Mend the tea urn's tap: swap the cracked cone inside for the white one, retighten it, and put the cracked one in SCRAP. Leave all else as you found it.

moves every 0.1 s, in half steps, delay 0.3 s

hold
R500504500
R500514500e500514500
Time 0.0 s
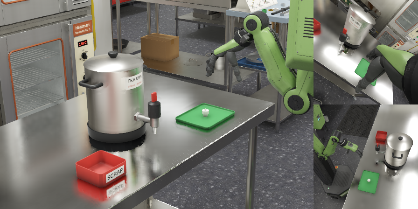C522 R554644680500600500417500556096t515488623i521606624m504606625r487607622e613653645

R500522500e498522502
R500518500e496520502
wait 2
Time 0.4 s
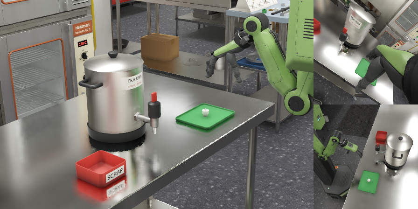C522 R554646680500600500417500556096t515488623i521606624m504606625r487607622e613654645

hold
hold
R496504498488518508500
R492508498478538516500
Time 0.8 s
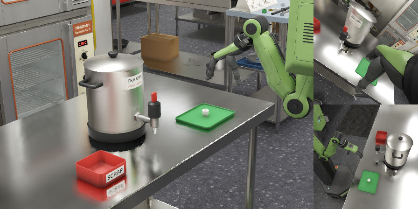C522 R554647680500600500417500556096t515488623i521606624m504606625r487607622e612656645

R490510498468554522500
R488510500466560526500
R488508502464562528500
R488508506464562528500
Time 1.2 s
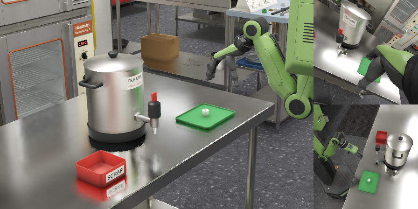C522 R553648679492599491428501569096t515488623i521606624m504606625r487607622e614657644

R488506508464562528500
R490506510464562528500
R492506512464562528500
R494506512464560528500
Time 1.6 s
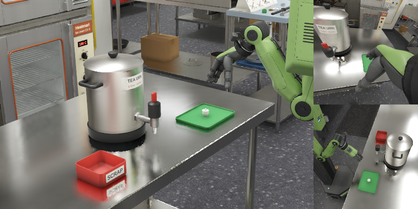C522 R549649679465590475463511592096t515488623i521606624m504606625r487607622e618657643

R496506512466556526500
R498506512472548522500
R500504508482530514500
R500502504
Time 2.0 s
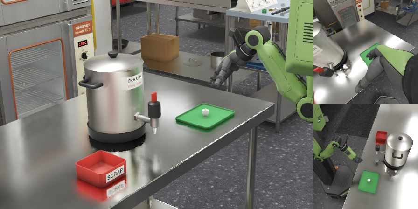C522 R546650681437574475499532595096t515488623i521606624m504606625r487607622e622658641

hold
hold
Rt505503501i500503499
Rt534524502i501513494m500508499r500503499
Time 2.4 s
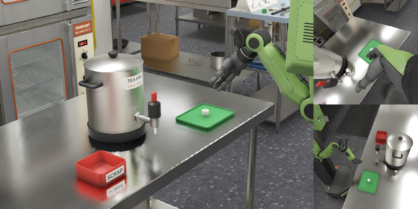C522 R546650683427565479513543590096t515488623i521606624m504606625r487607622e625658640

Rt557554489i503522488m500522494r499512496
Rt551579468i505531477m500535486r497524488
Rt513586454i504525480m500531484r496527484
Rt485564462m501520487r497519487
Rt479535478i501506494m501511490r498510492
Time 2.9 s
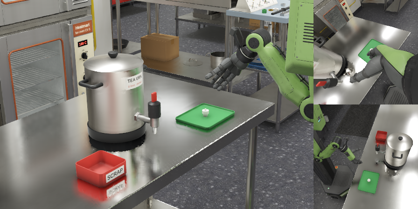C522 R546650683427565479512542590091t551511624i522618619m504616624r487611620e625658640

Rt489512492i500499500
Rt497501501i499483511m500493505r500498501
Rt502497503i498459513m500467516r501480510
Rt504495504i498451504m500448511r503457511
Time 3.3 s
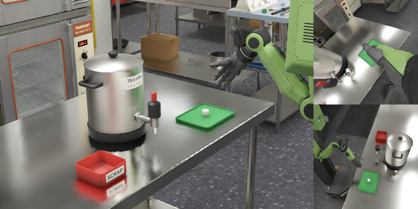C522 R546650683427565479512542590030t562600576i526641600m505650606r483639604e625658640

Rt502496503i498462495m500449500r503449500
Rt503497502r502462492
Rt503498501i500493496
Rt503498501i500497497m500494497
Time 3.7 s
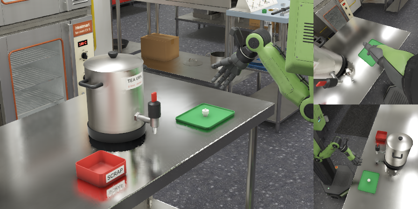C522 R546650683427565479512542590000t561600577i524600613m505617619r484616614e625658640

hold
Rt501492506r499494503
Rt500493504
Rt512486506r500489496
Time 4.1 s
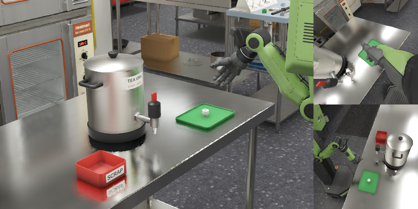C522 R546650683427565479512542590000t564596580i523581606m505586613r487579606e625658640

Rt521479505r501489496
Rt521477505r501490495
Rt513481504r501491495
Rt507483504r501491494
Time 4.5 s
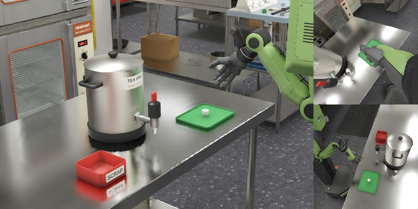C522 R546650683427565479512542590000t567588585i523581605m505584611r486571607e625658640

Rt504484504r501492494
Rt505484503r501492493
Rt507483500r501493493
Rt506483500r501493493
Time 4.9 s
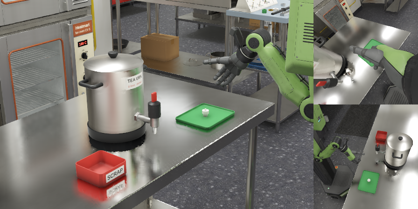C522 R546650683427565479512542590005t588562592i523581605m505584611r487558600e625658640

Rt503483501r501494492
Rt502482501r501495492
Rt501482501r501495492 B499500504
Rt500481500r500496492 B497500517
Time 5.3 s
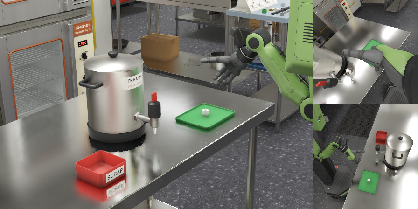C522 R546650683427565479512542590026t595541594i523581605m505584611r489548591e625658640

Rt498481500r500497492 B494500535
R498498498t497481500r500497492 B491500553
R498498496t497487501r501498492 B489499564
Rt496492503r501498492 B488499570
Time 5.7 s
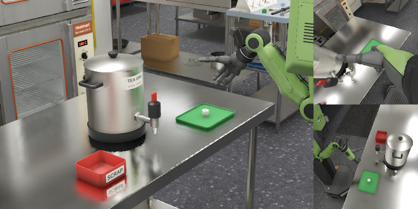C522 R545650682428565478511542590048t597519595i523581605m505584611r490542580e624658640

Rt491495507r500499492 B489499568
Rt488496509r500499492 B490499561
Rt487496509r500500493 B492499549
Rt486497509r500500494 B494500533
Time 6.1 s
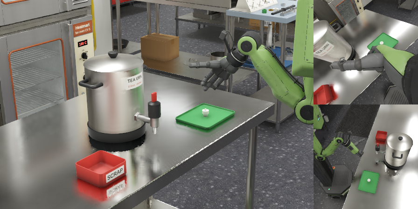C522 R534650665432565466495543590067t593500597i523581605m505584611r490539570e619658638

Rt485497508 B497500514
R500500502t485498508
Rt484498507
Rt484499506
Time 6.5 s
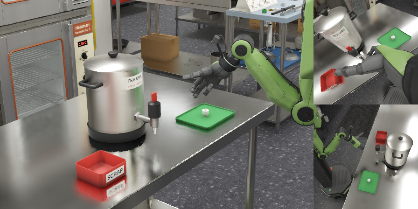C522 R527650650438565456482543589072t577495608i523581605m505584611r490538560e615658636

Rt484499505
Rt483499504
Rt483500504
Rt483500503
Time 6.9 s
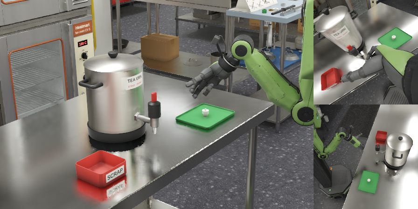C522 R526650650438565456482542589075t557493618i523581605m505584611r490538558e615658636

Rt483501502
Rt483501501
Rt486501500
R494498504494508494500
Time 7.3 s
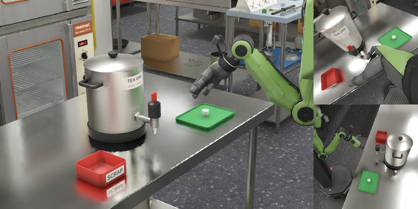C522 R527650650438565456482542589075t535492623i523581605m505584611r490538558e615658636

R484494514482522486500
R472488524468542484500
R462484534460562490500
R454482538456574500500
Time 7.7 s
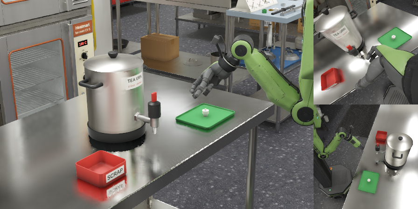C522 R526650650438566456484544588074t516493624i523581605m505584611r490538558e614658636

R452482538456582508500
R448486536456584512500
R440492534454584510500
R432502530456578504500
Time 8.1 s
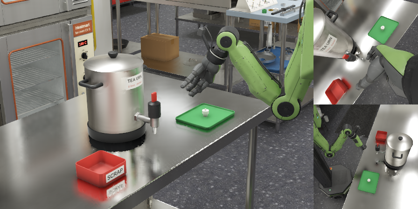C522 R518647657427559466520566573074t515493624i523581605m505584611r490538558e599655641

R428512522462566496500
R444514512472546492500
R472506504
hold
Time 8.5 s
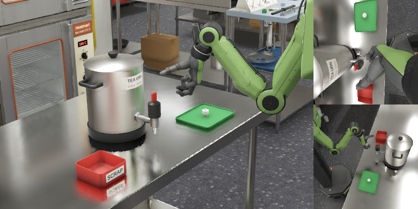C522 R506645665413548497546584528074t515493624i523581605m505584611r490538558e587650643

hold
hold
R500500500500500500500
hold
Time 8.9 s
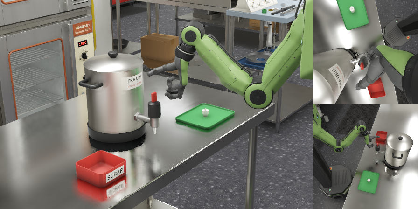C522 R498647667415552508552585508074t515493624i523581605m505584611r490538558e579646644

hold
hold
R484518504496502490500
R470538508494502480500
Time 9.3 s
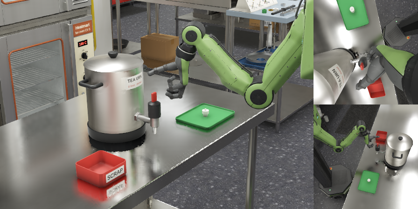C522 R499647667415552508552585508074t515493624i523581605m505584611r490538558e579646644

R464556508492502472500
R472566506490502468500
R482558504492502470500
R490544502494502476500
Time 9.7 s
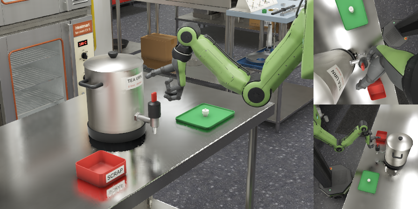C522 R496650668418557508558581505074t515493624i523581605m505584611r490538558e576644644

R486538500494500482500
R482528500496500486500
R488510500
hold
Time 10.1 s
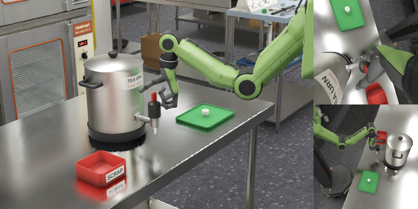C522 R493662668432573505573568500073t515493624i523581605m505581610r490538558e569639646

R494500502500500502500
hold
hold
Rt500510500
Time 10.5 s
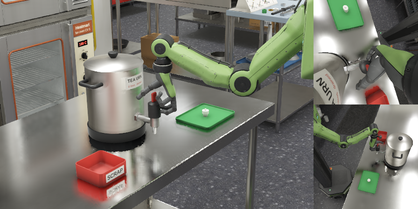C522 R492665668437578503578563499075t515493624i523581605m504585611r490538558e566636646

Rt499521501
Rt499532501
Rt499531498
Rt503534493
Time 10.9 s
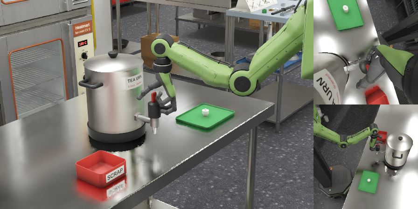C522 R492665668437578503578563498069t515499625i523581605m504585611r490538558e566636646

Rt503534488
Rt502533485i500497500
Rt501533484
Rt500533484
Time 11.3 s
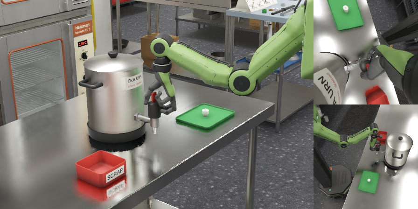C522 R491665668438578503578562498042t515529624i523584605m504588611r490538558e565636646

Rm500493500
Rt501532484
hold
R502506500500498504500
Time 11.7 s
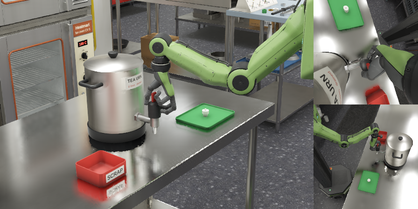C522 R490665668438579503579562498041t514532623i523586604m504590610r490538558e565635647

R500506498502488504500
R498506496502476504500
R498504496502460504500
R496504496504448502500
R496504494504440502500
R496504494504440504500
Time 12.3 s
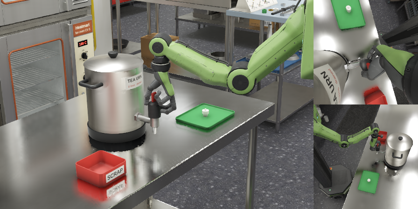C522 R490665668438579498579562504041t516532623i522586604m503590610r490538558e565635647

R498504494504460504500
R498506494502482504500
R498506494
hold
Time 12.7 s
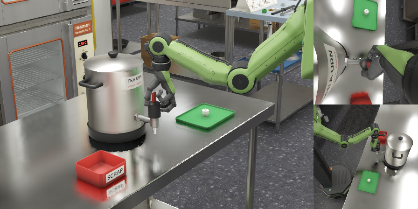C522 R490665667444580477572560533041t516533622i523587604m503591610r490538558e565635648

R498506492500494504500
R496504488500468502500
R496504484500436498500
R496504484500410496500
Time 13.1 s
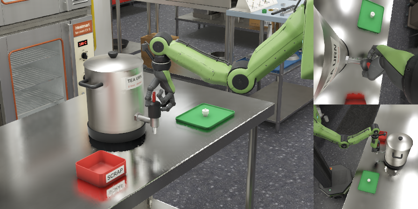C522 R490665667446580474569560539041t513533622i523587604m504592610r490538558e565635648

R498504484500394494500
R500504484500388496500
R500504486498388496500
R502504490498388496500
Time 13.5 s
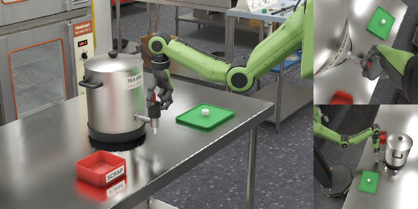C522 R491665666461581456551558563041t512534622i523587605m504592610r490538558e564634650

R502504492498386496500
R502504494498386498500
R502504498496388496500
R502504500496388496500
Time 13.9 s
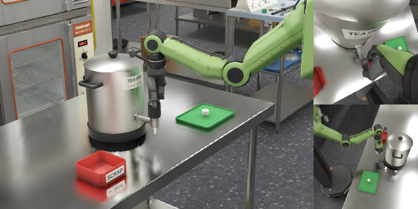C522 R493665665506582443494557582041t512534622i523588605m504592611r490538558e561630652

R502504504496388496500
R500504506496388496500
R500504510496388496500
R500504512496388496500
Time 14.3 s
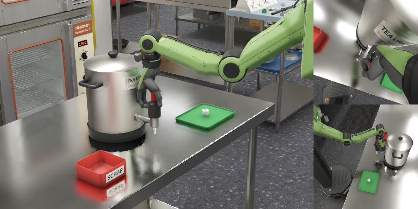C522 R496665666546581465439558554041t513534622i524587604m504592611r490538558e558626653

R500504514496388494500
R498504514498388494500
R498504516498388496500
R498504516498388496500
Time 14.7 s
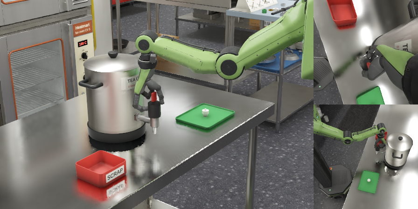C522 R497664669559580508420560494041t514534622i524587604m504591611r490538558e556624651

R498504518498388496500
R498504516500388498500
R498504516500388498500
R498504514500388498500
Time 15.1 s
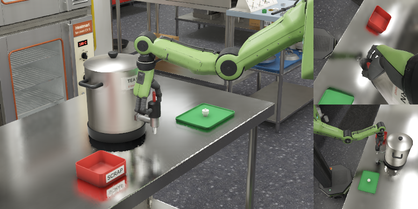C522 R495664671538580547448560439041t514534622i524588604m504592610r490538558e555624649

R496504512502388500500
R496504510502388500500
R496504506502388502500
R496504504502398502500
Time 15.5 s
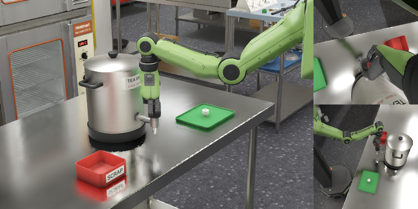C522 R493664672494581559507559420041t514534622i524587604m504591610r490538558e557627646

R498504502502412502500
R498504504502446502500
R498504504502478502500
hold
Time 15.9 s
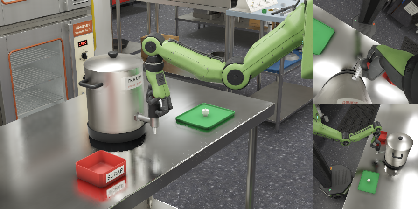C522 R491664670455580539560559446041t514534622i524587604m504591610r490538558e560631646

hold
Rt503507497i500499500m500499500
Rt507475502
Rt509465502
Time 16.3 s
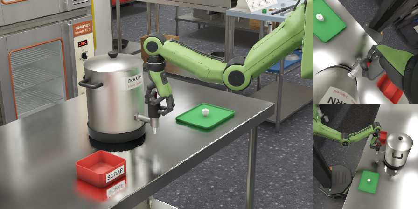C522 R490664670448581527571559462041t514534622i524587604m504591610r490538558e561632646

Rt509467502
Rt499479499i500500501m500501500
Rt494495500
Rt493502501
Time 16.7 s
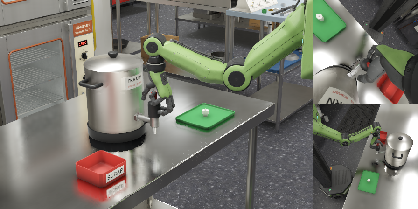C522 R490665670447581527571559462066t521508625i524587604m504591610r490538558e561632646

R500500504t496505501i500499500m500499500
R498500502
R498500502t499502500
hold
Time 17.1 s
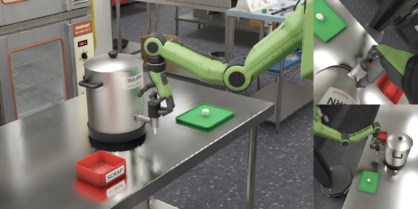C522 R490665670447580527571560462077t517498625i524588605m504592610r490538558e561632646

hold
R502496500500532502500
R506494498498568500500
R504494496498596500500
R502498496498606498500t500498500
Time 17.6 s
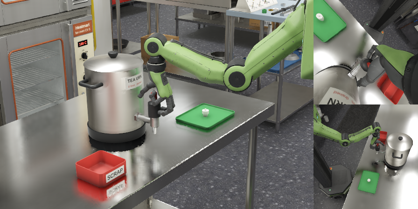C522 R490665670447580528570560461074t515501625i524588605m504592610r490538558e562632646

R502498498500612498500t500496500
R502498498500614498500t500495500
R500500498500614498500
R500500498502614498500t500498499
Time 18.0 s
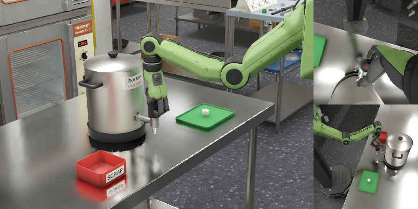C522 R492664671477581554530559425074t515500625i524587605m504591610r490538558e559630646

R500500498502614500500
R500500498502614500500
R500500498502614500500
R500500498502612500500
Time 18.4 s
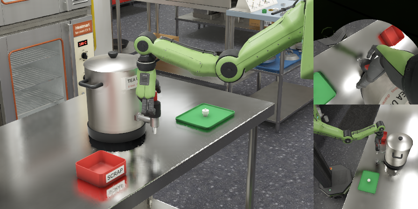C522 R494664671524580554468560427078t515496625i524587605m504591610r490538558e555625647

R500500496504614500500
R500500498504614502500
R500500498504614502500
R500500498504614502500
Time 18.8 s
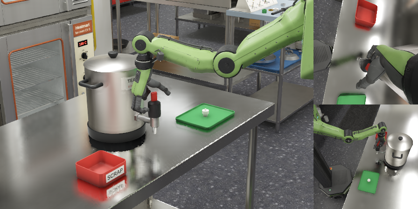C522 R496664669557579522425561473079t515495624i524587605m504591610r490538558e554622650

R498498498504614502500
R500500500504614502500
R500500502504614504500m500501500
R500500500504612504500
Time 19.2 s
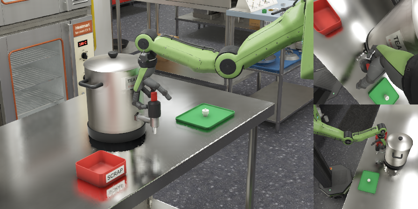C522 R495664667555580476429560537079t515495624i524587605m504591610r490538558e556623652

R500500500502614504500
R500500500502614506500
R498502500502614510500
R498502498500612512500
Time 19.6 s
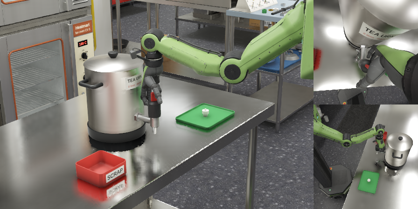C522 R494664666520582446476557579079t515495624i524587605m504591610r490538558e560628653

R500502500498612514500
R500500500496614512500
R500502500494614510500
R498504500492612506500
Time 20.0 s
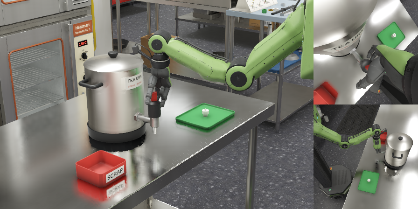C522 R492664666470582451536557573079t515495624i524587605m504591610r490538558e564633651

R496506502490602502500
R496506502492586498500
R496504500494552498500
R498502498498520498500
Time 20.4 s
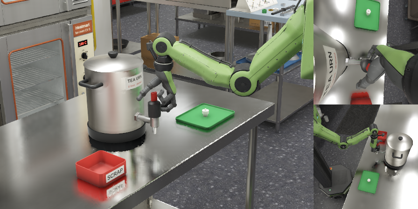C522 R491664668438577486573563524079t515495624i524587605m504591610r490538558e567637648

hold
R500500500500500500500
Rt499508500
Rt498516501
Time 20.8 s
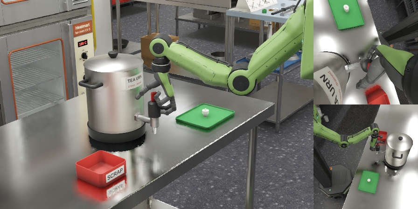C522 R490665668437578503578563498079t515495624i524587605m504592610r490538558e565636646

Rt496514502
Rt497514501
Rt500518499
Rt502517498
Rt502517497
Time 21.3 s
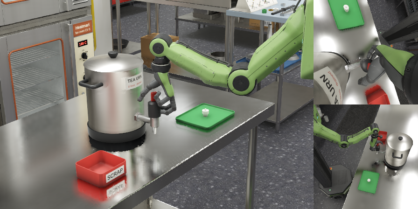C522 R490665668437578503578563498066t513508625i524587605m504592610r490538558e565636646

R500500500t502517496
Rt501517495
Rt501516495
Rt501516494
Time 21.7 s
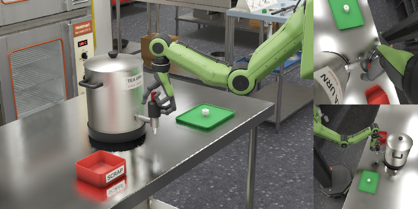C522 R490665668437578503578563498051t513525624i524588605m504593610r490538558e565635647

Rm500496500
hold
R504502498500494502500
R500502496502466502500
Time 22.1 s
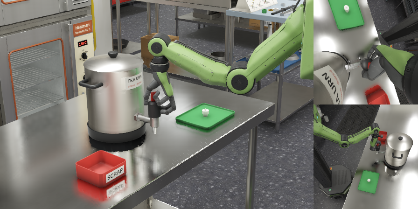C522 R490665668438579503579562498043t514533622i524589604m504594610r490538558e564635647

R496500494502434502500
R498500492504406500500
R498500490504394500500
R500500490504388496500
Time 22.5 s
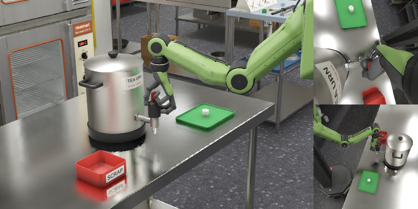C522 R489665668439579494578561510043t514534621i524590604m503594610r490538558e564634647

R502500490502386494500
R502500492502386494500
R504500494500386496500t503511496
R504500496500386496500t503510496
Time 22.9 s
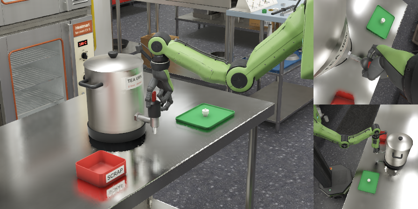C522 R490665665461581457552558562042t514536621i524590605m503595610r490538558e564634649

R504500498500386496500t503510496
R502500500498386496500
R502500500498384496500t501510496
R502498502498386498500t500511496m501497500
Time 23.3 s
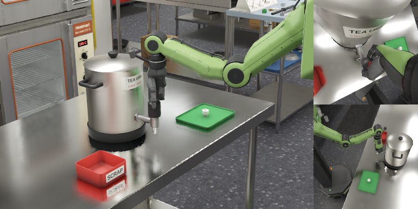C522 R494665664507582443493557582041t516536621i524590604m503594610r490538558e562631651

R502498502498386498500
R500498504496386496500
R500498506496386496500
R500500506496386498500
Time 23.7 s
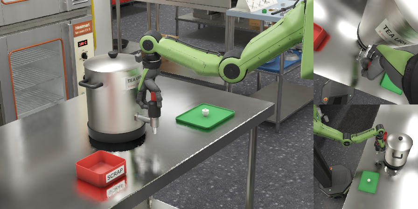C522 R496665666548581466438559552041t517535621i524590604m504593610r490538558e559627652

R500500508496386498500
R498500508496386496500
R498500508498386496500
R498500508498386496500t498512495
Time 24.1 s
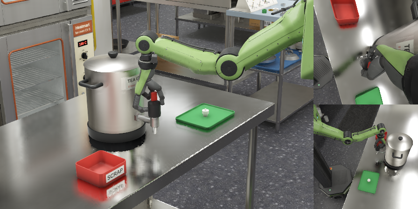C522 R497665669559580510420560491042t517535621i524590604m504594610r490538558e556624651

R498500508498386498500t497512495
R498500508498388498500t496512495
R496500508500386498500
R496500508500386498500t499512495
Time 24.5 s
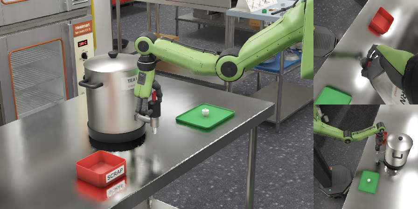C522 R496665671534580549452560436042t516535621i524590604m504594610r490538558e556625649

R496500506500386498500
R496500504500386498500
R496500502502388500500
R498500500502398500500
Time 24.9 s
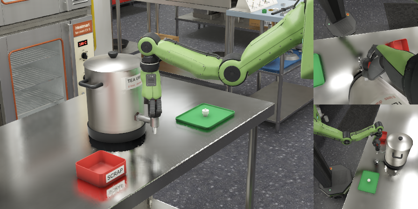C522 R493665672489580559513560421042t514535621i524590604m504594610r490538558e558628647

R498500500502412500500
R500500500502446500500
R502500502502478502500
hold
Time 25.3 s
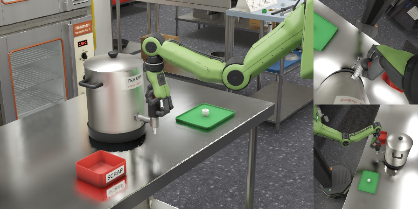C522 R490665671452580535564560451042t515535621i525590604m504594610r490538558e560631646

hold
Rt502491501i500499500m500499500
Rt504486502i500499500
Rt504485502i500501500m500501500
Rt503485502i500501500m500501500
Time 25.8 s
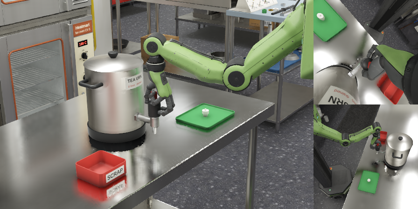C522 R490665670447580527571560463042t515535621i525590604m504594610r490538558e561632646

Rt499486501
R500500502t497488501
Rt497491501
Rt498493500m500499500
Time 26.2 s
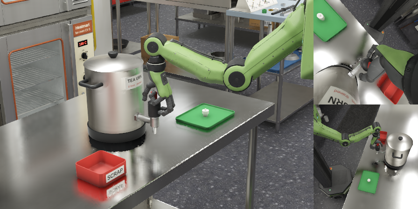C522 R490665670446580527571560463058t519519623i525590604m504594610r490538558e562632646

Rt499493500
hold
hold
R502496498498534500500
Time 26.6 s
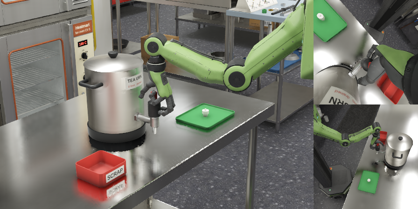C522 R490665670446580528570560463072t516506625i525590604m504595610r490538558e562632646

R504492496498568500500
R504492496498594500500t500499500
R504496498498606498500t500498500
R502498500500612498500t500498500
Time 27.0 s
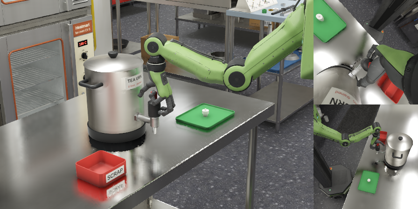C522 R490664671449580532567560457076t515501625i525590604m504594610r490538558e561632646

R502500500500614498500t500498500
R502500498500614498500
R504500498502616498500
R502500498502614500500
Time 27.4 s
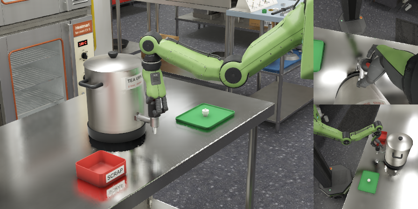C522 R492663671482581557523559423078t515499624i525590604m504594610r490538558e558628646

R502500496502614500500
R500500494502614500500
R502500496502612500500
R500500496504614500500
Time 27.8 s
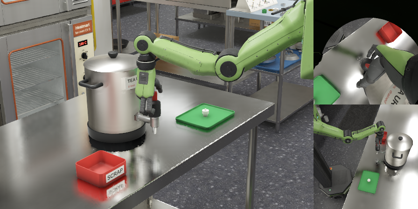C522 R495663671530580552460560430079t515498624i525590604m504594610r490538558e555624648

R500500496504614502500
R500498496504614502500
R500500496504614502500
R500500498504614502500
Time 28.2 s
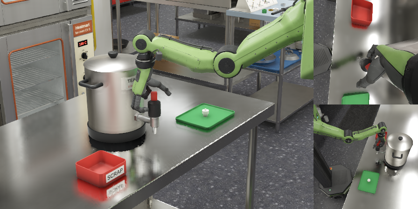C522 R496663669559579516423561481079t515498624i525590604m504594610r490538558e554622651

R500502498504614504500
R498500500504614504500
R498500498502614504500
R498500498502614504500
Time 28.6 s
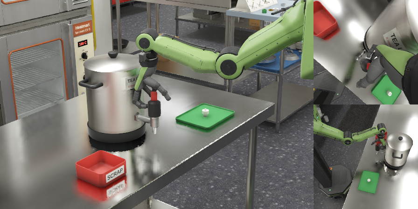C522 R496663667552580471433560544079t515498624i525590604m504593610r490538558e557625653

R498500498502614506500
R496500498500614510500
R496502500500612514500
R498502502498612514500
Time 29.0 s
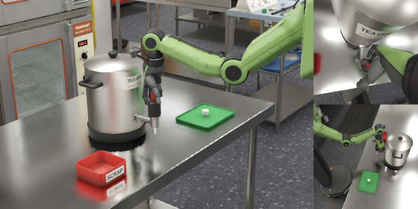C522 R494664665514582445484557581079t515498624i525590604m504594610r490538558e561629653

R498500502496614512500
R498500502492614508500
R496504502490612504500
R496506502490602500500
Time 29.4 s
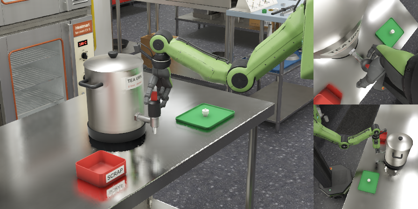C522 R491664666463581454542559569079t515498624i525590604m504594610r490538558e566635650

R496506502492586498500
R496504502496552498500
R498502500498520498500
R500500500500504500500
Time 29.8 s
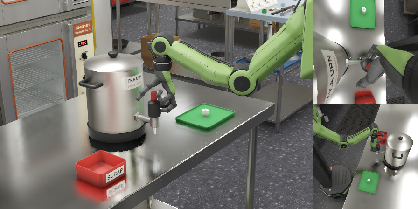C522 R490664668437577490575563518079t515498624i525590604m504594610r490538558e566636647

hold
hold
Rt500507500
Rt499516501
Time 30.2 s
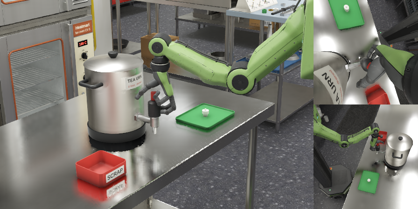C522 R490665668437578503578563498079t515498624i525590604m504594610r490538558e564635647

Rt496514501
Rt497515500
Rt499518498
Rt501517498
Rt503517497
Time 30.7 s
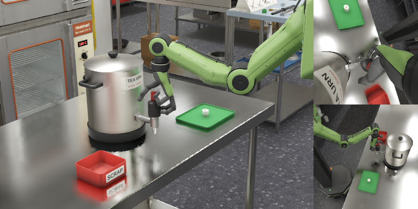C522 R490665668437578503578563498067t514511625i525590604m504594610r490538558e565635646

Rt503516495
R500500500t503516495
Rt503515494
Rt503515494i500499500
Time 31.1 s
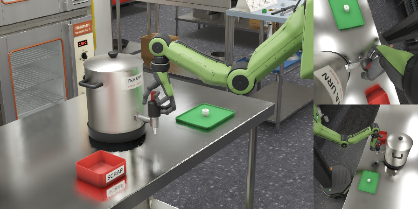C522 R490665668437578503578563498048t513529623i525590604m504595610r490538558e564635647

Rt503515494
R502502498500494500500
R500502496502466500500
R498500492502434500500
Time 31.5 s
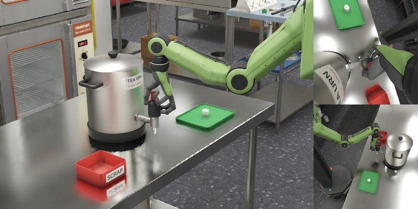C522 R489664668438578503578562498043t515536621i525591604m504596610r490538558e564635647

R498500490504408500500
R500502490504392498500
R502502492504388498500
R504500492504386496500
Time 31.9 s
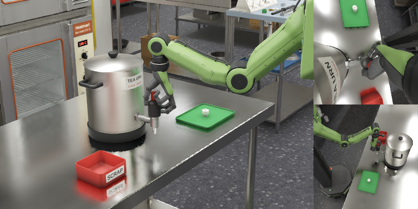C522 R489664667439579490577562516042t517537621i525593604m503597610r490538558e564634647

R504500494502386494500
R506500496500386492500
R506500498500386494500
R506500500500386496500
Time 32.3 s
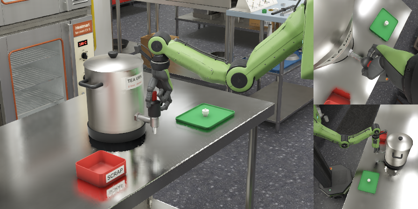C522 R491664664465581453545559567042t517539620i525593604m503597610r490538558e564634649

R504500502498386498500
R504500504498386496500t500512495
R502500506498386496500
R502500508498386498500t499512495
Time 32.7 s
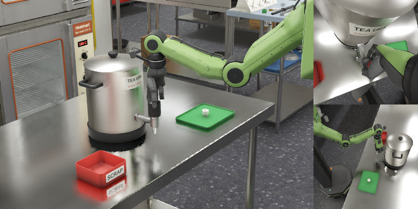C522 R494664663513582444485558580041t517539620i525593604m503597610r490538558e561630652

R500500508498386498500t498513494
R500500510496386498500
R498500510496386496500
R498502512496386498500
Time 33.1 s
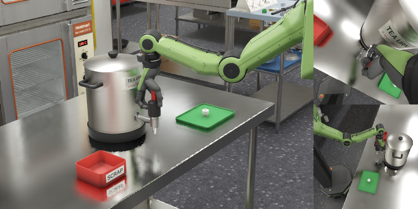C522 R497664666552580470433559545041t517538621i525593604m503596610r490538558e558626652

R496502512498386498500t501513494
R496502512498386498500t500513494
R494500510498386496500
R494502510498386496500t498513494
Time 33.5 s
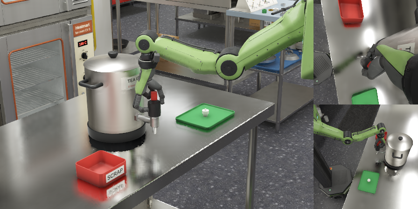C522 R498664669558580516422560483042t516538621i525593604m504597610r490538558e556624651

R494502508498386498500
R494502506498386498500t497513494
R494502504500386500500
R494500502500386500500
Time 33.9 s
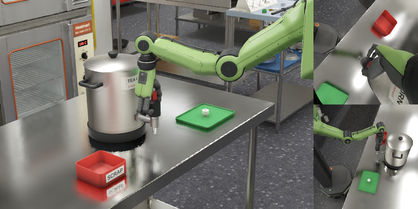C522 R496664672530580552459560432041t517539621i525593604m503597609r490538558e556625649

R494500500500386500500
R494500498502388498500
R496500496502396500500
R498500496502412500500
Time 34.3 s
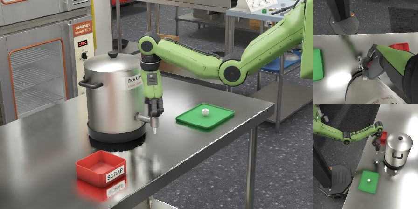C522 R492664673483580557520560423041t514538621i525593604m503597609r490538558e558628647

R500502498502446500500
hold
hold
hold
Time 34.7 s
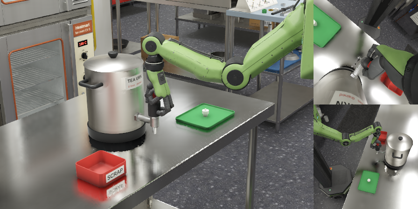C522 R489664671449580532567560456041t515538621i525593604m504597609r490538558e560631646

Rt505489502i500499500m500499500
Rt504486503i500499500
Rt504486502i500501500m500501500
Rt502486501i500501500m500501500
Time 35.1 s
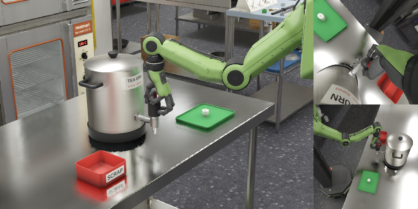C522 R489664670447580527571560462042t515538621i525593604m503597609r490538558e561631646

Rt499484501
Rt497485501
Rt497489501
Rt498491501
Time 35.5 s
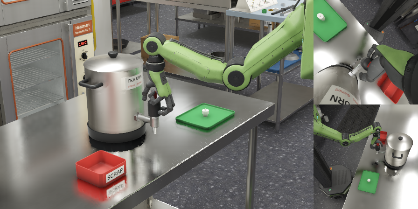C522 R489664670447580528570560462060t519520623i525593604m503597609r490538558e561632646

Rt499493500
Rt499493500
hold
hold
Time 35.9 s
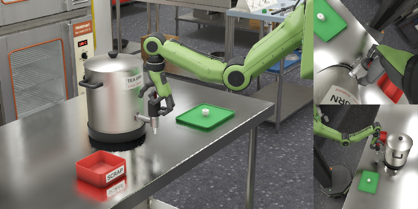C522 R490664671447580528570560462075t516505625i525593604m503597609r490538558e561632646

R504494498500534500500
R506490498498570500500
R506492498498598500500
R504498500498610498500
R504500500500616498500
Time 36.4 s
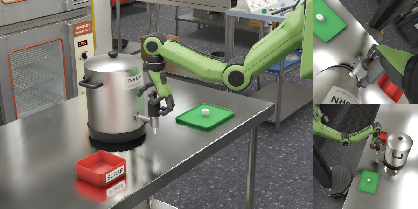C522 R490664671449580532567560457081t515499624i525593604m503597609r490538558e561632646

R504500500500618498500
R504498498502620500500
R504498496502618500500
R504500494502618500500
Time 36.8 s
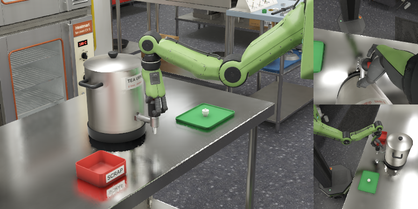C522 R492663672484581557521559422081t515499624i525593604m503597609r490538558e558628646

R504500494502618500500
R502500494502618500500
R502500494502618500500
R500500494504618500500
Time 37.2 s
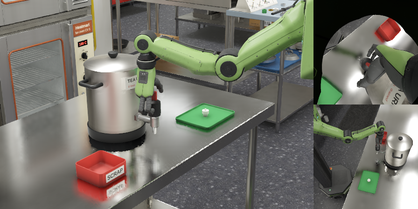C522 R495663671533580550456560433081t515499624i525593604m503597609r490538558e555624649

R500500494504620502500
R498500494504618502500
R498500496504618502500
R498500496504618502500
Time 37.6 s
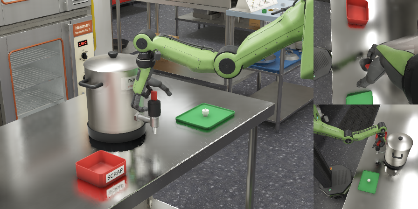C522 R497663669560579511422561488081t515499624i525593604m503597609r490538558e555623651

R498500498504618504500
R496500500504618504500
R496502498502618504500
R494502498502618508500
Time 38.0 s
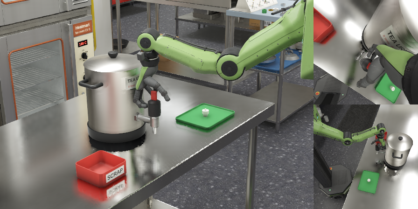C522 R496663666548580465439559552080t515499624i525593604m504596610r490538558e557625653

R496504498502616510500
R496506498500608508500
R494506498498592506500
R496504500498556504500
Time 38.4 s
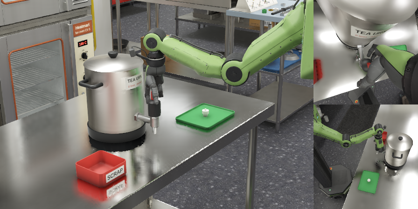C522 R493663665504582443495557582081t515499624i525593604m504597609r490538558e561630652

hold
R500500500500504500500
R500500500
hold
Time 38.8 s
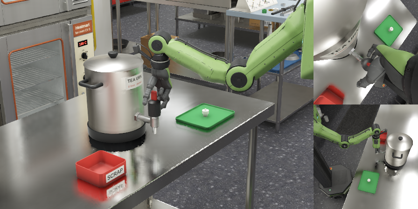C522 R491664665466581452542558570081t515499624i525593604m504597609r490538558e564634650

Rt500507500
Rt499516501
Rt496514501
Rt497515500
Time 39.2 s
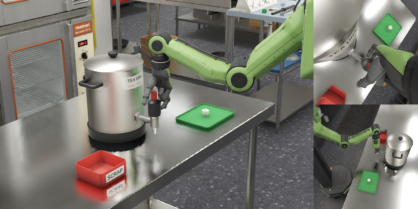C522 R491664665465581453543558569080t515500624i525593604m504597609r490538558e564634650

Rt500517498
Rt502517497
Rt503517496
Rt503516496
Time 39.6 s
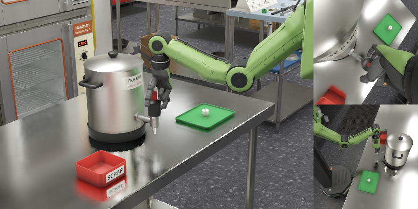C522 R491664665465581453543558569062t512518625i525593604m504597609r490538558e564634650

Rt503515495
Rt503515494
Rt502515493
Rt502515493
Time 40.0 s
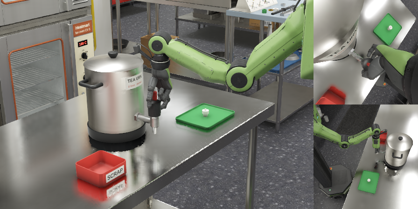C522 R491664665465581453543558569044t515536622i525593604m504597609r490538558e564634650

Rt502515493
R502502506500494498500
R502500498500466496500
R504500492498432494500t501515493
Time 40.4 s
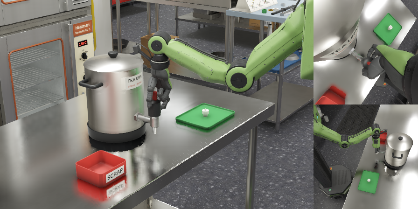C522 R490664664465581453542558569041t516539620i525593604m503598609r490538558e564634650

R506500492498404492500t500514493i500499500m501498500
R508500496500388494500t499513494
R510500498500380496500
R510500502498380496500
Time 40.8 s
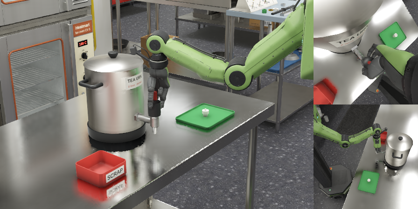C522 R492664663484582445521558579041t517541620i525594604m503599609r490538558e563633650

R508500506498380496500
R508502510498382496500
R506500510498392496500
R504500510498408496500
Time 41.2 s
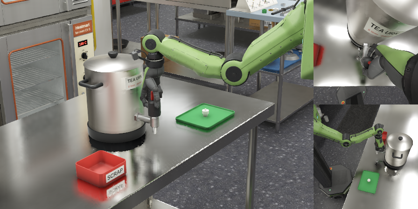C522 R496664663533581452458558570041t516541620i525594603m504599609r490538558e560629652

R502502506498442498500t502511495
Rt503512494
Rt504512494
hold
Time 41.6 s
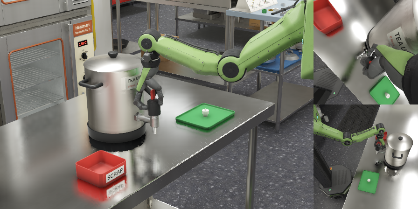C522 R498664667558580484424560526039t516543619i526595604m504599609r490538558e558626652

Rt498487505i500499500m500499500
Rt497484505m500501500
Rt500486504m500501500
Rt502485502i500501500
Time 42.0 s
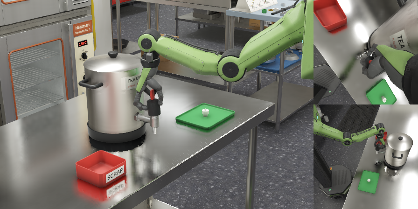C522 R498664667558580487423559522039t518543619i526595604m504599609r490538558e557626652

Rt501484502
Rt499484501m500499500
Rt498484500
Rt498486499
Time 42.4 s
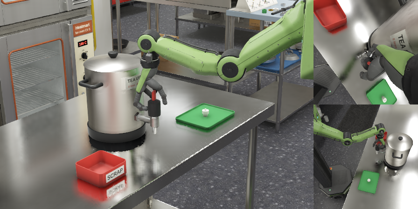C522 R498664667559580487423560522058t518524624i526595604m504600609r490538558e557626652

hold
R500500500t499496500
hold
hold
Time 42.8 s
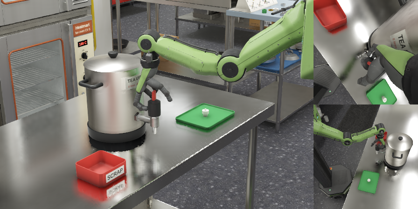C522 R498664667559580487423560522078t515505624i526595604m504599609r490538558e557626652

R500502498504502514500
R502504496508504528500
R508506494512508542500
R512504492512508550500
R514504490512508550500
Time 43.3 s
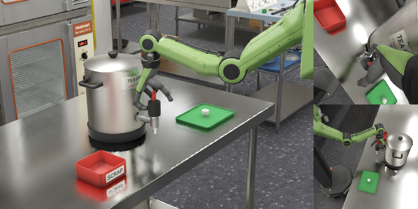C522 R498665667554584488420555524080t515502625i526595604m504599609r490538558e559627651

R514504492510508544500
R508504494504506526500
hold
R498500498500500500500
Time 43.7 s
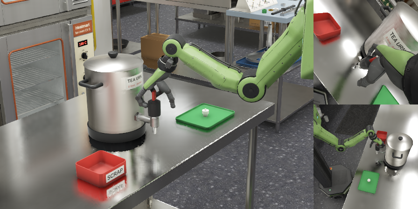C522 R499666665522597494408523532080t515502625i526595604m504599609r490538558e573642648

hold
hold
Rt500510500
Rt500523500
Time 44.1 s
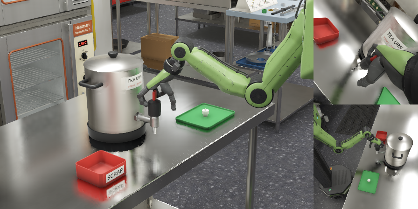C522 R499666665514599495407515534080t515502625i526596604m504599609r490538558e579646646

R500500500t498521500
Rt500524497
Rt502525494
Rt504524492
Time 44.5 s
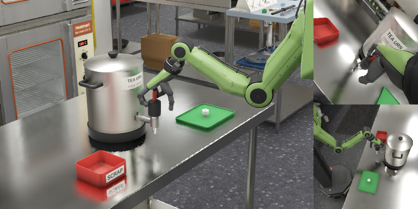C522 R499666665515599495407516534065t515517625i526596604m504599609r490538558e579646646

Rt505522491
Rt505521489
R500500500t504520487
Rt503520486
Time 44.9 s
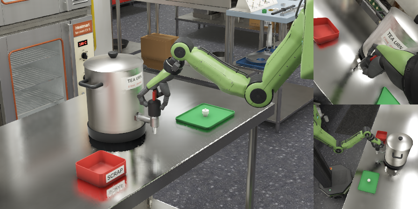C522 R499666665515599495407516534036t517546619i526596604m504599609r490538558e579646646

Rt501517488i500496500
Rm501495500
R496500502502498502500t500515490i499494500
R498500500506488502500t499514490
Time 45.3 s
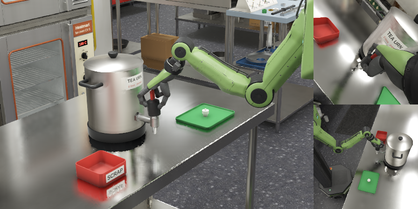C522 R500666665515599495407516534033t520553615i526600603m503603609r490538558e579646646

R500500500512476502500
R502498498518466502500
R502496498518466502500
R502490498506490506500
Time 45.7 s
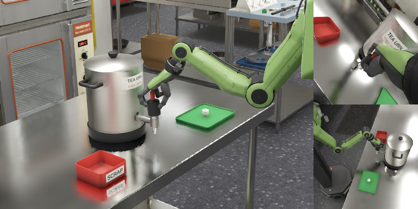C522 R500666665515599498406515530033t518553615i526599603m503603609r490538558e580646646

R502488498492516508500
R502488500486530508500
R500492500484530506500
R500494500490520504500
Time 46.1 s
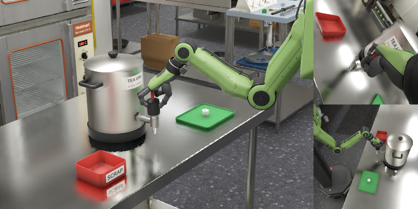C522 R500665665512599507402510518033t517553615i526599603m503604609r490538558e582648645

hold
hold
hold
R500500500
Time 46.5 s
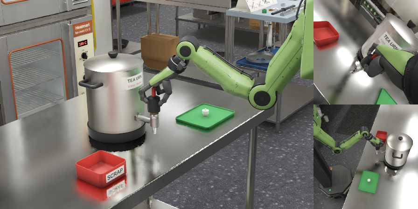C522 R500663665508600497406509533033t517553615i526599603m503604609r490538558e582648645

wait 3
R500480498498502494500
R502460498496502488500
R518444500496506490500
R542448502498510496500
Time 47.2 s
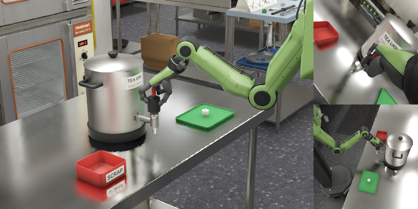C522 R500663665509600497406509533033t517553615i526599603m503604609r490538558e582648645

R574484506500516500500
R596530507500520500500
R598570505500520500500
R582588505500516500500
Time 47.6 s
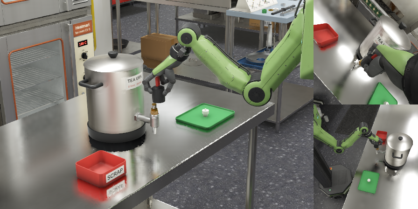C522 R506653665513599494409514538033t517553615i526599603m503604609r490538558e579645647

R556606504500510498500
R534614504
R516610502500498498500
R508592502500496500500
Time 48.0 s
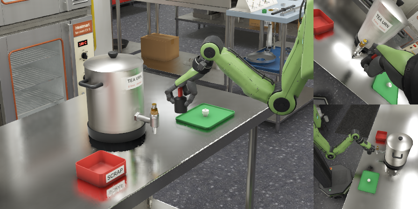C522 R524668666512599493414514549033t517553615i526599603m503604609r490538558e599654648

R502556500
R500520500
hold
hold
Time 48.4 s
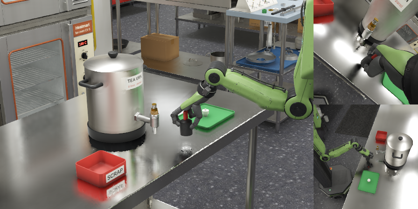C522 R528689666513599493414515549033t517553615i526599603m503604609r490538558e612657645

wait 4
R500508500500498500500
R500518500502498502500
R502524500
R502522500500498500500
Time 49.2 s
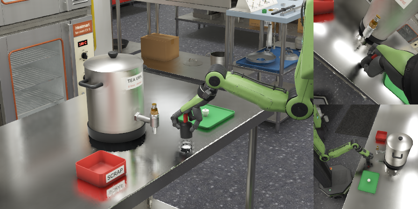C522 R527690666513599493414515549033t517553615i526599603m503604609r490538558e612657645

R500514500500498500500
hold
hold
hold
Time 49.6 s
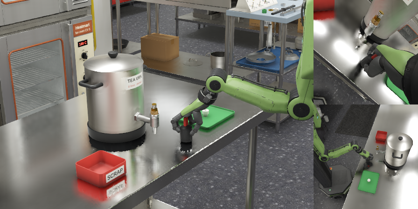C522 R528694667512599493413514548033t517553615i526599603m503604609r490538558e614657645

Rt498477509i500500501m500499500
Rt502476509i500500501
Rt506477507i500501500m500501500
Rt503476504i500500499m500501500
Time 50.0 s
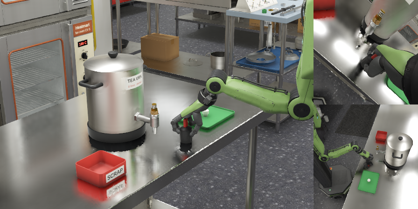C522 R527694667512599494413514547033t517553615i526599603m503604609r490538558e614657644

R500500498t498477502
Rt495478500
Rt496483499
R500500500t497491499
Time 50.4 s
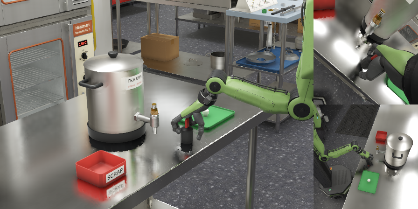C522 R527694667512599494413514547065t520521625i526599603m503603609r490538558e614657644

Rt499497500
hold
hold
R494486504500502498500
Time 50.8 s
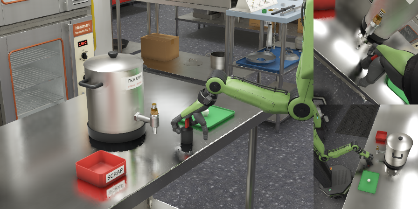C522 R527694666512599493413514547084t515502625i526598603m503603609r490538558e614657644

R488468508498504498500
R488438506500506498500
R494416500
R498410492
R502420486500498500500
R502450488
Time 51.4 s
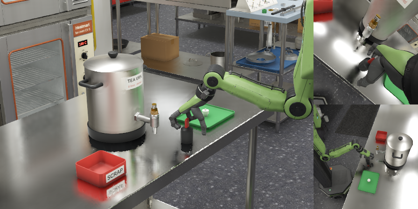C522 R526688667513599493414515549084t515502625i526598603m503603609r490538558e610657646

hold
hold
hold
Ri500501502m500499500
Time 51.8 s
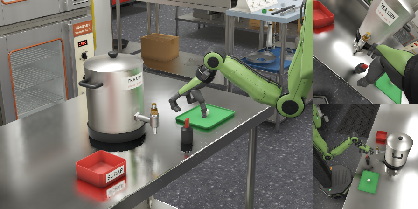C522 R526673666513599493414515549084t515502625i526598603m503603609r490538558e605656647

Rt500497500i497503511m500490500r500500501
Rt500491500i493507518m501463494r500500503
Rt500488499i492503517m502450478r500501505
Rt500489498i493499509m503457470r500502506
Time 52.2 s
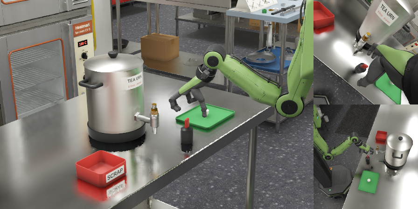C522 R526673666513599493414515549084t515502625i526599605m503603609r490538558e605656647

Ri495495504m502477474
Ri497500500r500501503
Ri499502500
Rm500499498
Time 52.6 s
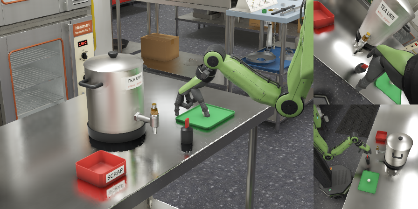C522 R526673666513599493414515549073t515489623i517605624m505549584r490539564e605656647

hold
R498498500500498500500t500509502i500490502
R494486498502492498500t500517502i500483502
R488468498506486498500i500484501
R480444498512474498500t500511500i500488500
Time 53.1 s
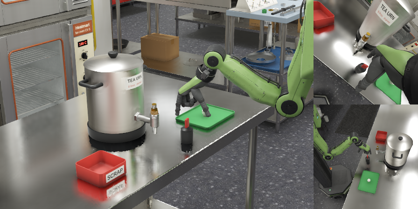C522 R526673665513599493414515549072t515488623i515606624m506544575r490540566e605656647

R470428498516462498500t500509500i500489500
R458428498522452500500t500510500i500488500
R450442498526446502500t500510500i500488500
R442462498528442504500t500508500i500495500
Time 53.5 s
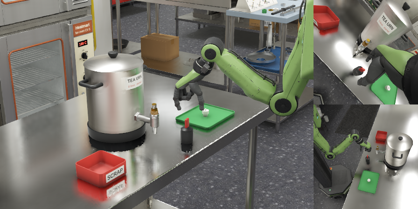C522 R523664666515599500408514537044t515506625i515585625m506544575r490540566e600654647

R436480496530442506500t500508500i500495500
R428496498532446512500t500501499i500495499
R424508500534450516500t501512497i501483496m500500498r500500498
R430520500532460518500t501502500i500499500m500500499r500500499
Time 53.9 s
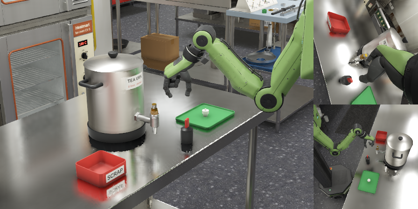C522 R512654666509597523400509502027t515517625i515574626m506543575r490540566e588650646

R442524500526470516500t501512498i501492498m500500499r500500499
R468518498514484510500t499499501i499507502m500500501r500500501
R488508498t499498501
hold
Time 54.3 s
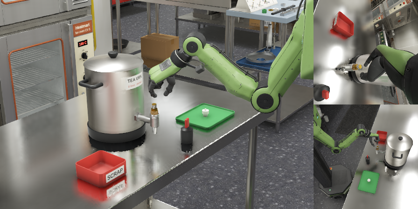C522 R497655667488589544404502471015t516524624i516565624m506543573r490540565e584649642

R500502500500500502500
hold
hold
hold
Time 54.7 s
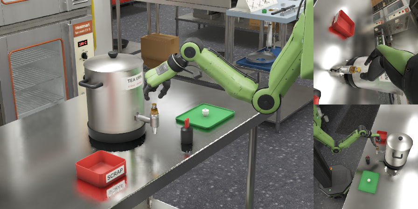C522 R494657667484587547406500467018t515524625i515569626m506543574r490540566e584650640

R502518500
R504534500
R504540500500500498500
R500530500
R500518500
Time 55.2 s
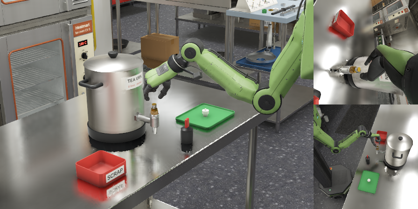C522 R494658667483586547406500467018t515524625i515570626m506543574r490540566e585650640

hold
hold
hold
hold
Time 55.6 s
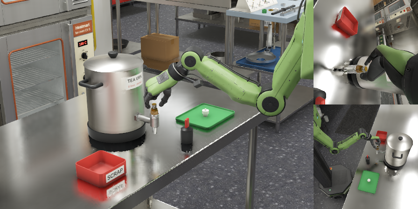C522 R494665667484587547406501467018t515524625i515570626m506543574r490540566e588651640

Rt500507500i500494500
hold
Rt500507500i500494500
Rt500505500i500494500
Rt500505500i500494500
Rt500505500i501493500
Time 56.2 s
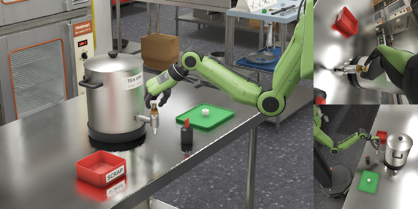C522 R494665667484587547406500467011t515529625i515566626m506543574r490540566e588651639

Rt501503499i501496499
Rt501508497i502491497m500500499r500500499
Rt501513495i502487495m500500497r500500497
Rt501515495i502485495
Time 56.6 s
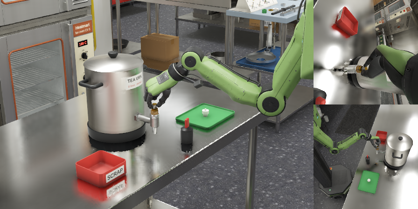C522 R494665667484587547406500467004t515533625i515561626m506543574r490540566e588651639

R500492500t501516495i502485495m500500497r500500497
R500480500m500500497r500500497
R508470506500502502500m500500497
R524466518500508500500t502515495m500500497r500500497
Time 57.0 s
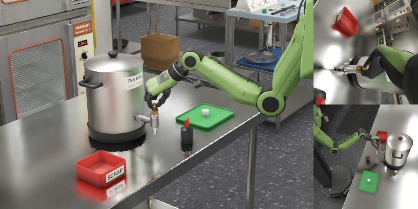C522 R494665667484587547406500467003t515534624i516559626m506544572r490540564e588651639

R544474538500516500500
R558486564500524500500m500500497r500501497
R565506582500530500500
R559526588500532500500m500500497r500501498
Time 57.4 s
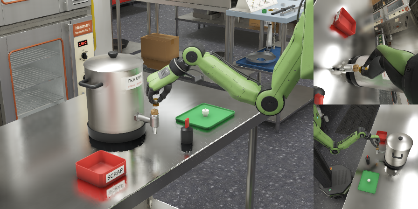C522 R496660669484587548405500469002t515534624i516559626m506544568r490540560e587651641

R547552580500528500500
R532578562500518500500
R520598546500510500500m500501498r500501499
R514608534
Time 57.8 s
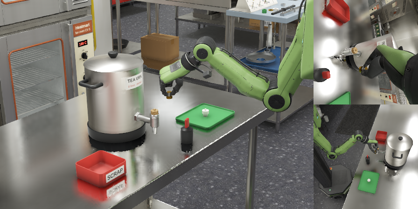C522 R508660683494587550401500488002t515534624i516559626m507544565r490541557e597652653

R508604526
R506594522
R504564516502498500500
R502532506
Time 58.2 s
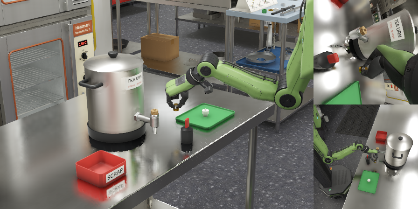C522 R513679694499587550400500497003t515534624i516559626m507545563r490542556e607653658

hold
R500498498
hold
hold
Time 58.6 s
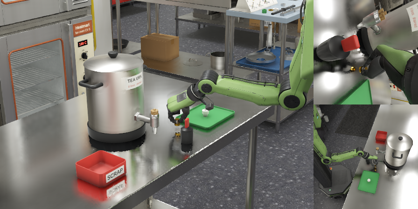C522 R514693697498586550400500497003t515534624i516559626m507545563r490542556e610654657

hold
hold
R498508498498502502500
R498516498496504504500
R500520498496502504500
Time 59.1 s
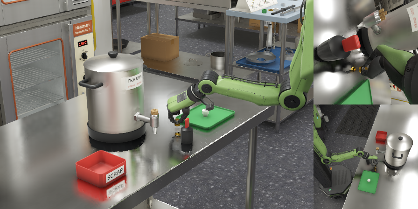C522 R514693697498586550400500496003t515534624i516559626m507545563r490542556e610654657

R500518498
R500510498
hold
hold
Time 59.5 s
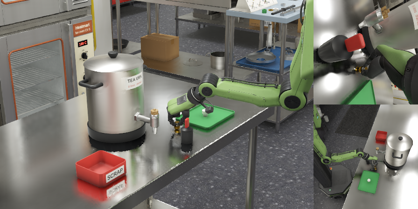C522 R514696697497587549400498498003t515534624i516559626m507545563r490542556e610654657

Rt502511497i502488496r500501500
Rt501504499i501496499r500501500
Rt500499500i500501500r500499500
Rt500498500i500502500r500499500
Rt500497500i499503500
Rt500496500i499504500
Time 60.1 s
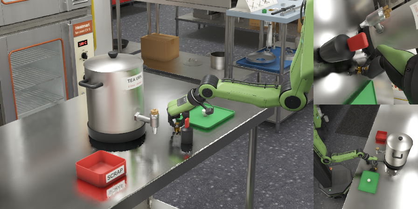C522 R514696697497587549400498498004t515534624i516559626m507545563r490543556e610654657

Rt500489500i499511500m500499505r500499504
R500500500t500489500i500512499m500499504r500499505
Rm500499507r500499505
Rm500500506r500499506
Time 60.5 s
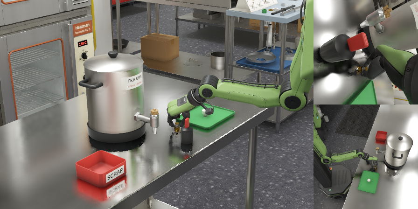C522 R514697697497587549400498498009t515530625i515563626m507545563r490542556e610654657

Ri500501500m500500506r500499505
hold
R500496500
R500480500500502500500m500500501r500500501
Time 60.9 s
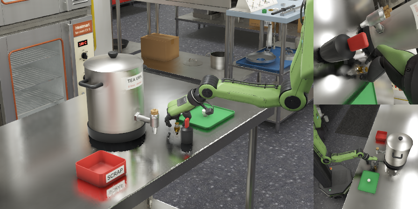C522 R514697697497587549400498498024t515520625i515575625m507544570r490540562e610654657

R500460500
R496428494500502500500
R494402486500502500500
R492384476
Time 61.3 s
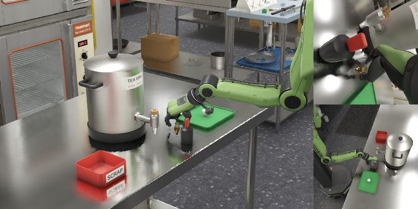C522 R514695697497587549400498498025t515519625i515575625m507544574r490540566e610654657

R490382466500498498500
R478392448500490498500
R464410432502480498500
R447448414502468498500
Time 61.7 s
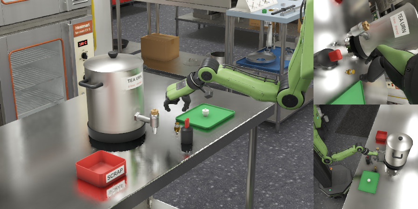C522 R513677694498587549400497500025t515519625i515575625m507544574r490540566e607653658

R435482406502464498500
R429510416500466498500
R434522436500474498500
R458520462500484500500
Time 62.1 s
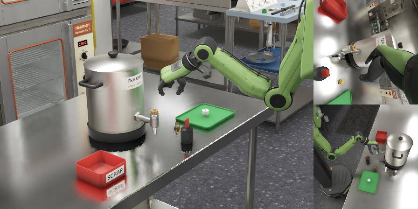C522 R506659681492587549401499486025t515519625i515575625m507544574r490540566e595652651

hold
hold
R502500498500500500500
hold
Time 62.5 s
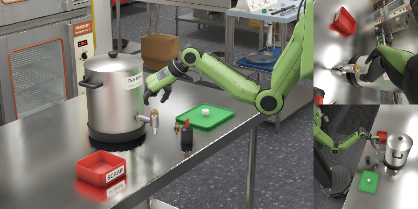C522 R494662668484587547405500468025t515519625i515575625m507544574r490540566e586651640

hold
hold
hold
hold
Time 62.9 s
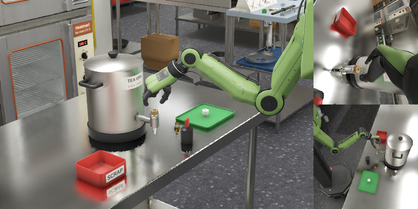C522 R494662667484587547406500467025t515519625i515575625m507544574r490540566e586651640

hold
R502518500
R504536502
R504540502
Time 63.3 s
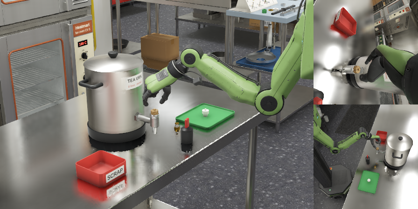C522 R493662667484587547406500467025t515519625i515575625m507544574r490540566e586651640

R502530500
R500518498
hold
hold
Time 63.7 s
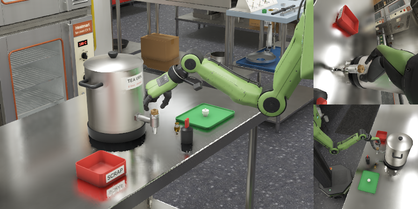C522 R494668668484587547405500467025t515519625i515575625m507544574r490540566e589652640

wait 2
Rt500506500i500495500
hold
Rt500505500i500495500
Rt500505500i500495500
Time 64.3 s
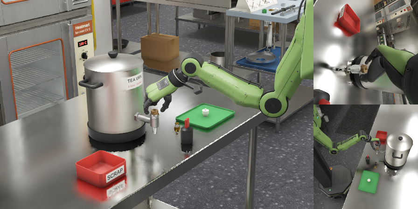C522 R494670668484587547406500467025t515519625i515575625m507544574r490540566e590652639

Rt500504500i500495500
Rt500505500i500495500
Rt500505500i500499500
Rt501505499i501495499r500500499
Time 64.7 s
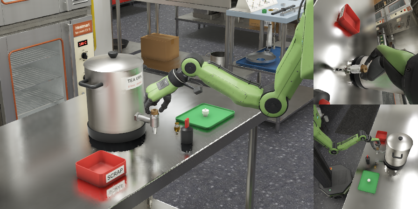C522 R494670667484587547406500467016t515526625i515569625m507544574r490540566e590652639

Rt501509497i501489497m500500497r500500497
Rt501513495i502484495
R500492500t501513496m500500497r500500497
R500480500t501514496m500500497r500500497
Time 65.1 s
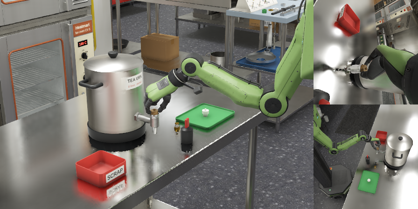C522 R494670667484587547406500467011t515529625i515567626m507544574r490540566e590652639

R496466494496502500500m500500497r500500497
R488454480490504496500m500500497r500500497
R470458458480504494500
R450476432474504490500m500500497r500501497
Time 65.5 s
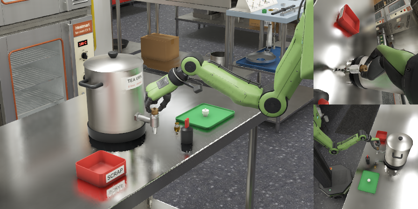C522 R494668667484587547406500467010t515529624i515565625m507544570r490540562e589652639

R435494414474498490500
R429498406482486494500m500500497
R429500406490480494500m500500497r500501499
R429500410492478492500
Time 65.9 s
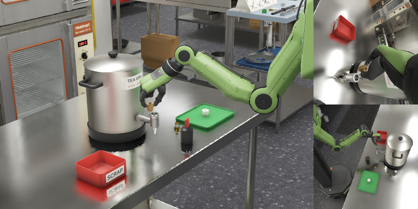C522 R489661659488592537405500470010t515529624i515565625m507544567r490540559e579647636

R431502416494480488500m500501499r500501499
R434508424494482486500
R438514430496486488500
R444522436498488492500
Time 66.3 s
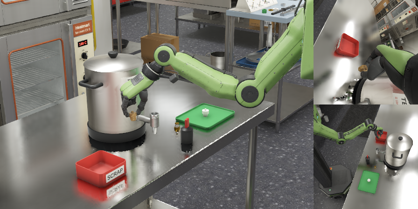C522 R474661641491596526409502459010t515529624i515565625m507544563r490542557e566638628

R450534440500488498500
R454546446502490504500
R460556452502492512500
R468562462502496518500
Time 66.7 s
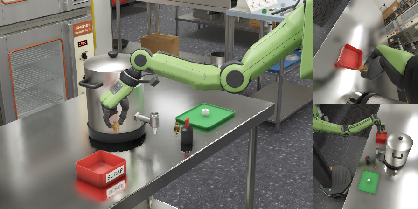C522 R461664626497597523415509449011t515529624i515565625m507545563r490542556e554625625

R476558472502498518500
R482542480500502514500
R488522490
R496510496
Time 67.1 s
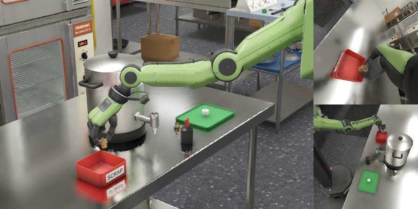C522 R453675617490597524417505444011t515529624i515565625m507545563r490542556e548616624

hold
hold
hold
hold
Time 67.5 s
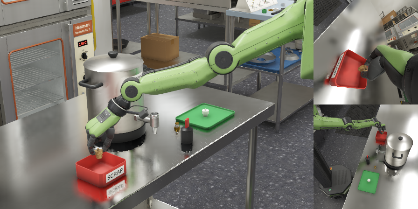C522 R450680614484596524417500445011t515529624i515565625m507545563r490542556e545611624

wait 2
R504514496500500504500t500514496r500501500
R506530494500500506500
R508542494500502508500
R504540498500504512500
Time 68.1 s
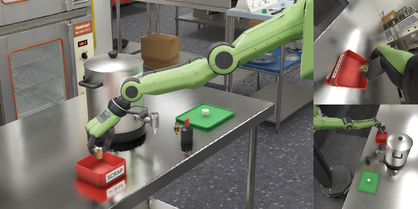C522 R450680614484596524417500445011t515529624i515565625m507545563r490542556e545611624

R506540500498504512500
R506534502498504512500
R504526502498504512500
R504520500498504510500
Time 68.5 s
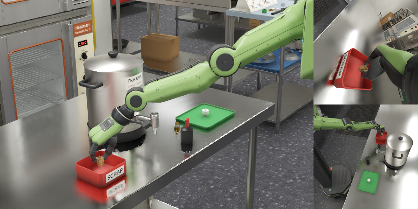C522 R451688613479595524416495446011t515529624i515565625m507545563r490543556e546613624

R502512500
hold
R500500500
hold
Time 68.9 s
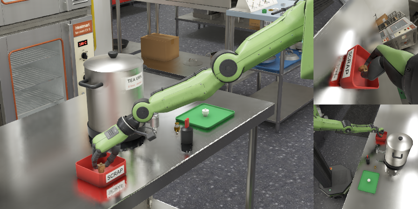C522 R452693613472593524415488449011t514529624i515565625m507545563r490543556e549618624

hold
Rt501510497i502489497
Rt500504499i500496499
Rt500499500i500501500
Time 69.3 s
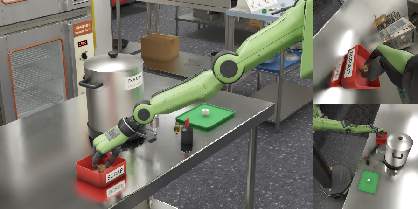C522 R452694613471593524415487449011t514529624i515565625m507545563r490543556e549618624

Rt500498500i500502500
Rt500497500i500503500
Rt500496500i500504500
Rt500493500i500506500m500499505r500498504
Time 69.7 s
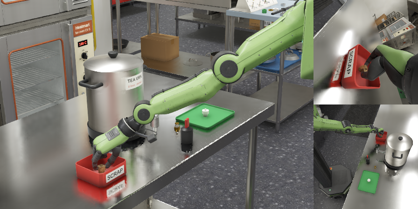C522 R452694613471593524415487449012t514528624i515566625m507545563r490543556e549618624

Rt501494500i500505500m500498507r500499505
Rm499498507r500499505
Rm499500506r500499505
R500498500r500499505
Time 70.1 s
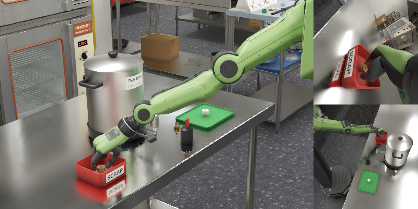C522 R452694613471593524415487449019t514524624i515571625m507544564r490543557e549618624

R498490500500498496500m500501503
R496480500500498490500
R496474500502496490500
R498474500500496488500
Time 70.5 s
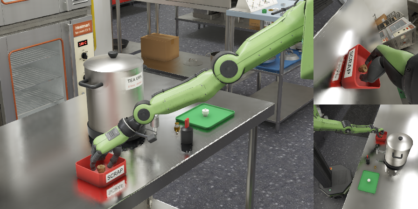C522 R452694613471593524415487449024t515520624i515574625m506543573r490541564e549619623

R504464502500496484500
R502442506500496480500t500499500
R514438516500496478500
R524440526500498478500
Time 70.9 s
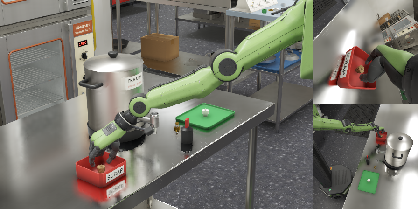C522 R451690613478595524415493447025t515520624i515575625m506543574r490541566e548616624

R536448540500502480500
R544450548498506484500
R552458554498508490500
R554464558500510496500
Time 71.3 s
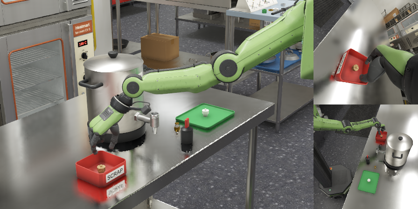C522 R454678616491597523417505445025t515519624i515575625m506544574r490541566e549618623

R558472562500512504500
R560478566502514512500
R566482570506514518500
R568486576510514524500
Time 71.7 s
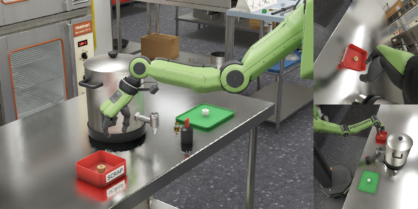C522 R465669626499597522415510449025t515519624i515575625m506544574r490541566e556628625

R575490582516514530500
R579492585518516530500
R579494589516520518500
R577496594510524506500
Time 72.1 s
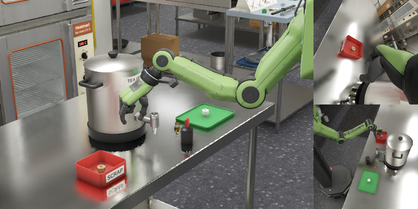C522 R478665640489596526409501458025t515519624i515575625m506544574r490541566e570642627

R575498596506526498500
R575502596504528496500
R575504596504530496500
R577506596504532498500
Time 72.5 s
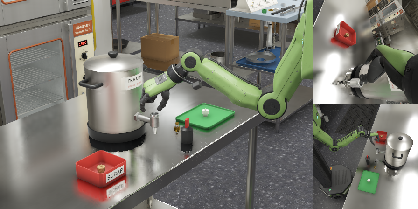C522 R493663658480590538405492470025t515519624i515575625m506544574r490541566e588652634

R577508598504532498500
R575512598504532496500
R571518596504532496500
R571526596504532496500
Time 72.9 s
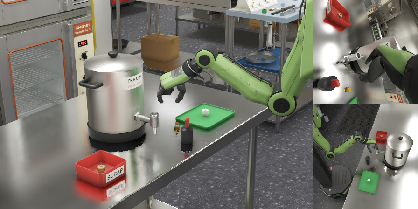C522 R509664677491590544401494491025t515519624i515575625m506544574r490541566e600654649

R569536594504530496500
R565544592504528496500
R561558588504524496500
R553566582504518496500
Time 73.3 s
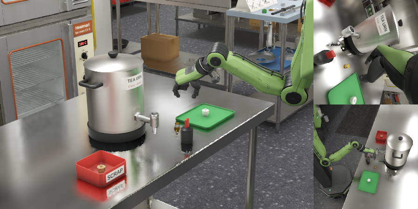C522 R524668697503588547401497514025t515519624i515575625m506544574r490541566e614651665

R546566572502514496500
R538556560502510498500
R524534536
R510512514
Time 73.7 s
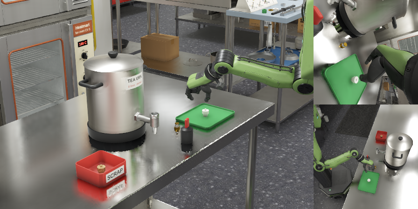C522 R537679715514587547405499530025t515519624i515575625m506544574r490541566e625646676

hold
hold
hold
hold
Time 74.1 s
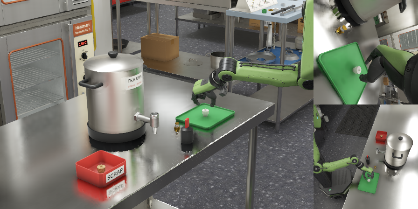C522 R542687723517587547406499534025t515519624i515575625m506544574r490541566e629644679

hold
R502516502500498498500
R506532502500494498500
R506538502500494498500
R504530500500494500500
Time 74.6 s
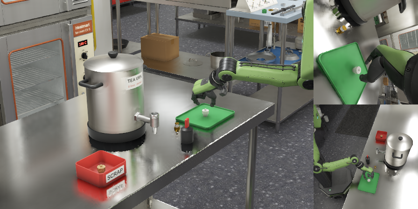C522 R542687723517587547406499534025t515519624i515575625m506544574r490541566e629644679

R500516500
R500506498
hold
hold
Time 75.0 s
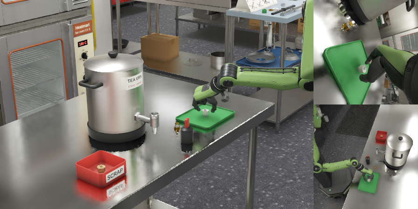C522 R543694724515586548405500530025t515519624i515575625m506544574r490541566e630645677

hold
Rt500504500i500495500
hold
Rt500504500
Rt500503500i500495500
Rt500503500
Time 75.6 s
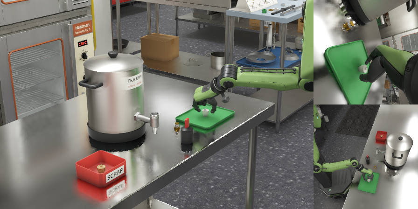C522 R543694724515587548405500530022t515521624i515572625m506543574r490541566e630645677

Rt500503500i500495500
Rt500503500i500495500
Rt500503500i500495500
Rt500499500i500499500
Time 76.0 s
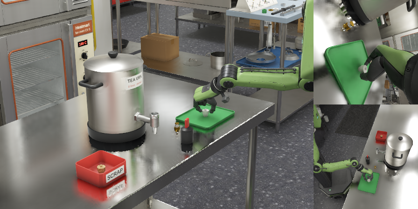C522 R543694724515587548405500530016t515525624i515567625m506544574r490541566e630645677

Rt500505499i501495498m500500499
Rt501511498i502490497m500500497r500500497
Rt501515497i502487496
R500492500500502500500m500500497r500500497
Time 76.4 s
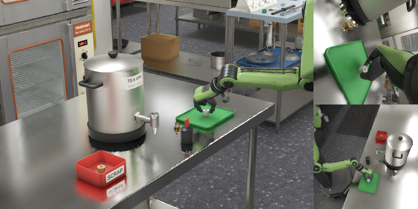C522 R543694724515587548405500530014t515525624i515565626m506544574r490541566e630645677

R500480500500504500500t501514496i502486496m500500497r500500497
R496458498500508500500m500500497
R492436492500510500500m500500497r500500497
R486416480500510500500
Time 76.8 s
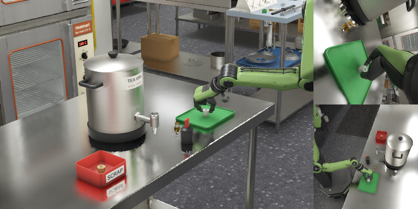C522 R543693724516587547405500531011t515527624i516563625m506544571r490541562e630645677

R476404462500506500500m500500497r500501497
R466402446500498500500
R456412434500488500500m500500497r500501498
R448430424500476498500
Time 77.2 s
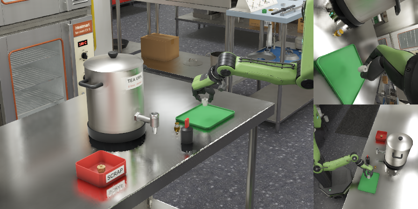C522 R541679721518586547407500537011t515527624i516563625m506544567r490541559e628643679

R437450416500466498500m500501498r500501499
R429468410500462500500
R423484408500458500500
R421494409500458500500
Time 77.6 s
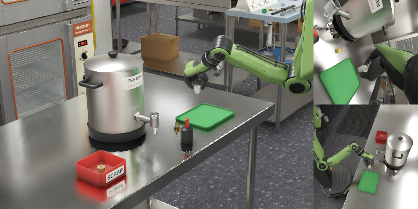C522 R532662707513586549403500526011t515528624i516563625m506544564r490542557e618646675

R421502409500460500500
R419506411498462500500
R417510413498464500500
R417514421500466502500
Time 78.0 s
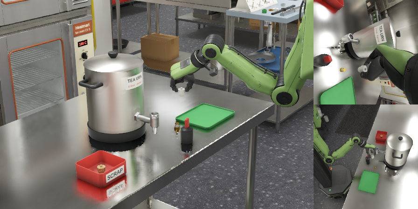C522 R516659689499586550400501497012t515528624i516563625m506545563r490543556e604652661

R424518432500472502500
R446516452500482500500
R474508476
R494502492
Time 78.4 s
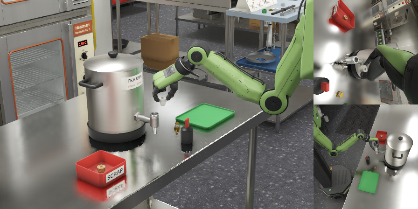C522 R499662672487586549404501473012t515528624i516563625m506545563r490543556e591652645

R502500498500500502500
Rt502513497
R500500498
hold
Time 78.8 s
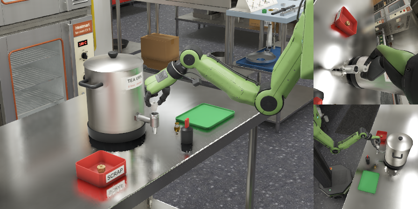C522 R493663668484587547406500467012t515528624i516563625m506545563r490543556e586651640

hold
hold
R500510500502498500500
R500522498
R500528498502498500500
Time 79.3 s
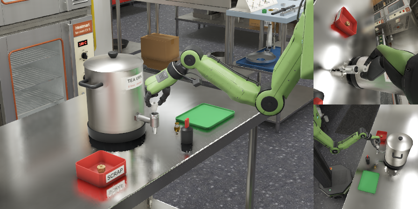C522 R493663667483587547406500467012t516527624i516563625m506545563r490543556e587651640

R500524498
R500520498
R500514500
R500508500
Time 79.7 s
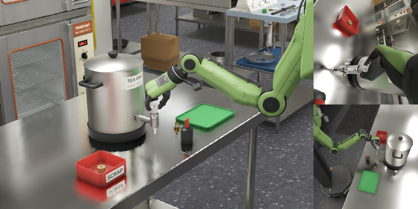C522 R493667667483586548406500466012t516527624i516563625m506545563r490543556e588652639

hold
hold
hold
hold
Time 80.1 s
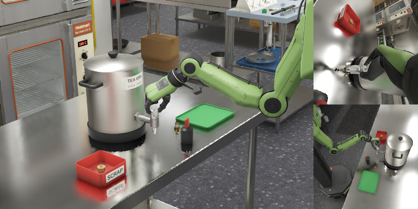C522 R493670667482586548406500466012t516527624i516563625m506545563r490543556e589652639

Rt501507498i500493498
Rt501500500i500499500
Rt500498500i500501500
Rt500498500i501503500
Rt500497500i500504500
Ri500503500
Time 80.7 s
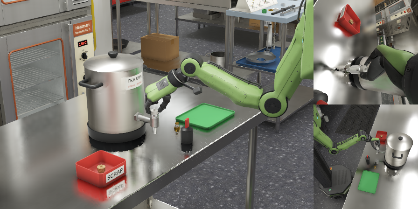C522 R493670667483586548406500466014t516526624i516564626m506545563r490543556e589652639

Rt500499500i500503500m500499504r500499503
Ri500502500m500500506r500499505
R500490500i499502500m500500506r500499505
R500474500i499501500m500500506r500499505
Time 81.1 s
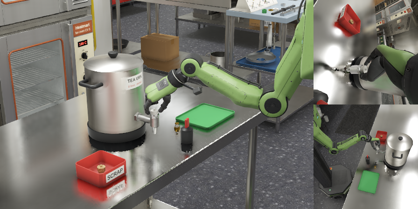C522 R493670667483586548406500466018t516523624i516568625m506545563r490543556e589652639

R514466512500504500500m500499504r500499505
R538468530500512500500m500499504
R558478556498522500500m500500502
R569488578498530500500
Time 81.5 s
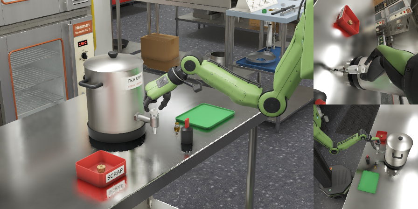C522 R493667667483586548406500466019t516523624i515570625m507544571r490541563e589652639

R565510588498532500500
R555538588500532500500m500500501
R542566576500524498500
R528590560500516498500
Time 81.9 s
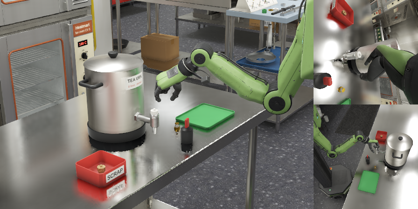C522 R505663679491586550402500482019t516523624i515570625m507543574r490541566e595653647

R516598544
R510592532500504500500
R506566520
R502532510
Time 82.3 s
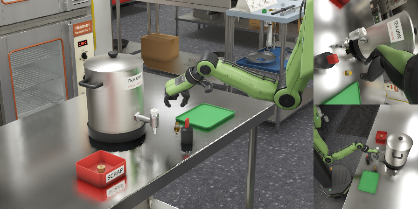C522 R513678694499587550400500497019t516523624i515570625m507543574r490541566e606653657

R500506502
hold
hold
hold
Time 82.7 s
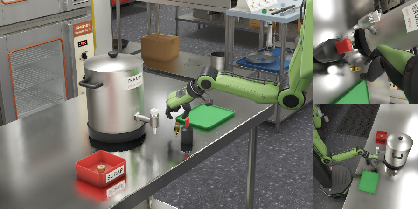C522 R514689698499587550400500498019t516523624i515570625m507543574r490541566e609653658

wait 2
R500518498500498500500
R500536498500496502500
R500542498
R500532500500498500500
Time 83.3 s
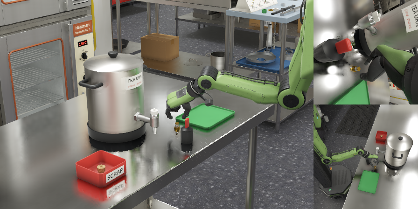C522 R514689697499587550400500498019t516523624i515570625m507543574r490541566e609653658

R500516500
R500506500
hold
hold
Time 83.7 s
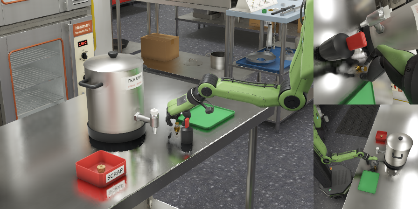C522 R514696697498587550400500496019t516523624i515570625m507543574r490541566e609654657

hold
Rt500505500i500495500
hold
Ri500494500
Rt499504500i500494500
Rt499504500i500494500
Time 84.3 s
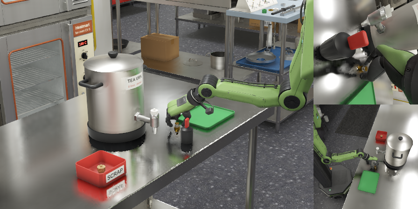C522 R514697697498587550400500496017t516524624i515569626m507543574r490541566e609654657

Rt500504500i501494500
Rt500504500i501494500
Rt500499500i500498500
Rt501505499i501494498m500500499
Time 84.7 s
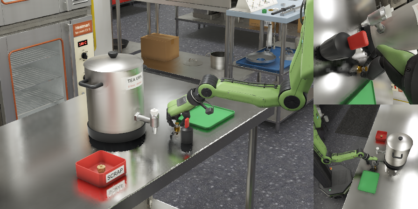C522 R514697697498587550400500496008t515530624i515562626m507543574r490541566e609654657

Rt501511497i502489496m500500497r500500497
Rt501516495i502487495
Rm500500497r500500497
R500492500t502516495i502487495m500500497r500500497
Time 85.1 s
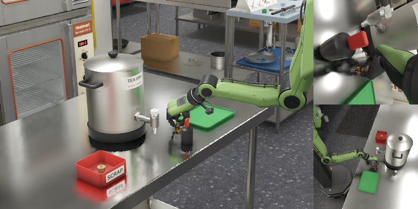C522 R514696697498587550400500496006t515530625i516558626m507543574r490541566e609654657

R500480500m500500497
R500460498500502500500i502486495m500500497r500500497
R498440498500504500500
R496418492t503515495m500500497r500501497
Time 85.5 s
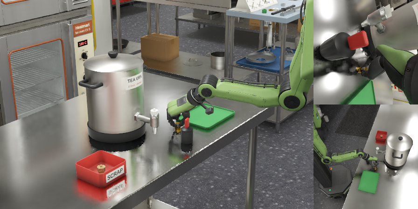C522 R514696697498587550400500496004t514532624i516557625m507544570r490541562e609654657

R494400482500502500500
R492390472500500500500m500500497r500501498
R490390464500498500500
R482402452500490500500m500501498r500501499
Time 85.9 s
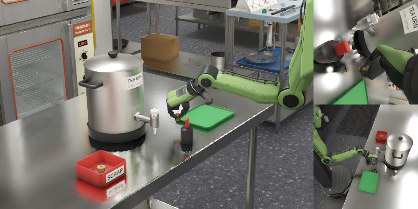C522 R514685697499586550400500498004t514532624i516557625m507544567r490541558e609653658

R468422436500480500500
R453450422500472498500
R441478412500468498500
R435504416500468500500
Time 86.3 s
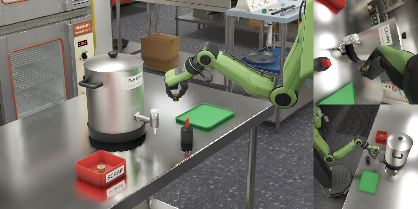C522 R512663689497586550400499495004t514532624i516558625m507544564r490542556e601652657

R436520432500474500500
R452522454500482500500
R476512478
hold
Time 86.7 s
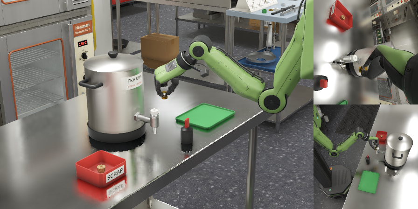C522 R500657673487586549403500474004t514532624i516558625m507545564r490543556e590651645

hold
hold
Rt504515496m500500499
R498500500500500500500
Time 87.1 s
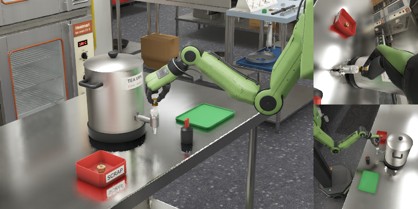C522 R494660667483586547406500467004t514532624i516558626m507545564r490543556e586650640

R500500500
hold
hold
hold
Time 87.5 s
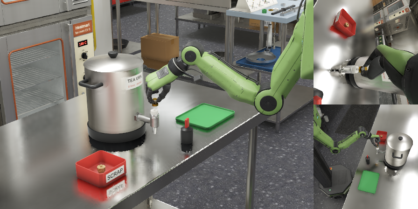C522 R494660667483586547406500467004t515532624i516558625m507545563r490543556e586650640

R498510500
R496520500
R498524500
R500520500
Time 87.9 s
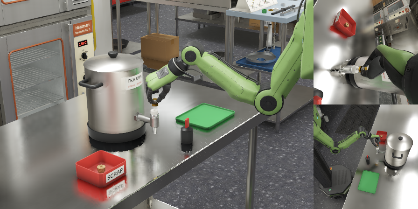C522 R494660667483586547406500467004t516532624i516558626m507545563r490543556e586650640

R500512500
hold
hold
hold
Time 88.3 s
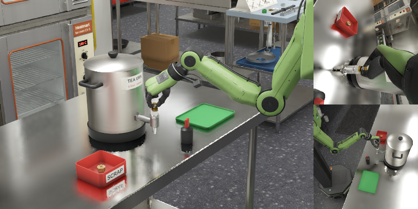C522 R493665667483587547406500467004t516532624i516558626m507545563r490543556e587651639

hold
Rt501508498i501493498
Rt499500500i500499500
Rt500498500i500501500
Rt501497500i500502500
Rt501497500i500504500
Rt500493500i499510500m500500502r500499502
Rt499495500m500497504r500499505
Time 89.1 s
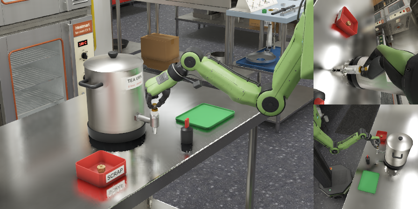C522 R493665667483586547406500467007t515530625i516559626m507545563r490543556e588651639

Rm500500505r500498506
Rm500500504r500498506
Rm500500503r500499505
Rm499500502
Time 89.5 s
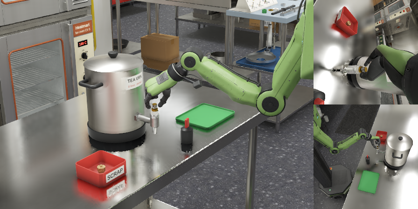C522 R493665667483586547406500467016t515524625i515567626m507544565r490542558e588651639

Rm499500502
Rm500500502
Rm500500502
R500490500m500500502
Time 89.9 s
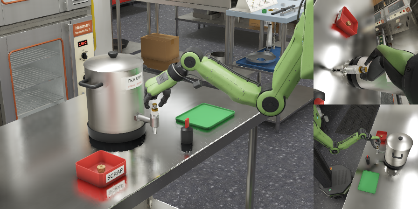C522 R493665667483586547406500467018t515524625i515570626m506544569r490540565e588651639

R500470500m500500502
R512452500m500500502
R530444502500504500500m500500502
R536456504
R522476504
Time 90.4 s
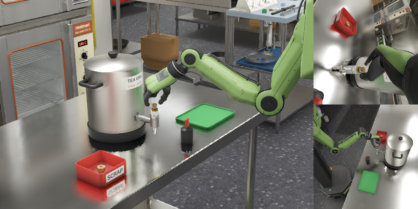C522 R493661667483586547406500467018t515524625i515570626m506543572r490540566e587651640

hold
hold
R498502500
hold
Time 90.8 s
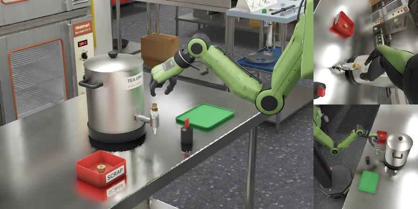C522 R499653668484586548405500468018t515524625i515570626m506543574r490540566e587651641

Ri500501500
Rt515507500i500509500m500500506r500500502
Rt539524492i501533497m498511531r500499516
Rt549544477i504555484m496553551r497525547
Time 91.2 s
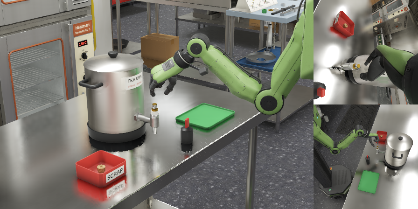C522 R499654668484586548405500468018t515524625i515570626m506543574r490540566e587651641

Rt535557462i511558473m498597528r493576546
Rt501558457i508534480m500596493r493597516
Rt486540469i507513490r496577482
Rt490517487i503506494m501514489r499530483
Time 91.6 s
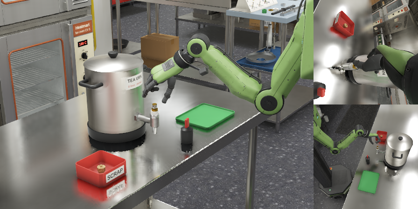C522 R499654668484586548405500468024t563555611i517615618m503574622r488550603e587651641

Rt496504497i501496502m501496503
Rt502498502i499474512m500477513r501490507
Rt507495502i498453509m500455512r503468513
Rt508492505i498454500m500447501r503451506
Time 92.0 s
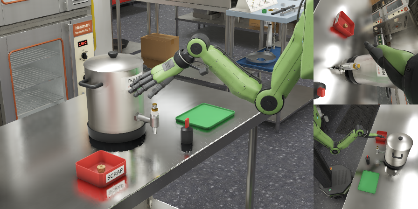C522 R499654668484586548405500468027t559603574i526640600m504649606r483640602e587651641

Rt505495502i498469492m501460492r503454496
Ri499487494r501474493
Rt499499501m500494497
Rr500496498
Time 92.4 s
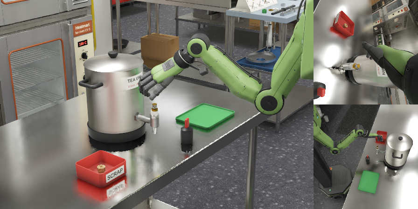C522 R499654668484586548405500468000t565597578i524588609m504595617r486597613e587651641

Rt504492505r500494503
Rt502491505r498494503
Rt506490504r499492500
Rt521476506r500489496
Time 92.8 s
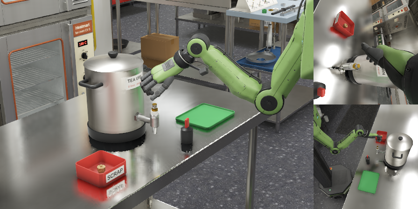C522 R499654668484586548405500468000t565595579i523581605m505584611r487579607e587651641

Rt524474505r501489496
Rt520474504r501490495
Rt511478503r502490494
Rt505481504r502491494
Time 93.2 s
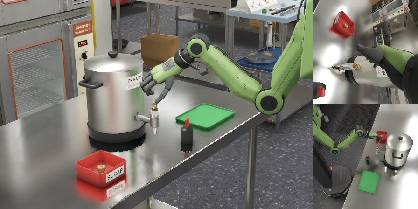C522 R499654668484586548405500468000t580576587i523581605m505584611r486568607e587651641

Rt503483504r501492493
Rt503483503r501492493
Rt502482502r501493493
Rt498483504r501493492
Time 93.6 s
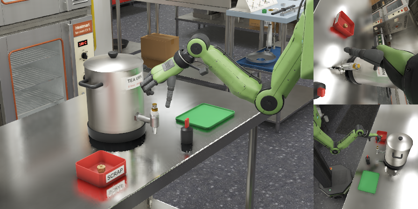C522 R499654668484586548405500468020t595548592i523581605m505584611r488555599e587651641

Rt496485505r501494492
R502500500498502500500t499488502r501495492
R520498504488514492500t500487500r500495492
R540496508476530482500t497485501r500496492
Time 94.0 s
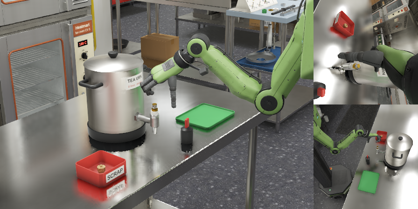C522 R499654668484586548405500468041t595526597i523581605m505584611r489546589e587651641

R550498510468544480500t493484503r500497492
R552506510464552480500t492485504r501497492
R548524510466558484500t488489507r501498492
R544540510468562488500t486493508r500498492
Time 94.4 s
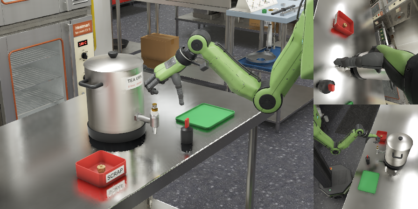C522 R505654668497592539402505482058t593510599i523581605m505584611r489540579e586650643

R540566510470566494500t486496509r500499492
R536582510472566498500t485497508r500499492
R532588510476560500500t485498507r500500492
R526578508482550502500t484498506r500501494
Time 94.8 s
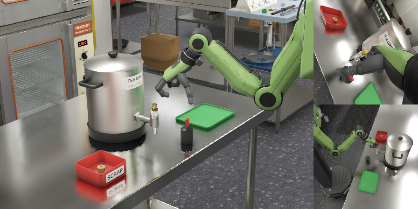C522 R515660669517598512403515521071t577496608i523581605m505584611r490537568e588650648

R516548504490530502500t484498506r500501497
R506518502496512502500t483499505
Rt483500504
Rt483500503
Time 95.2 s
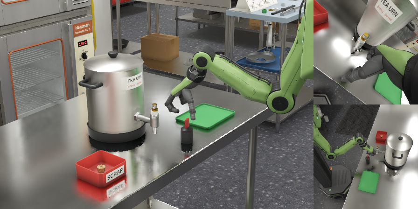C522 R521677670517598489418520554075t558493617i523581605m505584611r490537559e598653650

Rt483500503
Rt482501502
Rt483502501
Rt488502500
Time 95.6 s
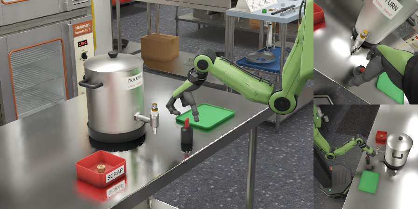C522 R521677670516598488419520556075t535492623i523581605m505584611r490538559e600654650

hold
hold
R502524498500498500500
R506550498500496498500
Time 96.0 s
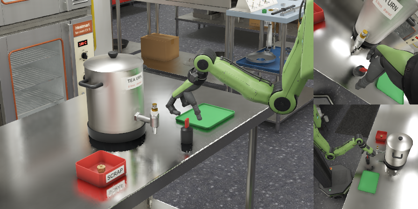C522 R521677670516598489419520555074t516494624i523581605m505584611r490538559e600654650

R506570498500496498500
R504568498500496500500
R506552496500496500500
R508532494
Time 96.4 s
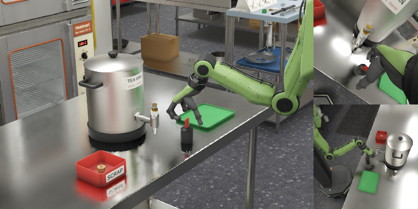C522 R522684670518598489418521554073t515494624i523581605m505584611r490538559e602654649

R506516496500498502500
hold
hold
hold
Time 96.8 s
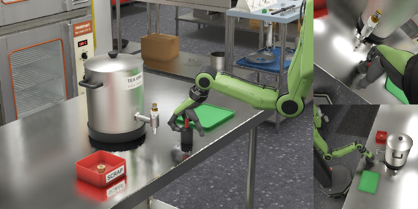C522 R523693669518598489417521552073t515494624i523581605m505584611r490538559e605656647

hold
Rt500508500
Rt499515501
Rt498524502
Rt498523500
Rt501526497
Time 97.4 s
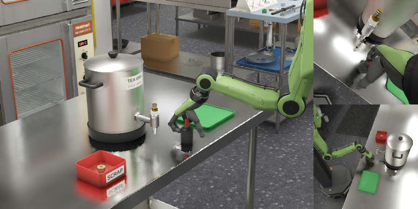C522 R523694669517598489417520552071t515496625i523581605m505584611r490538559e606656647

Rt503526494
Rt504525492
Rt504524490
Rt504524489
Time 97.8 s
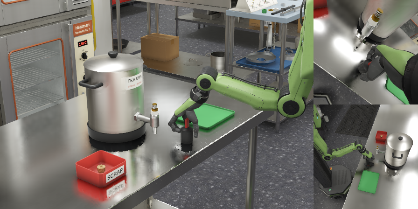C522 R523694669517598489417520552043t513525625i523581605m505584611r490538559e606656647

Rt503524488i500496500
Rt502523488
Rt501523487
R500498500
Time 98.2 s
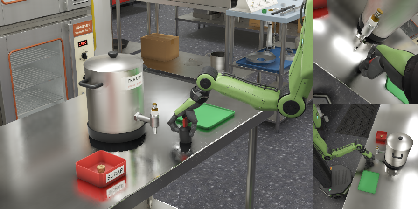C522 R523693669517598489417520552034t516537622i523585605m505588611r490538559e606656647

R504484498502498502500
R506462494504496506500
R502428492504496508500
R496400492504496508500
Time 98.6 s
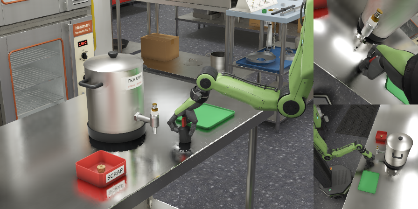C522 R523693669517598489417520552034t515540620i524587605m504590612r490538559e606656647

R486384494504496506500
R480382496
R470380496500498500500
R460388496500494500500
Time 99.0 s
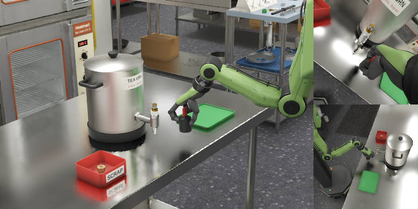C522 R523680668512599493415515550034t515540620i524587605m504590612r490538559e606656647

R432416494500486500500
R408448491500480498500
R402486491500478498500
R414512491500482500500
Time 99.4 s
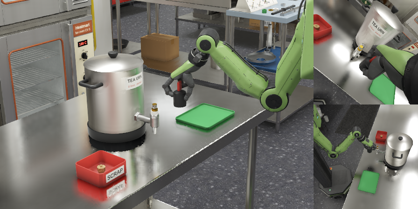C522 R518656667511599494413513548034t515540620i524587605m504590612r490538559e591651650

R450518494500490502500
R484508498500496502500
hold
R502500500
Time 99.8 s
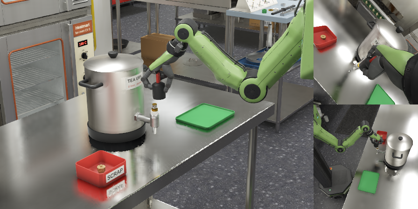C522 R500651666513599495408514535034t515540620i524587605m504590612r490538559e574642648

hold
hold
hold
hold
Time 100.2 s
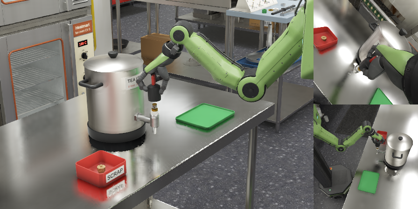C522 R498652666513599495407514534034t515540620i524588605m504590612r490538559e573642648

hold
hold
R502516500502498502500
R504534498504496504500
R504548498504492502500
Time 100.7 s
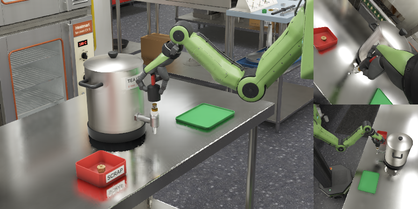C522 R497652666513599495407513534034t515540620i524588605m504590612r490538559e573642648

R502550498506488500500
R500546498506488498500
R500534498
R500520500496508502500
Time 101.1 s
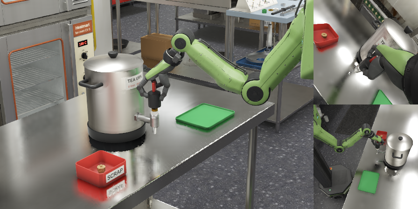C522 R498659665512599498405512530034t515540620i524588605m504590612r490538559e577644647

R500512502488524504500
R500506504482536504500
R500502504482536504500
R502498504488524502500
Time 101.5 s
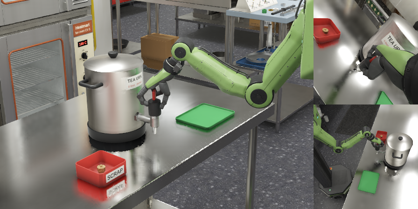C522 R498666665511599498405511530034t515540620i524588605m504591612r490538559e580646646

hold
hold
hold
hold
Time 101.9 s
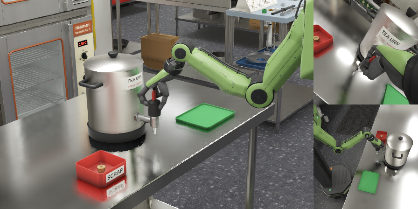C522 R497666665507599486413513547034t515541620i524588606m505591611r490538559e580647646

R504500504t503484502i500499500m500499500
Rt506477504
R504500502t506475505
Rt502477502i499500500m500501500
Rt497485501
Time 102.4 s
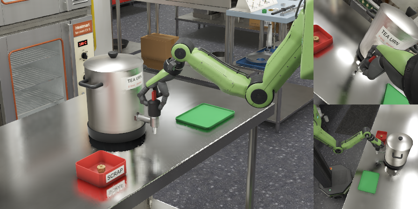C522 R497666665507599486413513548036t516539620i524588606m505591611r490538559e580646647

Rt495491501
Rt496497501m500499500
Ri500498500
hold
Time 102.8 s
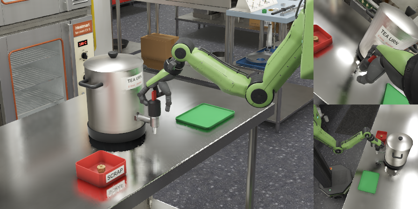C522 R497666666507599486413513548067t520509624i525589606m505592611r490538559e580646647

hold
R498496502500488480500
R494494506500476460500
R490492506498464448500
R490492506496456448500
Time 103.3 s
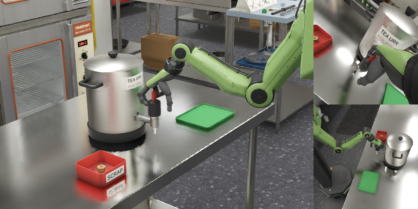C522 R497666666507599486413513548070t516506625i525589606m505592611r490538559e580646647

R490490506496446452500
R492492506496436462500t499498500
R494494504496426474500t499494500
R496496502496420484500t499492500
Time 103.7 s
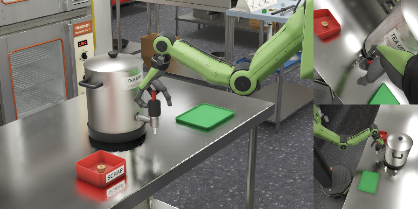C522 R497665667541591491413542527069t516506625i524588606m505591611r490538559e565635650

R498498500496418492500t499493499
R498500500498418498500
R500500498498418500500
R500500500498418500500t500498500
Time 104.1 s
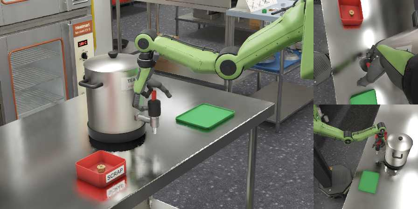C522 R496663669558580515422560484074t515500625i524588606m505591611r490538559e555623651

R500500500498418500500
R498500500498416502500
R500500498498416502500
R500500498498418502500
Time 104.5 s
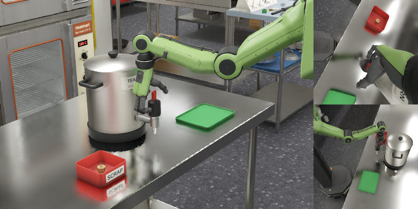C522 R495663670542580543444560443078t515496624i524588606m505591611r490538559e554623649

R500500500500418500500
R500500502500418500500
R500502502500418502500
R500504500500418502500
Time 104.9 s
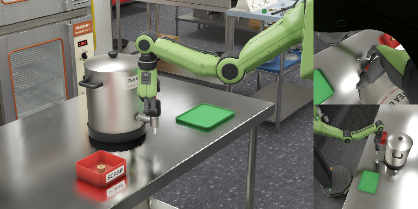C522 R494663670510581558485559421079t515495625i524588606m505591611r490538559e556626646

R500504500500426500500
R498504502500436500500
R498504502500462500500
R498502502500486500500
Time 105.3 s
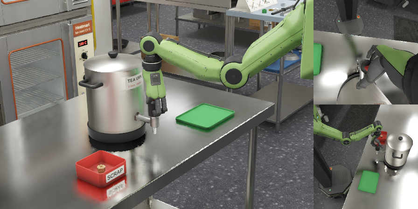C522 R493663670475581554531559426079t515495625i524588606m505591611r490538559e559630645

R500500502500498500500
hold
Rt500505500
Rt499513501
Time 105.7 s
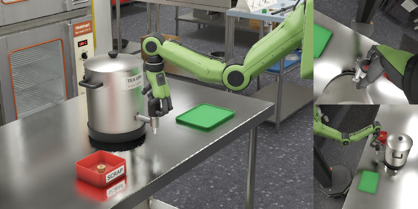C522 R492664670461581544552559438079t515495625i524588606m505591611r490538559e560631645

Rt496515502
Rt496515501
Rt499518499
Rt501517499
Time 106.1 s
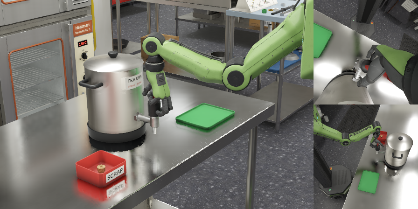C522 R492664670461580544552559438071t514504625i524588606m505591611r490538559e560631645

Rt503517498
Rt503517496
Rt503516496
Rt503516495
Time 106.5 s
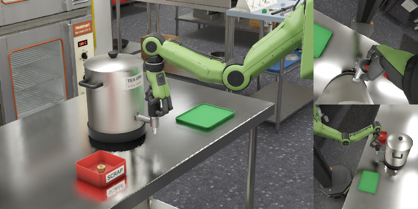C522 R492664670461580545552559438050t512524625i524588606m505591611r490538559e560631645

Rt503516495
Rt503516494
hold
R506502496500502500500
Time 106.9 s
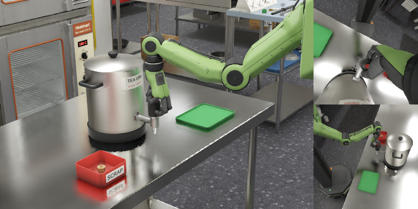C522 R491664670460580545551560438042t514533623i524588606m505591611r490538559e560631645

R506502500500514500500
R506502504500530500500
R504500506500552498500
R504502508500572498500
R506502508502590498500
R506502508502604500500
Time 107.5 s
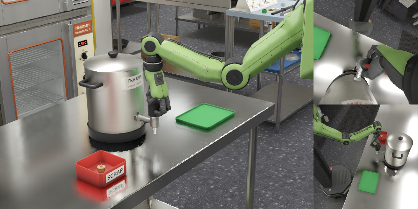C522 R491664671465580548545560434042t514534623i525589605m505592611r490538559e560630646

R506502506502612500500
R506502506502614500500
R506502504502612500500
R504502502504612500500
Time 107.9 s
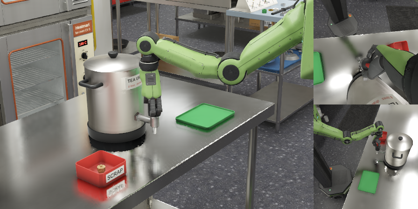C522 R493664672499580559501559420042t514535623i525590605m505593611r490538559e556626647

R504502502504612500500
R504502500504610500500
R502502500504610500500
R500502500504612500500
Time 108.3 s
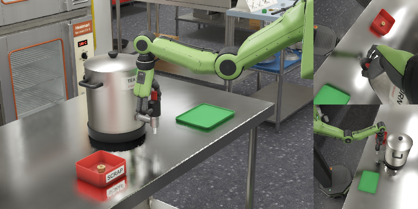C522 R496664671543580543443560444042t515535623i525590605m505593611r490538559e555623649

R498502498504612502500
R498502498504612502500
R496502498502612502500
R494502498502614502500
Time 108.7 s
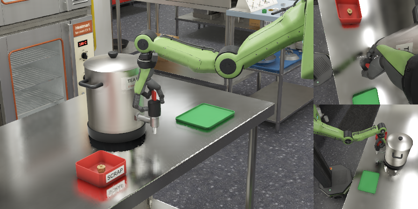C522 R497664669560580502420560501042t515534623i525590605m505593611r490538559e555623652

R494502498502612502500
R494500498502610502500t504513495
R494502498502612504500
R494502498500612504500
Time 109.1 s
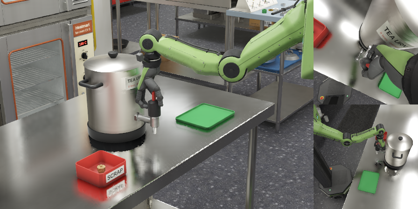C522 R496664666542581460444558559041t514535623i525589605m505593611r490538559e559627653

R494502500500612508500
R494502502500612510500
R494502502498612512500
R494502504496612510500t502512495
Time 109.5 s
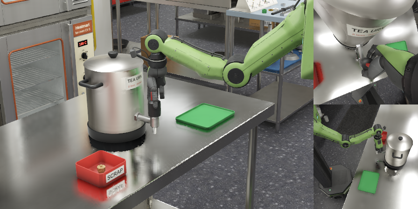C522 R494664664500582443501557582041t515536622i525590606m504593612r490538559e562631652

R496502506494612508500t502513495
R496502506492610506500
R498502504492600504500
R498502504492586504500t505515495
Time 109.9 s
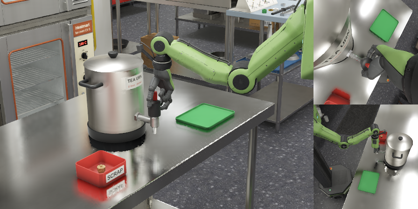C522 R491664665454580461555560558042t515534622i525589606m504593611r490538559e566636649

R500502502496552502500t506515495
R500500500498522502500
hold
hold
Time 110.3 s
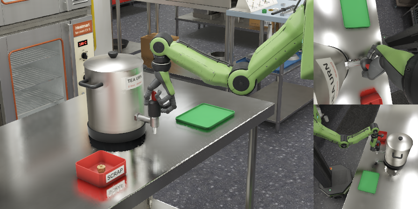C522 R490664668437578498578563507043t513533623i525589605m504593610r490538559e565635647

Rt501494500i500499500m500499500
Rt504486502i500499500m500499500
Rt504485502i500501500m500501500
Rt504484501i500501500m500501500
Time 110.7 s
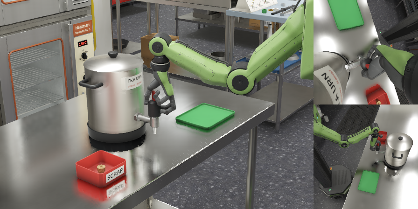C522 R490664668437578503578563498043t515534623i524589605m504594611r490538559e565635647

Rt499485500
Rt497486500
Rt497490500m500499500
Rt498492500
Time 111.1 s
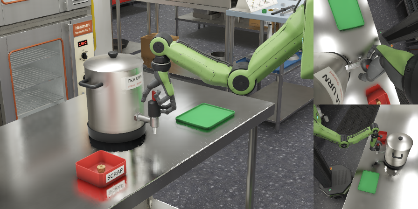C522 R490664669437577503577563498059t519518625i525590605m504594611r490538559e565635647

Rt498493500
Rt499494500
Rt499496500
hold
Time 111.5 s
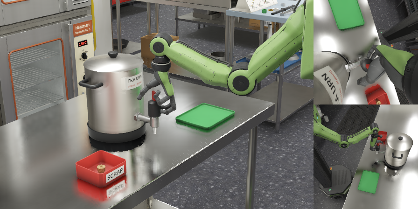C522 R490664668437577503577564498073t516504625i525590605m504594611r490538559e565636646

R500500500500494500500t500499500
R502498502504466502500
R504494502508434504500
R502494502510408500500
R500496500510396496500
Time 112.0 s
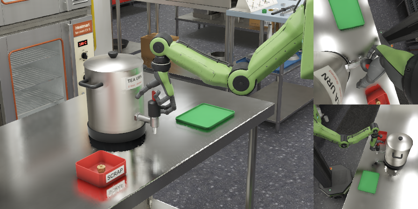C522 R490664668436577502577564500080t515497625i525590605m504594611r490538559e565636646

R500498500508390492500
R500500498506388488500
R500498498504386486500
R500498498500386484500
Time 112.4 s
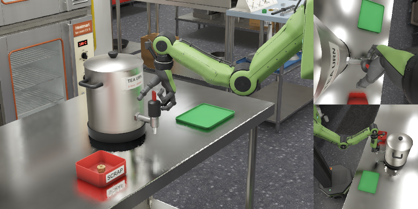C522 R491663667444578471564562546080t515497625i525590605m504593611r490538559e567636649

R502498500500386488500
R502500500498386492500
R502500498498386494500
R502498498498386496500
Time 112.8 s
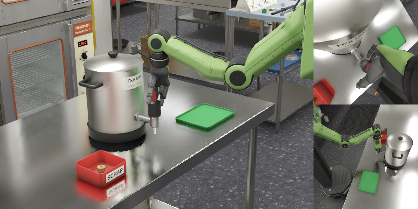C522 R492663666488583445516556581080t515497625i525590605m504593611r490538559e563632652

R500500498498386498500
R500500500496388498500
R502500500496388496500
R500498500496386498500
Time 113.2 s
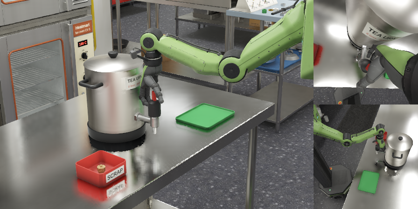C522 R495663666535581454455558568080t515497625i525590605m504593611r490538559e558626653

R500500500496386498500m500501500
R500500500496386500500
R502500500496386500500
R502500502498384500500
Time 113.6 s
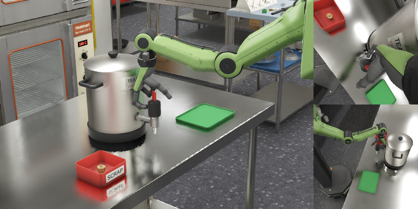C522 R496663668560580492422561515080t515497625i525590605m504593611r490538559e555623652

R500500502498386500500
R500500502498386500500
R500500500498386500500
R500500500498386502500
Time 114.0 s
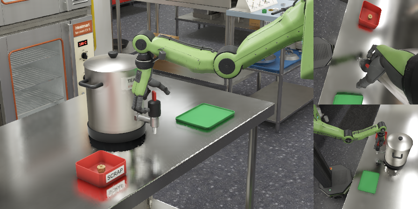C522 R496663670548580536436560453080t515497625i525590605m504593611r490538559e554623649

R500498502500386502500
R500500504500386502500
R498502502500386502500
R498504502502388502500
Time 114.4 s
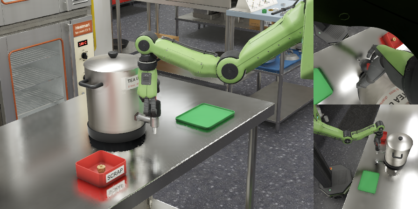C522 R494663671507581559490559420080t515497625i525590605m504593611r490538559e556626647

R498506502502398502500
R496506504504414502500
R496506504502448500500
hold
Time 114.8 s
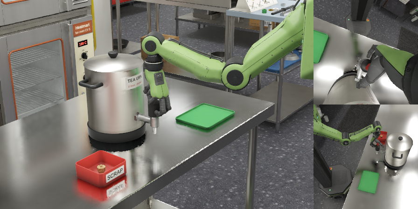C522 R492664670461580546549560437080t515497625i525590605m504593611r490538559e560631645

R498500500500496500500
hold
hold
Rt500506500
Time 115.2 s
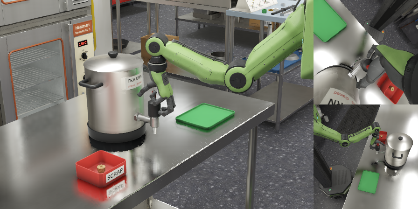C522 R491665670446579528570561463080t515497625i525590605m504593611r490538559e562633646

Rt498514501
Rt496514501
Rt497515501
Rt500518499
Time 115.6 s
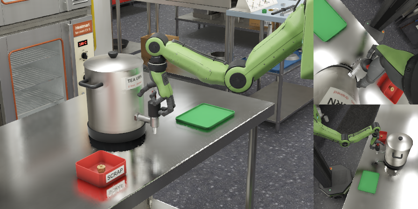C522 R490664670445579528570561463076t515500625i525590605m504593611r490538559e562633646

Rt502517498
Rt502517497
Rt502517496
R502500500t502516495
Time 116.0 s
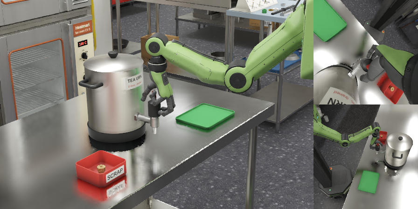C522 R490665670445579528570561463055t513521625i525590605m504593611r490538559e562633646

Rt502516494
Rt503516494i500499500
Rt503515494
R506502500500506502500t503515494
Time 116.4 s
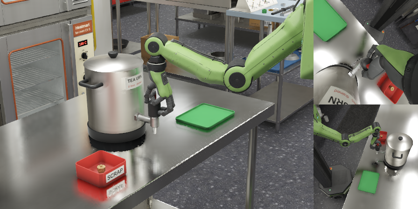C522 R490664670446579527570561463043t514535622i525591605m504595611r490538559e562633646

R504502504500534500500
R504502508500566498500t502515494
R506502510500594498500
R508502510500608500500
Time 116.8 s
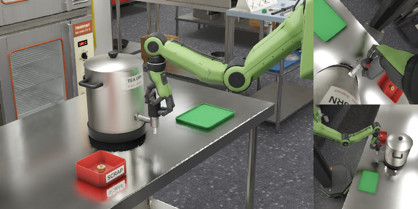C522 R490664670447579529569561460042t515536622i525591605m504595611r490538559e562633646

R508502508502614500500
R510502506502614500500
R510502504502614500500
R508502504502614500500
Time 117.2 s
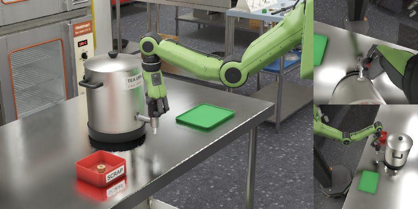C522 R492664672477580555531559426042t514538621i525592605m504596610r490538559e559629647

R508502502504616500500
R506502500504614502500
R506502500504614502500
R504502498504614500500
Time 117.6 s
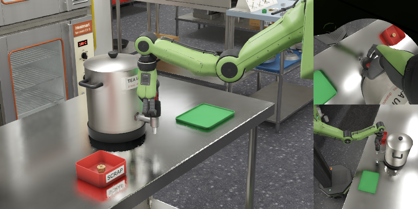C522 R495664672524580555469560427042t515538621i525593605m504597610r490538559e556625648

R502502496504614500500
R500502496504614500500
R498502494504614502500
R496502494504614502500
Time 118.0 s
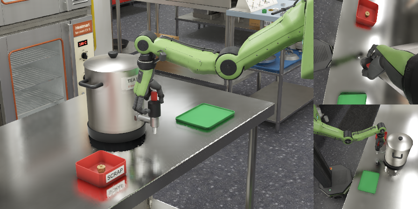C522 R497664670557579522425561473042t515537621i525592605m504596610r490538559e555624650

R494502494502614502500
R492502494502614502500
R492502496502614502500
R492502496502612502500
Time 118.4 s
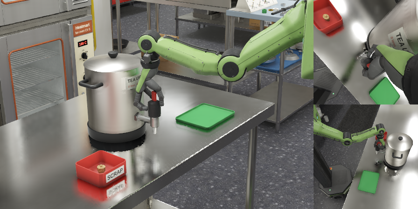C522 R497665666554581476428559537042t514537621i525592605m503596611r490538559e557626652

R490502496500612502500
R490502498500614504500
R490502500500614504500
R492502500498612506500
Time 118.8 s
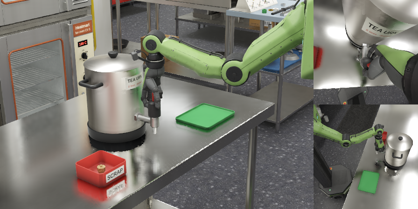C522 R495665664519582446475557578041t514538621i525592605m503596611r490538559e560629652

R492502502498612506500
R494502504498614508500
R494502506496614506500
R496502506494612504500t504513495
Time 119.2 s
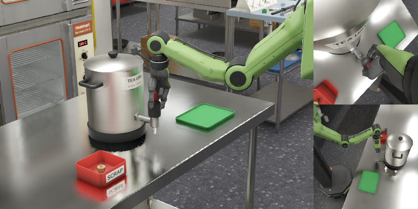C522 R491665664472582449536558573041t514538621i525593605m503597611r490538559e563633650

R498502506494604502500
R500502506496588502500
R500502504498554502500t505514494
hold
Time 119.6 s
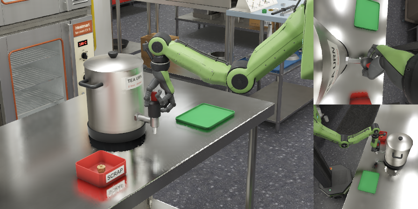C522 R489665667441579484575561525042t515537621i525592605m503596610r490538559e564635648

hold
R500502500
Rt501493500i500499500m500499500
Rt504486502i500499500m500499500
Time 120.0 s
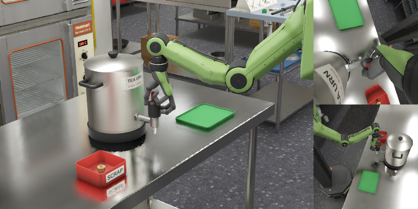C522 R489665668439579503579561498042t515537621i525592605m503596610r490538559e563634647

Rt505486502m500501500
Rt504486501i500501500m500501500
Rt499486501
R498500496500500500500t496487501
Rt496490501m500499500
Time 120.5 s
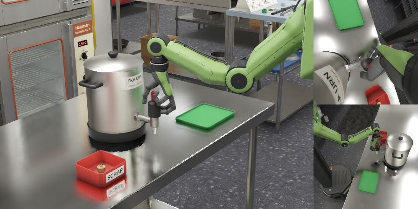C522 R489665669439579503579561498053t519526623i525591605m503596610r490538559e564634647

Rt497491501
Rt499492500
Rt499493500
R500500500
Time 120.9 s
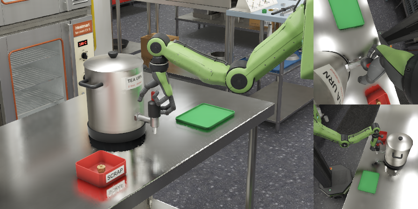C522 R489665668438579502579562498069t517510624i525593605m503596610r490538559e564634647

hold
hold
R504496500504468504500
R506492500506432506500
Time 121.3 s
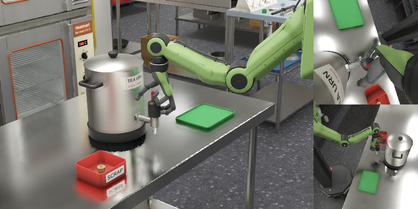C522 R489665668438579502579562498078t515501625i525593605m503596610r490538559e564634647

R506494498508406502500
R504498498508394498500t500499500
R502500496508388494500
R502500496506386490500t500499500
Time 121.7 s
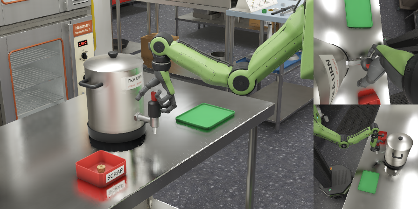C522 R490664668438577486574563523079t515501624i525593605m503596610r490538559e565636647

R502498496504386486500
R504498498500386486500
R504498500500386490500
R504500500498386494500
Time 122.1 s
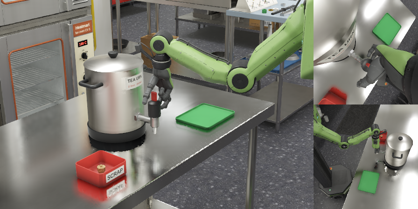C522 R492664666469582451537558573080t515500624i525593605m503596610r490538559e565635650

R504500500498386496500
R504500500498386496500
R502498502498386496500
R502500502496388496500
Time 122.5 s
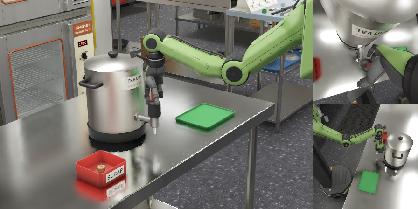C522 R494664665519582446477557579080t515499624i525593605m503596610r490538559e561630653

R502500502496388498500
R502500502496386498500
R500498504496386500500
R500500504496386500500
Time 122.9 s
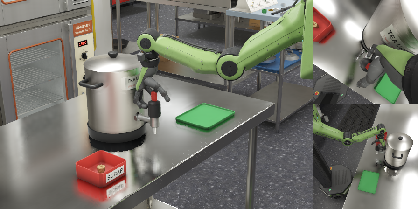C522 R496664667555580475430560538079t515499624i525593605m503595610r490538559e557625653

R500500502496386500500
R498500502498386500500
R498500502498386500500
R498500504498386500500
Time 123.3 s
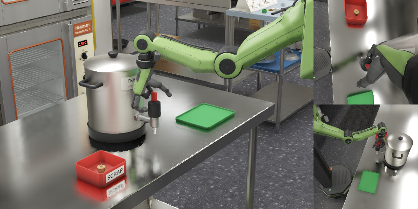C522 R496664670557580521425561475080t515499624i525593605m503596610r490538559e555623651

R498500502498386500500
R498500502498386500500
R498500502500386500500
R498500502500386500500
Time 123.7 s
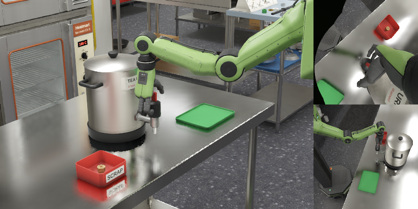C522 R495664671524580555467560427080t515499624i525593605m503596610r490538559e555625648

R496500500500386502500
R494504500500388502500
R494506500502398500500
R496506502502414500500
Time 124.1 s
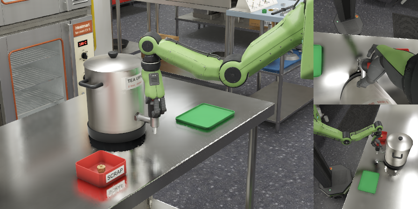C522 R492664671477580555529559425080t515499624i525593605m503596610r490538559e558629646

R498504502502448500500
hold
R498500500500496500500
hold
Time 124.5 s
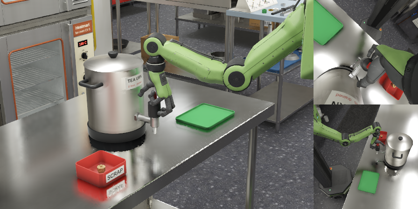C522 R490665670447580529569560460080t515499624i525593605m503596610r490538559e561632646

hold
R500500500t500507500
Rt499516501
Rt496514501
Rt497515500
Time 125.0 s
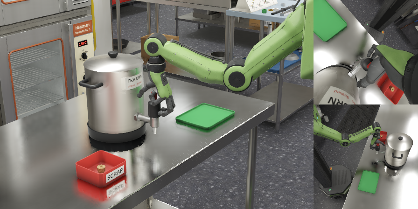C522 R490665670446580527571560463080t515499624i525593605m503596610r490538559e562632646

Rt500517498
Rt502517497
Rt503517496
Rt503516495
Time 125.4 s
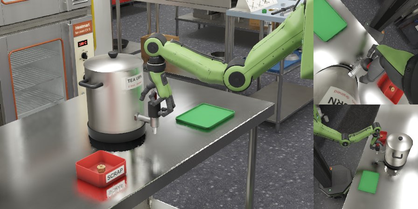C522 R490665670446580527571560463064t512515625i525593605m503596610r490538559e562632646

Rt503515495
Rt503515494
Rt502515493
Rt502515493i500499500
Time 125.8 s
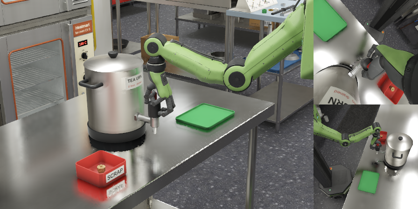C522 R490665670446580527571560463044t515535622i525593605m503596610r490538559e562632646

R506502500500506500500
R506502504500534500500t501514494i500498500
R504500508500566500500
R506500510500594500500
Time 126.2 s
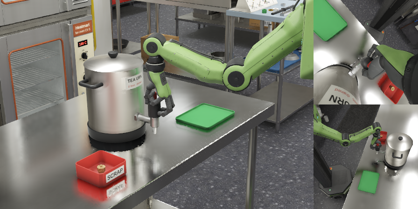C522 R489665670446580527571560463042t516538620i525594604m503597610r490538559e561632646

R508502510500608500500
R510502508500614500500
R510502506502614500500
R510502504502614500500
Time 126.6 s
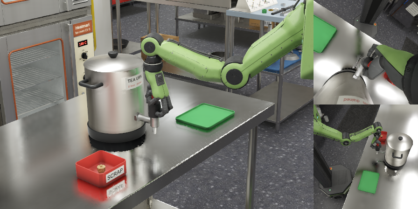C522 R490665672462580546551560438042t514540620i525595604m503598610r490538559e559630647

R510502502502614500500
R510502500504614500500
R508502500504614502500
R506502498504614502500
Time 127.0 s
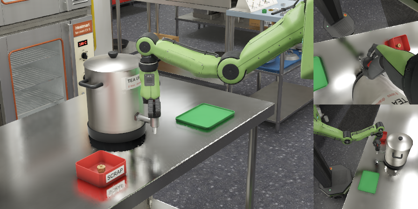C522 R494665673507580560492560420042t515540620i526595604m503599610r490538559e556626648

R504502496504614500500
R502502496504614500500
R500502494504614502500
R498502494504614502500
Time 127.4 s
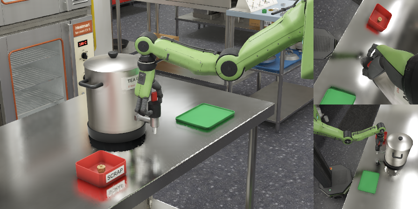C522 R497665671547580538437561452042t515540620i526595604m503598610r490538559e556624650

R496500492502614502500
R494500492502614502500t504513494
R492502494502614502500
R490502494502614502500t505512495
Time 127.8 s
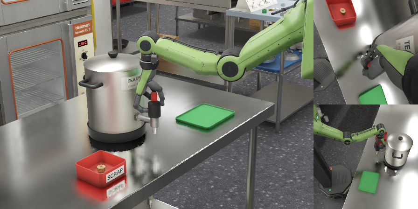C522 R498665667560580494421560513042t515540620i525594604m503598610r490538559e557626652

R488502494502616504500t505512495
R488500496500614504500
R488500498500614504500t504511495
R488500500500614504500
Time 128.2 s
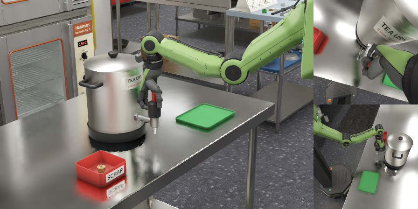C522 R496665664536581454454558567041t515540620i525595604m502598610r490538559e560629652

R488500502498612504500
R490502504498612504500
R492502506498612506500
R494502508498614506500
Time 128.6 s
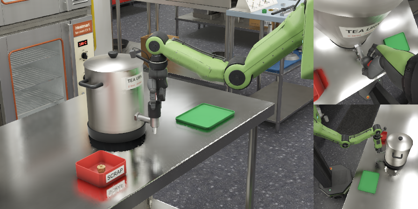C522 R493665663489582444515557580041t517541620i525595604m502598610r490538559e563632650

R494500508496612504500
R496500508496604500500t500512494
R500500508496588500500
R502500506498554500500t499513494
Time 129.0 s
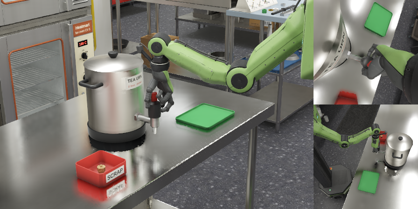C522 R489665665449580469566560546041t518540620i525595604m502597610r490538559e564634648

R502500500t501513494
hold
R502500498t504513494
Rt503492501i500500501m500499500
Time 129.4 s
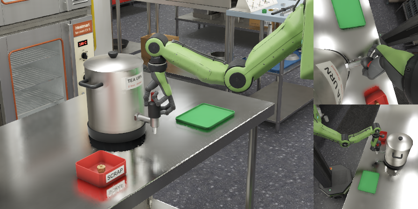C522 R488665668440580501580560499042t515539620i525594604m502598610r490538559e563633647

Rt504486503i500499500m500499500
Rt504486502i500500499m500501500
Rt503486502i500500499m500501500
R500500498500500500500t499485501i500501500
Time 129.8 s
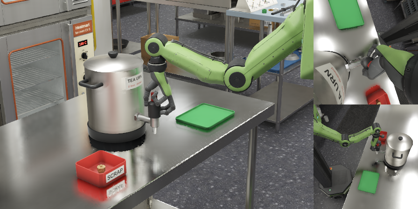C522 R488665668440580502580560498043t515538620i525594604m502597610r490538559e562633647

Rt497485501
Rt497488501
Rt498491501
Rt498493501
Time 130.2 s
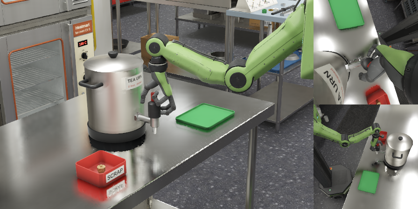C522 R489665669440580502580560498061t519520623i525594604m502598610r490538559e563633647

Rt499494500
Rt499496500
hold
hold
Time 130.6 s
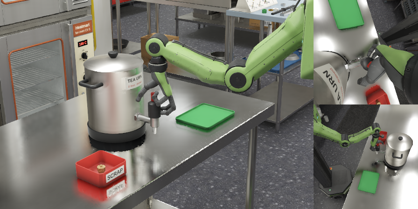C522 R489665668440580502580560498077t515504624i525595604m502598610r490538559e563633647

R502496500502466504500
R504492500506432506500
R506494498508406504500
R504498496506394498500
R502500496506386494500
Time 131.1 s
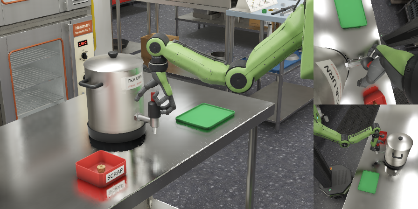C522 R489665668439579494578561511080t515502624i525595604m502598610r490538559e563634647

R502500496504386492500
R504498496502386490500
R506498496500386490500
R506500496500386492500
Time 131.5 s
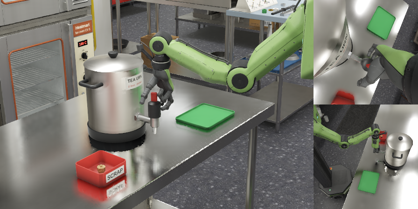C522 R490664666460581457550559563080t515502624i525595604m502598610r490538559e565635649

R508504496498386494500
R508506494498398496500
R510506492498418498500
R508504494498450500500
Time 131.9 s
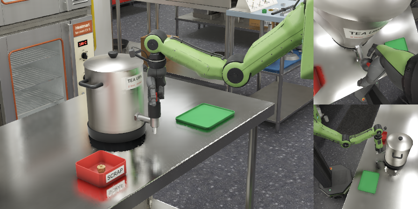C522 R493665665508582443492557582080t515502624i525595604m502598610r490538559e562631652

R504502498500480500500
hold
hold
Rt500508500
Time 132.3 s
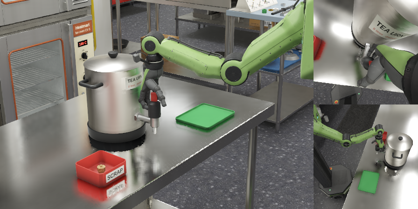C522 R496666664535581453455558568080t515502624i525595604m502598610r490538559e560629652

Rt500523500
Rt498524501
Rt501531496
Rt504533490
Rt506531488
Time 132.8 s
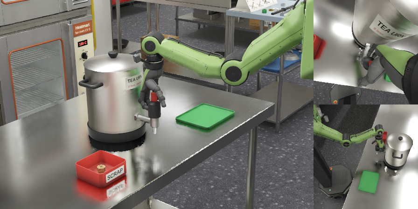C522 R496666664535581453455558568071t515511625i525595604m502598610r490538559e560629652

Rt506528485
Rt506528483
Rt505528480i500497501m500498500
R494502504t503526481i500495501m500496500
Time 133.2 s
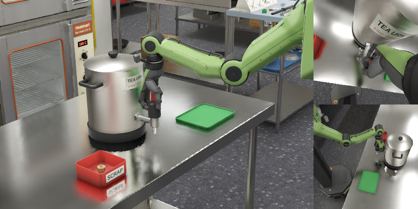C522 R496666664535581453455558568040t517542620i525596604m502599609r490538559e560629652

Rt501526482
Rt500526482
R492502502498506498500t499526482
R490500496498534500500
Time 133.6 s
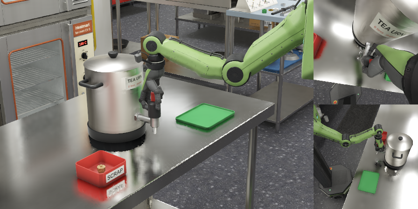C522 R497665663535582454454558568038t519547619i526599603m502601609r490538559e561630652

R490500488498566502500
R486502488498594502500t505525483
R484502488496606502500t507524483
R482502492496612502500t508524483m501493501
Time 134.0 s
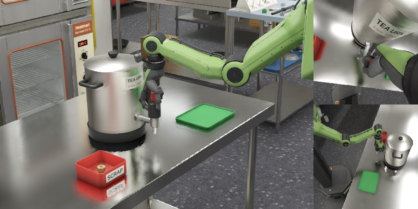C522 R497665663531582451460558571039t516547619i526599603m502602609r490538559e561630651

R482502494496612502500
R482502498496608500500t505523484m501494501
R484502500496600500500
R488500500496584502500
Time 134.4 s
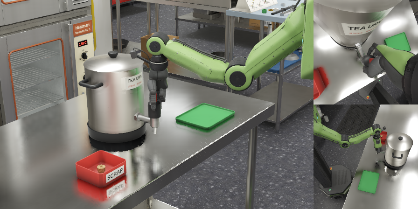C522 R493665662489582443513558581038t518548618i527600603m501602608r490538559e563633650

R492500500498568502500
R494502498498554502500
R496500498498548502500
R496500500498546502500
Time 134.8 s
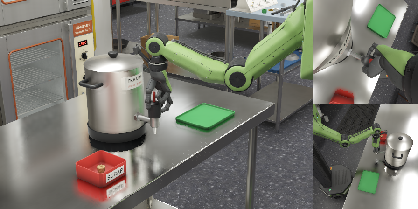C522 R489665664455581462560559554039t517547619i527599603m501602608r490538559e563633648

R498500502498546502500
R498500504500546504500
R500500504500546504500
R502500504500544504500
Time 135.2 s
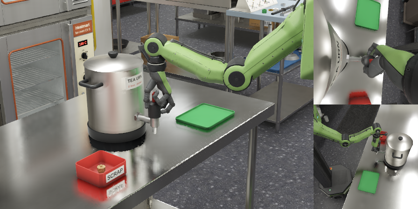C522 R487665666445581479575559530039t515547618i528599603m502603608r490538559e562632648

R502502504500538502500t516523484
R502502500498524502500t515523484i497497500
Rt511522485
Rt501516489i499499500
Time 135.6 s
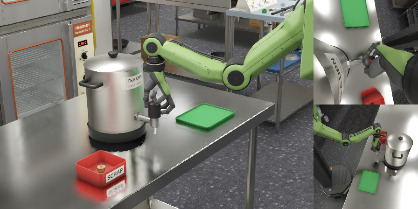C522 R487665669440580496580560507039t513547618i529597604m503605608r490538559e561632648

Rt494513492
Rt492494504i500499500m500499500
R500500492500502502500t484473508i501500500
Rt485476506i501500500
R500500494t493474504
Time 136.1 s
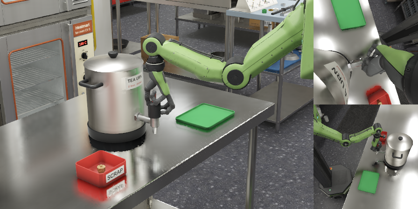C522 R487665670441580501580559499033t525552616i527596604m502605608r490538559e561631648

Rt503476501i499500500m500501500
Rt507479500m500501500
hold
Rt503495500
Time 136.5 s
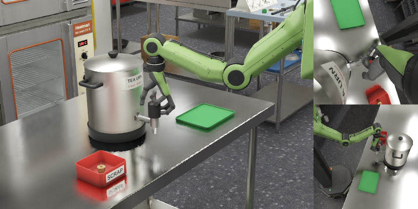C522 R487665669440580502580560498059t510526624i528596604m502604608r490538559e561632648

hold
hold
R504484498502500508500t501500500
R512466498506500518500
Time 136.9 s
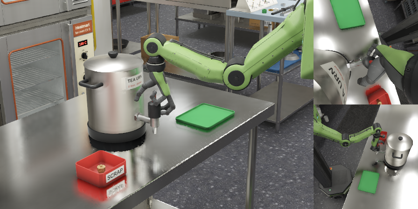C522 R487665669440580502580560498080t517506624i527597604m502605608r490538559e561632647

R518444498510496530500
R524432496512490538500t499499500
R536434490516480538500t498498500
R552442484520468534500
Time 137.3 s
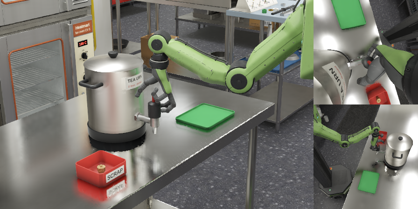C522 R488661669433575503575567500080t518506624i527596604m502605608r490538559e564634647

R570454478528452528500t498500500
R584464471536442522500t499501500
R596474467542434514500t499502500
R600482465546432508500
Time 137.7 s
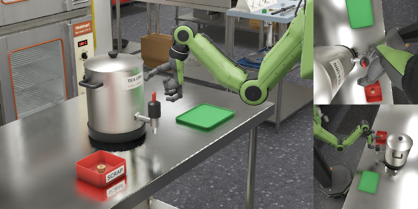C522 R496647666417555498554582521081t516505624i527596604m502605608r490538559e575644645

R598490465544438504500
R584492471538450500500
R550496482522470500500
R518498492508488500500
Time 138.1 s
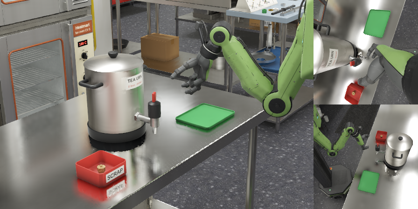C522 R516642659418552475526573563079t515506624i527596604m502605608r490538559e594653643

hold
hold
hold
R500500500
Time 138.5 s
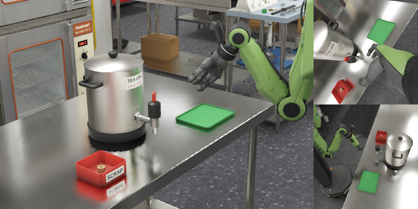C522 R526641656423555468513563577079t515506624i527596604m502605608r490538559e605656642

hold
hold
hold
hold
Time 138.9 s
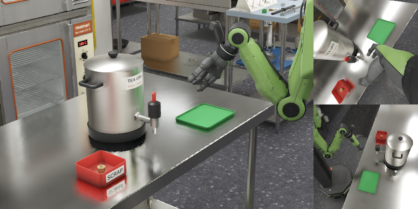C522 R525642656423555468514563576079t515506624i527596604m502605608r490538559e605656641

hold
hold
hold
hold
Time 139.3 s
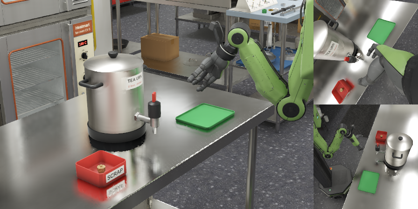C522 R525642656423555468514563576079t515506624i527596604m502605608r490538559e605656641

hold
hold
hold
hold
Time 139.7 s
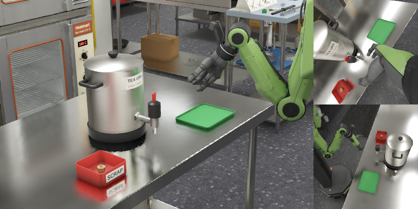C522 R525642656423555468514563576079t515506624i527596604m502605608r490538559e605656641

done
